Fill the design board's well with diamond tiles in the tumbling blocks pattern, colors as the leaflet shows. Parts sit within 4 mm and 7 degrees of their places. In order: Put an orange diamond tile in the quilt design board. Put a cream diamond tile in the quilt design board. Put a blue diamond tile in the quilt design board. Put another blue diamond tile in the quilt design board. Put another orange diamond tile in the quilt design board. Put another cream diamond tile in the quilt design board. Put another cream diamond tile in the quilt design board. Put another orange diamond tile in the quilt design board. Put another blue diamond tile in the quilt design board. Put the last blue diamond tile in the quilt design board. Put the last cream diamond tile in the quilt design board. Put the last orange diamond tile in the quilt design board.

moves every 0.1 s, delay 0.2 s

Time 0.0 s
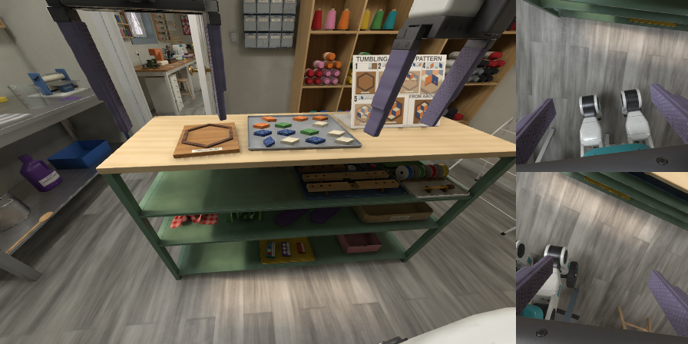C537 R565532325500600500595500532128e614499280 L468525317500600500595500532128e437476250 E481538

hold
B503500497
B513500491
B525500482
B537499473
R501501501 B547498465
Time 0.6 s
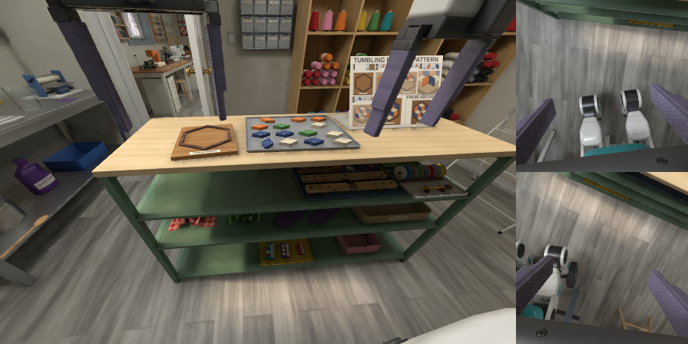C537 R565531325500600500595500532128e614499280 L468525317500600501595500532128e437476249 E481537

L501500501 B554498459
B559498456
B562497454
B562497453
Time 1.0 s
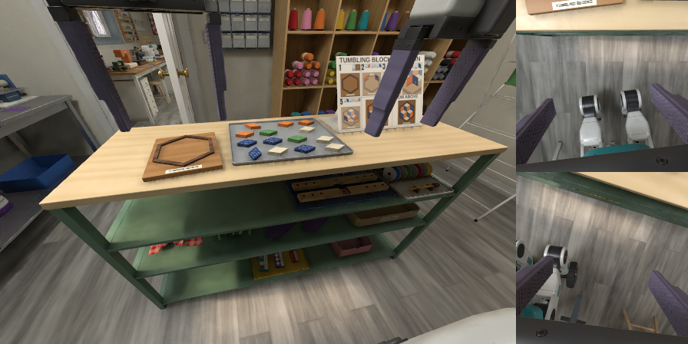C537 R565532325500600500595500532128e614499279 L468525317500600500595500532128e438476246 E481538

B560497455
B555498458
B548499463
B539499470
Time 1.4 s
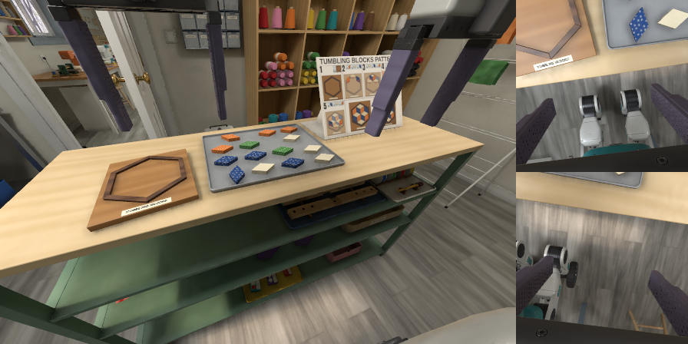C537 R565532325500600500595500532128e614499279 L468525317500600500595500532128e438476246 E481538

L500500499 B529499479
B517499488
R499499499 B506500497
B500500508
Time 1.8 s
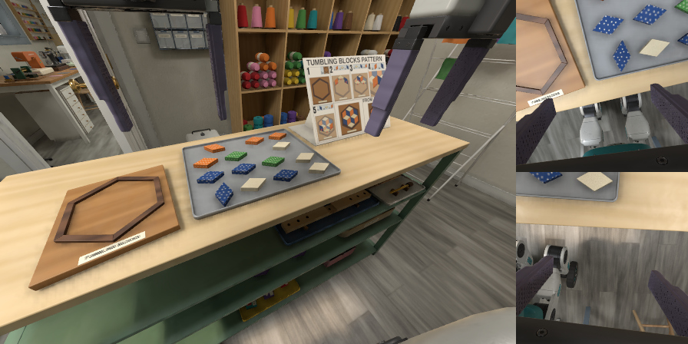C537 R565532325500600500595500532128e614499279 L468526316500600500595500532128e438476249 E481538

B498500520
L499500500 B499500533
R499500501 B501500544
L498500500 B501500554
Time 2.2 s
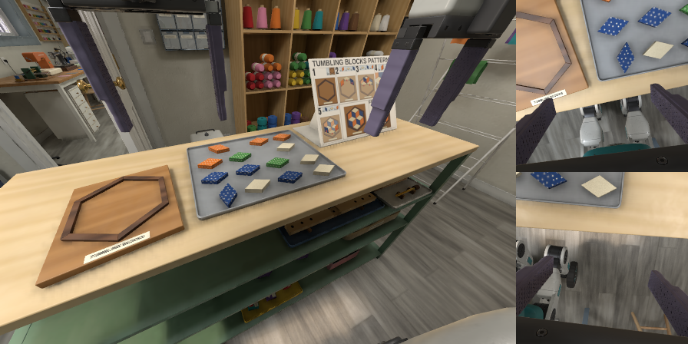C537 R565532325500600500595500532128e615499279 L468526317500600500595500532128e438476252 E481538

B500500562
B500500568
R499500500 B501500571
B501500573
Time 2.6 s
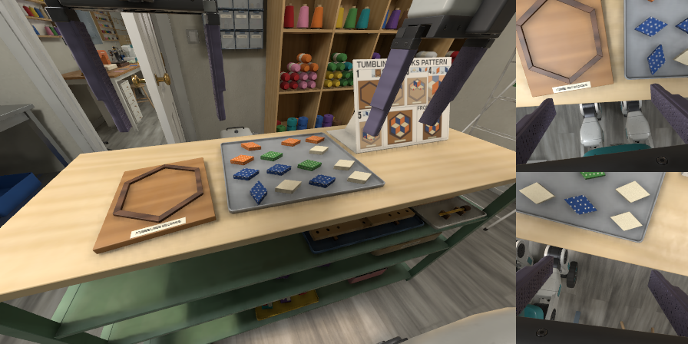C537 R565531325500600500595500532128e616499277 L468526316500600500595500532128e438476252 E481538

B500500574
B500500572
B500500567
L500500500 B500500560
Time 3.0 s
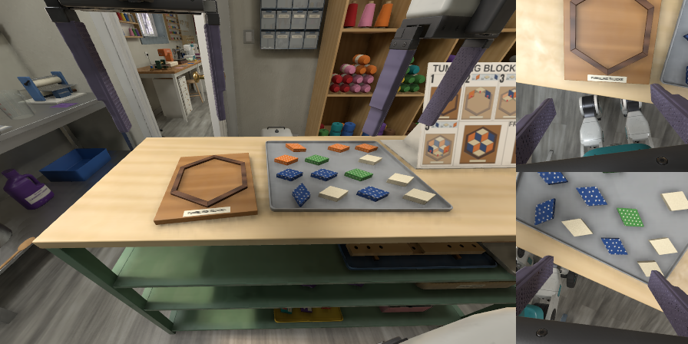C537 R564532325500600500595500532128e616498277 L468526316500600500595500532128e438476252 E481538

B500500551
R501500499 B500500542
L501500500 B500500531
B500500518
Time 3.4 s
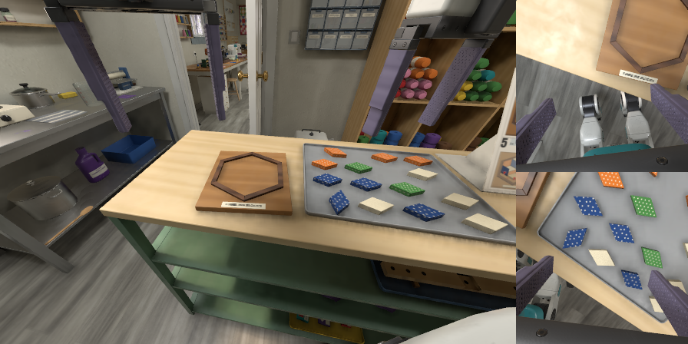C537 R564532325500600500595500532128e615498279 L468526316500600500595500532128e438476251 E481538

R501500500 B500500507
L501500500
R501500500
hold
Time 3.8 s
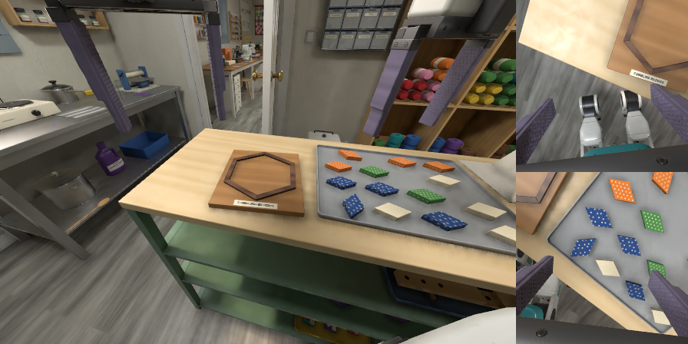C537 R565532325500600500595500532128e614499280 L468526316500600500595500532128e437476250 E481538

hold
hold
E490500
E464500
E434500
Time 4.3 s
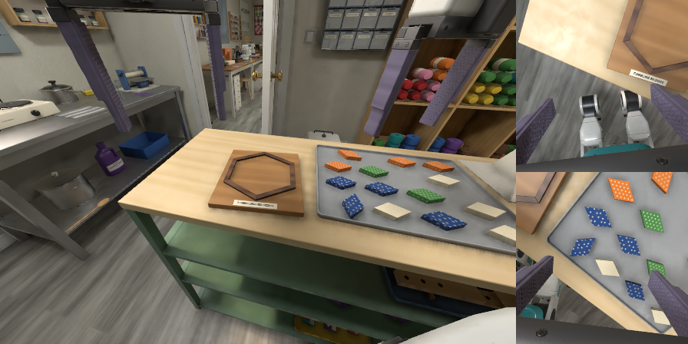C537 R565532325500600500595500532128e614499280 L468526316500600500595500532128e437476250 E481538

E411500
E409500
E428500
hold
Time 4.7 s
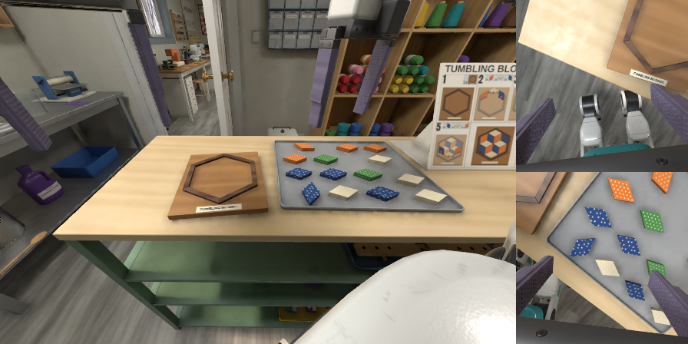C537 R535532340500600500582500557128e595499310 L445526304500600500582500558128e434476232 E465538

hold
hold
hold
hold
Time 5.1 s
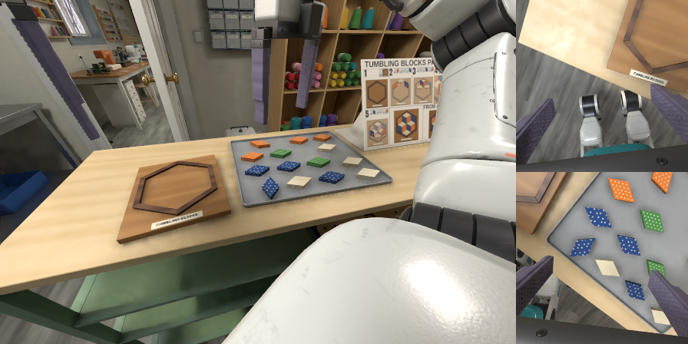C537 R513532344500600500569500572128e578499327 L432526292500600500569500572128e435476219 E454538

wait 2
R502501504500502500460 L495500494
R504503509500504500460 L489500487500499500500
R506506514500510500460 L483500480500498500500
R508508518500515500460 L479500475500496500500e480498474
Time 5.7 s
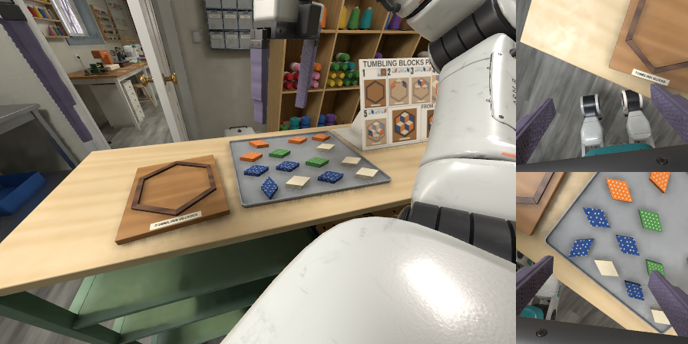C537 R514532346500600500571500571127e578499327 L430526290500600500569500573128e434476218 E454538

R509509521500518500460 L475500470500496500500
R510511523500518500500 L472500466500496500500
R511512523501518500500 L471500465499496500500
R511512523501518500500 L471500465499496500500e478506470
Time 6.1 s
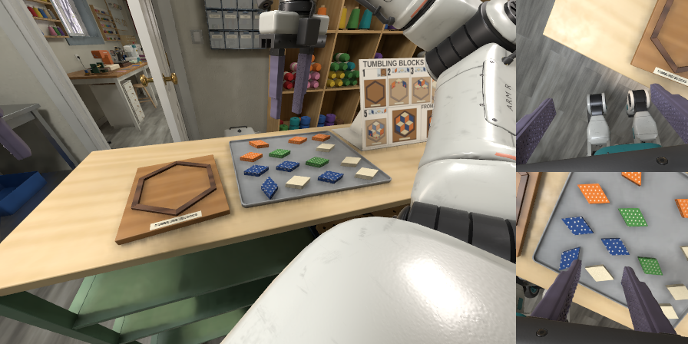C537 R517536354500600500585500553054e579502329 L420526278500600501565500576128e426475206 E454538

R510513523500518499500e501511506 L474500469499496500500e481507472
R510513523500518500500e500514507 L477500473500496500500e488504477
R510514523500518500500e501513506 L483500480499497500500e494503483
R510514523501518500500e500512506 L489499487499498500500
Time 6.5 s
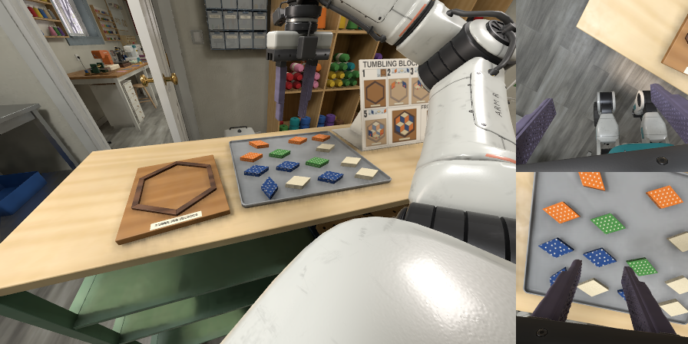C537 R522541364500600499596500527054e580507331 L408526264500600500560500580128e417476192 E454538

R510514523501518500500e500511505 L495500494
R510514522500518500500e499508504 L499500498
R510514522500518500500
R510514523501518500500
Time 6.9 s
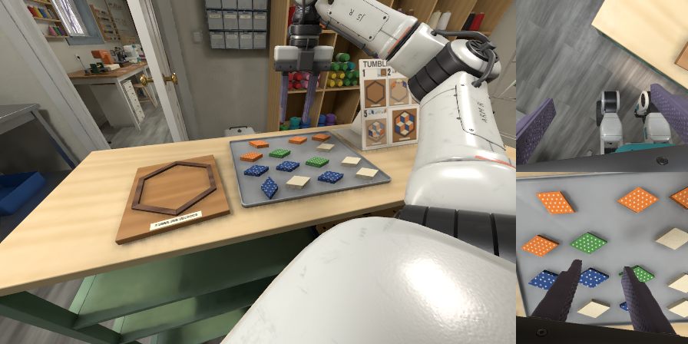C537 R527547374500600500600500499054e580512333 L404526259500600500558500582128e415477187 E454538

R510515522501518499500
R509516521500518499500
R509516522500518500500
R510516522501518500500
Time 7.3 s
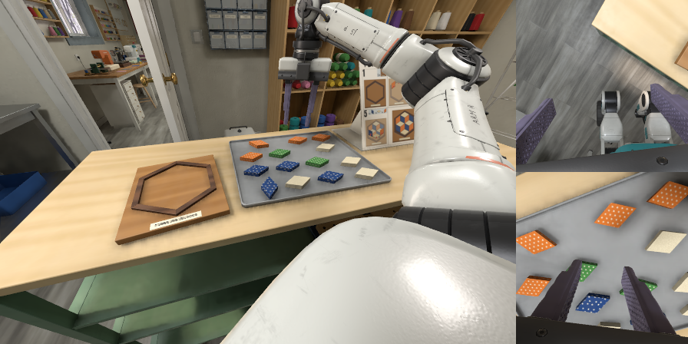C537 R531554384500600500596500471054e580514334 L404525259500600500558500582128e415477187 E454538

R509516520501518500500
R508517520501518500500
R508516518501518500500
R507515514500517500500
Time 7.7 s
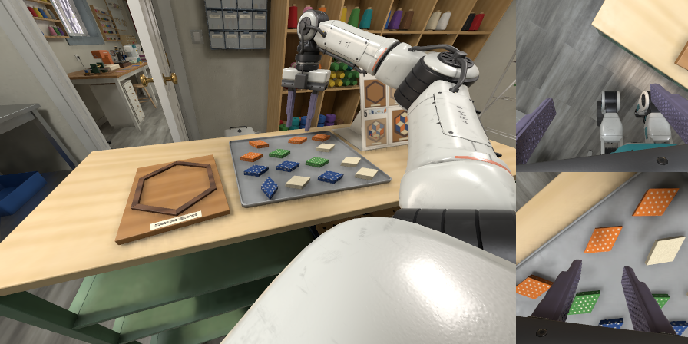C537 R535561394500600499584500445054e578516336 L404526259500600500558500582128e415477187 E454538

R504512510500513500500
R502508506501509500500
R501504503501505500500
L500500500
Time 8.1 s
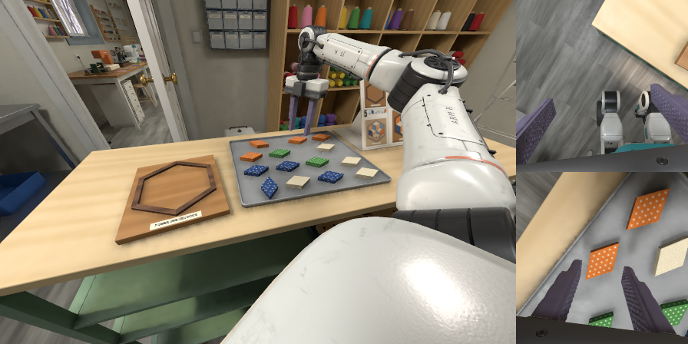C537 R538568399500600499569500428054e576517337 L404526259500600500558500582128e415477187 E454538

hold
hold
R500507500
R501515500500499500500
R501516500
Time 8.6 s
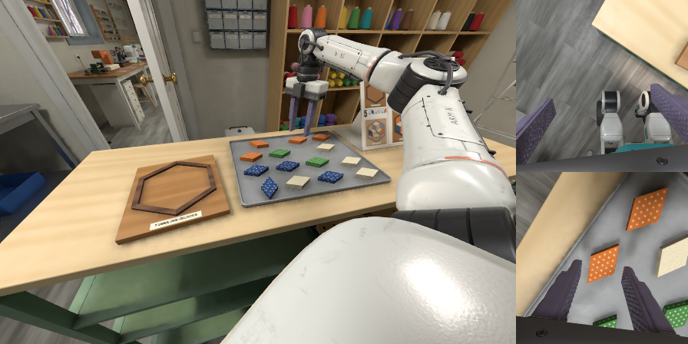C537 R538568400500600500567500426054e576518337 L404526259500600500558500582128e415477187 E454538

R500512500
R500506500
hold
hold
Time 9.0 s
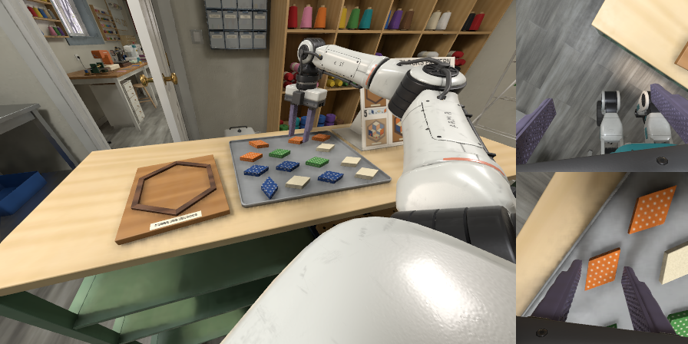C537 R538574400500600500567500426054e578520337 L404526259500600500558500582128e415477187 E454538

R500500500500500500480
hold
hold
hold
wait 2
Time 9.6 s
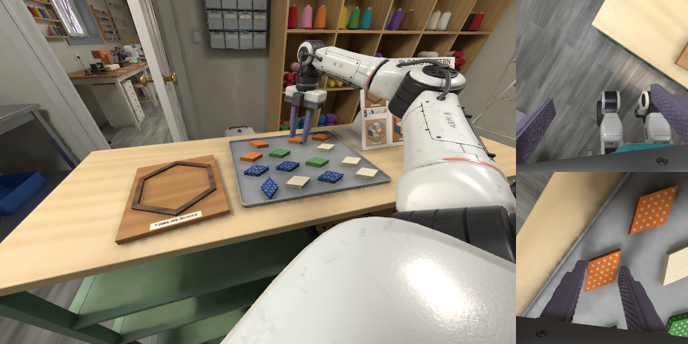C537 R538575400500600500567500426038e578520337 L404526259500600500558500582128e415477187 E454538

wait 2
R499491499500499500500
R496481498500497500500
R489474494500493500500
R480472488500489500500
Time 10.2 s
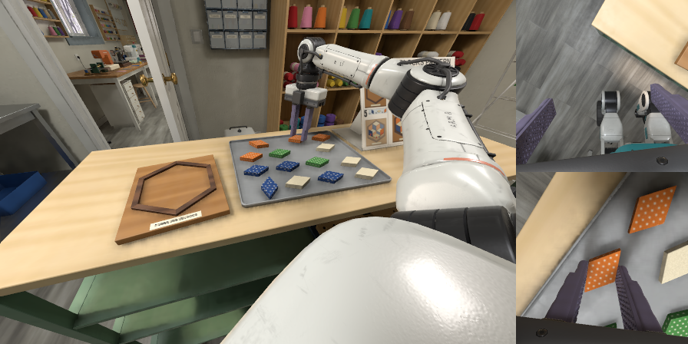C537 R538572400500600500568500427038e577520337 L404526259500600500558500582128e415477187 E454538

R468476481500487500500
R460483477499487500500
R456489475499487500500
R455493473500487500500
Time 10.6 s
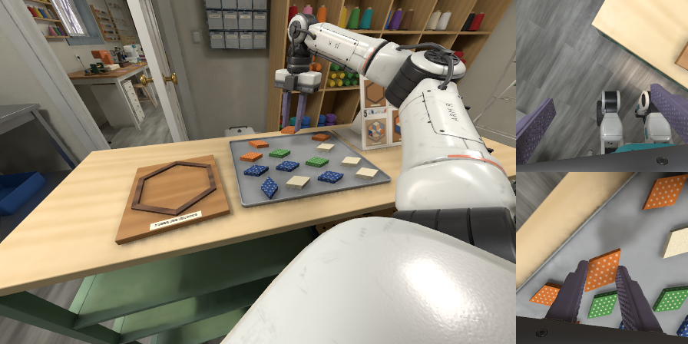C537 R527561393500600500580500440038e574515338 L404526259500600500558500582128e415477187 E454538

R454496473500487500500e483489501
R454498473499487501500e480488501
R454499473499487501500e477489501
R454499474500487501500
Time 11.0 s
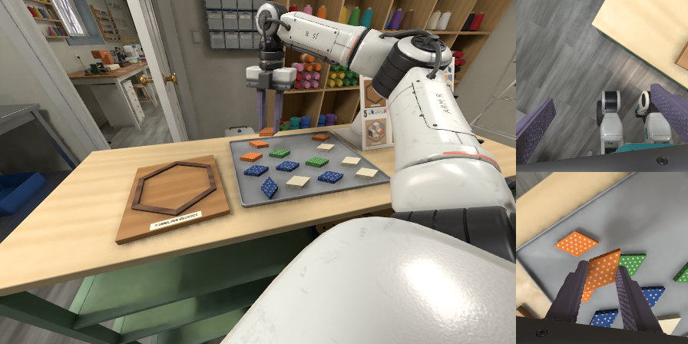C537 R506558382501600500590499457038e566511339 L404526259500600500558500581128e415477187 E454538

R455499474500487500500
R455501473500487500500
R454502473499487501500
R454501474499487501500e467492497
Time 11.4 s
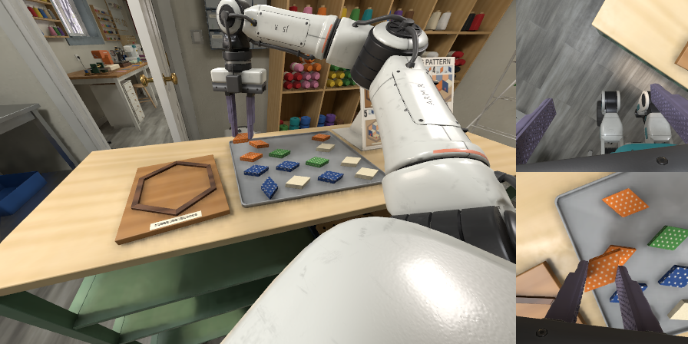C537 R486558370501600500597499476038e554506339 L404526259500600500558500582128e415477187 E454538

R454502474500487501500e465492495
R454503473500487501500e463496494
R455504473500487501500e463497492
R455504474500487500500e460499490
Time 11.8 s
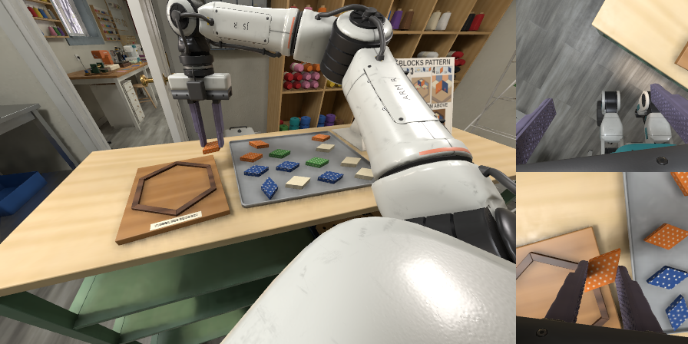C537 R465559358500600500600500496038e539503338 L404526259500600500558500582128e415477187 E454538

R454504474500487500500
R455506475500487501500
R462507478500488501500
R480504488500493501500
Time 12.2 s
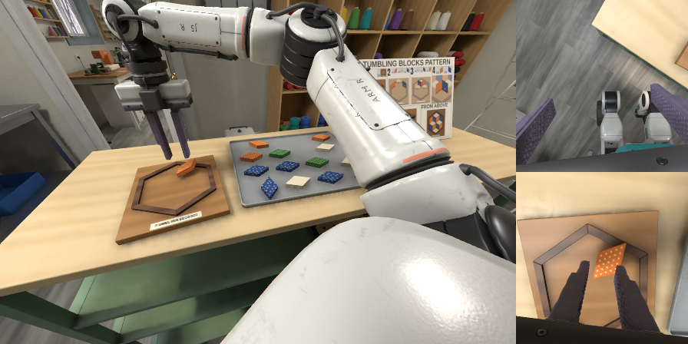C537 R445561346501600500599499517034e520503333 L404526259500600500558500582128e415477187 E454538

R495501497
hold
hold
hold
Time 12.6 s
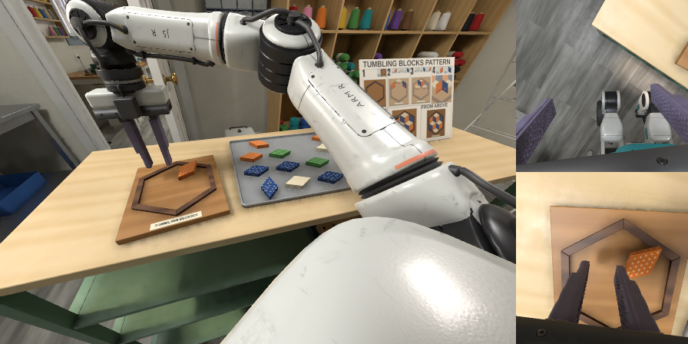C537 R437562341500600500597500525034e511504330 L404526259500600500558500581128e415477187 E454538

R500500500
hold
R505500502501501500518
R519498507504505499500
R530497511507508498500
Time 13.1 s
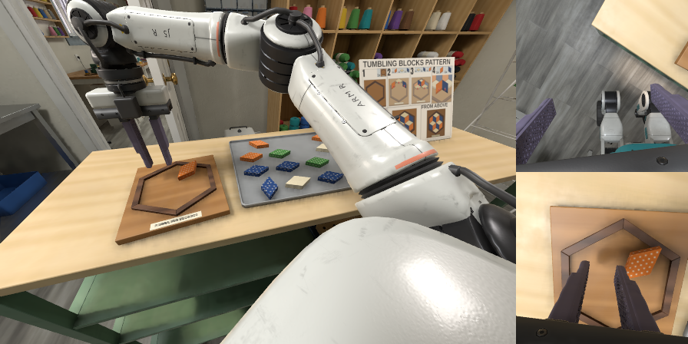C537 R437562341500600500597500525034e511504330 L404526259500600500558500582128e415477187 E454538

R530502510508509498500
R522507507506507498500
R511506504503504499500
hold
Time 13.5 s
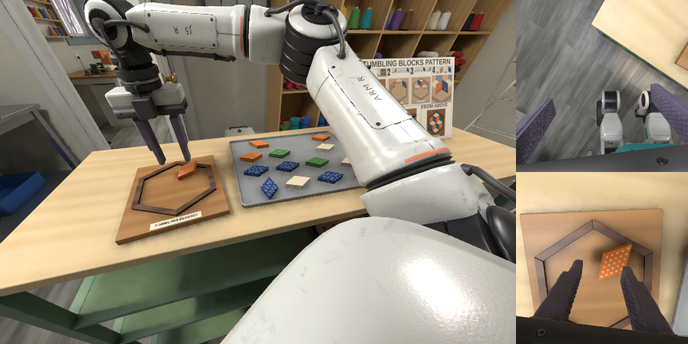C537 R448562345502600509599497515052e521501333 L404526259500600500558500582128e415477187 E454538

hold
hold
hold
R500508501
R501515502499499500500
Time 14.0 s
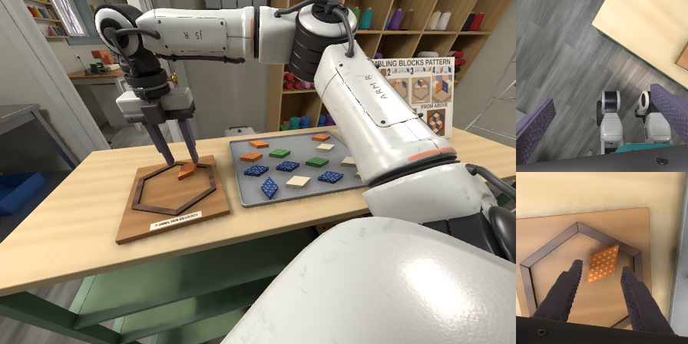C537 R451564346503599511599495511052e523501334 L404526259500600500558500582128e415477187 E454538

R501516502
R501512502
R500507501
R500502500
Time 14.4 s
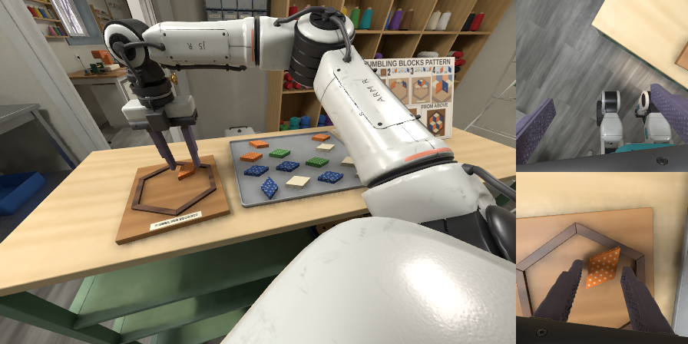C537 R451569346503599510599496512052e524503335 L404526259500600500558500582128e415477187 E454538

hold
R500499500500500501482
hold
R500500500500500500500
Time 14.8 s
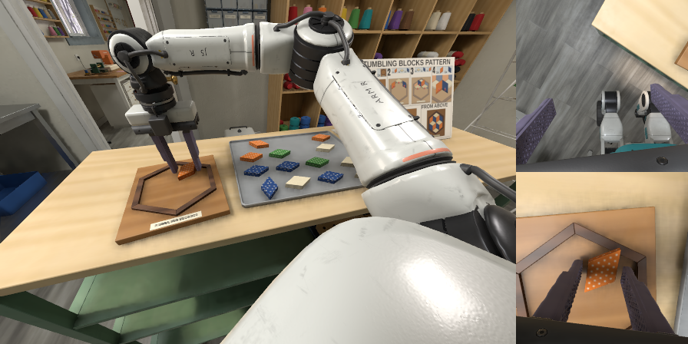C537 R451571347503599510599496512052e524504336 L404526259500600500558500582128e415477187 E454538

hold
hold
hold
R500496500
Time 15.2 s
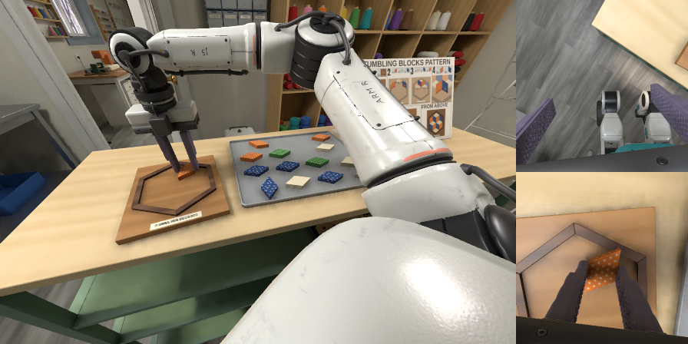C537 R451570347503599510599496512038e524504336 L404526259500600500558500582128e415477187 E454538

R500492500
R499489500
R499488500
R494489497500499500500e494493494
R487491494499497500500
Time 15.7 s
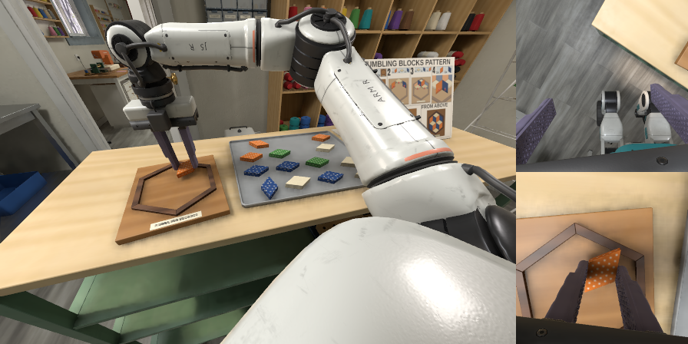C537 R451568347503599510599496512038e524503335 L404526259500600500558500582128e415477187 E454538

R478494491497494500500
R470497487496491500500
R467500485495489501500
R468502486495489501500
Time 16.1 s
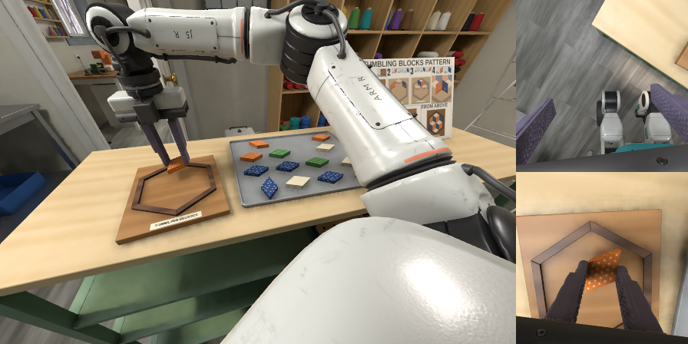C537 R445563344502600508598496517038e518502332 L404526259500600500558500582128e415477187 E454538

R476504490496492501500
R484506493498494501500
R492504497499497501500
hold
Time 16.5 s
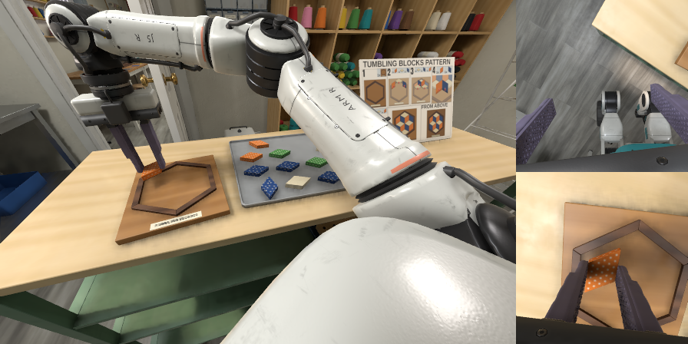C537 R432564338501600501595498532038e505506327 L404526259500600500558500582128e415477187 E454538

hold
hold
R501504500
R501509499
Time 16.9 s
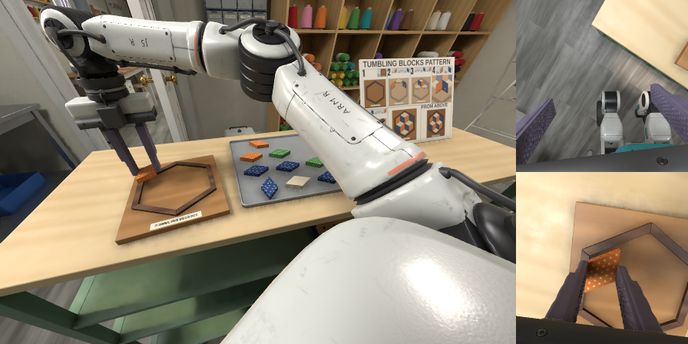C537 R430565338500600500594500535038e504507327 L404526259500600500558500581128e415477187 E454538

R501510500
R500509500
R500508500
R500507500
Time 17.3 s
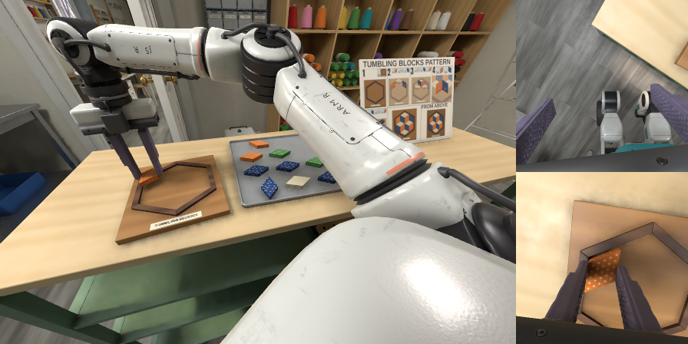C537 R430569338500600500594500534038e504508328 L404526259500600500558500582128e415477187 E454538

R500505500
R500503500500500500510
R500501500500500500505
hold
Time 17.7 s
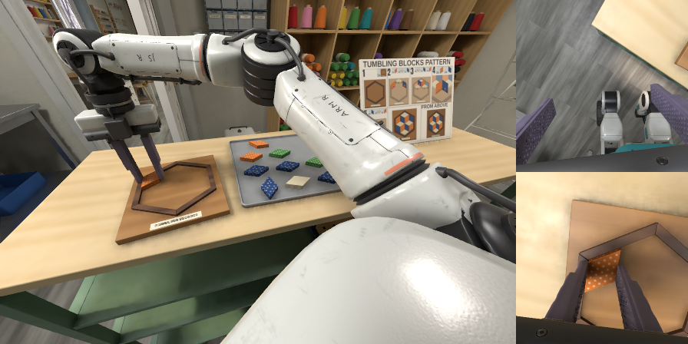C537 R430571337501600500594499534038e505509329 L404526259500600500558500582128e415477187 E454538

hold
hold
hold
hold
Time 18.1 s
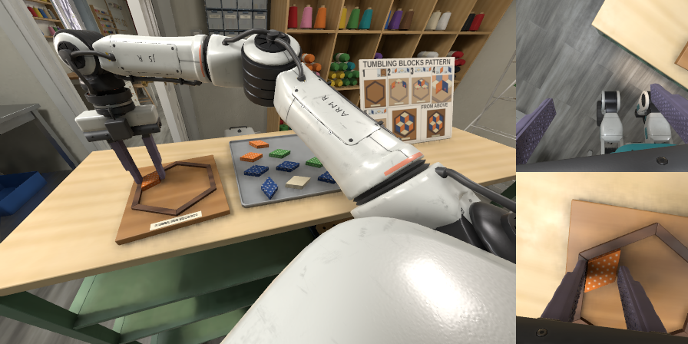C537 R430572337501600500594499534043e505509329 L404526259500600500558500582128e415477187 E454538

hold
R502492500500501500500
R505483500500503500511
R516479500500508500500
R528481501500512500500e529483508
R539485501500514500500e541484512
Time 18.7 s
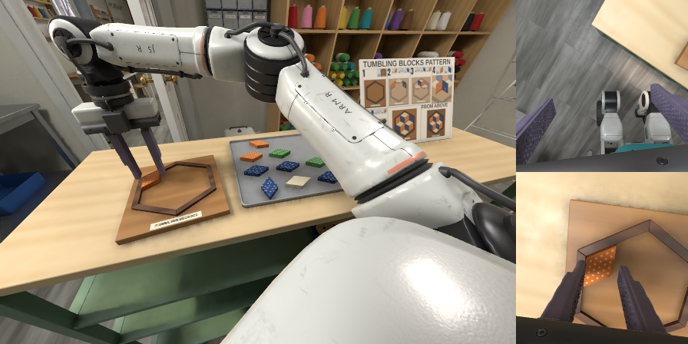C537 R432567337500600500595499531043e506508329 L404526259500600500558500582128e415477187 E454538

R546490501499514500500e547489514
R550494501499514500500e550493513
R551497501499514499500e550496510
R550499500500514499500
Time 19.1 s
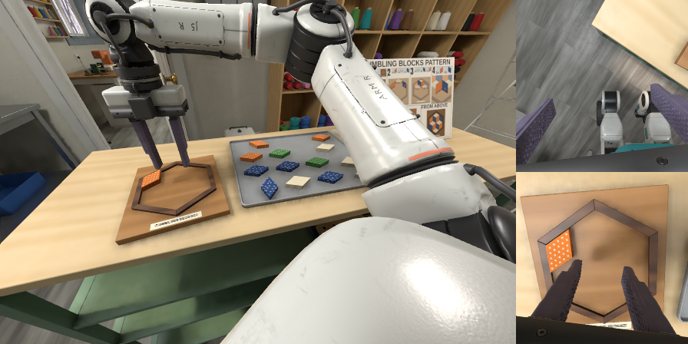C537 R450561338500600500599500510054e522501334 L404526259500600500558500582128e415477187 E454538

R550500501500515499500
R550500501499515499500
R550501501499514499500
R551502501500514499500
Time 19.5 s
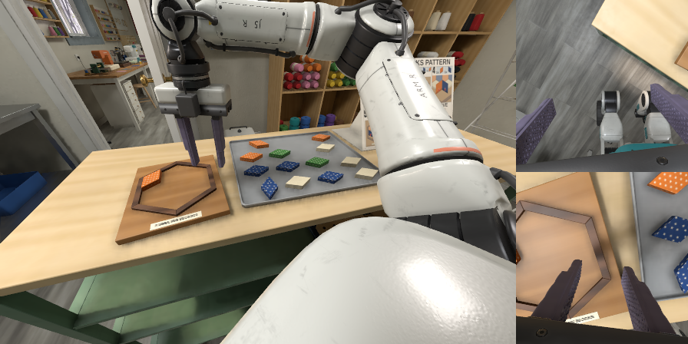C537 R473560338499600500599501488054e545501337 L404526259500600500558500582128e415477187 E454538

R551503501500514499500e547515496
R550504501499514499500e545518494
R550505502499514499500
R550506502500514499500
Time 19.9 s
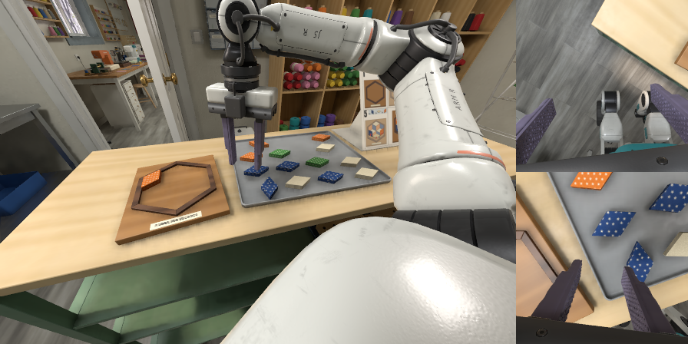C537 R495561338499600500594501467054e567507337 L404526259500600500558500582128e415477187 E454538

R549507501500515499500
R544509501500515499500
R537510501500514499500
R527510501499511498500
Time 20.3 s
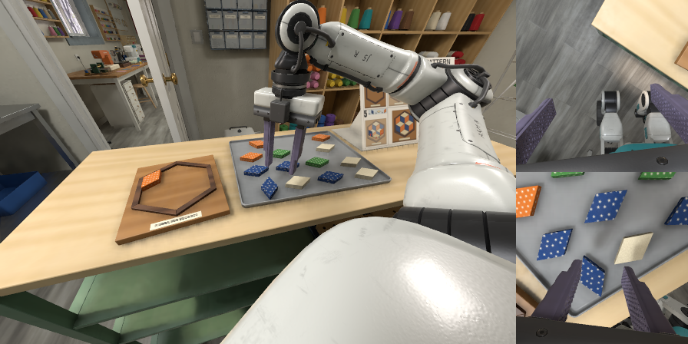C537 R516564339499600500584501446054e585521333 L404526259500600500558500582128e415477187 E454538

R517509501499507498500
R508505501500503499500
hold
hold
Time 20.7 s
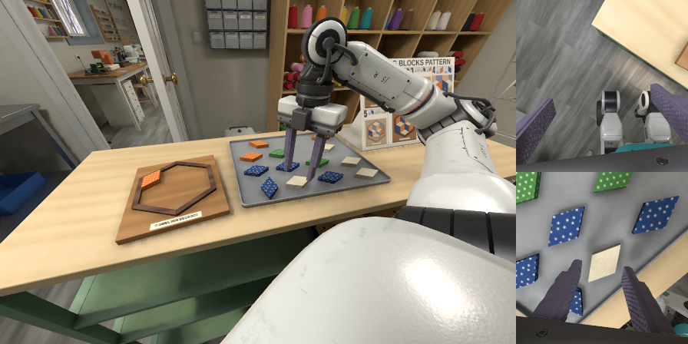C537 R527568339500600499576500435054e594533330 L404526259500600500558500582128e415477187 E454538

R500500500
R500501500
R501508500500501500500
R501515499
R501515499
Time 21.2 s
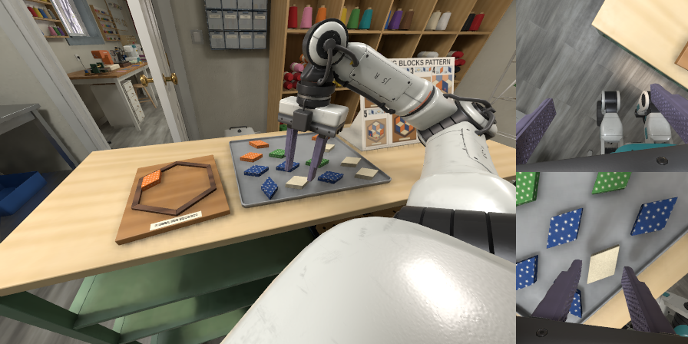C537 R527569339500600500576500435054e594534330 L404526259500600500558500582128e415477187 E454538

R500511500
R500506500
hold
hold
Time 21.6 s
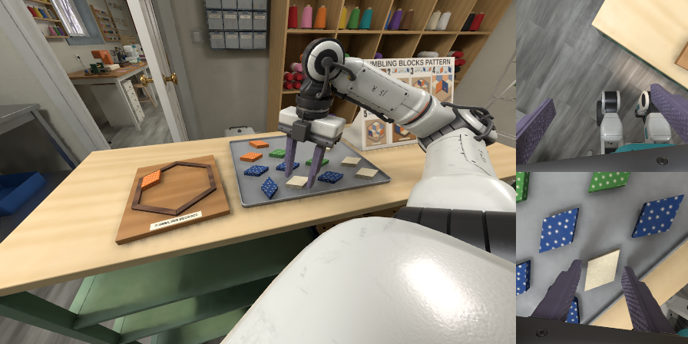C537 R527574339500600500575500434054e595537329 L404526259500600500558500582128e415477187 E454538

R500500500500500500480
hold
hold
hold
hold
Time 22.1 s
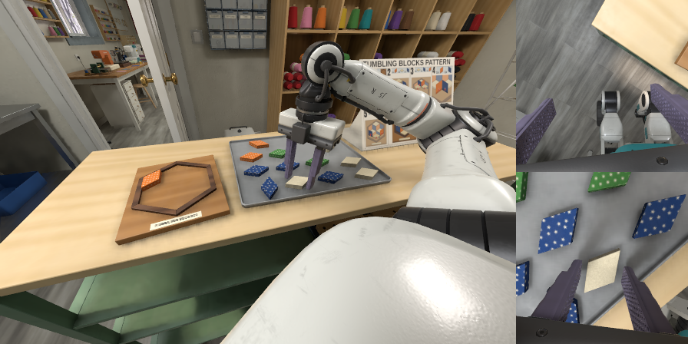C537 R527575339500600500575500434051e596537328 L404526259500600500558500582128e415477187 E454538

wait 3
R499491500
R497481501
R489473502
R480470503
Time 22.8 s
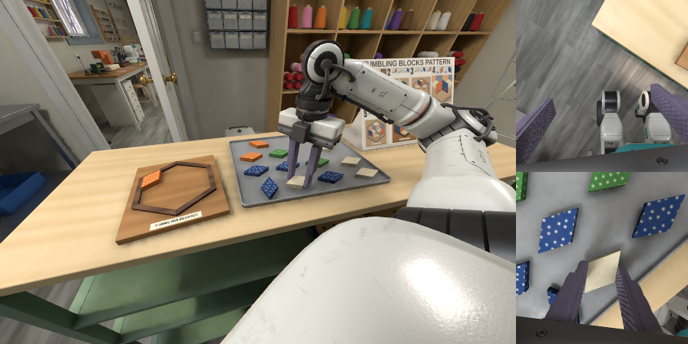C537 R527574339500600500575500434038e595536329 L404526259500600500558500582128e415477187 E454538

R467474504
R456482506500499500500
R450489507
R448494508e459467508
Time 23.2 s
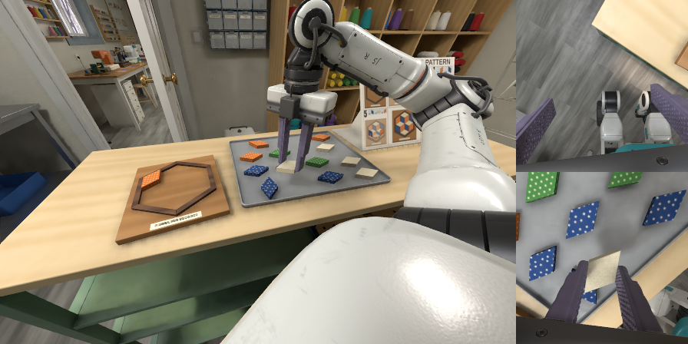C537 R518562340500600500575500434038e587523333 L404526259500600500558500582128e415477187 E454538

R448498508e457472506
R447500508e455479505
R447502508e454484503
R448502508
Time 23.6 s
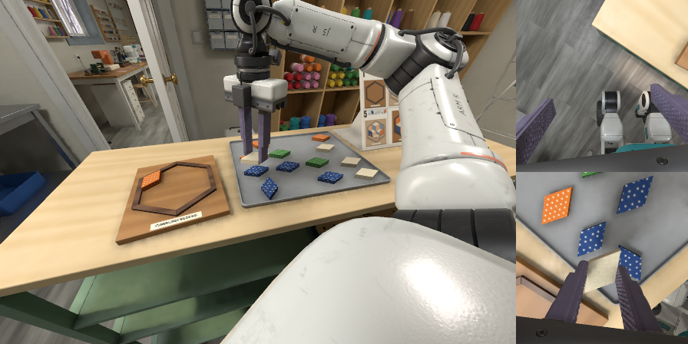C537 R495558343501600499576499435038e568508337 L404526259500600500558500581128e415477187 E454538

R449503508501499501500
R448505508
R448506508
R449507508
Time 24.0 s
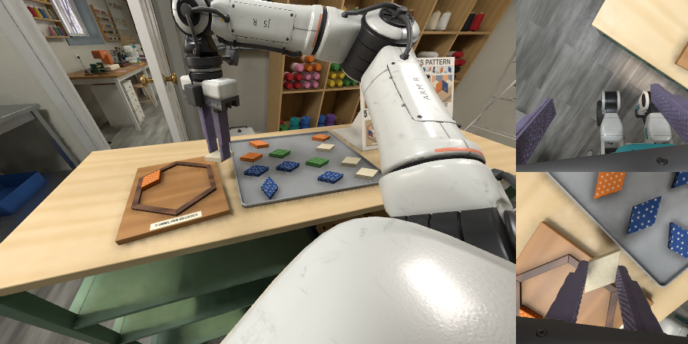C537 R472559347501600499576499435038e545502338 L404526259500600500558500582128e415477187 E454538

R454508507
R461509507
R472509506
R483509504e483503494
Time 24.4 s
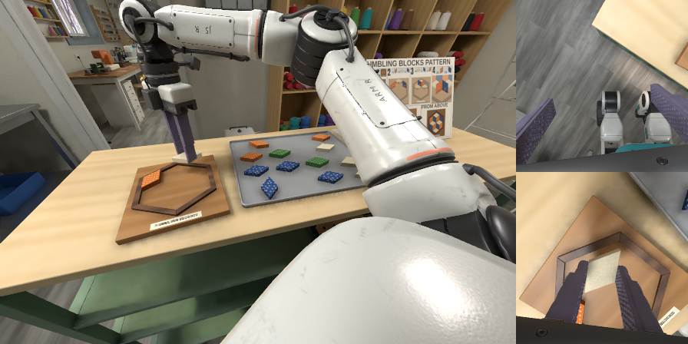C537 R450562349501600499576499435038e523504335 L404526259500600500558500582128e415477187 E454538

R492505503
hold
hold
hold
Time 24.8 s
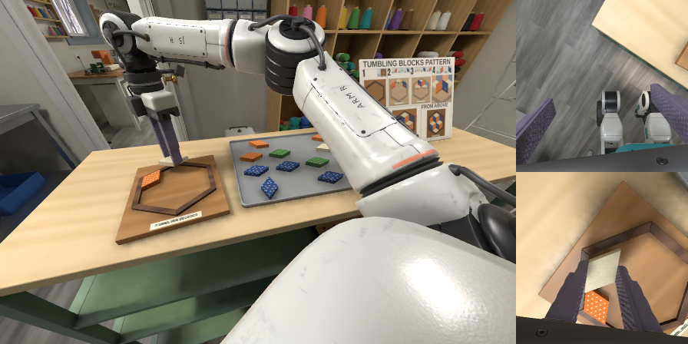C537 R441565351500600500576500435038e513506332 L404526259500600500558500582128e415477187 E454538

hold
R501505500500499500500
R502510500
R501511500
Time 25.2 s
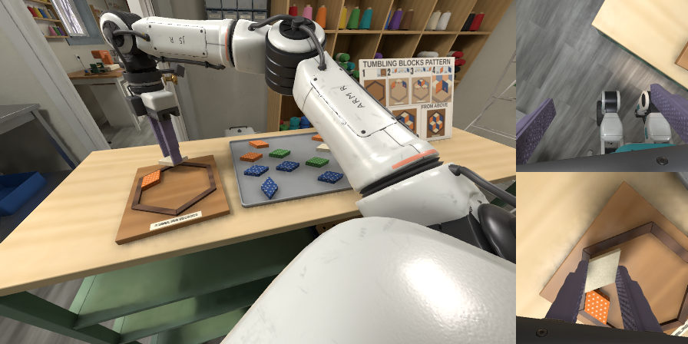C537 R441565351500600500576500435038e513506332 L404526259500600500558500582128e415477187 E454538

R500509500
R500508500
R500507500
R500505500
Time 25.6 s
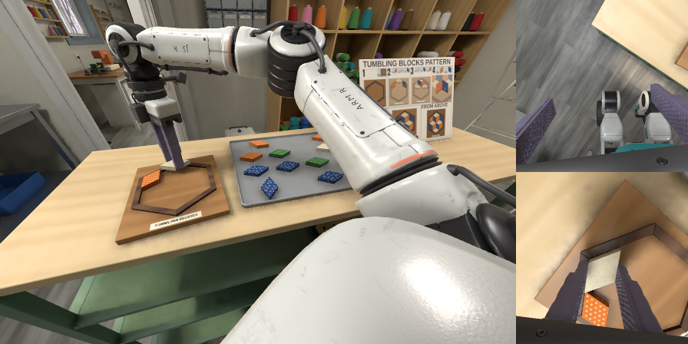C537 R442569351500600500577500436038e514507333 L404526259500600500558500582128e415477187 E454538

R500503500500500500510
R500501500500500500505
hold
hold
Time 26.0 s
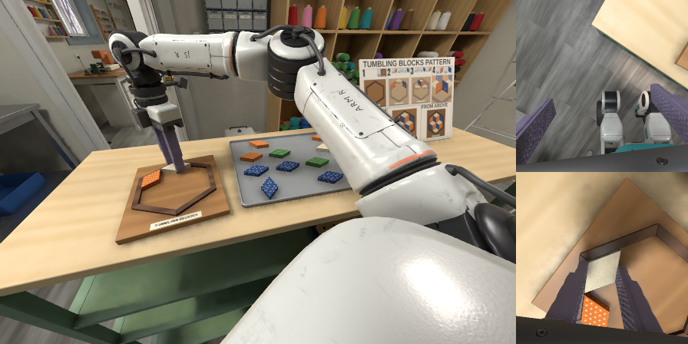C537 R442571351500600500577500436038e515508334 L404526259500600500558500582128e415477187 E454538

hold
hold
hold
hold
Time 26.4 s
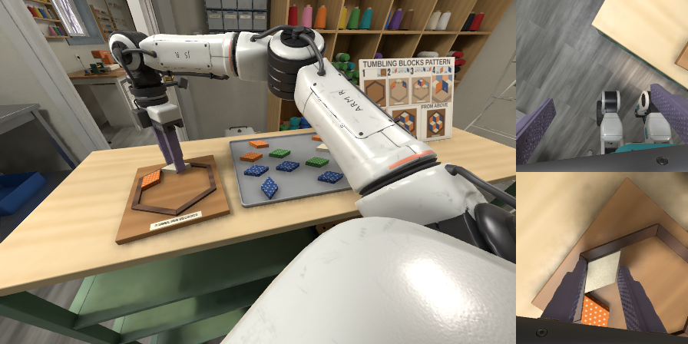C537 R442572351500600500577500436043e515508334 L404526259500600500558500582128e415477187 E454538

R502491500
R506481500500500500511
R518478502500501500500
R531480503500502500500
R543485504500502500500
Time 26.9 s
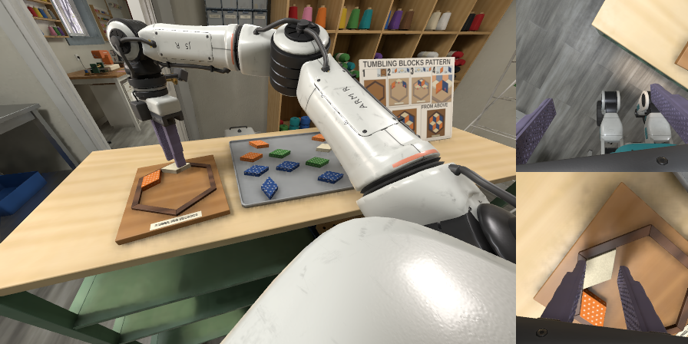C537 R444566351500600500577500436043e516506334 L404526259500600500558500582128e415477187 E454538

R551490504500502500500
R554495504e553498507
R555498504499502499500e552501504
R555500504499502499500
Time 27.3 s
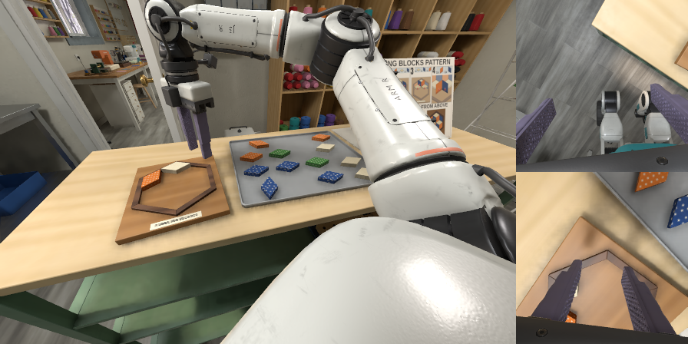C537 R464560353499600501575501434054e534503337 L404526259500600500558500582128e415477187 E454538

R554502504499502499500
R554503505
R555504505500502499500
R555506504500502499500
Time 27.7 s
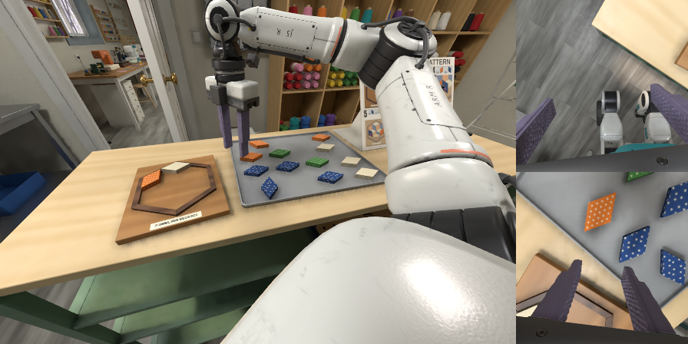C537 R488561355499600500573501432054e558506339 L404526259500600500558500582128e415477187 E454538

R553508504499502499500
R547510504499502499500
R540511504500502499500
R529511503
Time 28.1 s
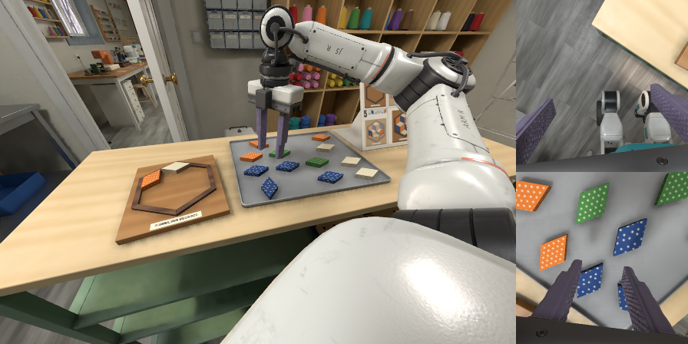C537 R511564356499600500571501429054e578518336 L404526259500600500558500582128e415477187 E454538

R518510502
R509506501
R503502500
hold
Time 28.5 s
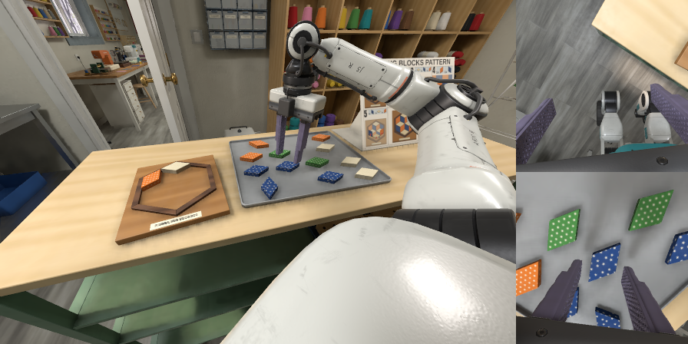C537 R522568357499600500570501428054e588527333 L404526259500600500558500582128e415477187 E454538

hold
R500508500500501500500
R500515500
R500516500
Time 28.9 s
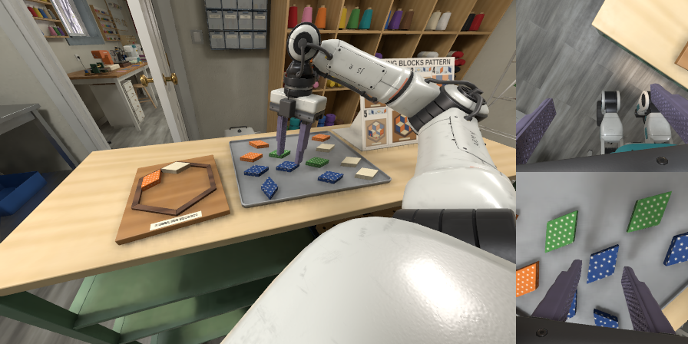C537 R523569357500600500570500428054e589528333 L404526259500600500558500582128e415477187 E454538

R500512500
R500506500
hold
hold
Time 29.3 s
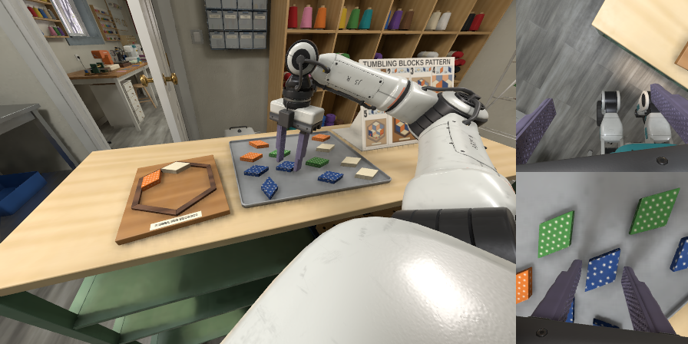C537 R523575357500600500569500428054e590530332 L404526259500600500558500582128e415477187 E454538

R500500500500500500480
hold
hold
hold
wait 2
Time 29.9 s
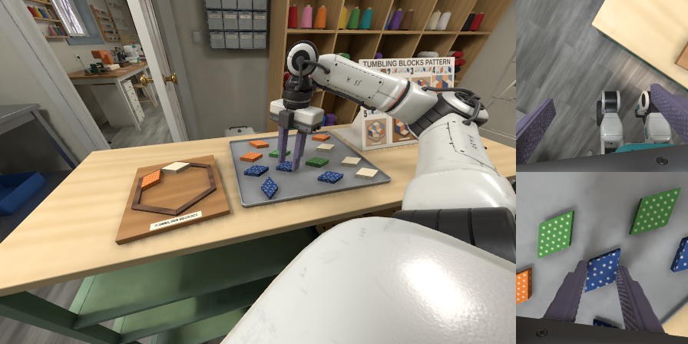C537 R523575357500600500569500428038e590530332 L404526259500600500558500582128e415477187 E454538

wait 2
R499491500500502500500
R497480500500504500500
R490471498500510500500e488479504
R481468497500515499500e482470505
R467473495500518499500e473466507
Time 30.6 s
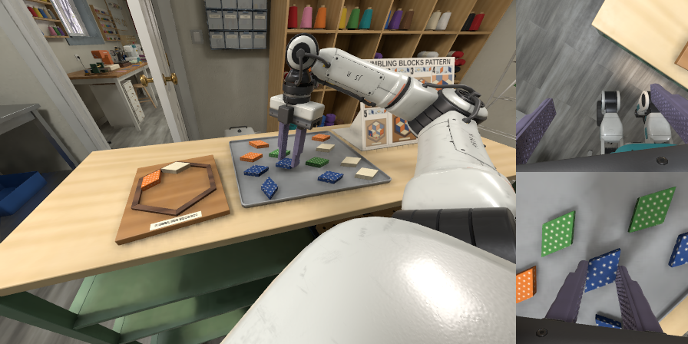C537 R522571357500600500567500426038e589529333 L404526259500600500558500582128e415477187 E454538

R454482493500518500500e465466508
R448491493500518501500e461470507
R446497492500518501500e459474505
R446501492500518501500e456477503
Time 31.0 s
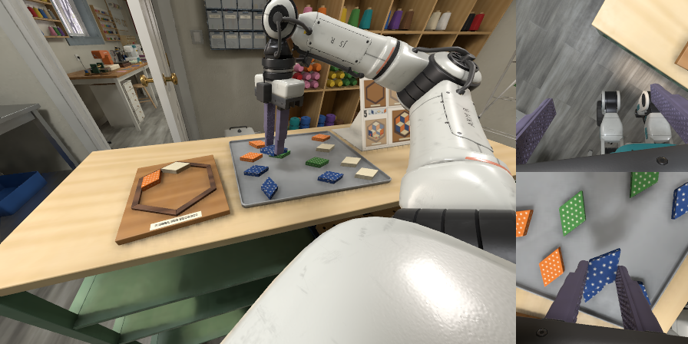C537 R508559355501600500546499411038e576514336 L404526259500600500558500581128e415477187 E454538

R446503492500518501500
R446505492500518501500
R447507492501518501500
R453509493501518501500
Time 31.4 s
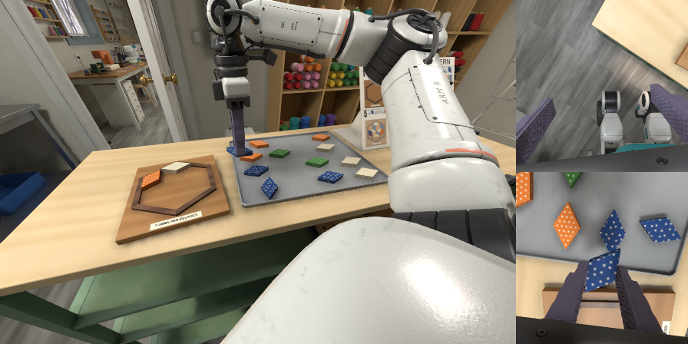C537 R484559352501600499519499402038e556503338 L404526259500600500558500582128e415477187 E454538

R460511495500517501500
R471511497500514501500
R482509498500510501500
R492505499
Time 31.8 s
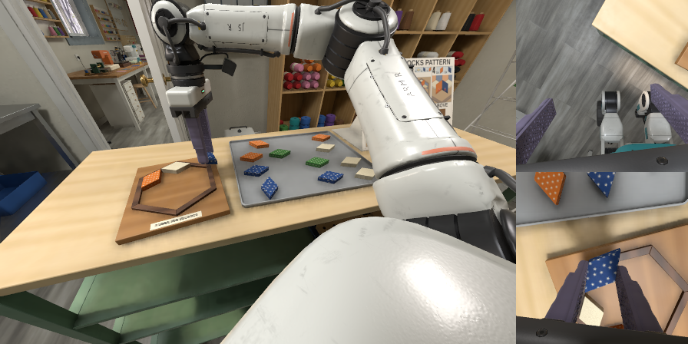C537 R463562349501600500492500400038e537500336 L404526259500600500558500582128e415477187 E454538

R498502500
hold
R500500500
hold
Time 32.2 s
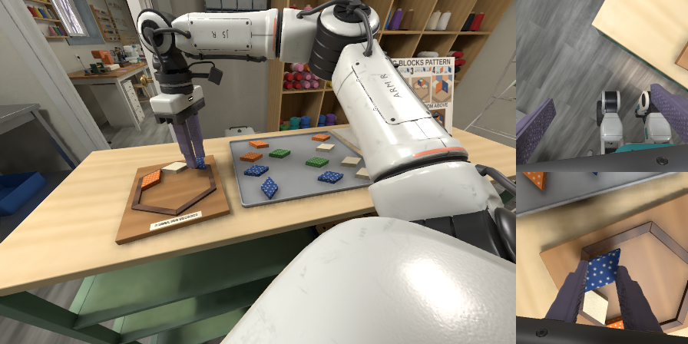C537 R458565348500600499483500401038e532501336 L404526259500600500558500581128e415477187 E454538

R500504500500501500500
R500509500e501499500
R501510500
R501508499
R500508500
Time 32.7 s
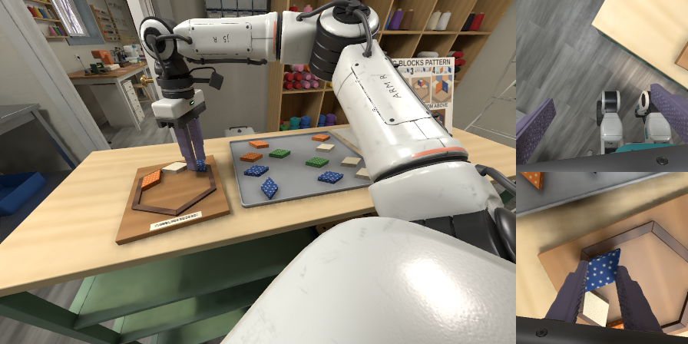C537 R459568348500600499482499402038e532501336 L404526259500600500558500581128e415477187 E454538

R500508500
R500505500
R500502500500500500510
R500501500500500500505
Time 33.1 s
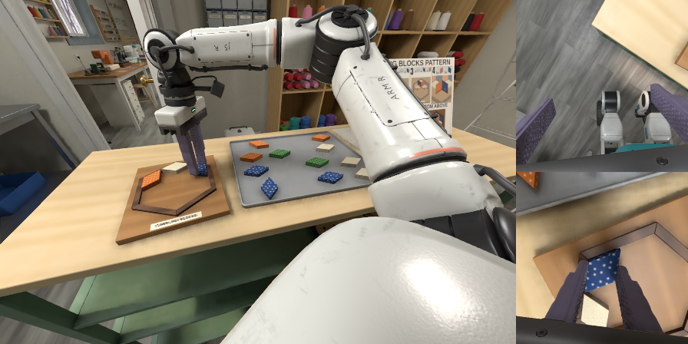C537 R459571348500600499482499402038e533502337 L404526259500600500558500582128e415477187 E454538

hold
hold
hold
hold
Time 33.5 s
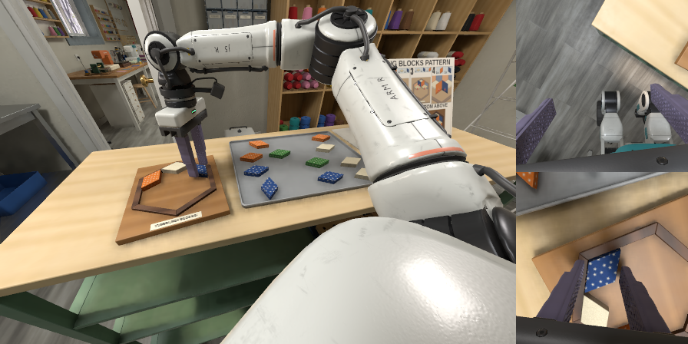C537 R459572348500600499482499402048e533502337 L404526259500600500558500582128e415477187 E454538

hold
hold
R501491500
R505483501501500500511
R516480502
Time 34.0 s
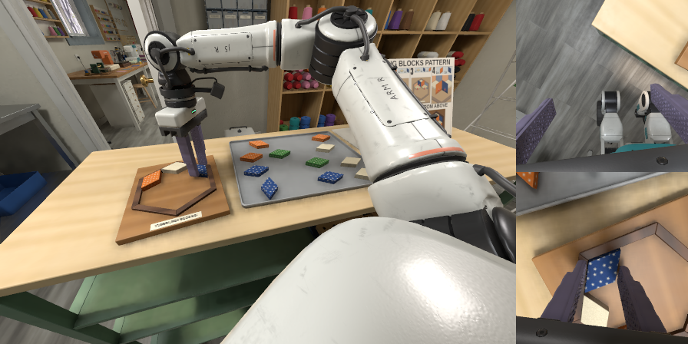C537 R459571348500600499482499402043e533502337 L404526259500600500558500582128e415477187 E454538

R528482503500501500500
R539488504
R546495505
R550501505500501500500
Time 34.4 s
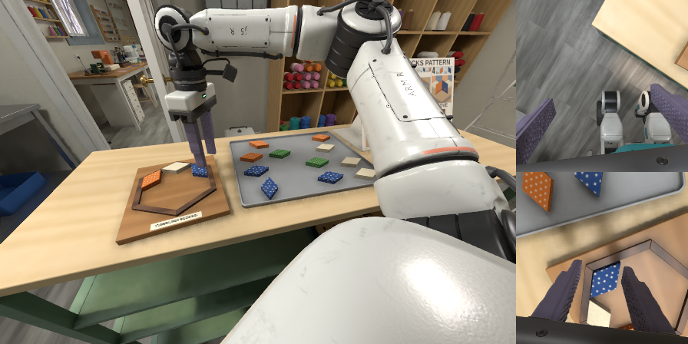C537 R468563349500600500481500402054e540500337 L404526259500600500558500581128e415477187 E454538

R549504505e546512499
R543508504
R535511503499501499500
R525512503
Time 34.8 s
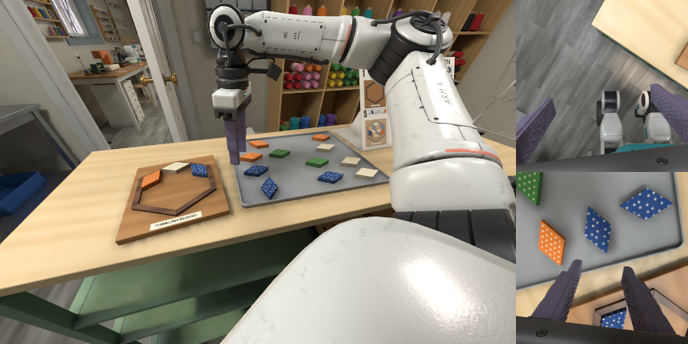C537 R489563351499600501480500402054e561504337 L404526259500600500558500582128e415477187 E454538

R515510502
R507506501
hold
hold
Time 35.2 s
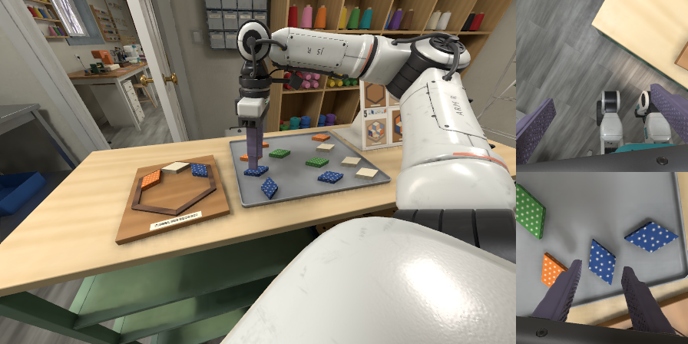C537 R499568352500600500480500402054e572511337 L404526259500600500558500582128e415477187 E454538

hold
R500508500
R500516500
R500516500500501500500
R500511499
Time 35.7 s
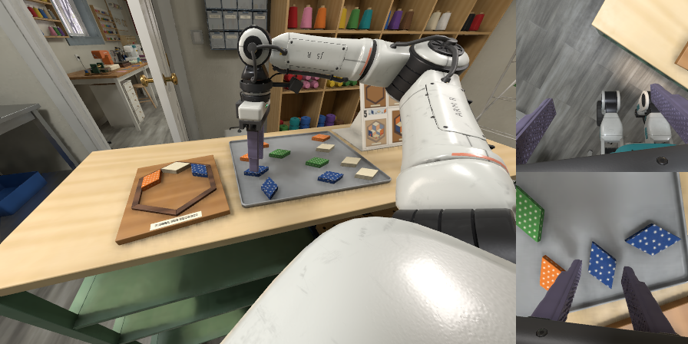C537 R499571352500600500480500402054e572512337 L404526259500600500558500582128e415477187 E454538

R500506500
hold
R500500500
R500500500500500500480
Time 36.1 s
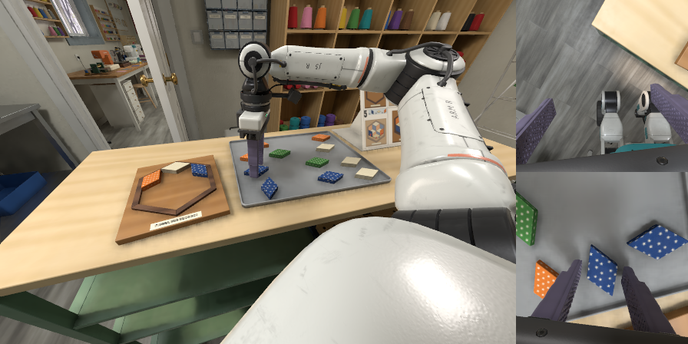C537 R499575352500600500479500402054e572514338 L404526259500600500558500582128e415477187 E454538

hold
hold
hold
hold
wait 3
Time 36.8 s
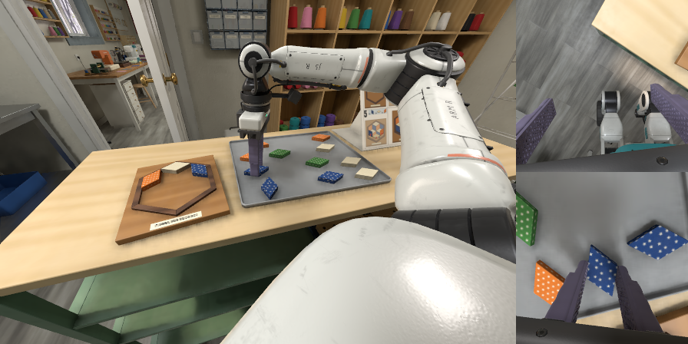C537 R499575352500600500479500402038e572514338 L404526259500600500558500582128e415477187 E454538

R500492500501501500500
R498483499501504500500
R494475498500509500500
R489472498499514500500
R478474496500517500500
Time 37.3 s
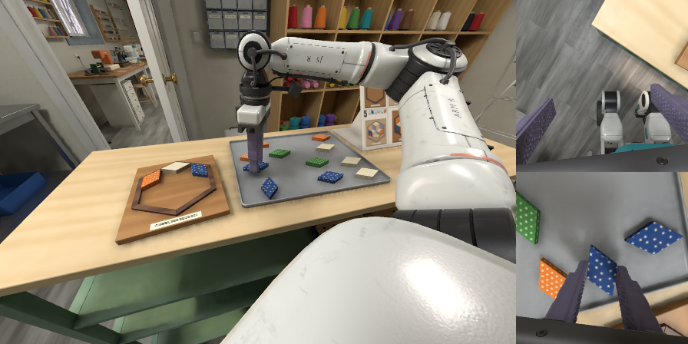C537 R498570352500600501474500403038e572512337 L404526259500600500558500582128e415477187 E454538

R467478493500517500500
R461486492500517500500
R458493492500517500500
R457498492500517500500e460484495
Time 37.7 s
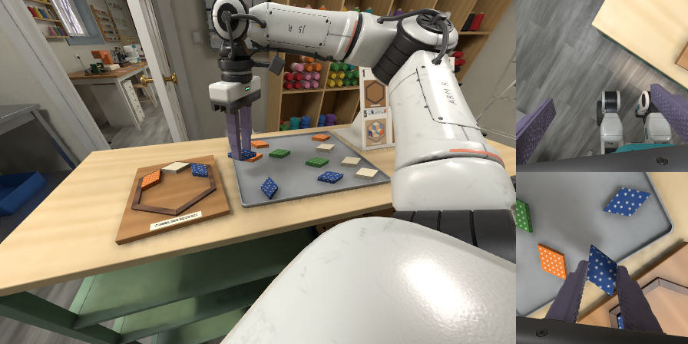C537 R487559349500600500451500413038e562504337 L404526259500600500558500582128e415477187 E454538

R457501492501517501500e460486493
R457502492501516501500
R457504492500516501500
R457505492500517501500
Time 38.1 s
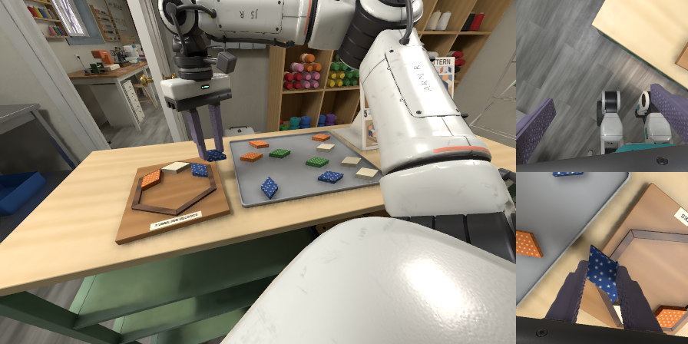C537 R468558346501600500430501429038e544497335 L404526259500600500558500582128e415477187 E454538

R459507491500517501500
R463509492501517501500
R468510494501516500500
R478509496500512500500
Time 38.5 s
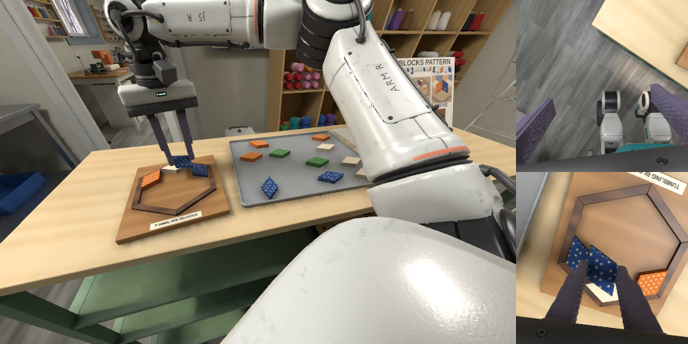C537 R449561342500600500414500450038e525496331 L404526259500600500558500582128e415477187 E454538

R487508498500508501500
R494505499500505501500
hold
hold
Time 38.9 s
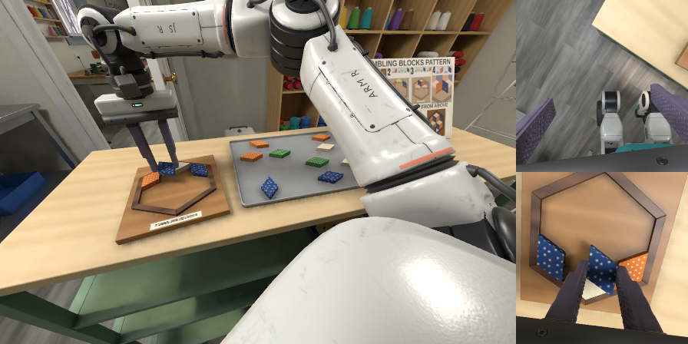C537 R441565340500600500406500465038e515498328 L404526259500600500558500581128e415477187 E454538

hold
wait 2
R500504501
R499509501
R498510501
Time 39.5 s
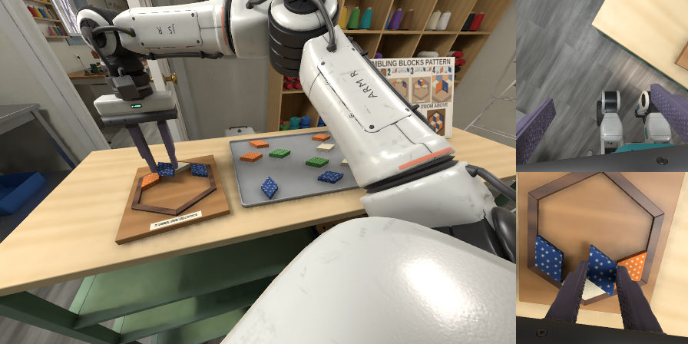C537 R440565340500600500406500466038e514498328 L404526259500600500558500582128e415477187 E454538

R498509502
R499506501
R500504501
R500502500
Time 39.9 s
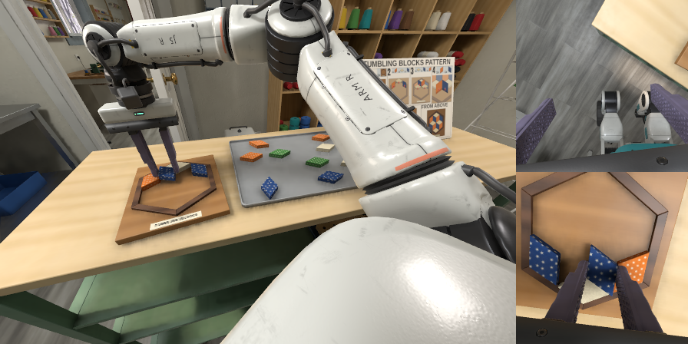C537 R440569341500600500406500466038e514500329 L404526259500600500558500582128e415477187 E454538

R500501500500500500510
R500500500500500500505
hold
hold
hold
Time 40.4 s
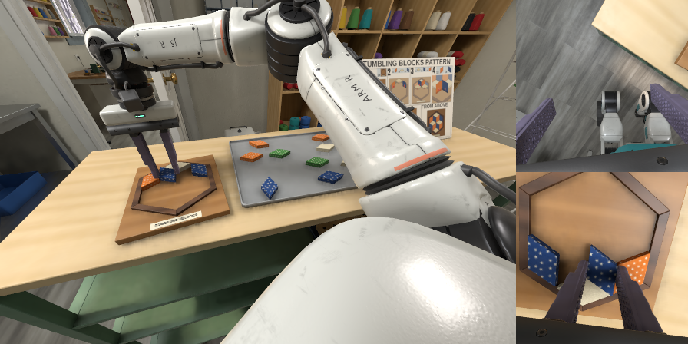C537 R440570341500600500406500466038e514500329 L404526259500600500558500582128e415477187 E454538

hold
hold
hold
R501491500500498500500
R504482502500496500511
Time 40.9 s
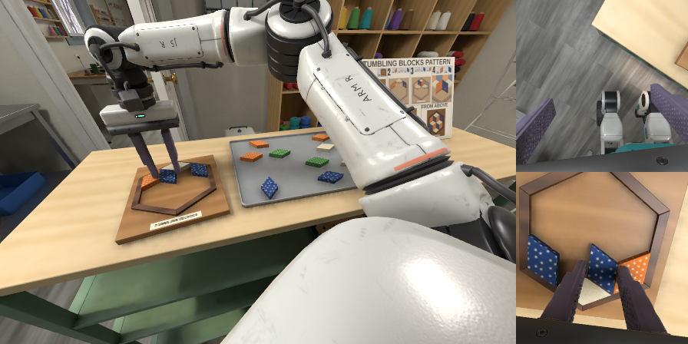C537 R440570341500600500406500466043e514500329 L404526259500600500558500582128e415477187 E454538

R513478507500490500500
R523479512500484500500e521491504
R533485518500482500500
R541492522500481500500
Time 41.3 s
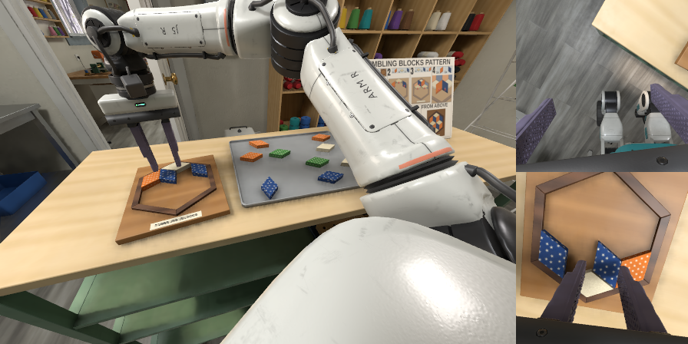C537 R443564343500600500409500458043e516498329 L404526259500600500558500582128e415477187 E454538

R544497524500481500500
R544500524500481499500
R544503523500482499500
R544505523500482499500
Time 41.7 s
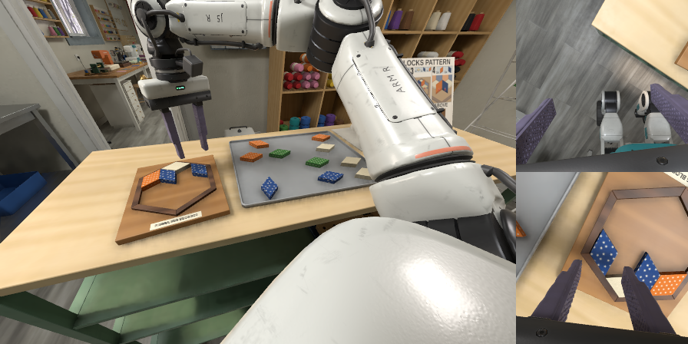C537 R459559352499600500425500434054e533498334 L404526259500600500558500582128e415477187 E454538

R544507523500481499500e537510505
R542509523500481500500
R538511520500481500500
R532513517500482499500
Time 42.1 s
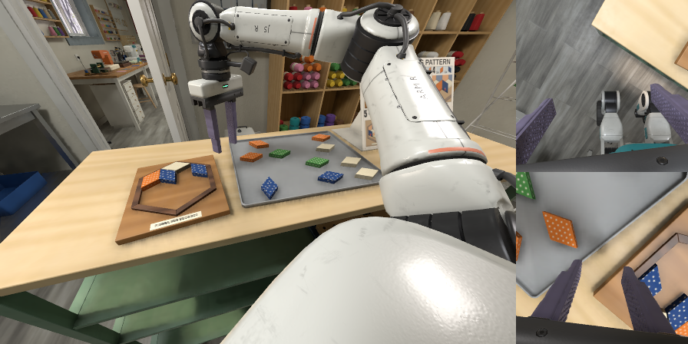C537 R479561362500600500447500415054e550503338 L404526259500600500558500582128e415477187 E454538

R522512512500486499500
R513511507500491499500
R506507503500495499500
hold
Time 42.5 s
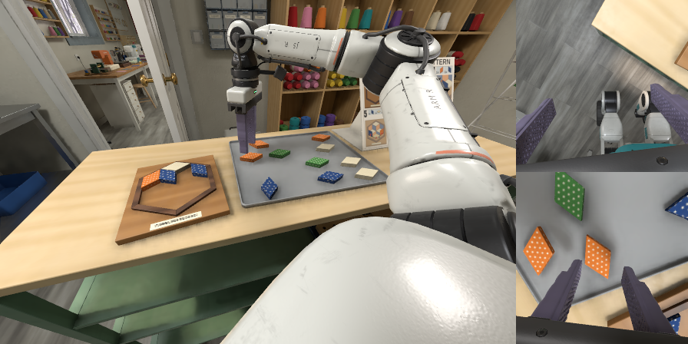C537 R493567369500600500471500404054e561509339 L404526259500600500558500582128e415477187 E454538

hold
hold
R500507500500501500500
R500515500
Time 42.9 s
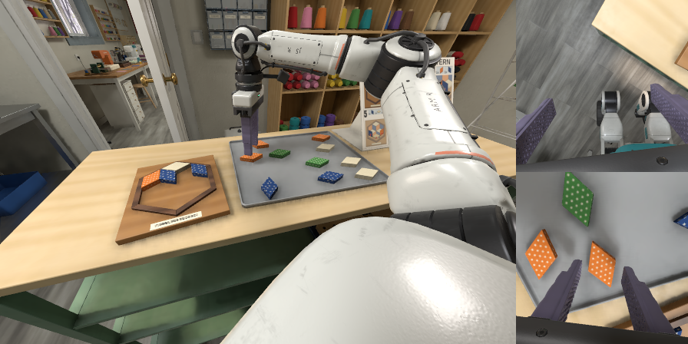C537 R495568370500600500475500403054e562510340 L404526259500600500558500582128e415477187 E454538

R500516501500501500500
R499511500
R500506499
R500502500
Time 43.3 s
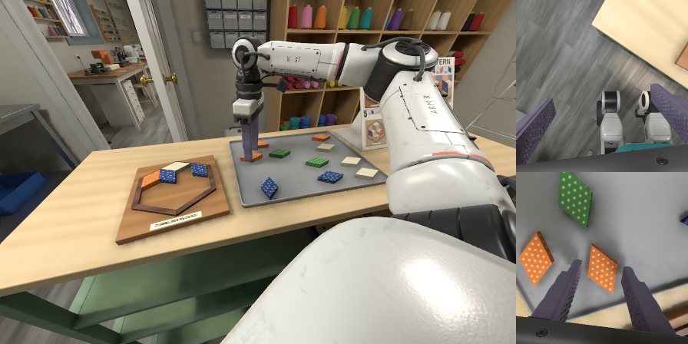C537 R495574370500600500474500404054e563512340 L404526259500600500558500582128e415477187 E454538

hold
R500499500500500500480
hold
R500500500
hold
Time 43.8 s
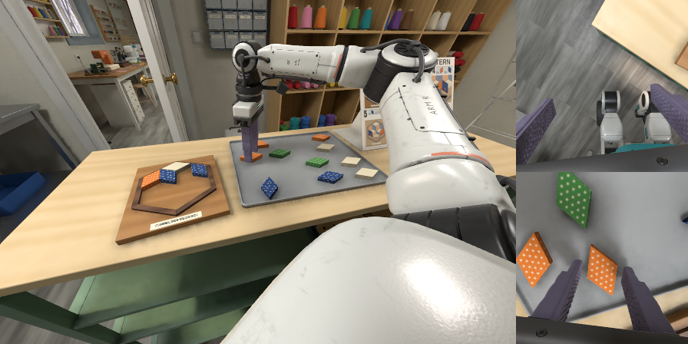C537 R495575370500600500474500404054e563512340 L404526259500600500558500582128e415477187 E454538

hold
hold
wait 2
R500494500500499500500
R499487500500496500500
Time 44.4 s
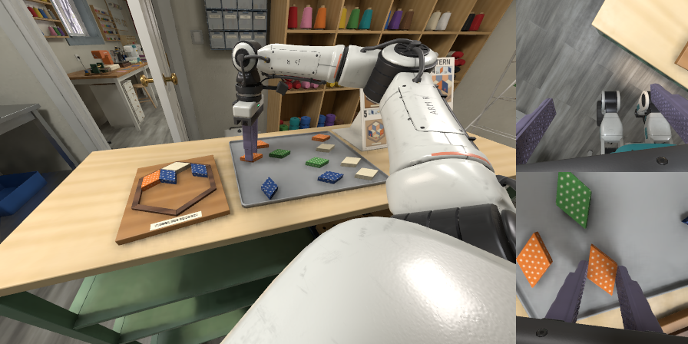C537 R495575370500600500474500404038e563512340 L404526259500600500558500582128e415477187 E454538

R498480499500490500500e498490496
R495476497500486500500
R488474493500484500500
R481476489500483500500
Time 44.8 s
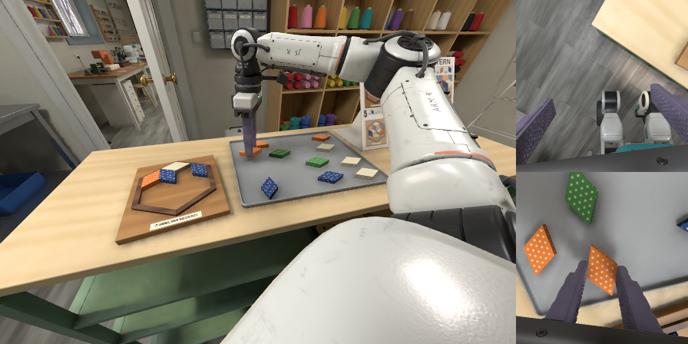C537 R494568370500600500484500401038e562510340 L404526259500600500558500582128e415477187 E454538

R476483486500483500500
R472490484500483500500
R471495483500483500500
R470498482500483500500
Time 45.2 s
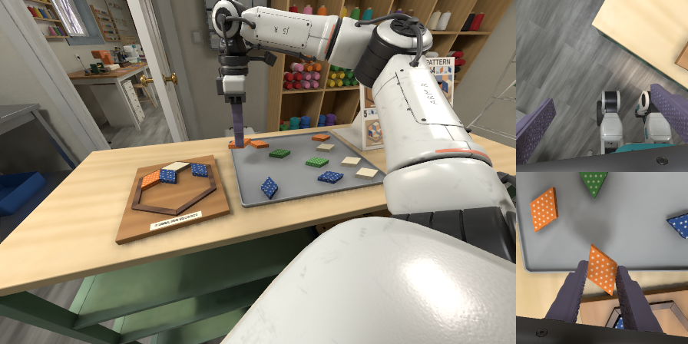C537 R485559365500600500510500401038e555505339 L404526259500600500558500582128e415477187 E454538

R470500483500483500500
R470501483500483500500e475495497
R470503483500483501500e476495496
R469504483500484501500
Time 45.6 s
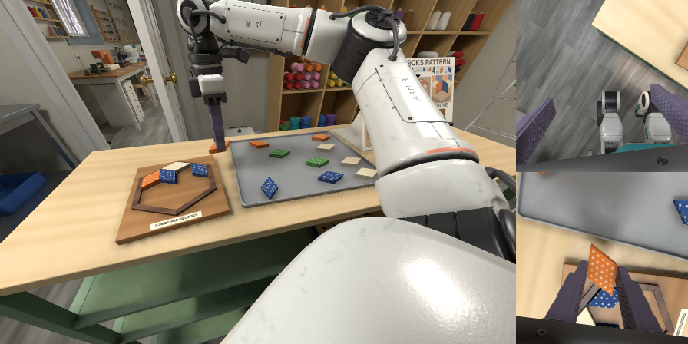C537 R472558357501600500536500407038e544503338 L404526259500600500558500582128e415477187 E454538

R470505483500484500500
R471507483500483500500
R474509485500483501500
R478509488500484501500
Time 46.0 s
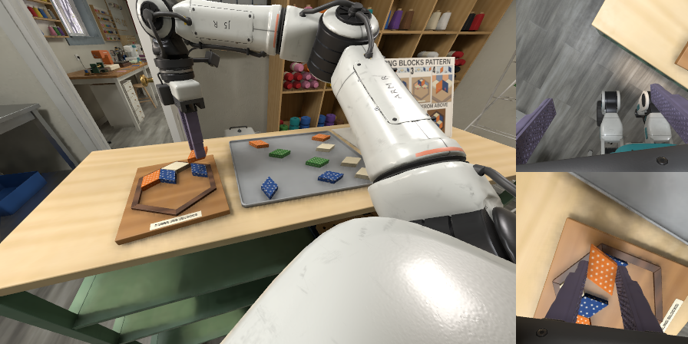C537 R458560349501600500559500419038e533502336 L404526259500600500558500582128e415477187 E454538

R485508491500487500500
R491507494500491500500
R496504498
hold
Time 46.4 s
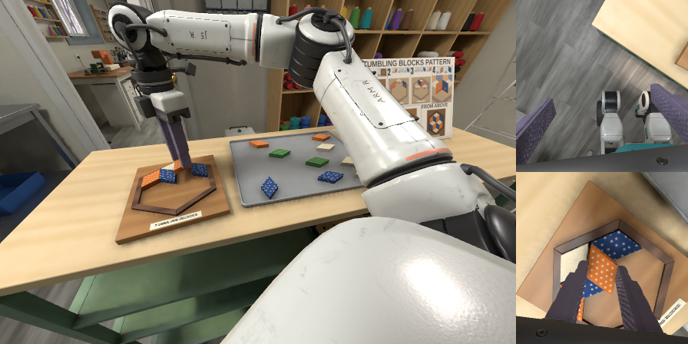C537 R450564344500600501575500434038e524504335 L404526259500600500558500582128e415477187 E454538

hold
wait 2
R501505500500499500500
R501509499
R501510500
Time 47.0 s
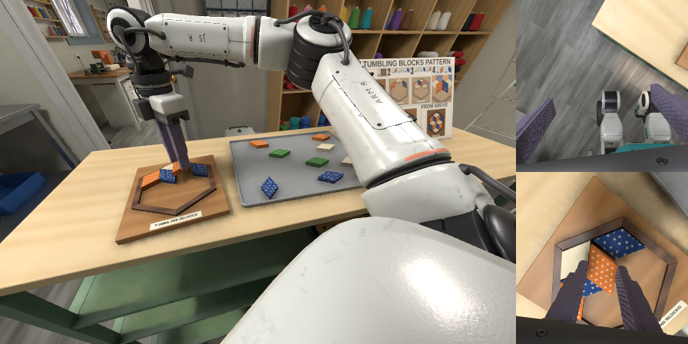C537 R449565344500600501576500436038e523504335 L404526259500600500558500582128e415477187 E454538

R500509502
R499507502
R500505501
hold
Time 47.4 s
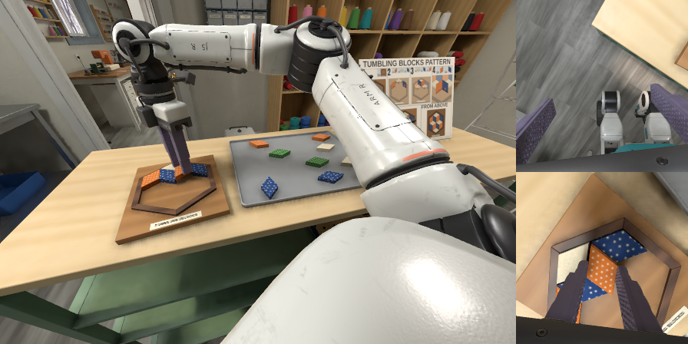C537 R449569344500600501577500436038e524506337 L404526259500600500558500582128e415477187 E454538

R500501500500500500510
R500500500500500500505
hold
R500500500
hold
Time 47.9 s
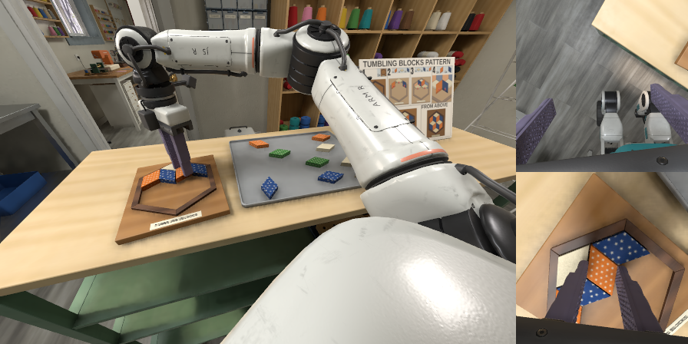C537 R449570345500600501577500436038e524507337 L404526259500600500558500582128e415477187 E454538

hold
hold
hold
hold
hold
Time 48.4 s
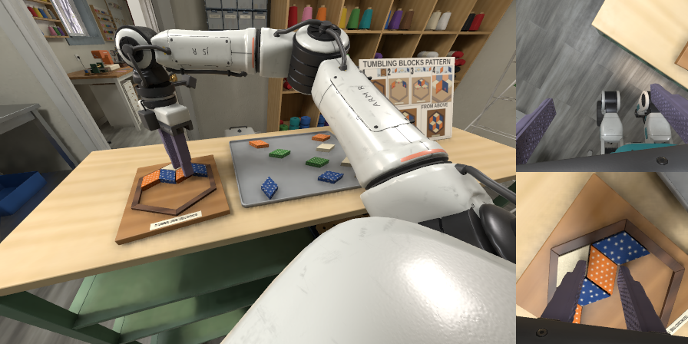C537 R449570345500600501577500436043e524507337 L404526259500600500558500582128e415477187 E454538

R500491500
R500479500
R500464499e497484491
R500455500e495481488
R500463500e494486490
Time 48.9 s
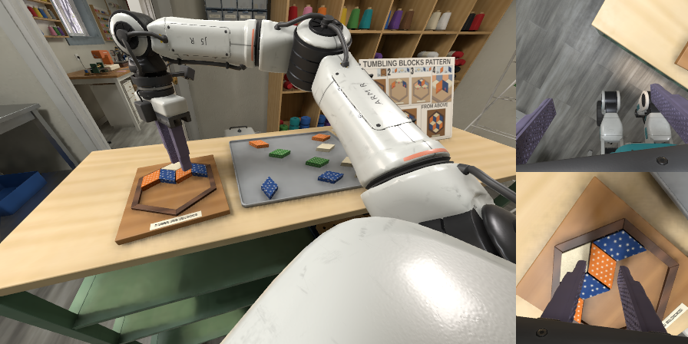C537 R449564344500600500577500436043e524505336 L404526259500600500558500582128e415477187 E454538

R500478500
R500490500
hold
hold
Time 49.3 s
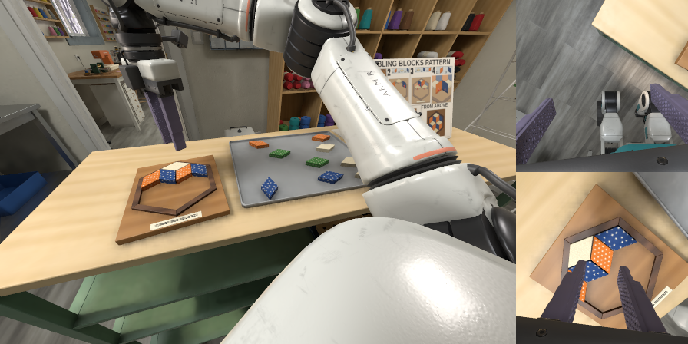C537 R449550345500600500577500436043e522499332 L404526259500600500558500582128e415477187 E454538

hold
R500499500 L500498500
R500494500e500493500 L500493500e500493500
R500486500e500485500 L500486500e500485500
R500479500e500480500 L500480500e500480500
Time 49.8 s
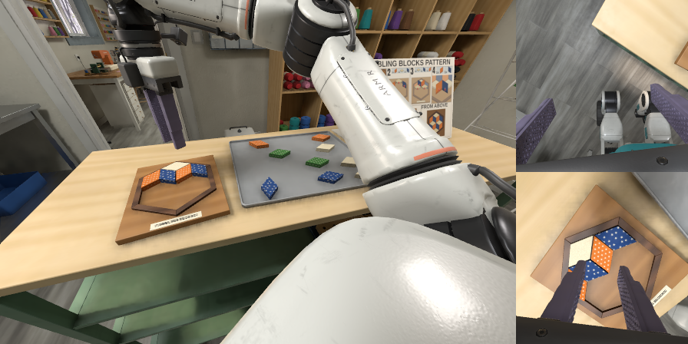C537 R449549344500600501577500436043e521499332 L404525259500600500558500582128e415478187 E454538

R500475500e499478499 L500475500e501479501
R500474500e499478498 L500474500e501479501
R500478500e500479499 L501478500e500480501
R500481500e500480500 L500481500e500480500
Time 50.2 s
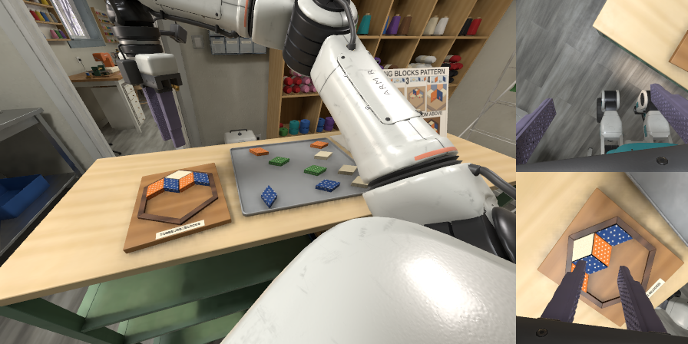C537 R449548344500600501577500436043e521500331 L403524259500600500558500582128e415478187 E454538

R500482500e500481501 L500482500e500480499
R500481500e500481501 L500480500e500480500
R500480500e500480500 L500480500e500480500
R500480500e500480500 L500481500e500480500
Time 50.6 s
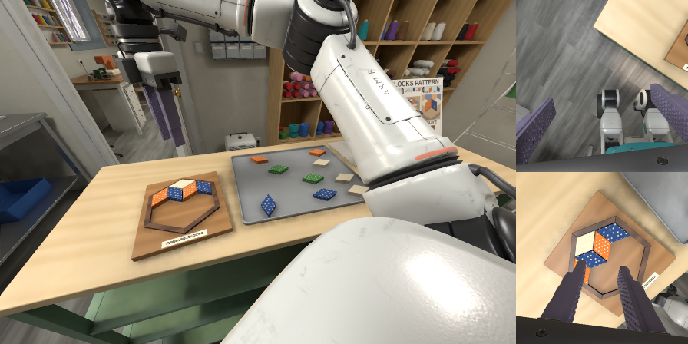C537 R449548344500600501577500436043e521499331 L404524259500600500558500581128e415478188 E454538

R500481500e500480500 L500481500e500480500
R500484500e501481501 L500484500e499481499
R500490501e502485502 L500490500e498484498
hold
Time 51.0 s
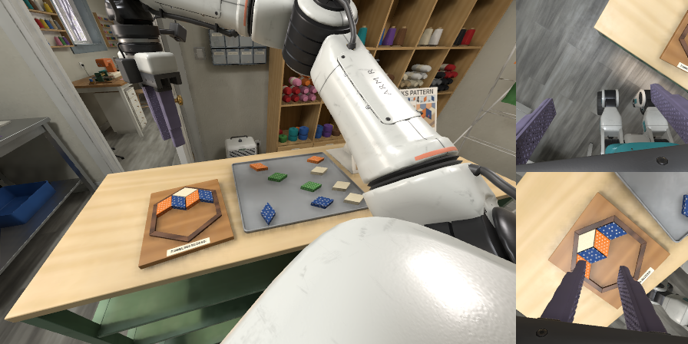C537 R449548344500600501577500436043e521499331 L404524259500600500558500581128e415478188 E454538

hold
hold
hold
R500499499
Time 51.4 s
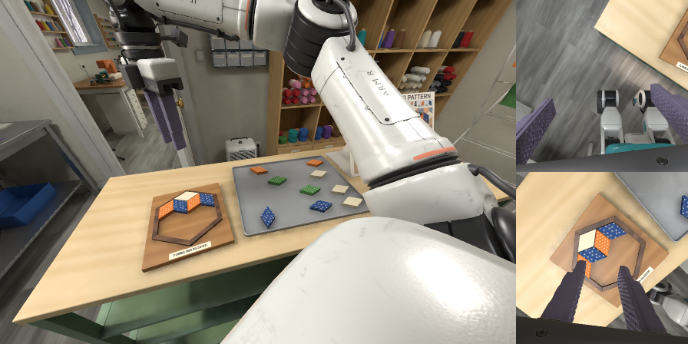C537 R449550345500600501577500436043e522499332 L404526259500600500558500582128e415477187 E454538

R503500500500499500511
R510502504
R519504508
R529508511499501500500
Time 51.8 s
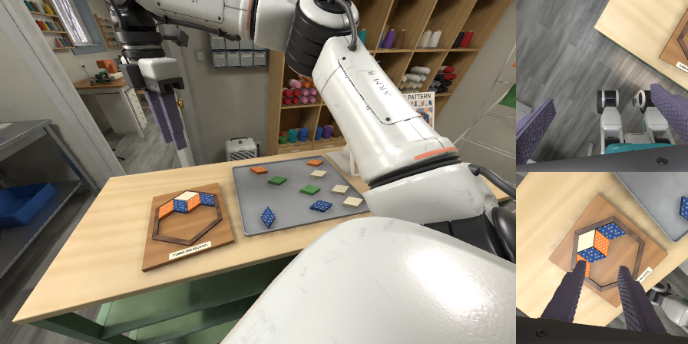C537 R450550345500600501578500437043e522499332 L404526259500600500558500581128e415477187 E454538

R536511513
R541513516500501500500
R544515517
R545517517e543512506
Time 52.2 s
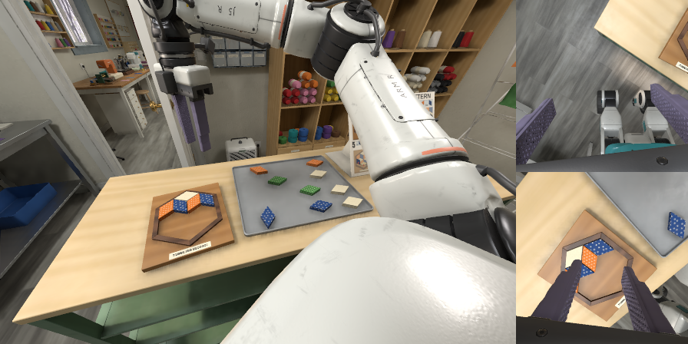C537 R464554350500600500577500436054e534501336 L404526259500600500558500582128e415477187 E454538

R545517517499501499500
R545517516
R545518516
R545518517500501500500
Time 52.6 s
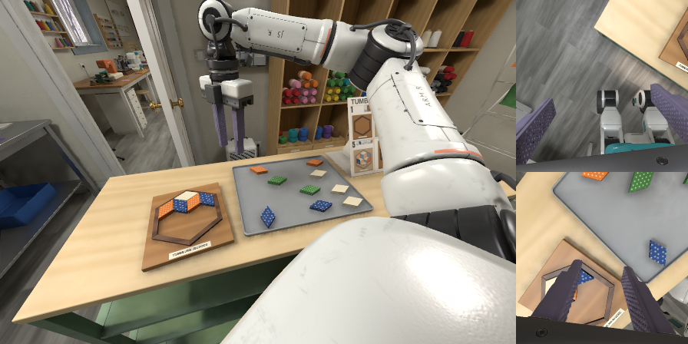C537 R484561358499600500576500435054e554507340 L404526259500600500558500582128e415477187 E454538

R544518517
R544518516500501499500
R544519516
R543519517
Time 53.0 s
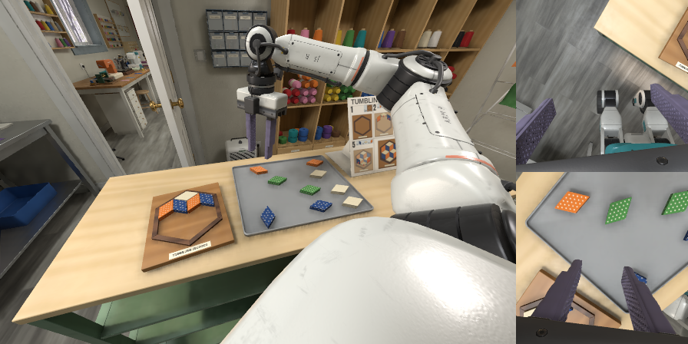C537 R504570365499600500576501434054e571517339 L404526259500600500558500582128e415477187 E454538

R544520517
R544520516500501499500
R543520516
R543521517500501500500
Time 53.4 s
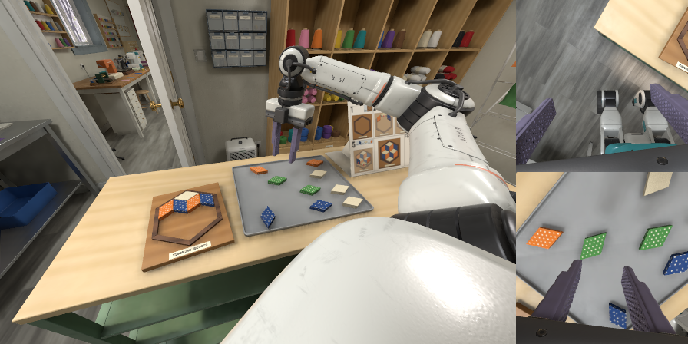C537 R524579372500600500575500434054e585528335 L404526259500600500558500582128e415477187 E454538

R543522516
R543522516
R541521516501501499500
R536520514
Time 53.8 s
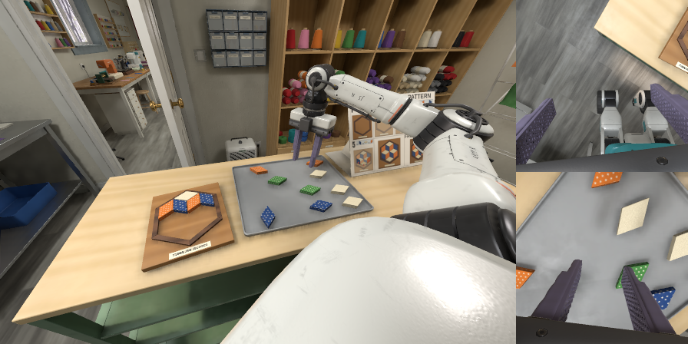C537 R543588379499600499574500433054e594537329 L404526259500600500558500582128e415477187 E454538

R529518511500501499500e507511493 Le500500499
R520514507
R511509505
R506505502
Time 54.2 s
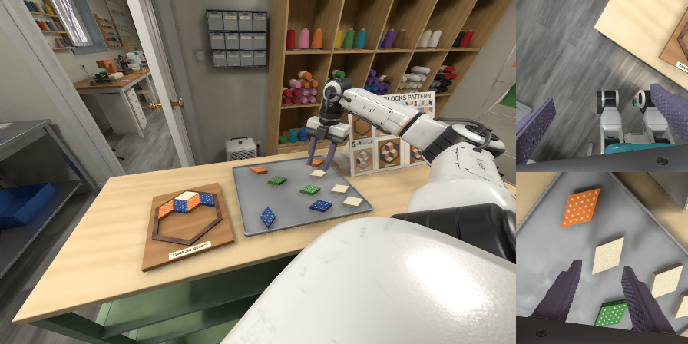C537 R558597385500600499573500432054e599543325 L404526259500600500558500582128e415477187 E454538

hold
hold
hold
hold
R500507500
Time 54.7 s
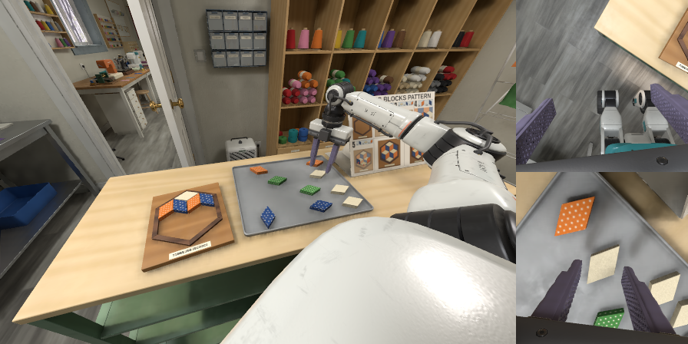C537 R560599386500600499573500432054e600544324 L404526259500600500558500582128e415477187 E454538

R500514500500501500500
R500515499
R500511499
R500506500
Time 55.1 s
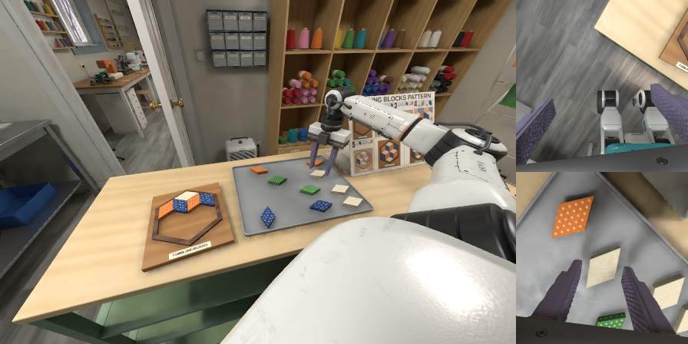C537 R560602386500600499573499431054e600545324 L404526259500600500558500582128e415477187 E454538

hold
hold
R500500500500500500480
hold
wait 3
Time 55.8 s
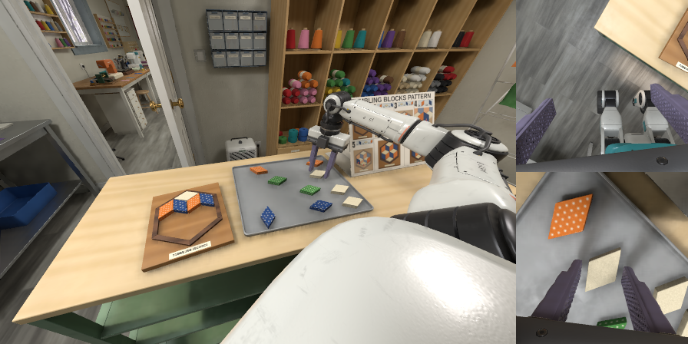C537 R560605386500600499573499431054e601545323 L404526259500600500558500582128e415477187 E454538

hold
hold
hold
R499491500
R497481499
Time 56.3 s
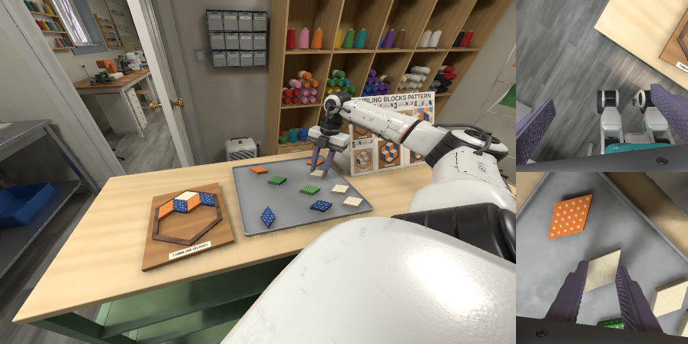C537 R560605386500600499573499431038e601545323 L404526259500600500558500582128e415477187 E454538

R489475495
R479473490500499500500
R467476485
R458483481
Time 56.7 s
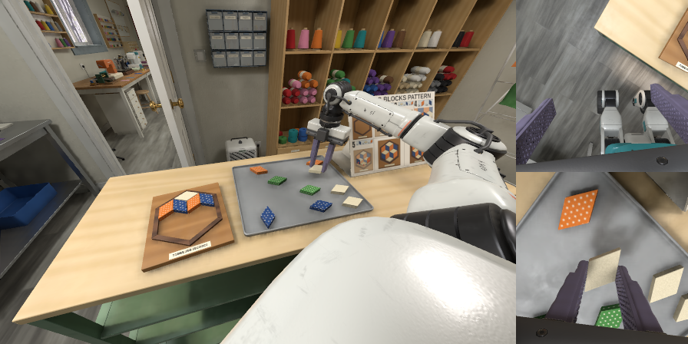C537 R556596384500600500573500431038e600544324 L404526259500600500558500582128e415477187 E454538

R455489479
R454493479500499501500
R453495479
R453497478499499501500
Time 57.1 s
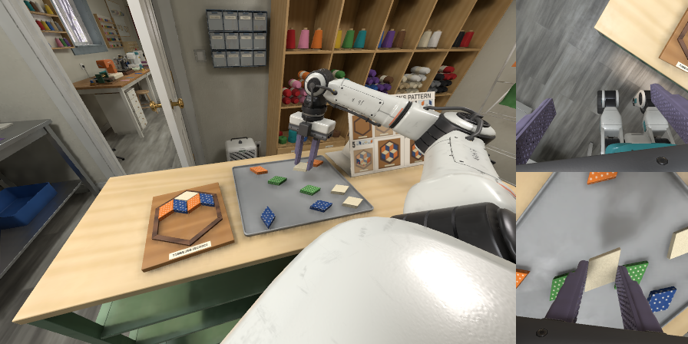C537 R538589376501600500573500432038e595538329 L404526259500600500558500582128e415477187 E454538

R453498478
R452498479e475479513
R452499478500499501500
R453500478
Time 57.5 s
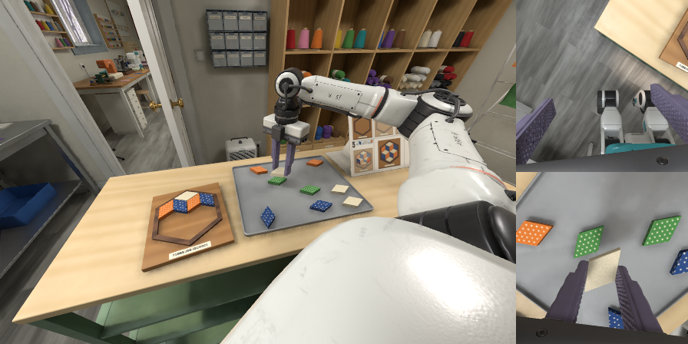C537 R517588366500600500574499433038e586531335 L404526259500600500558500582128e415477187 E454538

R453501479
R453501479
R453501479500499501500
R453502479e458484505
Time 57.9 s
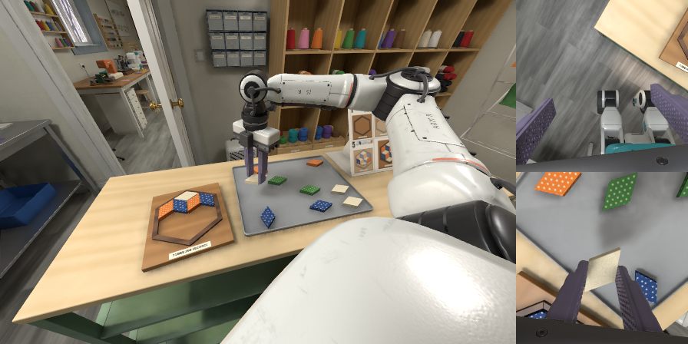C537 R496588356500600500575500434038e571523341 L404526259500600500558500582128e415477187 E454538

R453502478
R453502479500499501500
R453503479
R453504479
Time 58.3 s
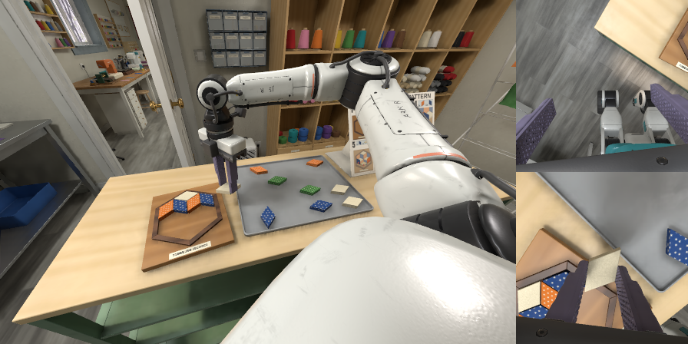C537 R475589347500600500576500434038e552516343 L404526259500600500558500582128e415477187 E454538

R453505478
R454506479500499500500e454498490
R459506481
R465507484500499501500
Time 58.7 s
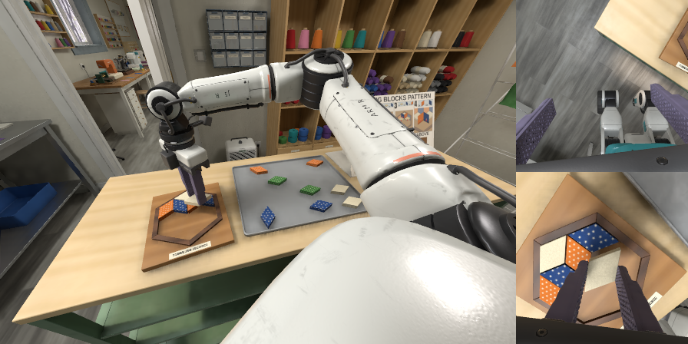C537 R454591337500600500576499435038e531515342 L404526259500600500558500582128e415477187 E454538

R474507489
R483505493
R492503496
hold
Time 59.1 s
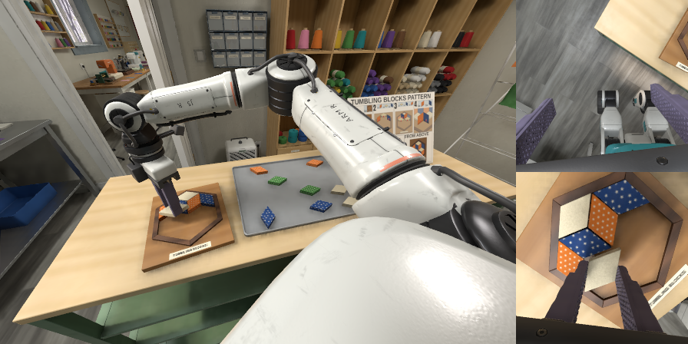C537 R440594331500600499577499436038e515516337 L404526259500600500558500582128e415477187 E454538

hold
hold
R499505501
R498511501
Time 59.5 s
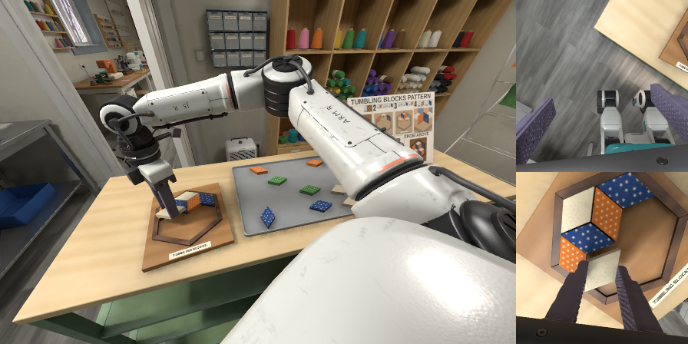C537 R439595330500600500577500436038e513517337 L404526259500600500558500582128e415477187 E454538

R499512501
R499509502
R500506501
R500504500
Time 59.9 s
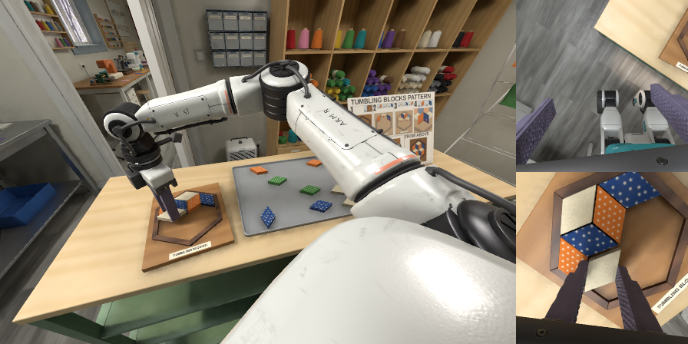C537 R438599330500600499577500436038e512519337 L404526259500600500558500582128e415477187 E454538

hold
R500501500500500500510
R500501500500500500505
hold
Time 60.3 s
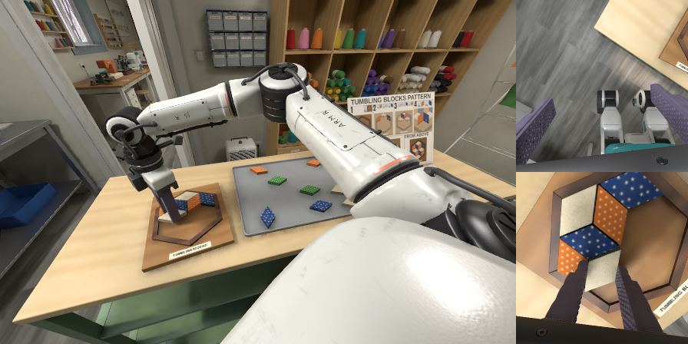C537 R438600331500600500577500436038e512520337 L404526259500600500558500582128e415477187 E454538

hold
hold
hold
hold
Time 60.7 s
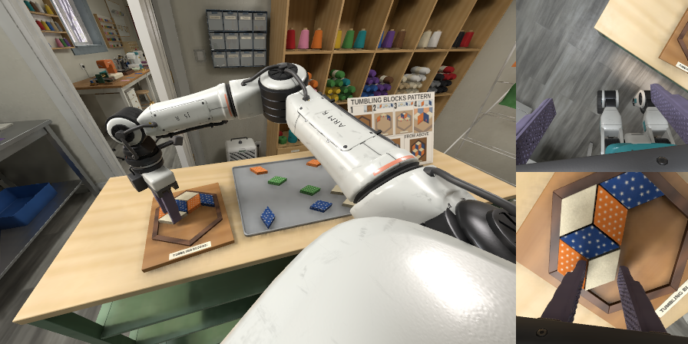C537 R438600331500600500577500436043e512520337 L404526259500600500558500582128e415477187 E454538

hold
R503491501
R508483502500500500511
R519480505
R531482508
R541487510e541490510
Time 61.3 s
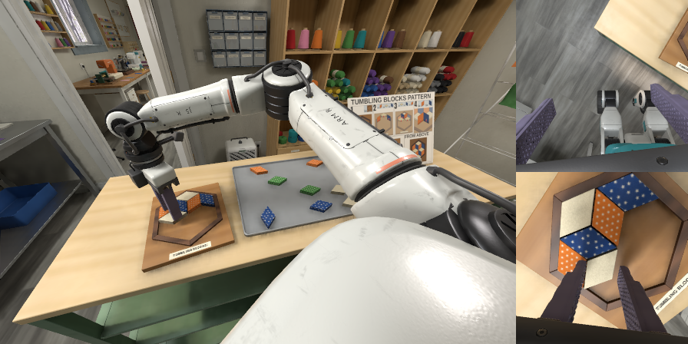C537 R440597331500600500577500436043e514518337 L404526259500600500558500582128e415477187 E454538

R548492512e546492509
R551495513
R552496513
R552498513500501499500
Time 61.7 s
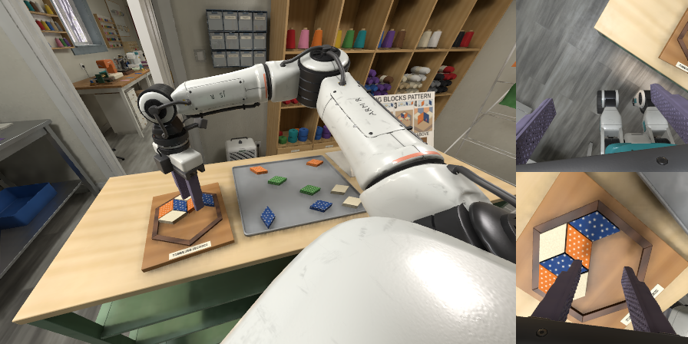C537 R457590335499600500577501436054e531514342 L404526259500600500558500582128e415477187 E454538

R552499512
R551500512
R551501513
R551501513
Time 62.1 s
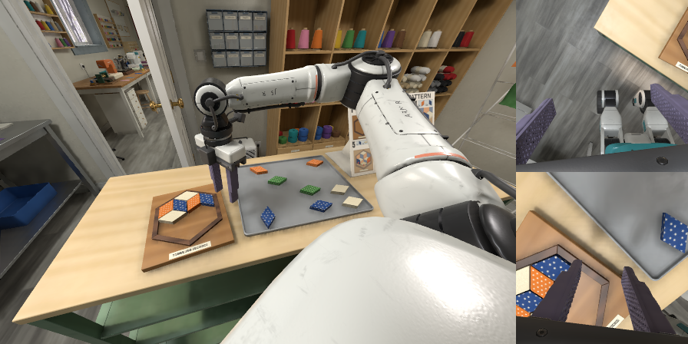C537 R480589341499600500576501435054e555517343 L404526259500600500558500582128e415477187 E454538

R552501513
R552501513
R551502513
R551503513500501499500
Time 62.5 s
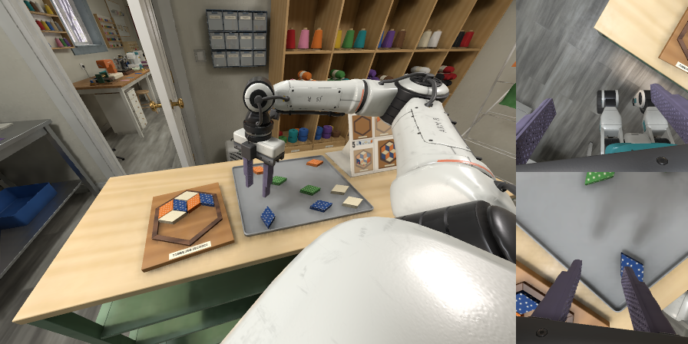C537 R503590347499600500576501435054e578526339 L404526259500600500558500582128e415477187 E454538

R551503513
R552503513
R552503514e525529474
R551504514
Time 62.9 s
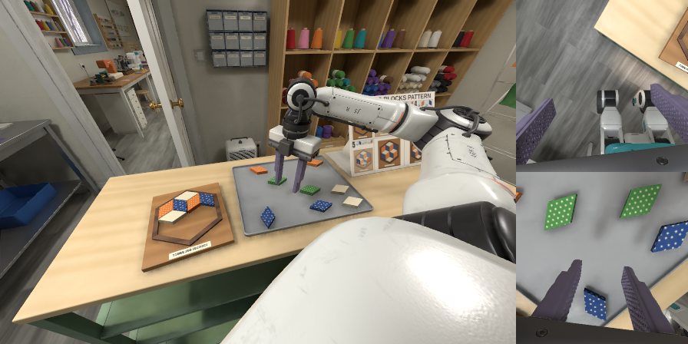C537 R525591352499600500576501435054e596539328 L404526259500600500558500582128e415477187 E454538

R551506513e519518474
R552507513e519507473
R551507513e518499474
R546508512500501499500e514494479
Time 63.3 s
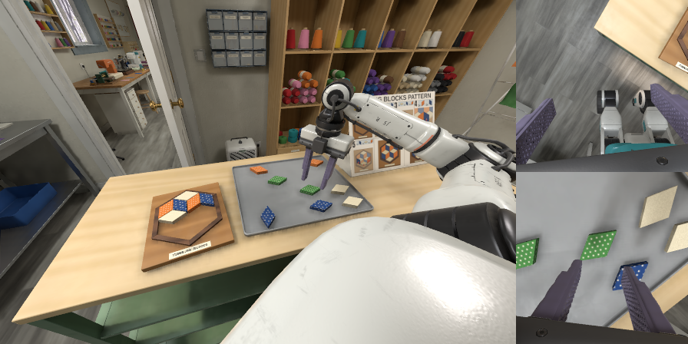C537 R548593357499600500576501435054e606550316 L404526259500600500558500582128e415477187 E454538

R539508510e512492481
R528508508e508491487
R518508505501500499500e505490492
R508505503e502494497
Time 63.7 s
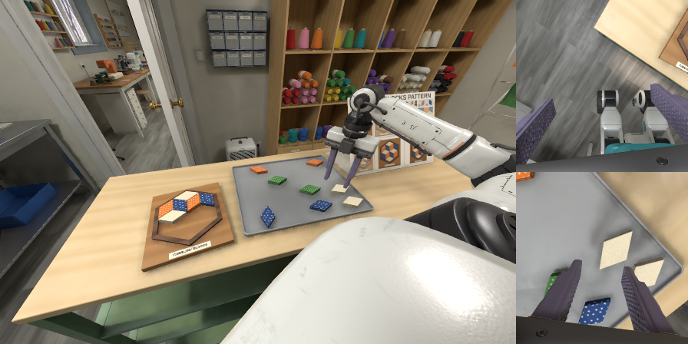C537 R568596362499600499575500434054e613549306 L404526259500600500558500581128e415477187 E454538

R502501501
hold
hold
R500507499
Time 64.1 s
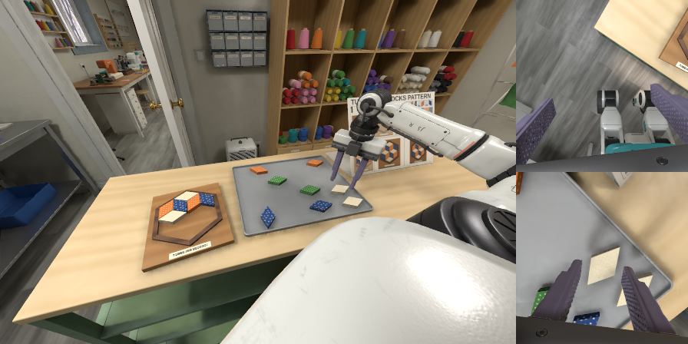C537 R573599364499600500575500434054e615546303 L404526259500600500558500582128e415477187 E454538

R500515499500501500500
R501515499
R500511499
R500506500
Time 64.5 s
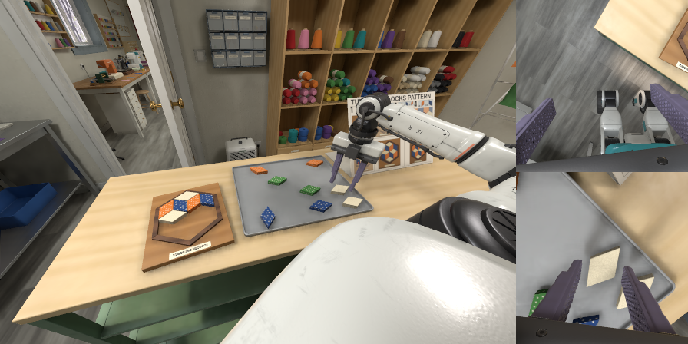C537 R573602364500600500575500434054e615546302 L404526259500600500558500582128e415477187 E454538

hold
hold
R500500500500500500480
hold
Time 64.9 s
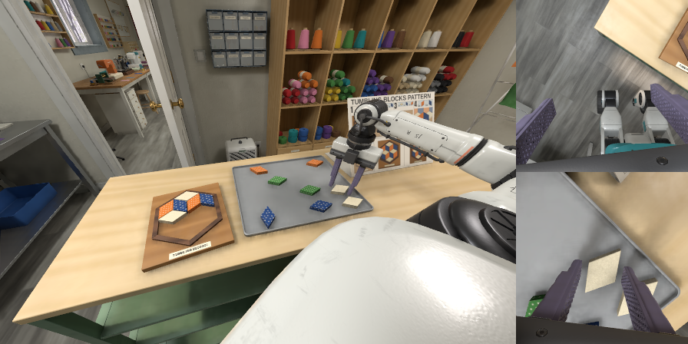C537 R573605363500600500575500434054e615546302 L404526259500600500558500582128e415477187 E454538

hold
hold
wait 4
R499491499
R497482499
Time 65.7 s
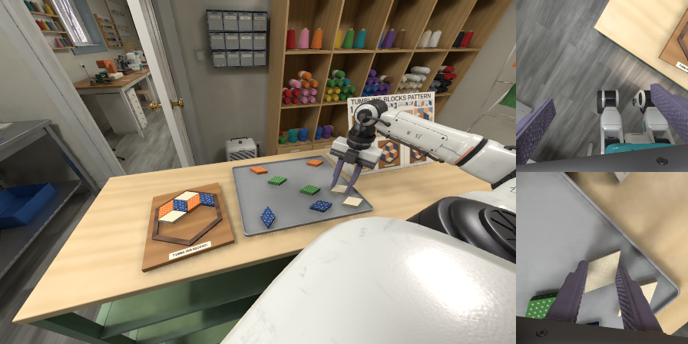C537 R573605363500600500575500434038e615546302 L404526259500600500558500582128e415477187 E454538

R489475498
R479472495
R466476492
R457483491
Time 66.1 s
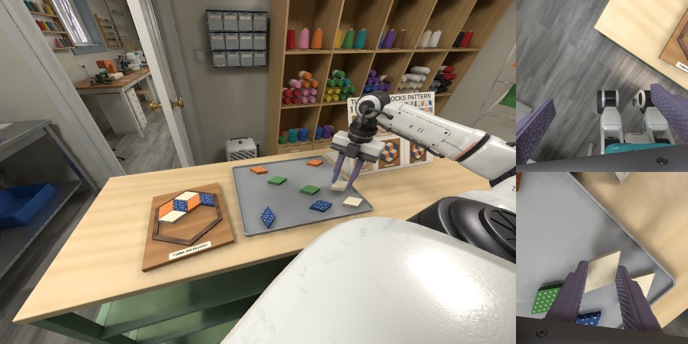C537 R571598363499600500575501433038e615545303 L404526259500600500558500582128e415477187 E454538

R452489489500499500500
R450493489
R450496489
R450497489
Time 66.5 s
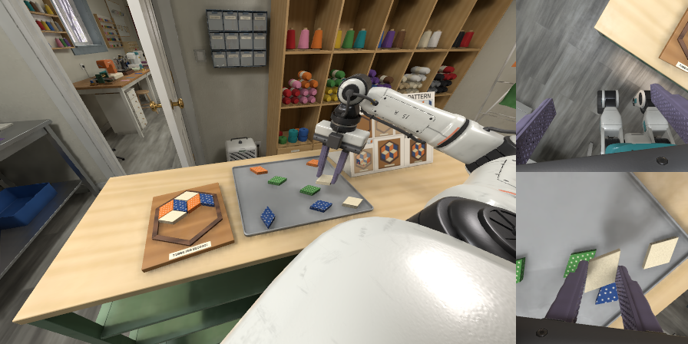C537 R553590359500600500575500434038e609542313 L404526259500600500558500582128e415477187 E454538

R451499489
R451500488499499500500
R450500489
R450501489
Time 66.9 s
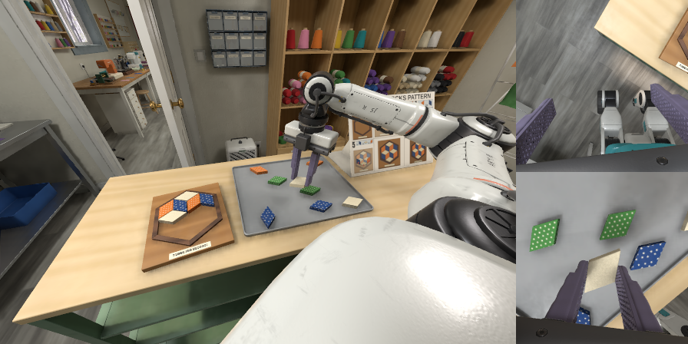C537 R531588354501600500575500434038e598539326 L404526259500600500558500582128e415477187 E454538

R451501489e463491522
R451501489
R450502489
R450504489500499501500
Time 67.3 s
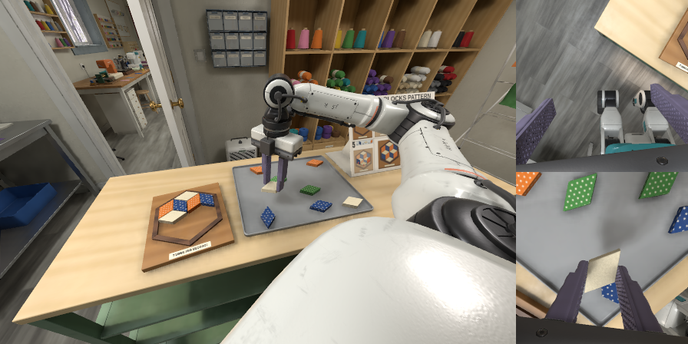C537 R509589349501600500576499435038e581535338 L404526259500600500558500582128e415477187 E454538

R450503489
R451504489
R451505489
R452506489e454496502
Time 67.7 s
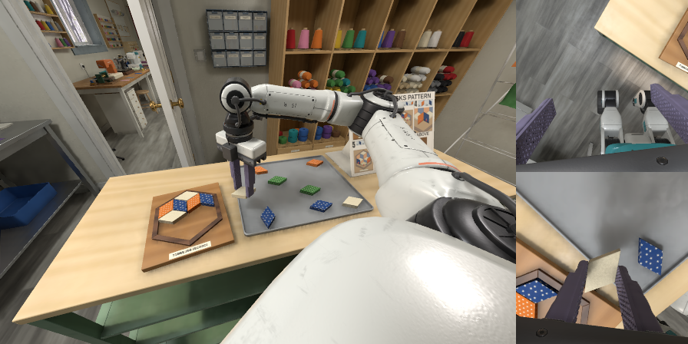C537 R487590344501600499576499435038e560532345 L404526259500600500558500582128e415477187 E454538

R456507490501499501500e458495499
R463507492e464498497
R473507494e474501497
R483506497e484502498
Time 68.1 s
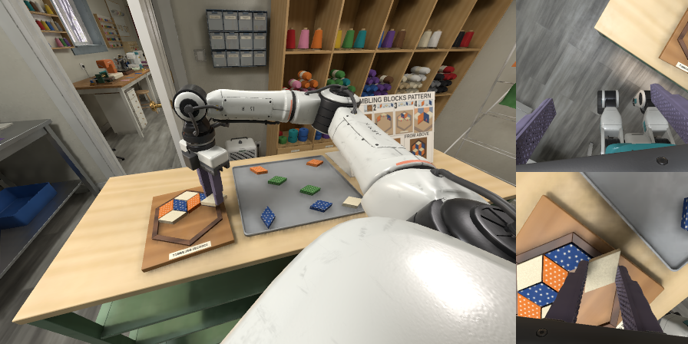C537 R466592339501600500577499436038e539531347 L404526259500600500558500582128e415477187 E454538

R492503499e492502499
R498501499
hold
hold
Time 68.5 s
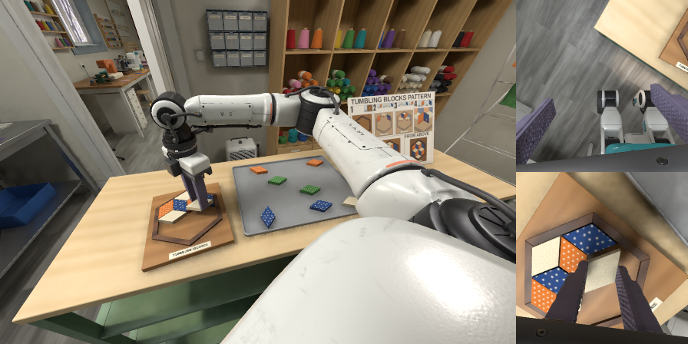C537 R457595337500600500577500436038e531531346 L404526259500600500558500581128e415477187 E454538

R501502501
R501504502
R501505502
R501506501
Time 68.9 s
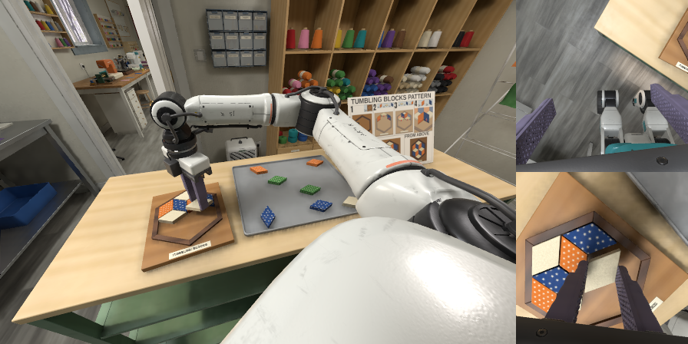C537 R457595337500600500577500436038e532532346 L404525259500600500558500582128e415477187 E454538

R500507501
R499508502
R499507501
R500504500
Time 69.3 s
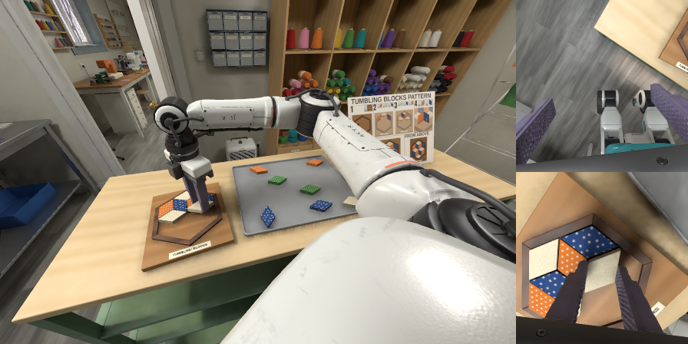C537 R457598338500600500577500436038e532533346 L404525259500600500558500582128e415477187 E454538

R500502500
R500501500500500500510
R500500500500500500505
R500500500
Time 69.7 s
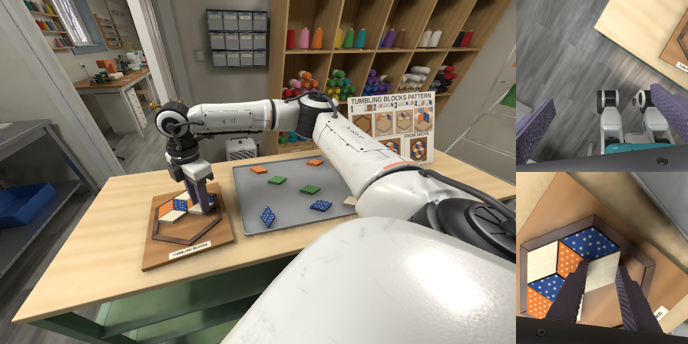C537 R457600338500600500577500436038e532534346 L404525259500600500558500582128e415477187 E454538

hold
hold
hold
hold
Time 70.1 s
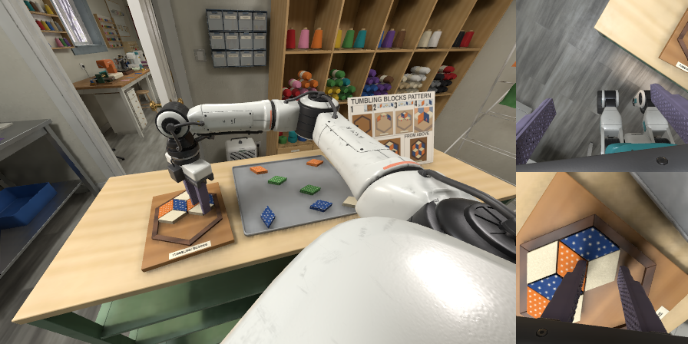C537 R457600338500600500577500436043e532534346 L404525259500600500558500582128e415477187 E454538

hold
R501491501500501500500
R504481504500503500511
R511478514500507500500
R519479525500510500500
R527485534499512500500
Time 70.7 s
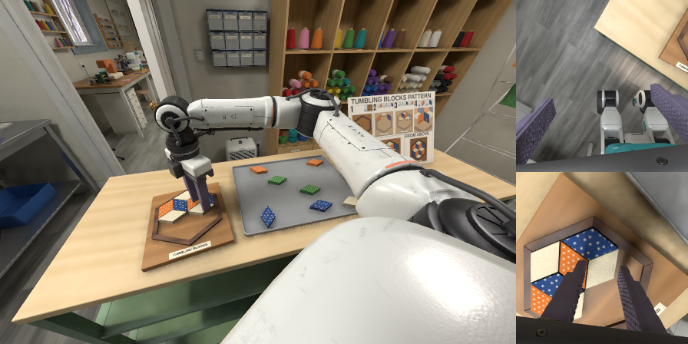C537 R458596339500600500576500434043e533532346 L404525259500600500558500582128e415477187 E454538

R533492540500512500500
R535498542500512499500
R534501543500512499500
R534503543500512500500
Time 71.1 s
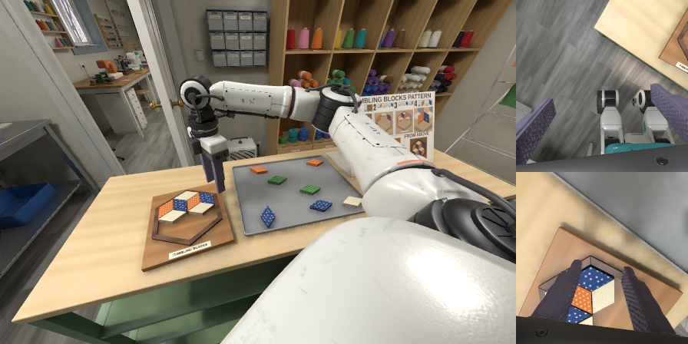C537 R469589353500600500563500423054e544531347 L404525259500600500558500582128e415477187 E454538

R535505543501512500500e523501498
R535507542501512500500e519501498
R533509541500512500500e514501498
R529512537500512499500e509503498
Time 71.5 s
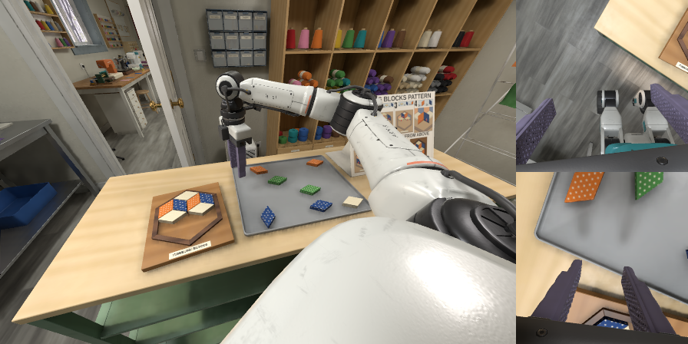C537 R485591372500600499547500412054e555532346 L404526259500600500558500581128e415477187 E454538

R525512531501511499500
R518512522501509500500
R511511514501506500500
R505507506
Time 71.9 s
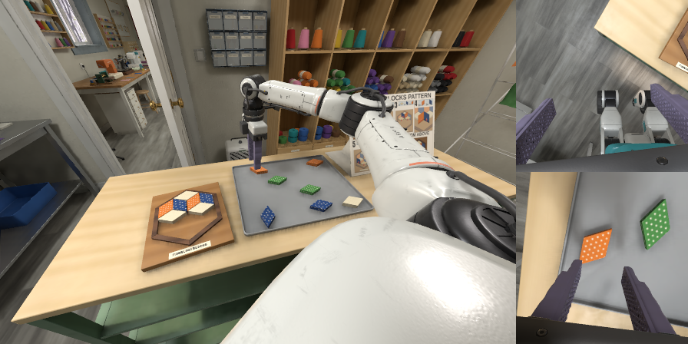C537 R498595388500600499531499405054e559533346 L404525259500600500558500582128e415477187 E454538

hold
hold
R499499500500501500500
hold
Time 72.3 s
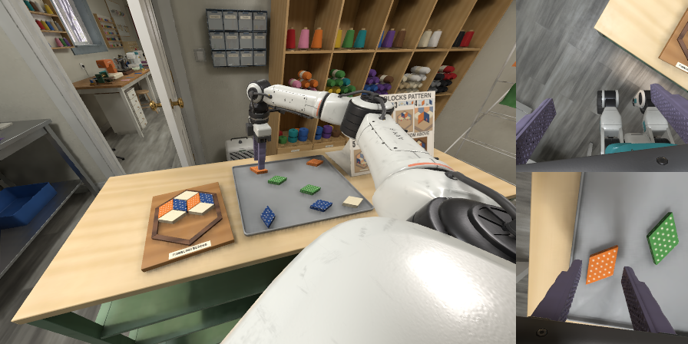C537 R501598392500600500526500403054e560534346 L404525259500600500558500582128e415477187 E454538

R500500500500500500500
R500501500
R500508500
R499515500
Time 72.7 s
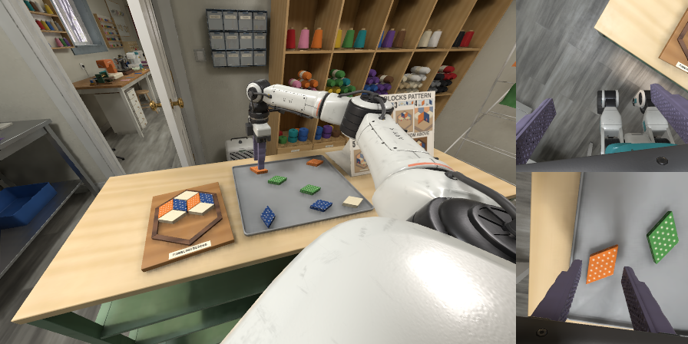C537 R501598392500600500525500403054e560534346 L404525259500600500558500582128e415477187 E454538

R500515501
R500512500500499500500
R500506500
hold
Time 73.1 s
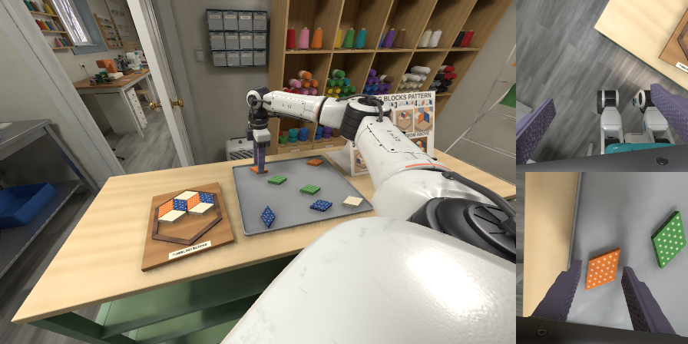C537 R501603392500600500525500403054e559536346 L404525259500600500558500582128e415477187 E454538

R500500500
R500500500500500500480
hold
hold
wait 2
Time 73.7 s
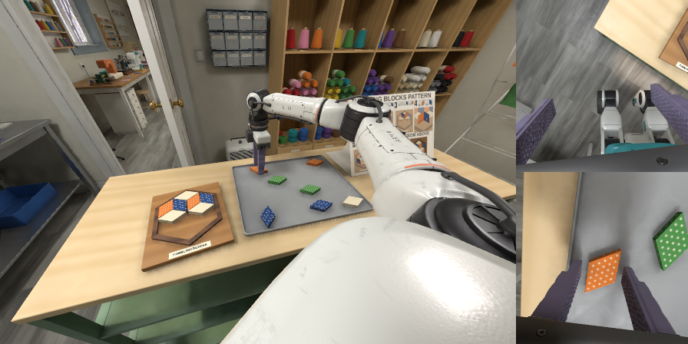C537 R501604392500600500526500403051e560537346 L404525259500600500558500582128e415477187 E454538

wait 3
R500493500500502500500
R499484499500504500500
R496477495500510500500
R491473490500515500500
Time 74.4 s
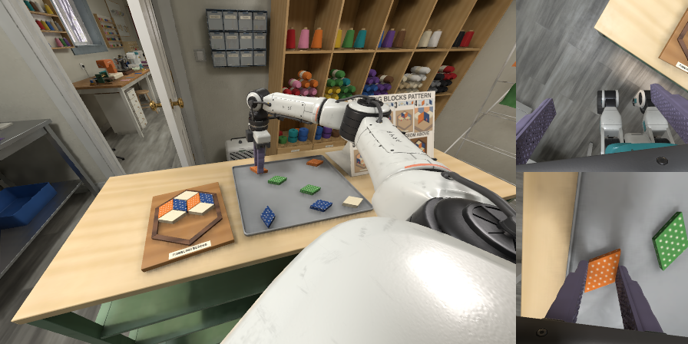C537 R501603392500600500525500403038e560536346 L404525259500600500558500582128e415477187 E454538

R485475481500517500500
R479480474500518500500
R475486470500518500500
R474491468499518500500
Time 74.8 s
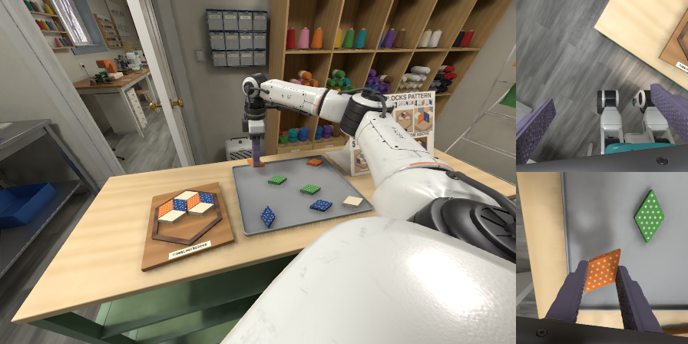C537 R497593387500600500505500400038e559533346 L404525259500600500558500582128e415477187 E454538

R474495467499518500500
R473497467500518500500
R473499467500518500500
R474500467499518500500e483495501
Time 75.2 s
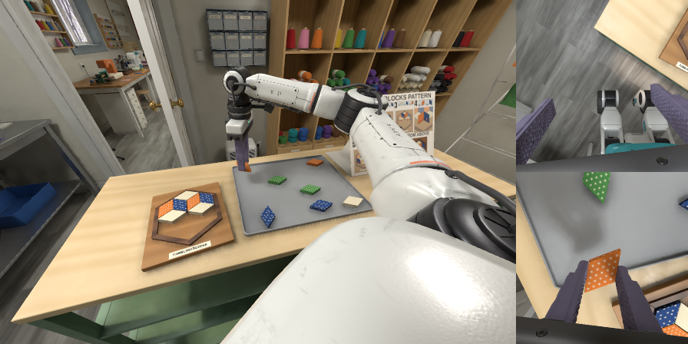C537 R486588374500600500477500403038e555531346 L404525259500600500558500582128e415477187 E454538

R474501467499518500500e484494500
R473501467500518501500
R473502467500518500500
R473503467500518500500
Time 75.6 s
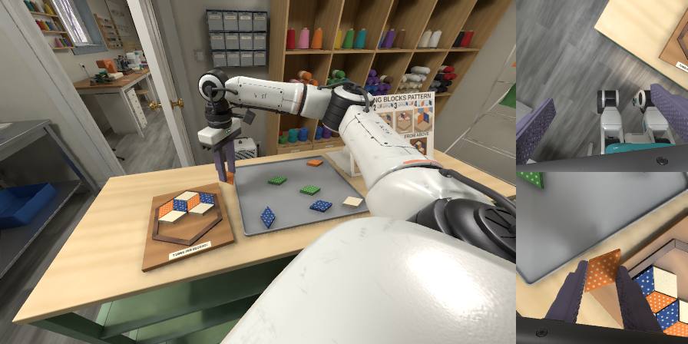C537 R474588359501600500451500413038e547530347 L404526259500600500558500581128e415477187 E454538

R474504467500518501500
R474504467500518501500
R474505467499518500500
R474506468499518500500
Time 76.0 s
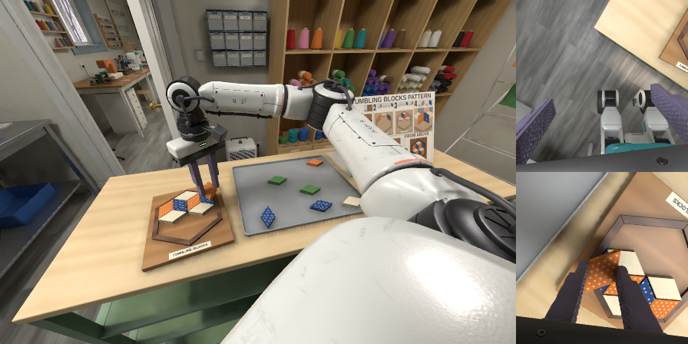C537 R462589344500600501429501429038e536529346 L404526259500600500558500582128e415477187 E454538

R477507471500518500500
R481508476500518500500
R486508483500514501500
R491507489500509501500
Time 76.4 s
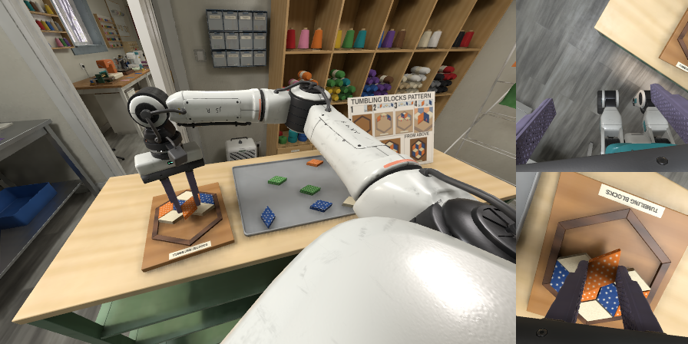C537 R451592330501600500413501451038e524529344 L404526259500600500558500582128e415477187 E454538

R496504495500505500500
hold
hold
hold
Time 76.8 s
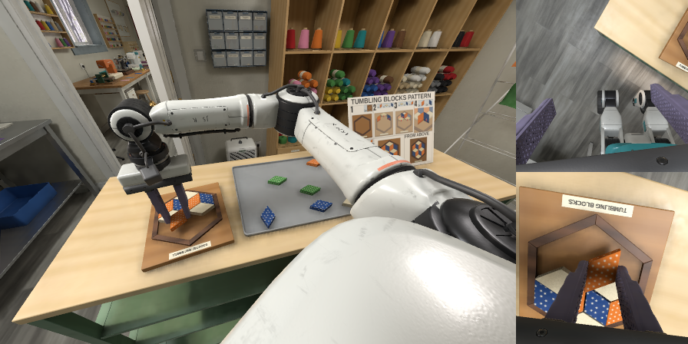C537 R446595324500600500406500466038e519530342 L404526259500600500558500581128e415477187 E454538

hold
R500504499500499500500
R499509499e500500500
R499510500500499500500
R499508501
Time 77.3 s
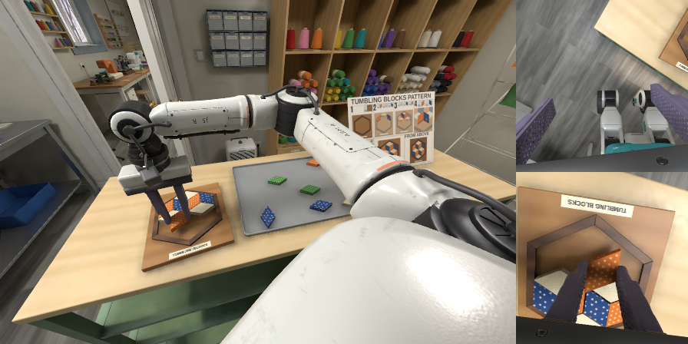C537 R446596324500600500406500465038e519530342 L404526259500600500558500582128e415477187 E454538

R499506501
R499504501
R500502500
R500501500500500500510
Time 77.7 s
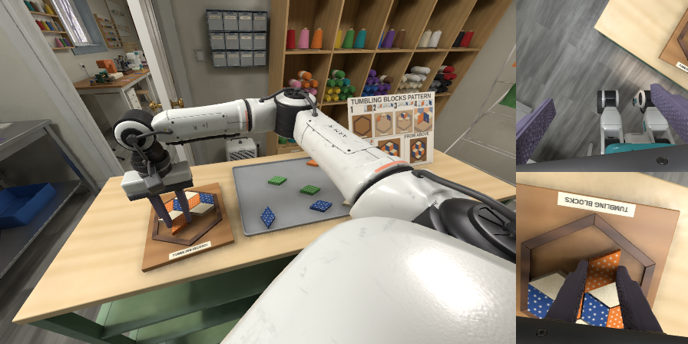C537 R446600325500600500406500465038e519531342 L404526259500600500558500582128e415477187 E454538

R500500500500500500505
hold
hold
hold
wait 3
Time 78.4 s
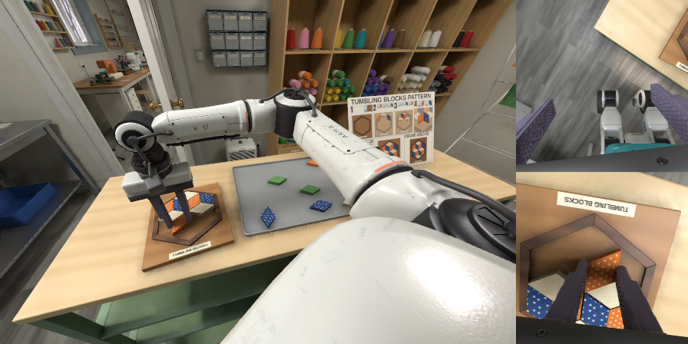C537 R446600324500600500407500464038e518531342 L404526259500600500558500582128e415477187 E454538

hold
hold
R502491500500499500500
R507482501500497500511
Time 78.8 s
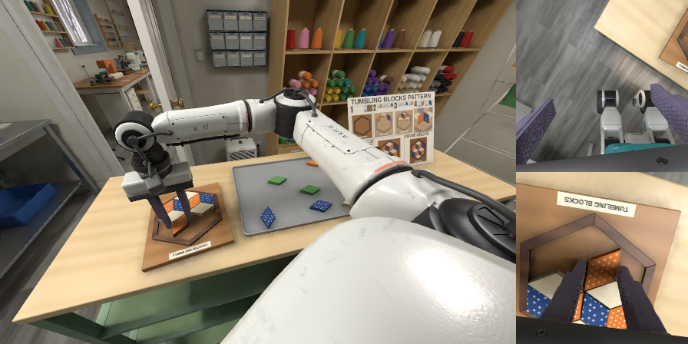C537 R446600325500600500407500464043e518531342 L404526259500600500558500582128e415477187 E454538

R519480504500494500500
R533482506500491500500
R544486508500489500500
R551491510499489500500
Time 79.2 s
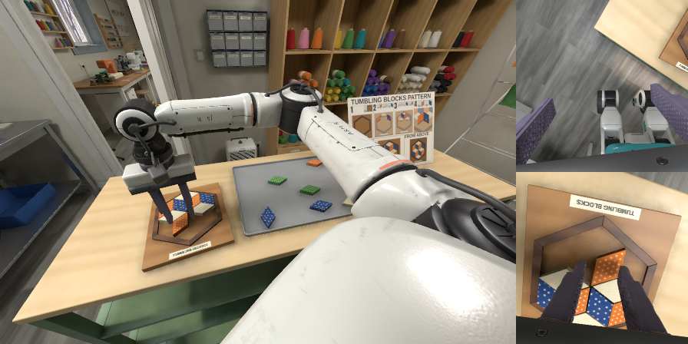C537 R450594325500600500408500460046e523529343 L404526259500600500558500582128e415477187 E454538

R553496510499489500500
R554498510500488499500
R554499510500488499500
R554501510500489499500
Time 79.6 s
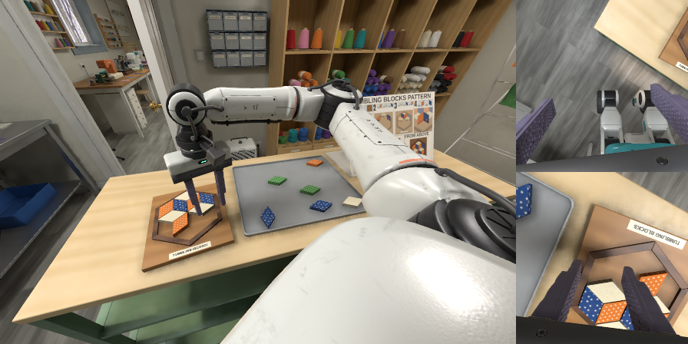C537 R471589329499600500416499445054e545529346 L404526259500600500558500582128e415477187 E454538

R555502510500489499500
R554503510499489499500
R554504510499489499500
R554504511500489499500
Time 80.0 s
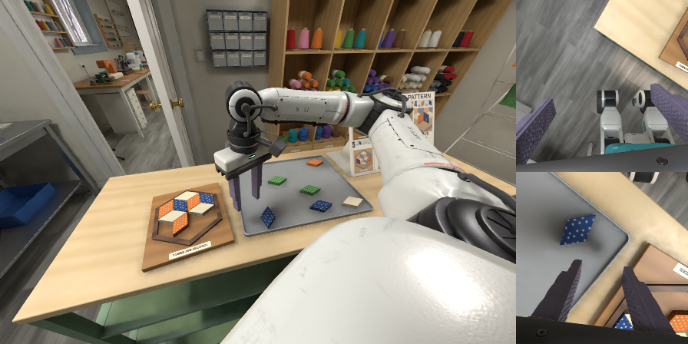C537 R495589334499600501428500431054e570533343 L404526259500600500558500582128e415477187 E454538

R554504511500489499500
R554505510500489499500
R553507510500489499500
R552509510500488499500e534514461 Le500500501
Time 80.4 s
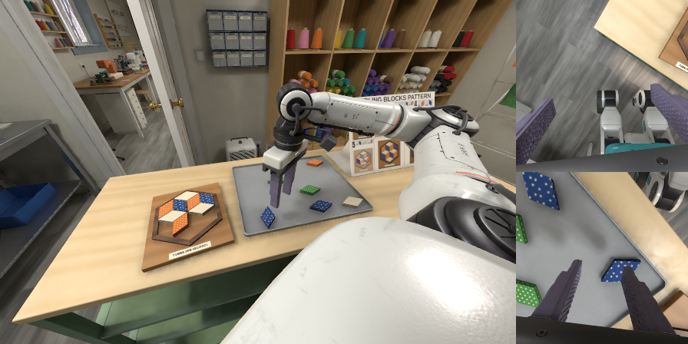C537 R519591339499600500440499420054e593538330 L404526259500600500558500582128e415477187 E454538

R547510509500488499500
R539510508500489499500
R528510506500492499500
R518509504501494499500
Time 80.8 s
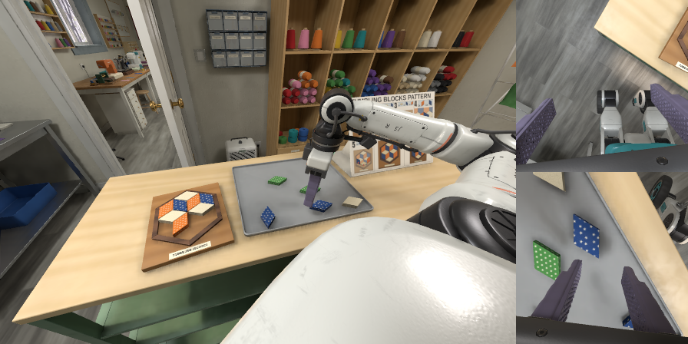C537 R542595343499600500455499410054e609543313 L404526259500600500558500582128e415477187 E454538

R509505502
R502502500500499500500
R500500500
hold
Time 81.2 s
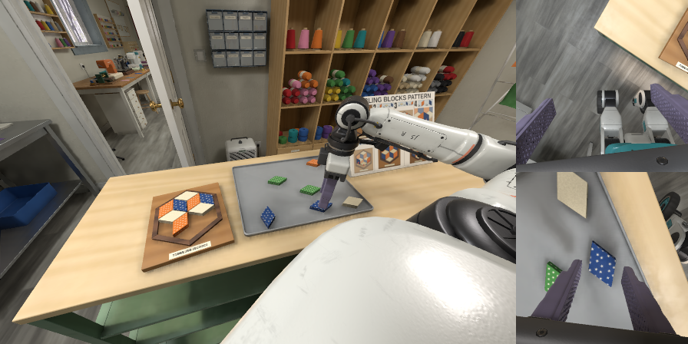C537 R551598344500600500464500407054e614544305 L404526259500600500558500582128e415477187 E454538

R500501500
R499508500
R499514500
R500514500
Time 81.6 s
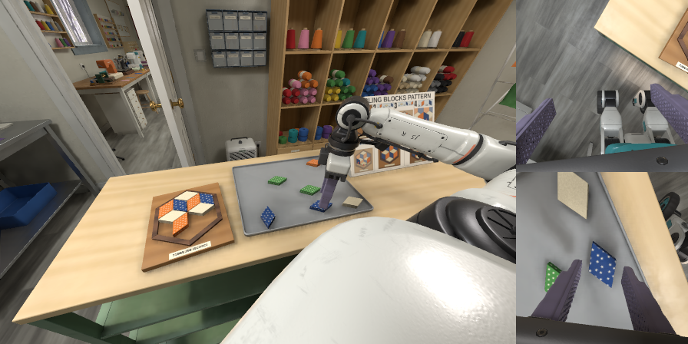C537 R551599344500600500464500407054e614544305 L404526259500600500558500582128e415477187 E454538

R500510500
R500506500
hold
hold
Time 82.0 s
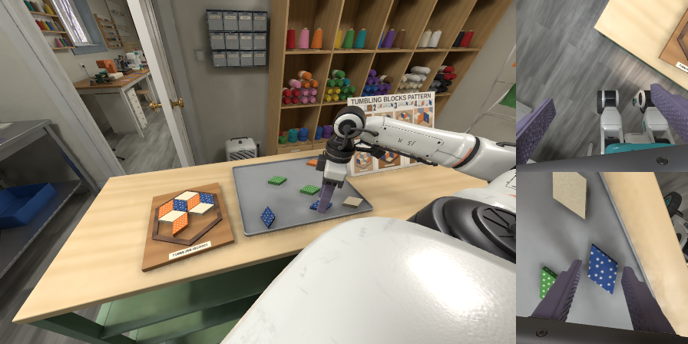C537 R551604344500600500464500407054e614544305 L404526259500600500558500582128e415477187 E454538

R500500500500501500480
hold
hold
hold
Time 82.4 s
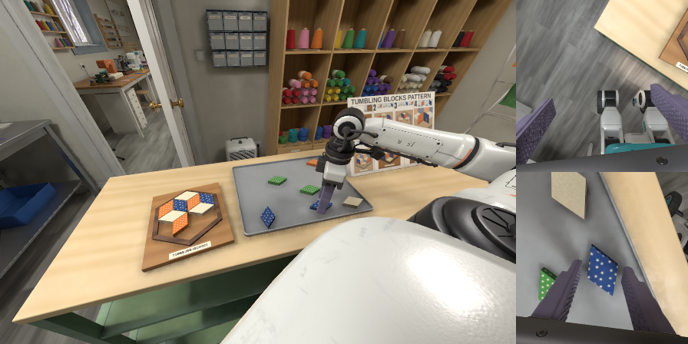C537 R551605344500600500464500407054e614544304 L404526259500600500558500582128e415477187 E454538

hold
hold
hold
hold
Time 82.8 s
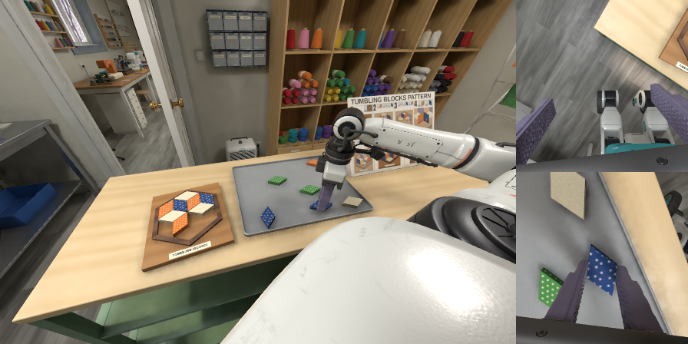C537 R551605344500600500464500407038e614544304 L404526259500600500558500582128e415477187 E454538

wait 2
R499491500e500504501
R497481499500502500500
R490474498500506500500
R480471497500510500500
R467475494500511500500
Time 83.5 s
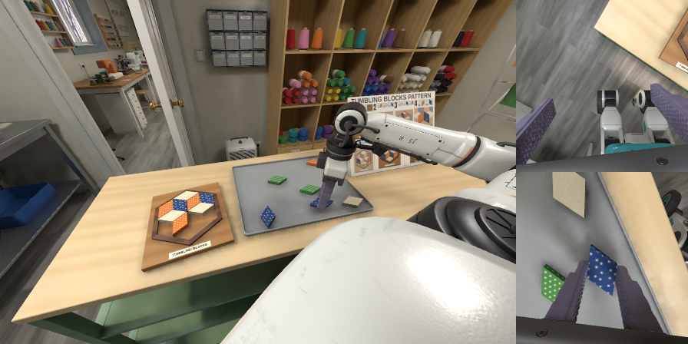C537 R550600344499600500462500407038e614544305 L404525259500600500558500582128e415477187 E454538

R457482492500511500500
R451489492499512500500
R449494491499512500500
R449497491500511500500
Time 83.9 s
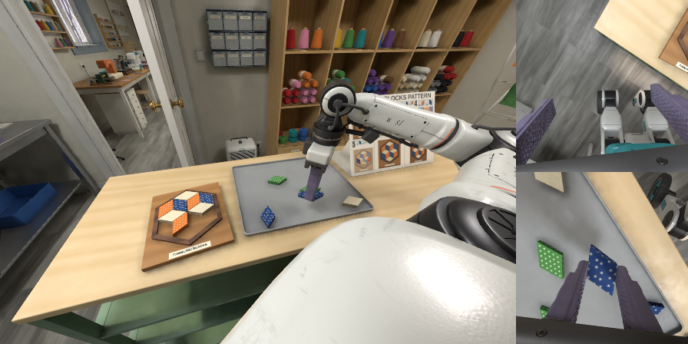C537 R537590342500600500448500414038e606541318 L404525259500600500558500582128e415477187 E454538

R450498491500511501500e457487530
R450499491500512501500
R449501491500512501500
R449503491500511501500
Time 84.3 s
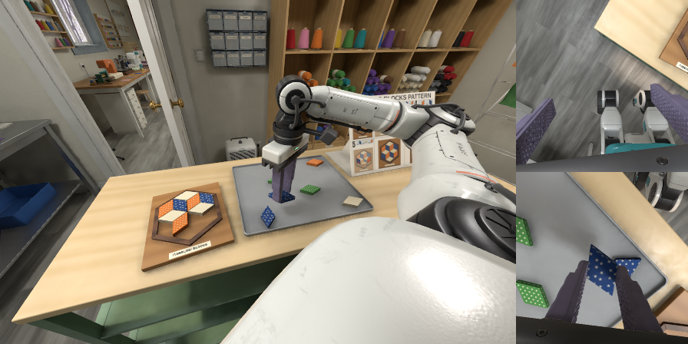C537 R514588338501600500434500425038e587536335 L404525259500600500558500581128e415477187 E454538

R449502491500511501500
R450503491501512501500
R450504491501512501500e450493508
R450505491500511501500e451493504
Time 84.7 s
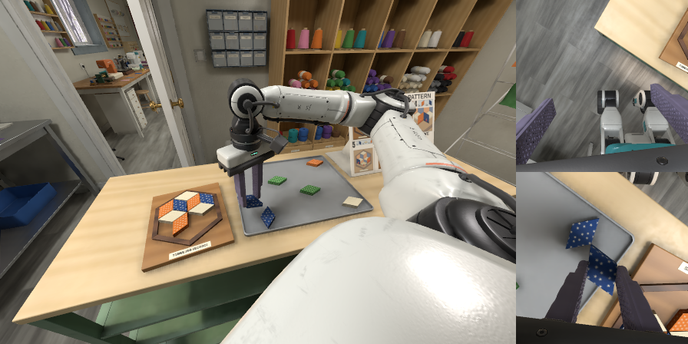C537 R491589334501600499422500438038e565532344 L404526259500600500558500582128e415477187 E454538

R451506492500511501500e453496501
R456507493500511501500e457499498
R462508493500511501500
R473508495500509501500
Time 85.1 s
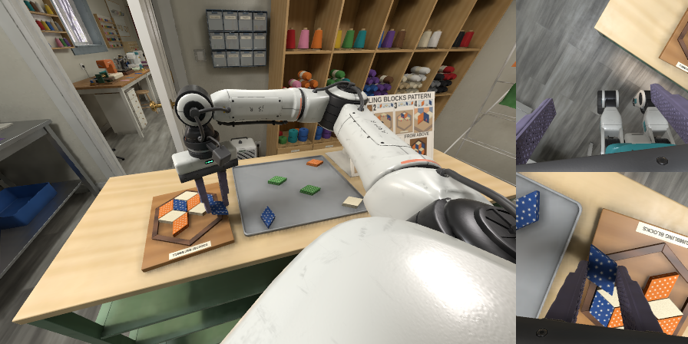C537 R469591330501600500412501453038e542529347 L404526259500600500558500581128e415477187 E454538

R483507498501505501500
R492504499
R498501500500501500500
R500500500
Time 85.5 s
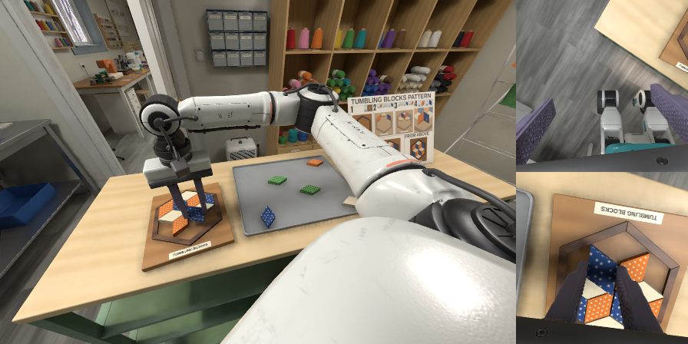C537 R456594328500600500406500465038e529530345 L404525259500600500558500582128e415477187 E454538

hold
R500501500
R500505500
R500509500500501500500
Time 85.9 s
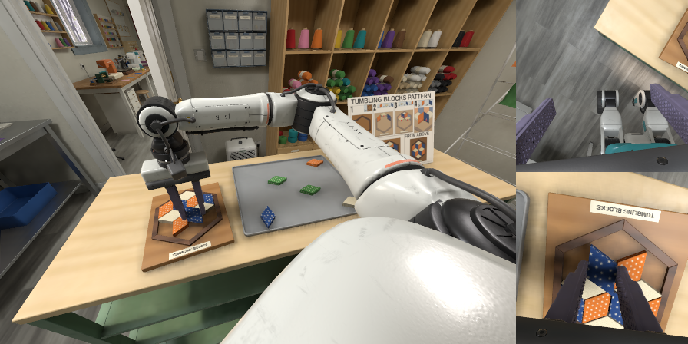C537 R456595328500600500406500466038e529530345 L404526259500600500558500581128e415477187 E454538

R499510501
R498509502
R498506501
R499504500
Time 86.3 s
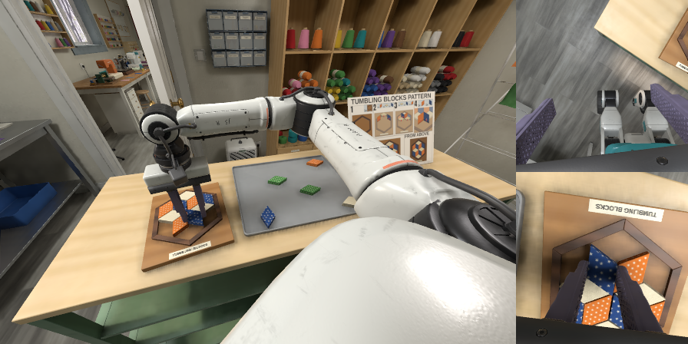C537 R455598328500600500406500466038e529531345 L404526259500600500558500582128e415477187 E454538

R500502500
R501501500500500500510
R500500500500500500505
R500500500
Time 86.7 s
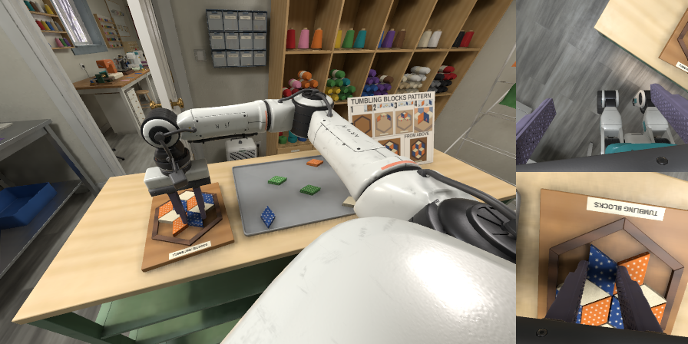C537 R455600328500600500406500466038e528532345 L404526259500600500558500582128e415477187 E454538

hold
hold
hold
hold
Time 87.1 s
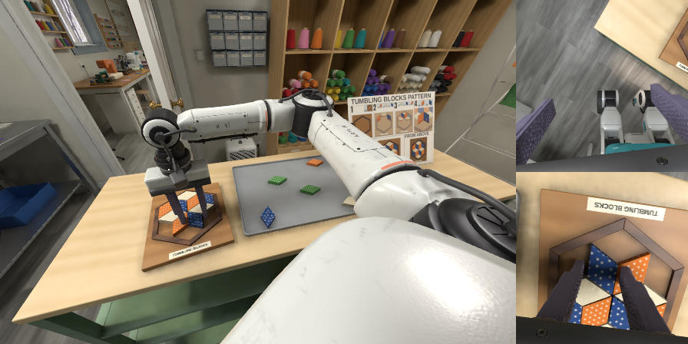C537 R455600328500600500406500466043e528532345 L404526259500600500558500582128e415477187 E454538

hold
R501491501
R504482501500499500511
R515477501500498500500
R527478503500497500500
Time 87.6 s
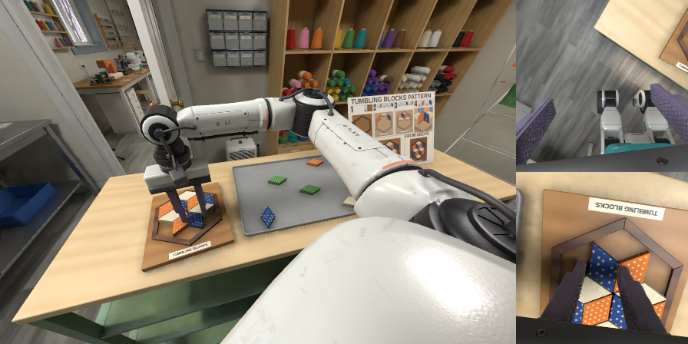C537 R456597328500600500406500466043e529532345 L404526259500600500558500582128e415477187 E454538

R539485505500496500500
R548493505500496500500
R551499505500496500500
R552503505499496499500
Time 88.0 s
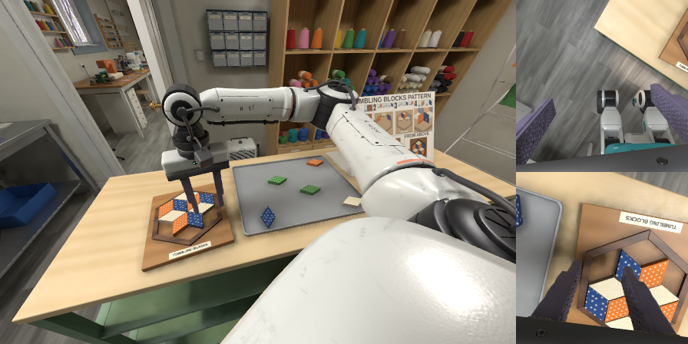C537 R469589330499600500408500461054e540529346 L404526259500600500558500582128e415477187 E454538

R552507506499496499500
R550509506500496499500
R544512504500497499500
R537514503500497499500
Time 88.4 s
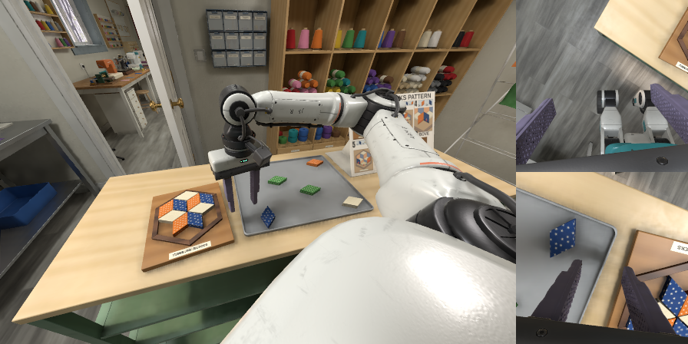C537 R492591332499600500410499456054e564532345 L404526259500600500558500582128e415477187 E454538

R526514503500497499500
R515512502500498499500
R506507501
hold
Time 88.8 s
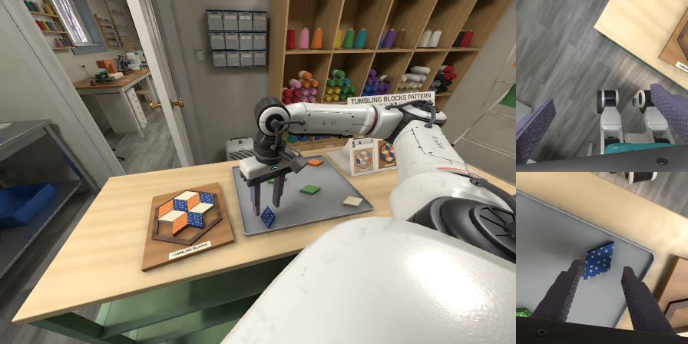C537 R507597334499600500412500452054e581536338 L404525259500600500558500582128e415477187 E454538

R500500500
hold
R500501500
R500508500500499500500
R500515500
R500515500
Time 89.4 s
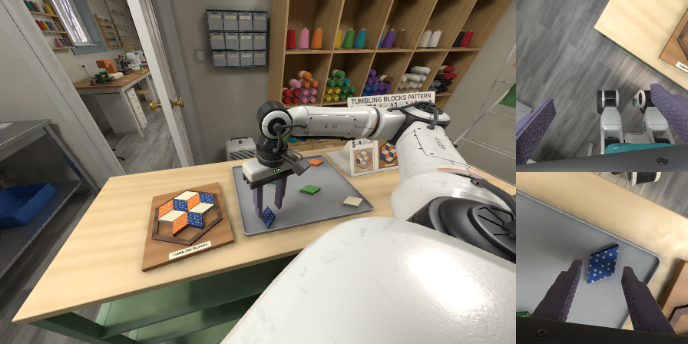C537 R508598334500600500413500451054e582537338 L404526259500600500558500582128e415477187 E454538

R500511500
R500506500
hold
hold
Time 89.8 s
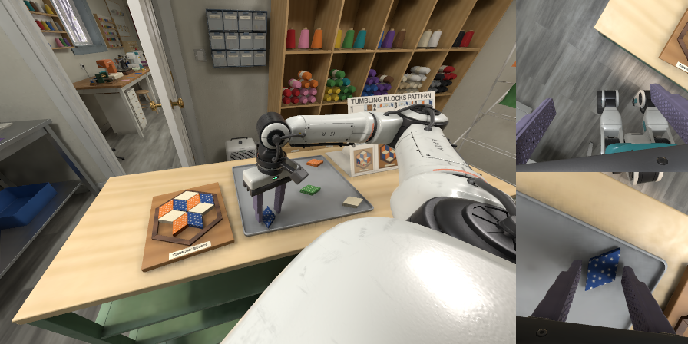C537 R508604334500600500413500451054e583538338 L404525259500600500558500582128e415477187 E454538

R500500500500500500480
hold
hold
hold
hold
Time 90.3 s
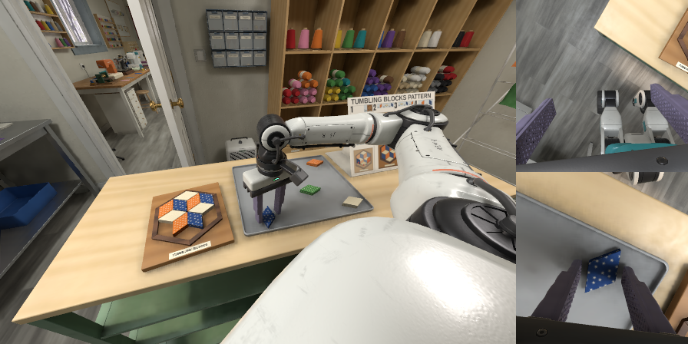C537 R508605334500600500413500451053e583538338 L404526259500600500558500582128e415477187 E454538

hold
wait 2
R499491500500498500500
R497481500500496500500e497493501
R491473498500492500500e490490505
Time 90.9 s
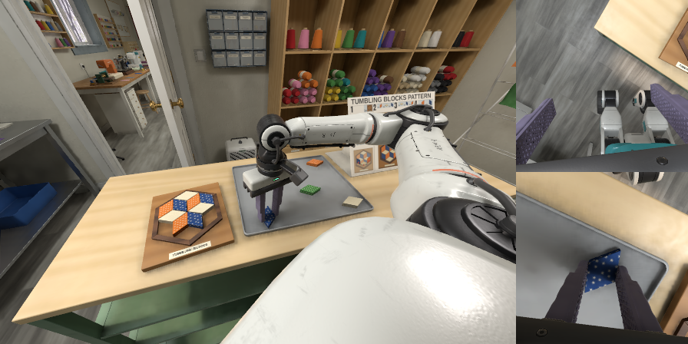C537 R508604334500600500413500450038e583538338 L404526259500600500558500582128e415477187 E454538

R483469497500488500500e480489509
R469474495499485500500e464487514
R457481492499485500500
R451489491500485500500
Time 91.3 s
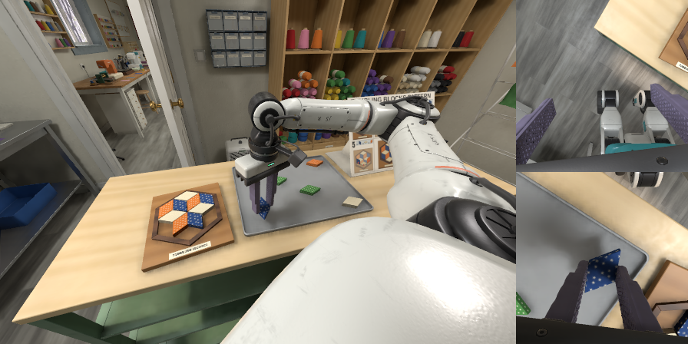C537 R502592333500600500421500438038e578534340 L404526259500600500558500582128e415477187 E454538

R450495491500485500500
R450499490500486501500
R449500490500486501500
R449502491500485501500
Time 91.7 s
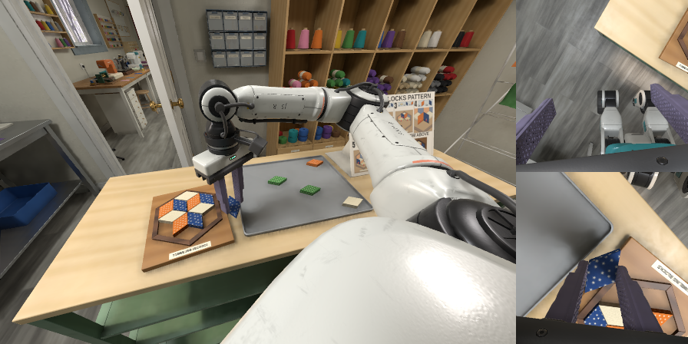C537 R480588329501600499438500422038e555530346 L404526259500600500558500582128e415477187 E454538

R449504491501485501500
R450505491501485502500
R451507491500485502500e455498488
R456509493500485501500e460500487
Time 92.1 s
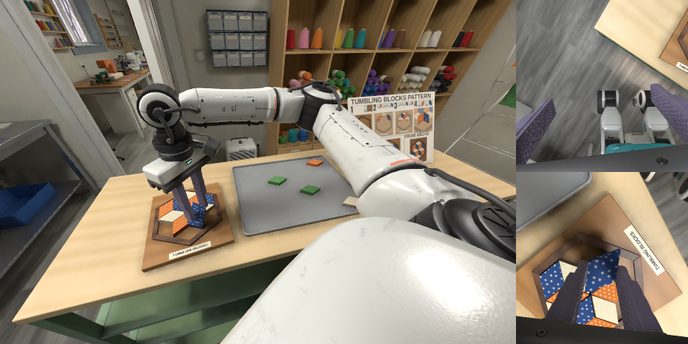C537 R457589324501600500457500410038e531529345 L404526259500600500558500582128e415477187 E454538

R462509494500486501500
R473510496500489501500
R483509498501493501500
R492505499501496501500
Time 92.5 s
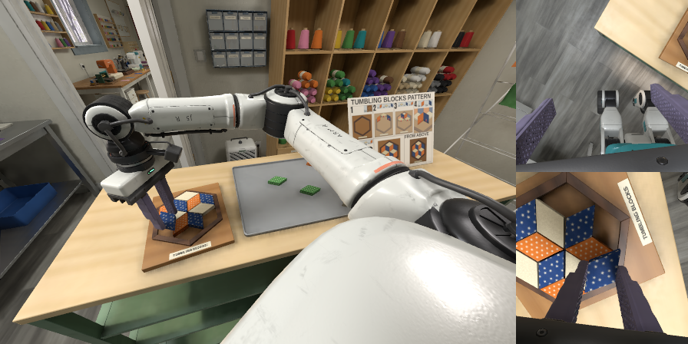C537 R439593321501600499478499402038e513530340 L404526259500600500558500581128e415477187 E454538

R498501500500499501500
hold
hold
R501505501
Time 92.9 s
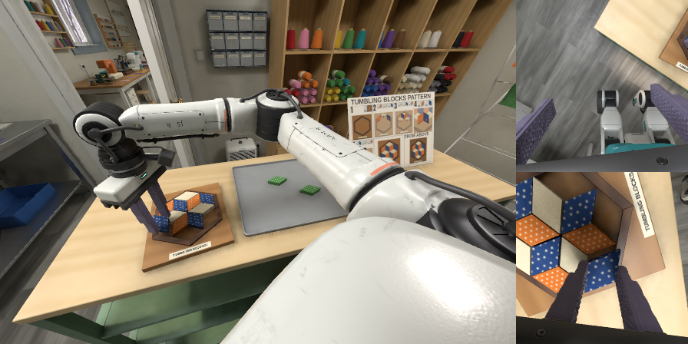C537 R436595320500600500483500401038e509531338 L404526259500600500558500582128e415477187 E454538

R501510501
R501511501
R501509502
R501506501
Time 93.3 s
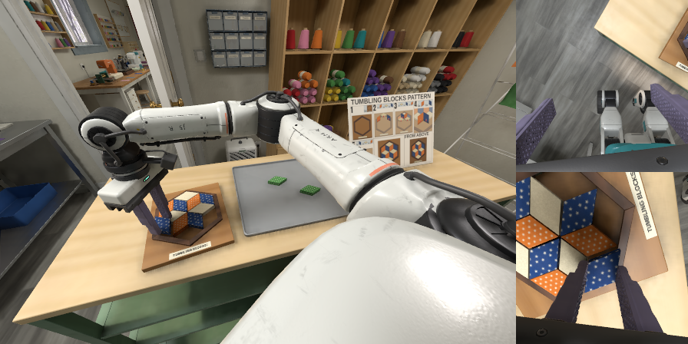C537 R436598321500600500483500401038e509532338 L404526259500600500558500582128e415477187 E454538

R500504501
hold
R500501500500500500510
R500500499500500500505
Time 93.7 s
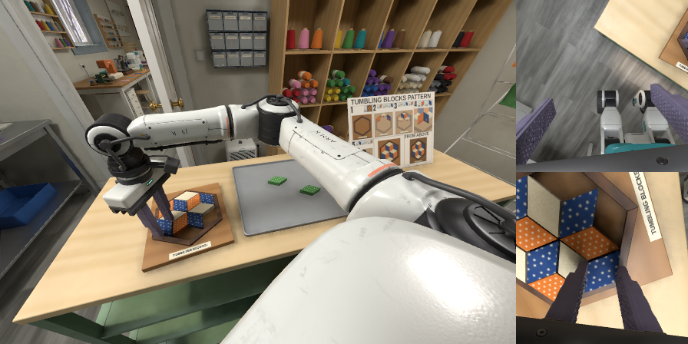C537 R436600321500600500483500401038e510533338 L404526259500600500558500582128e415477187 E454538

R500500500
hold
hold
hold
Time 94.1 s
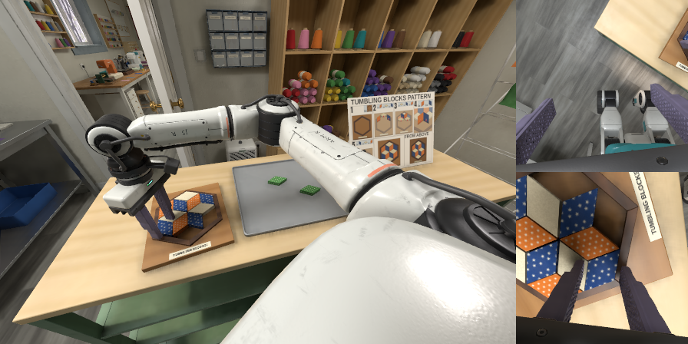C537 R436600321500600500483500401048e510534338 L404526259500600500558500582128e415477187 E454538

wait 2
R503491500
R508483501500500500511
R520480504
R534483506500501500500
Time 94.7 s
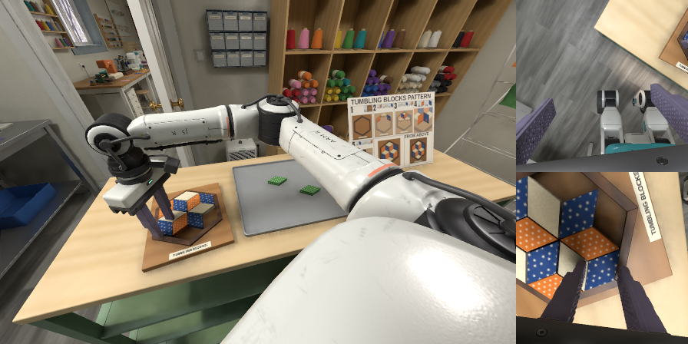C537 R437599321500600500483500401043e510533339 L404526259500600500558500582128e415477187 E454538

R544487509
R550491510500501499500
R553494510
R554497510499501499500
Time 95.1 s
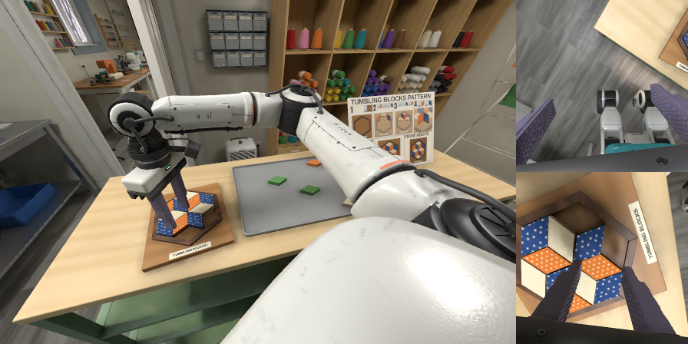C537 R450591324499600500482500402054e523530344 L404526259500600500558500582128e415477187 E454538

R554498511499502499500
R554499511
R554500510500501499500
R554501510500501499500
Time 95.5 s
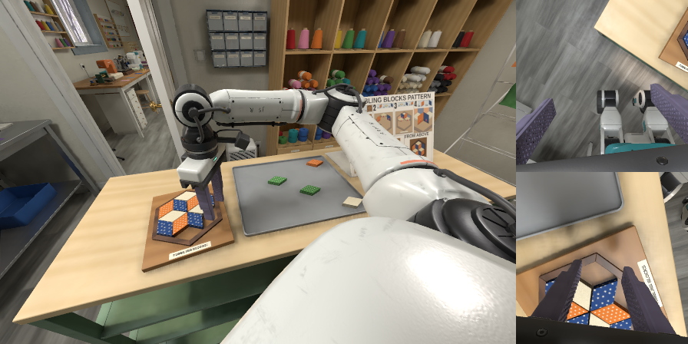C537 R474589328499600500480500402054e547531347 L404526259500600500558500582128e415477187 E454538

R554501511500501499500
R554501511499502499500
R554502510
R554502510500501499500
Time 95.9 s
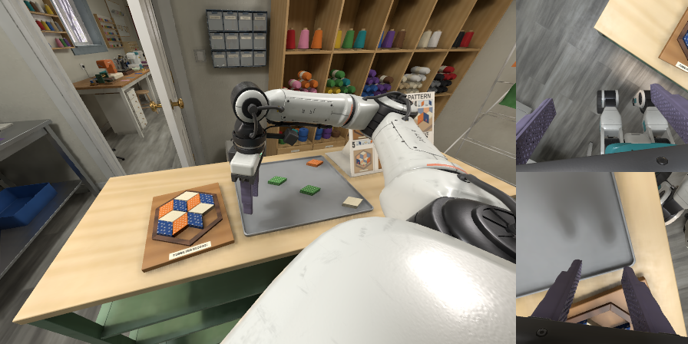C537 R498590333499600501478500402054e572534342 L404526259500600500558500582128e415477187 E454538

R553502511
R553503511500501499500
R554503510500502499500e538513460
R554504510e533514459
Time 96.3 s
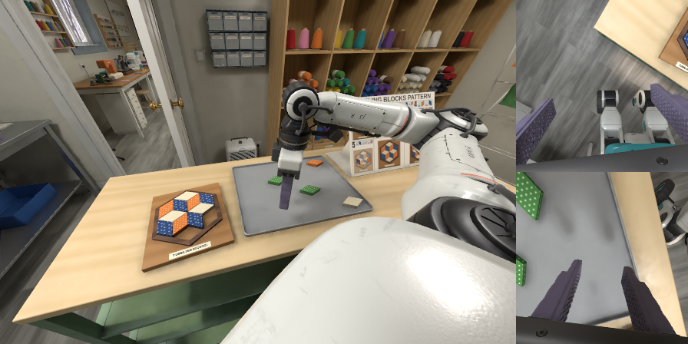C537 R522590338499600500477500403054e596538328 L404526259500600500558500582128e415477187 E454538

R553504511500501499500e527512460
R553505511500502499500e524501459
R553507510e522491458
R552507510e518492460
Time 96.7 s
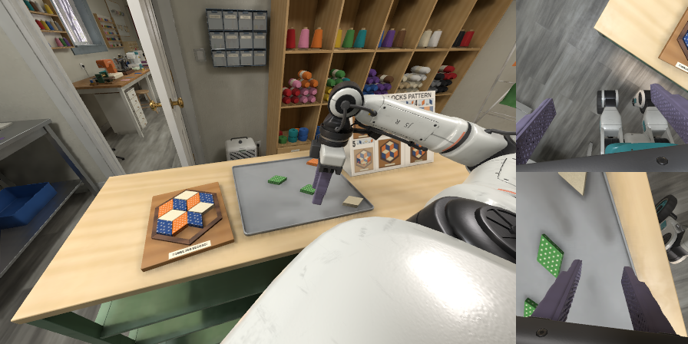C537 R546592342499600500475500403054e611543310 L404525259500600500558500581128e415477187 E454538

R547507510501501499500e512498468
R540509508e508500475
R529509506500501499500e504501485
R518508504
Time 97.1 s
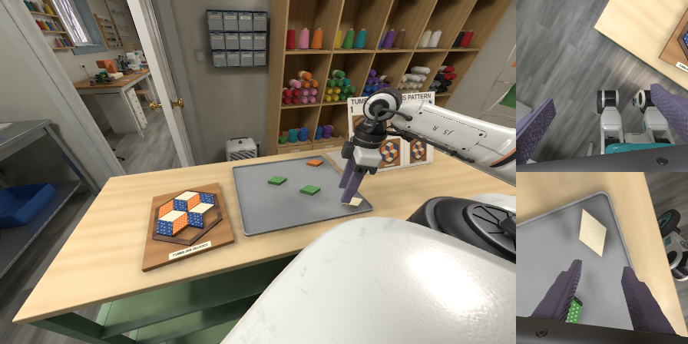C537 R569595347499600500473500404054e619541292 L404526259500600500558500582128e415477187 E454538

R509505502
hold
hold
hold
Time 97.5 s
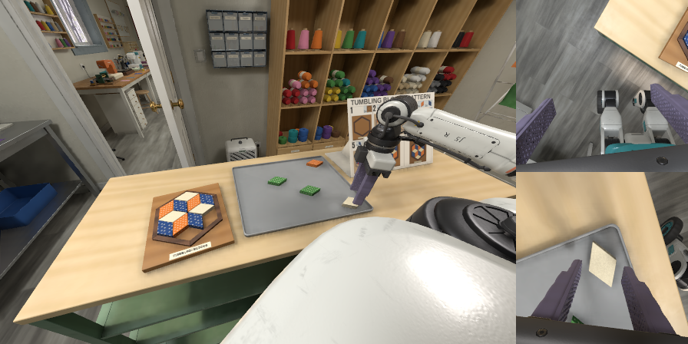C537 R578599348500600500472500404054e620542287 L404526259500600500558500582128e415477187 E454538

R499508500500501500500
R499515500
R500515500
R500511500
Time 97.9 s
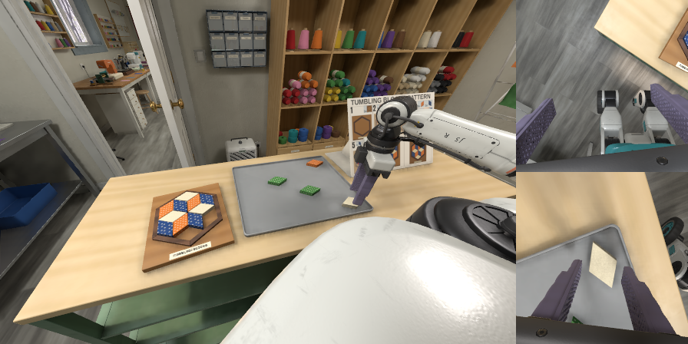C537 R578600348500600500471500404054e621542287 L404526259500600500558500582128e415477187 E454538

R500506499
hold
hold
R500500500500500500480
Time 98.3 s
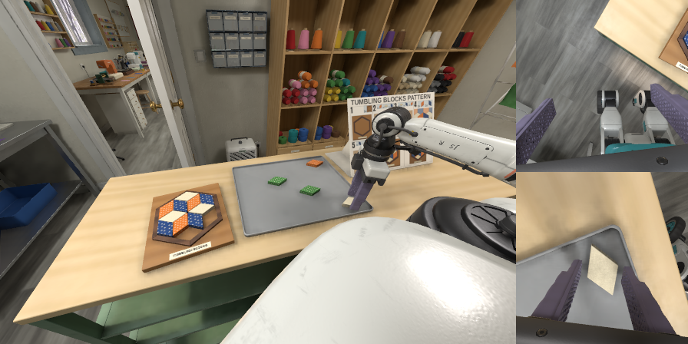C537 R578605348500600500471500404054e621542287 L404526259500600500558500582128e415477187 E454538

hold
hold
hold
hold
hold
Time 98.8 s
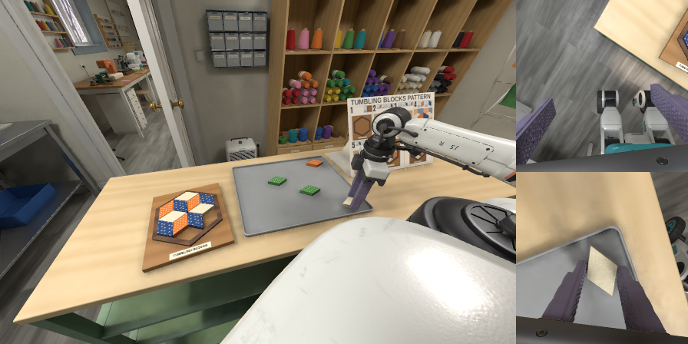C537 R578605348500600500471500404038e621542287 L404526259500600500558500582128e415477187 E454538

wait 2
R499491500
R496481500e500501503
R487474497500499500500e498497509
R476471494e497489513 Le500500499
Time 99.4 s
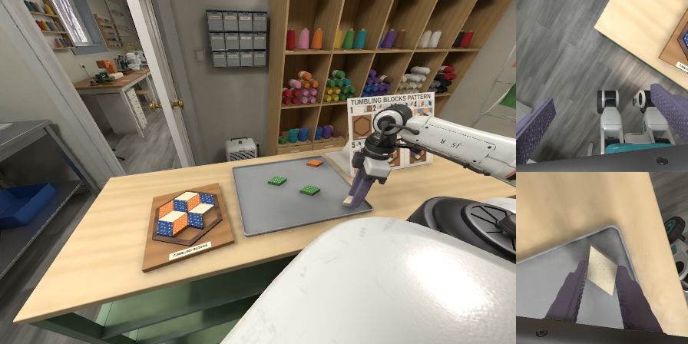C537 R577602348500600500471500404038e621541287 L404526259500600500558500582128e415477187 E454538

R463476491500499500500
R453484488
R449490488500498501500
R448494487499498501500
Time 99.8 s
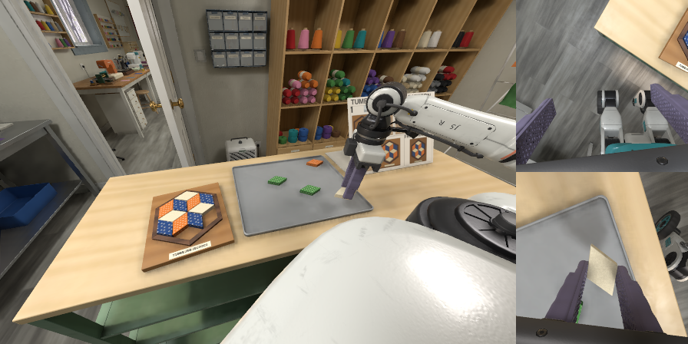C537 R565591345501600501472501404038e619538293 L404526259500600500558500581128e415477187 E454538

R447496486
R447497487500499501500
R447498487500498501500
R447500487
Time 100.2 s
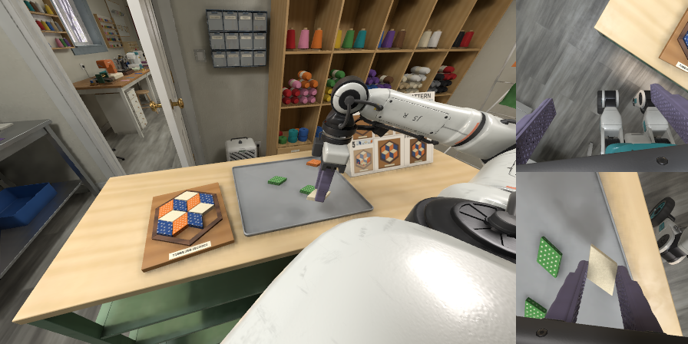C537 R541588339501600500474500403038e611537310 L404526259500600500558500582128e415477187 E454538

R447501487500499500500
R447500487500498501500e451501539 Le500500500
R447501487
R447501487500499501500
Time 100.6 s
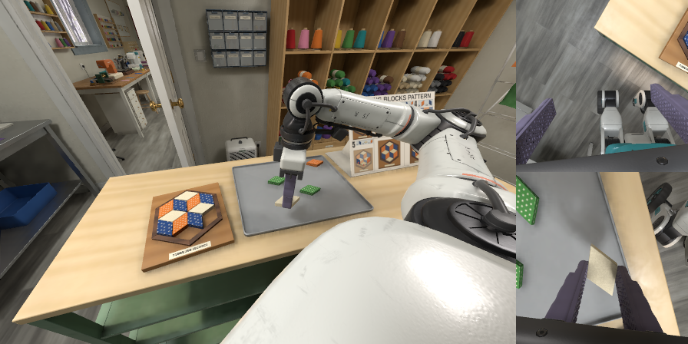C537 R518588333501600500477500403038e593538331 L404526259500600500558500582128e415477187 E454538

R447503487
R447503487500498501500
R447503487500498501500
R447504487e445499507
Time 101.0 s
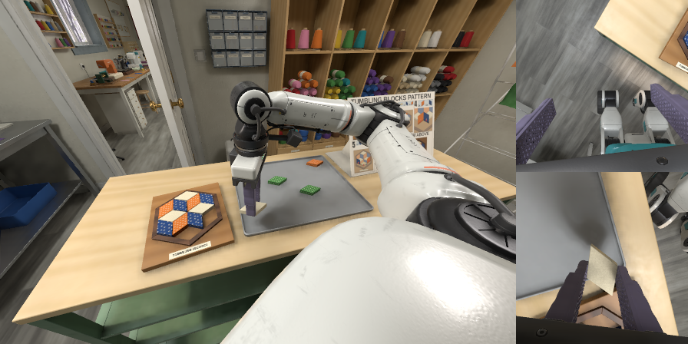C537 R494589328501600500478500402038e568538344 L404526259500600500558500582128e415477187 E454538

R448505487500499501500e447499502
R449506488500498501500e449500498
R453507488500498501500e454501495
R459507490
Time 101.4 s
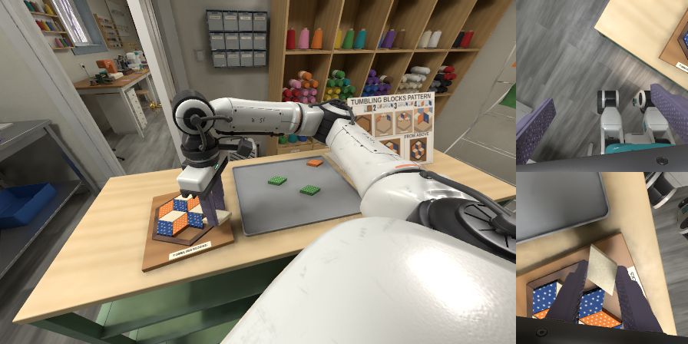C537 R471591322501600500481500402038e542538347 L404526259500600500558500582128e415477187 E454538

R471507493500499501500
R482506496
R491503499
R497501500
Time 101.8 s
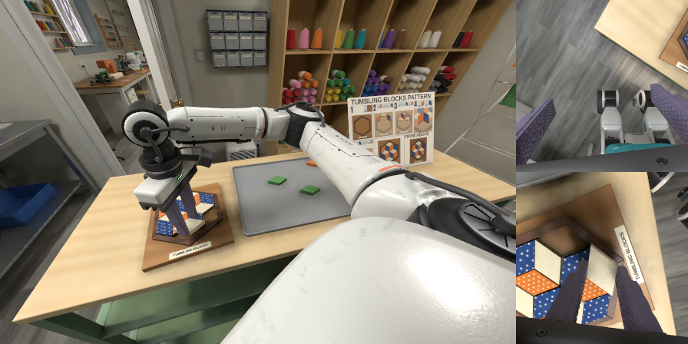C537 R455594318501600500482500402038e525539344 L404526259500600500558500582128e415477187 E454538

hold
hold
R501505500
R501510500500499500500
R500510502
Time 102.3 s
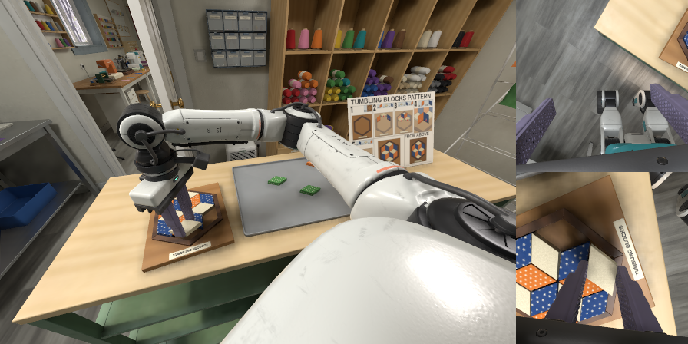C537 R453595317500600500482500402038e523539344 L404526259500600500558500582128e415477187 E454538

R500509503
R501507501
R500504500
R500502500
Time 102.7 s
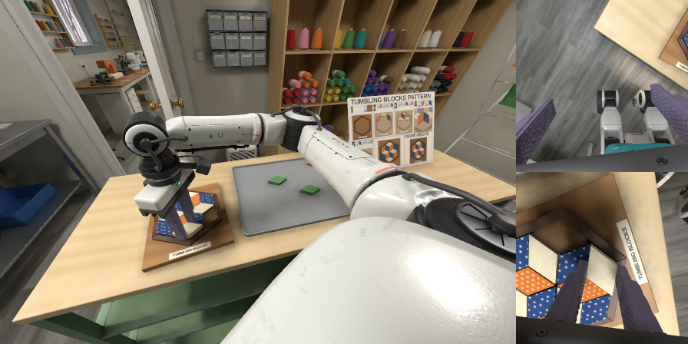C537 R453599318500600500483500401038e523541344 L404526259500600500558500582128e415477187 E454538

R500501500500500500510
R500500500500500500505
hold
R500500500
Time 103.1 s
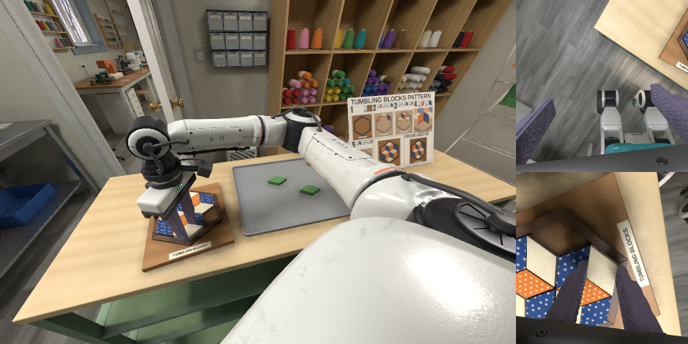C537 R454600318500600500483500401038e524542344 L404526259500600500558500582128e415477187 E454538

hold
hold
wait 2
R502491502
R506483505500501500511
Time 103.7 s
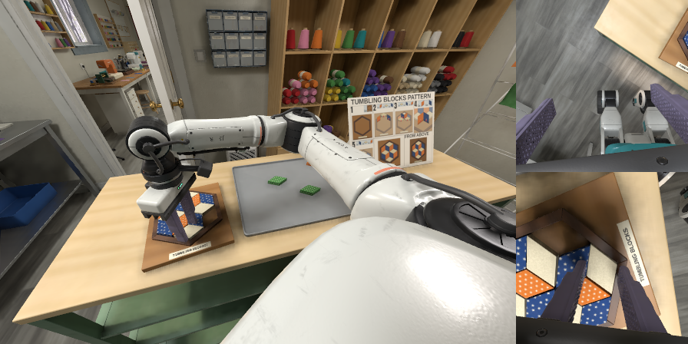C537 R454600318500600500483500401043e524542344 L404526259500600500558500582128e415477187 E454538

R515481512
R525483520500502500500
R534487527500502500500
R539491531500502500500
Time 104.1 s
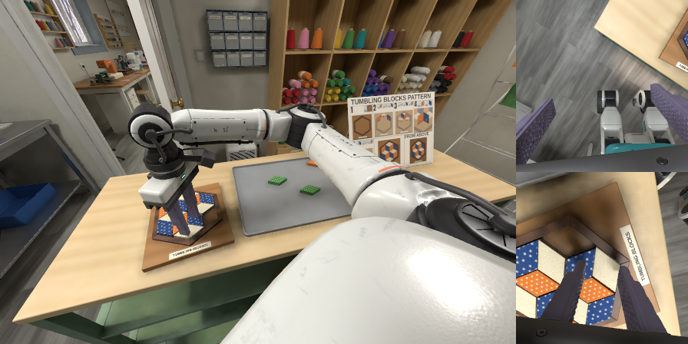C537 R457595321500600500482500402046e527539345 L404526259500600500558500582128e415477187 E454538

R540494533500502499500
R541496533500502499500
R541498533500502500500
R541499533500502500500
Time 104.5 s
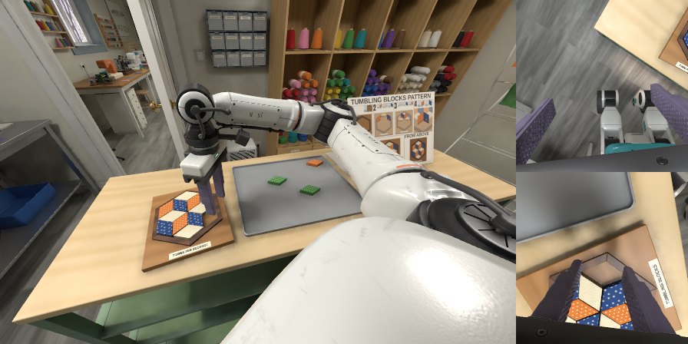C537 R473590334500600500479500402054e546538347 L404526259500600500558500582128e415477187 E454538

R541500533500502499500
R541501533501502499500
R541501534501502499500
R541501534500503499500
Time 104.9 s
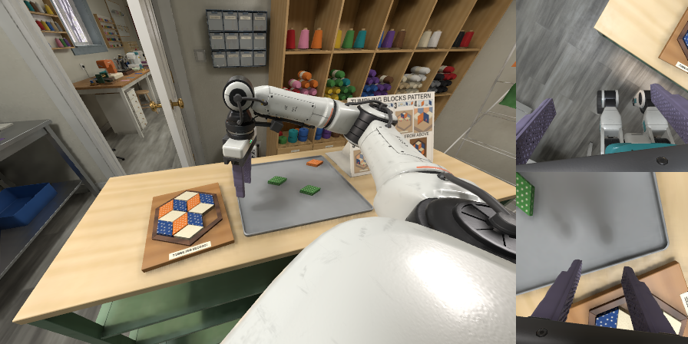C537 R492589349499600499476499403054e565539345 L404526259500600500558500582128e415477187 E454538

R540501533
R540502533501502500500
R541503533501502500500
R541503533500502500500
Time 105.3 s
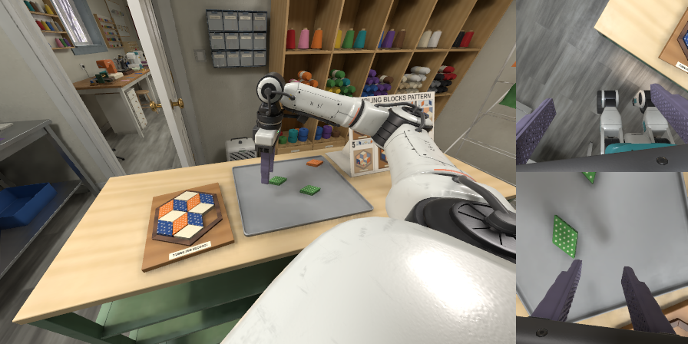C537 R510590364500600499473499404054e579539339 L404526259500600500558500582128e415477187 E454538

R540503534500502499500
R540504534501503499500
R541504533
R541505533501502500500
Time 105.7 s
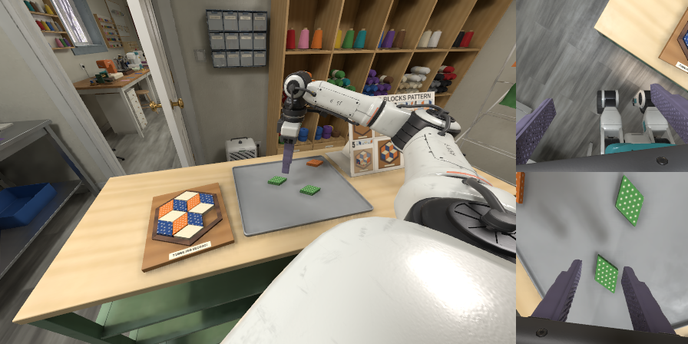C537 R528591379500600499470499405054e587539335 L404526259500600500558500582128e415477187 E454538

R540506533501502500500
R539507532500502499500
R536508529501502499500
R530509525501502500500
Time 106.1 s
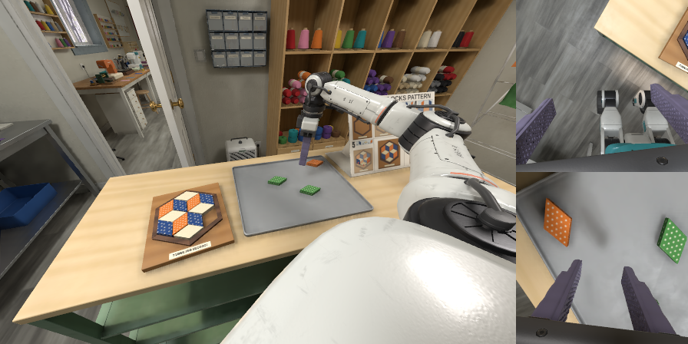C537 R546593393499600500467500406054e590539333 L404526259500600500558500582128e415477187 E454538

R522509519501502500500
R513508512
R506504506
hold
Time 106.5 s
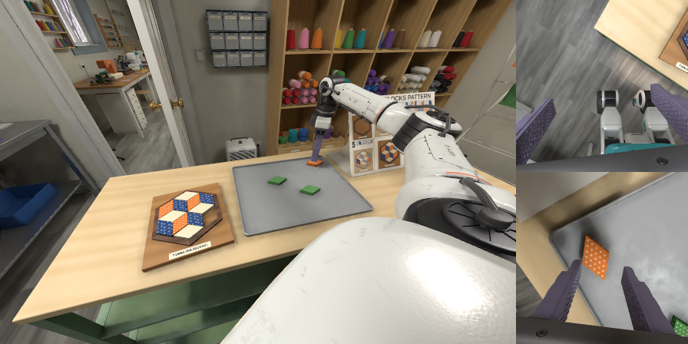C537 R560597404499600500464499407054e587540335 L404526259500600500558500582128e415477187 E454538

R500500500
hold
R499501500
R500508499500501500500
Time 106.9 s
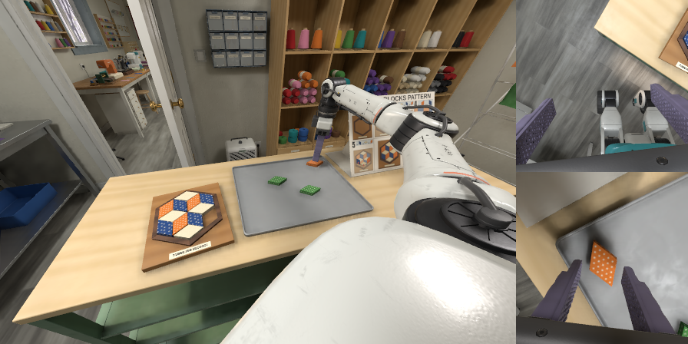C537 R562598406500600500464500407054e587540335 L404526259500600500558500582128e415477187 E454538

R500515499
R500515499500501500500
R500512499
R500507500
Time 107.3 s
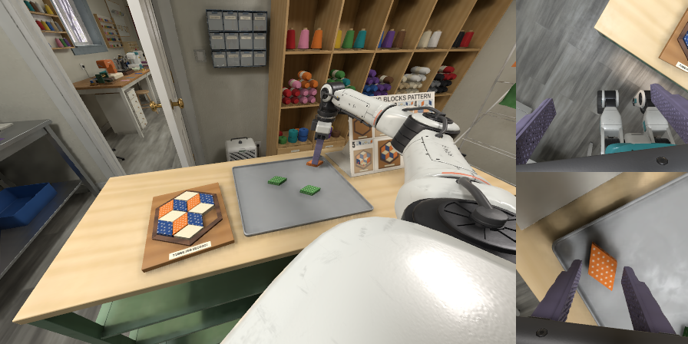C537 R562603405500600500463500407054e587540335 L404526259500600500558500582128e415477187 E454538

hold
hold
R500499500500500500480
hold
R500500500
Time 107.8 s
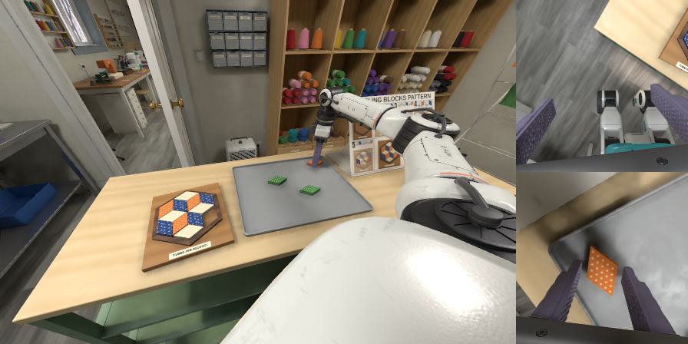C537 R562605405500600500462500407054e587541335 L404526259500600500558500582128e415477187 E454538

hold
hold
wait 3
R499491500500499500500
R497482498500497500500
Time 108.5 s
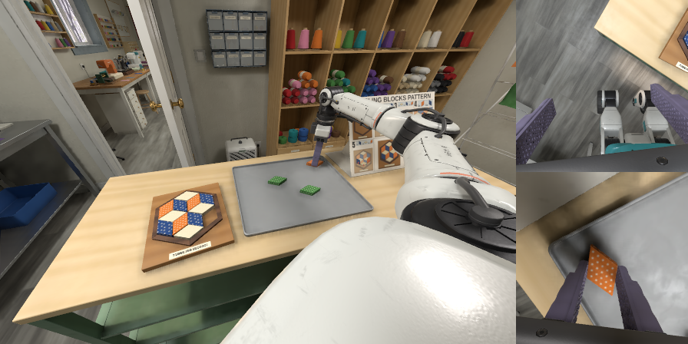C537 R562605405500600500462500407038e587541335 L404526259500600500558500582128e415477187 E454538

R490475492500492500500
R483472486500488499500
R473476479500487499500
R464483473499486500500
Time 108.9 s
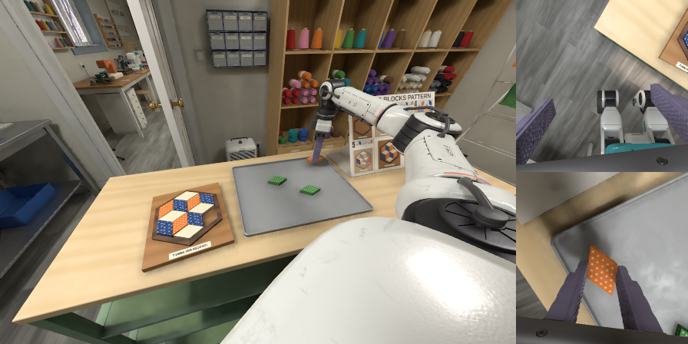C537 R560598404500600501468500405038e588540334 L404526259500600500558500582128e415477187 E454538

R460489469499486500500
R459493468499486501500
R459496468499486501500
R458498468499486501500
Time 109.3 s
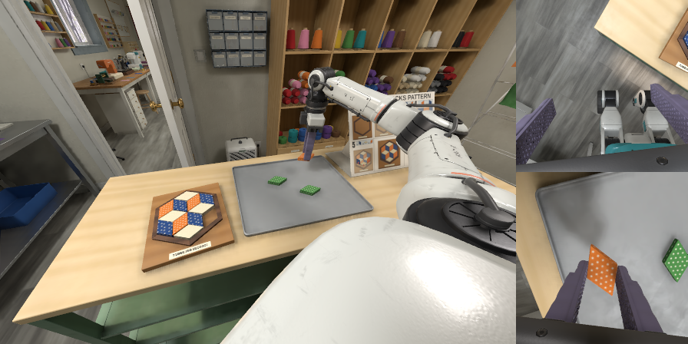C537 R545590393501600501489501401038e589539334 L404526259500600500558500582128e415477187 E454538

R458499468499486500500
R458500468499486500500
R458500469499486500500
R459501469499486501500e481500511
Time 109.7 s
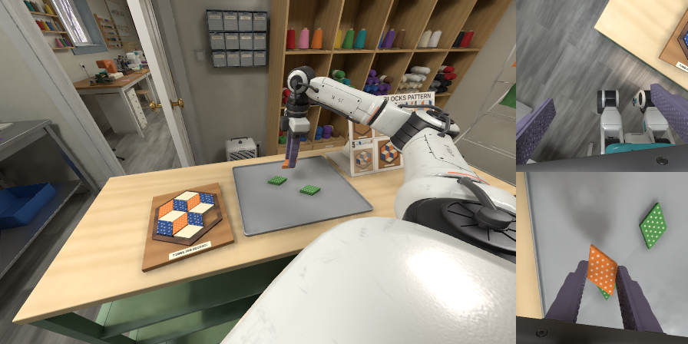C537 R527588378500600501511501401038e586540336 L404526259500600500558500582128e415477187 E454538

R459502468499486501500e478498511
R459502468500487500500
R459502469500486500500
R458502469499486501500
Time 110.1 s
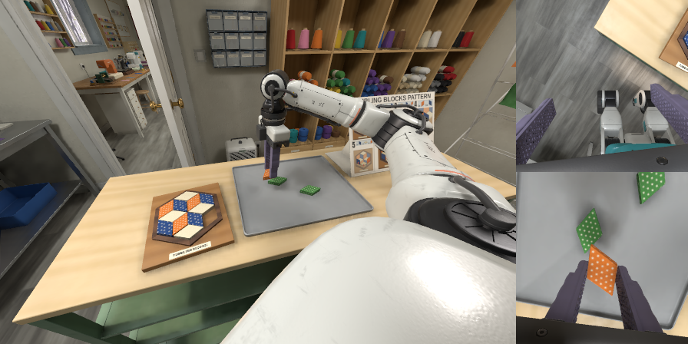C537 R508589364500600500532500405038e577540340 L404526259500600500558500582128e415477187 E454538

R459503469499486501500
R459504469500486500500
R459506468500486500500
R460506469500486500500
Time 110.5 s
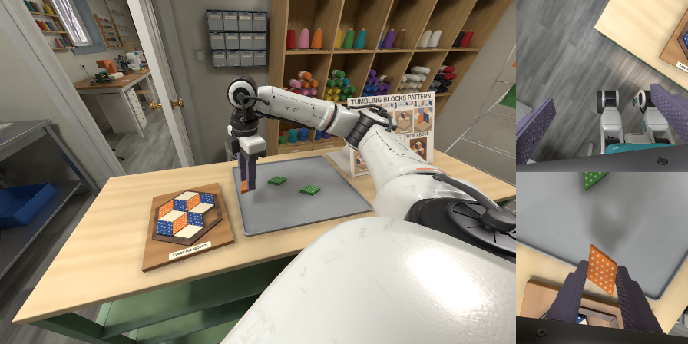C537 R490590350500600500552500414038e562542345 L404526259500600500558500582128e415477187 E454538

R464507472500486501500
R469508477499487501500
R477507483499490501500
R485506489500493500500
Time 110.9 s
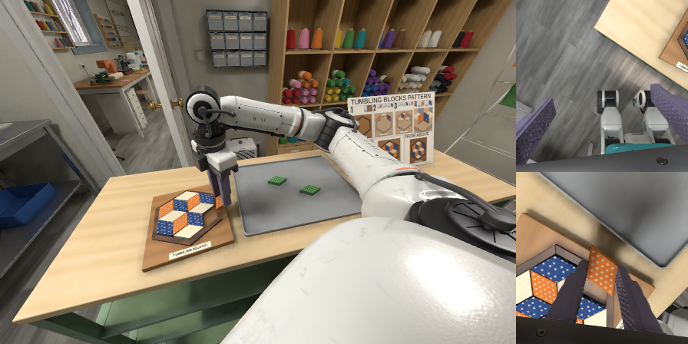C537 R472593337501600501569500428038e544544347 L404526259500600500558500582128e415477187 E454538

R493504495
R499502499500499500500
hold
hold
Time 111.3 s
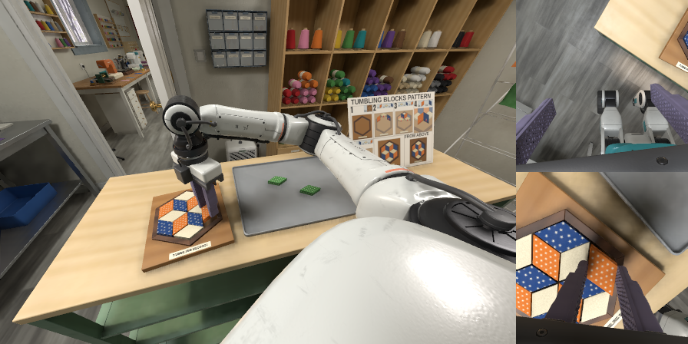C537 R465595332501600500577500436038e536545346 L404526259500600500558500581128e415477187 E454538

R500503500
R500507500
R499509500
R498508500
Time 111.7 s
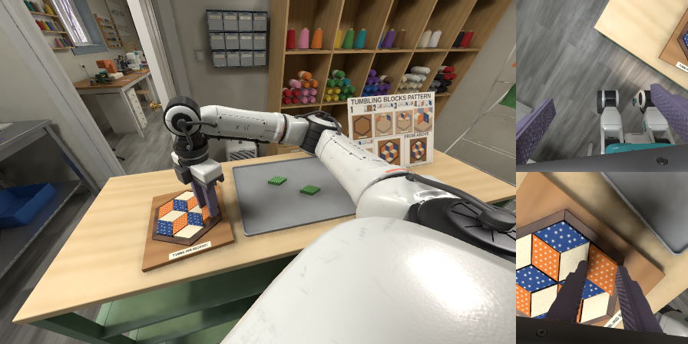C537 R465596332500600500577500436038e536545347 L404526259500600500558500582128e415477187 E454538

R499506500
R500504500
R500503500
R500501500500500500510
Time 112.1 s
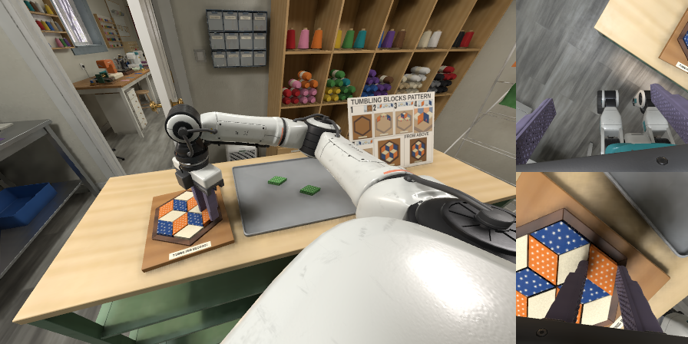C537 R465599332501600500577500436038e536547346 L404526259500600500558500582128e415477187 E454538

R500500500500500500505
hold
hold
hold
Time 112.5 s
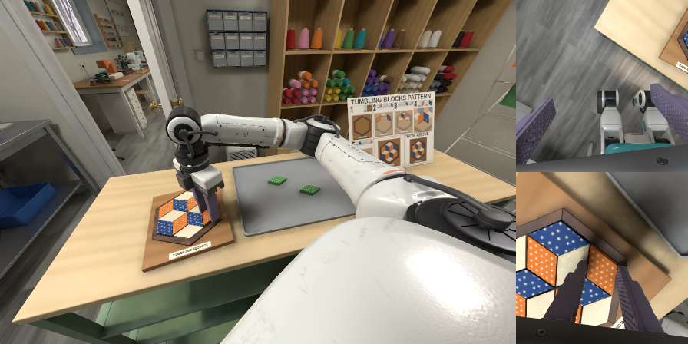C537 R465600331501600500577500436049e536547346 L404526259500600500558500582128e415477187 E454538

hold
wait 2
R499490500
R498478500500500500540e498487501
R494466501500500500540e493471501
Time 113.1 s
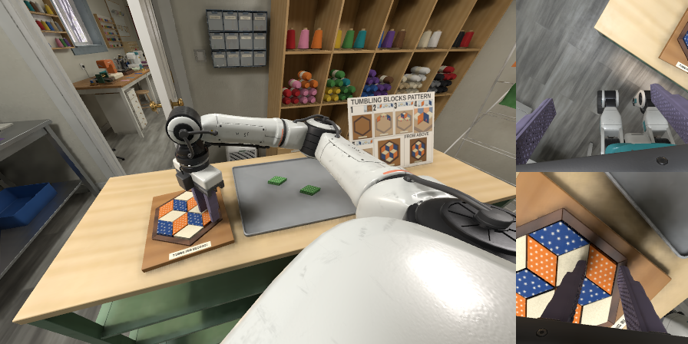C537 R465600331501600500577500436043e536547346 L404526259500600500558500582128e415477187 E454538

R489458502500500500540e490462499
R483455503500500500540e483458495
R480457503500500500540e482459492
R482466503500500500523e484467491
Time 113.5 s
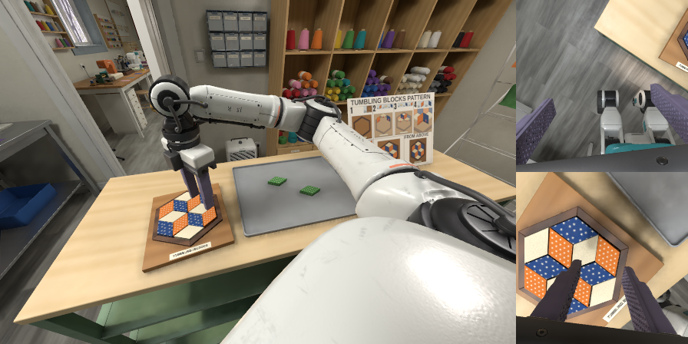C537 R461584332500600500577500436066e533537346 L404526259500600500558500582128e415477187 E454538

R486477503e487479493
R492489502
hold
hold
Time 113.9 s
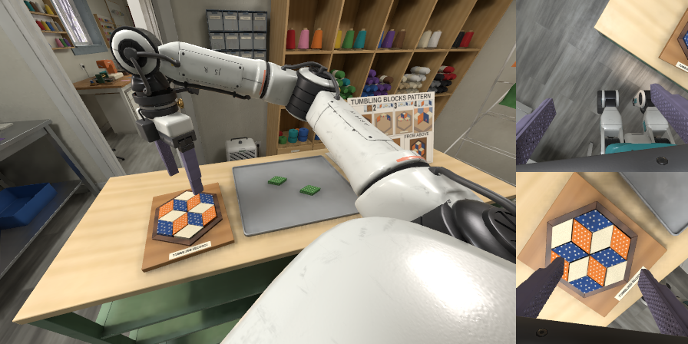C537 R454570334501600500577500436100e526522343 L404526259500600500558500581128e415477187 E454538

hold
hold
hold
hold
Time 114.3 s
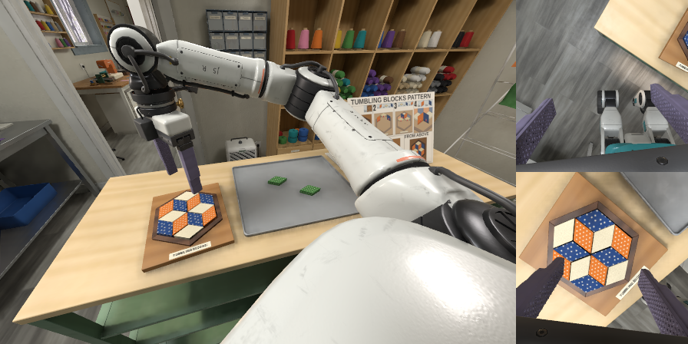C537 R454570334500600500577500436100e525521343 L404526259500600500558500582128e415477187 E454538

hold
hold
hold
hold
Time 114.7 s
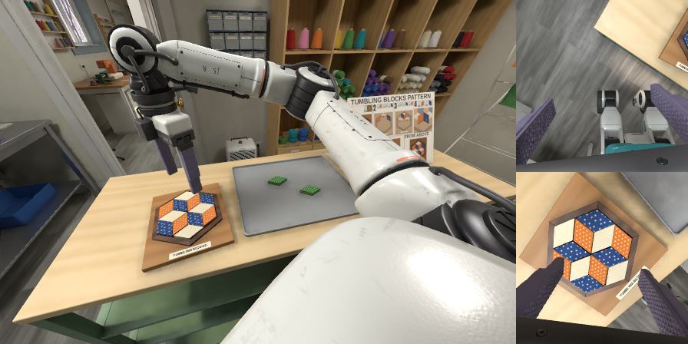C537 R454570334500600500577500436100e526521343 L404526259500600500558500582128e415477187 E454538

done
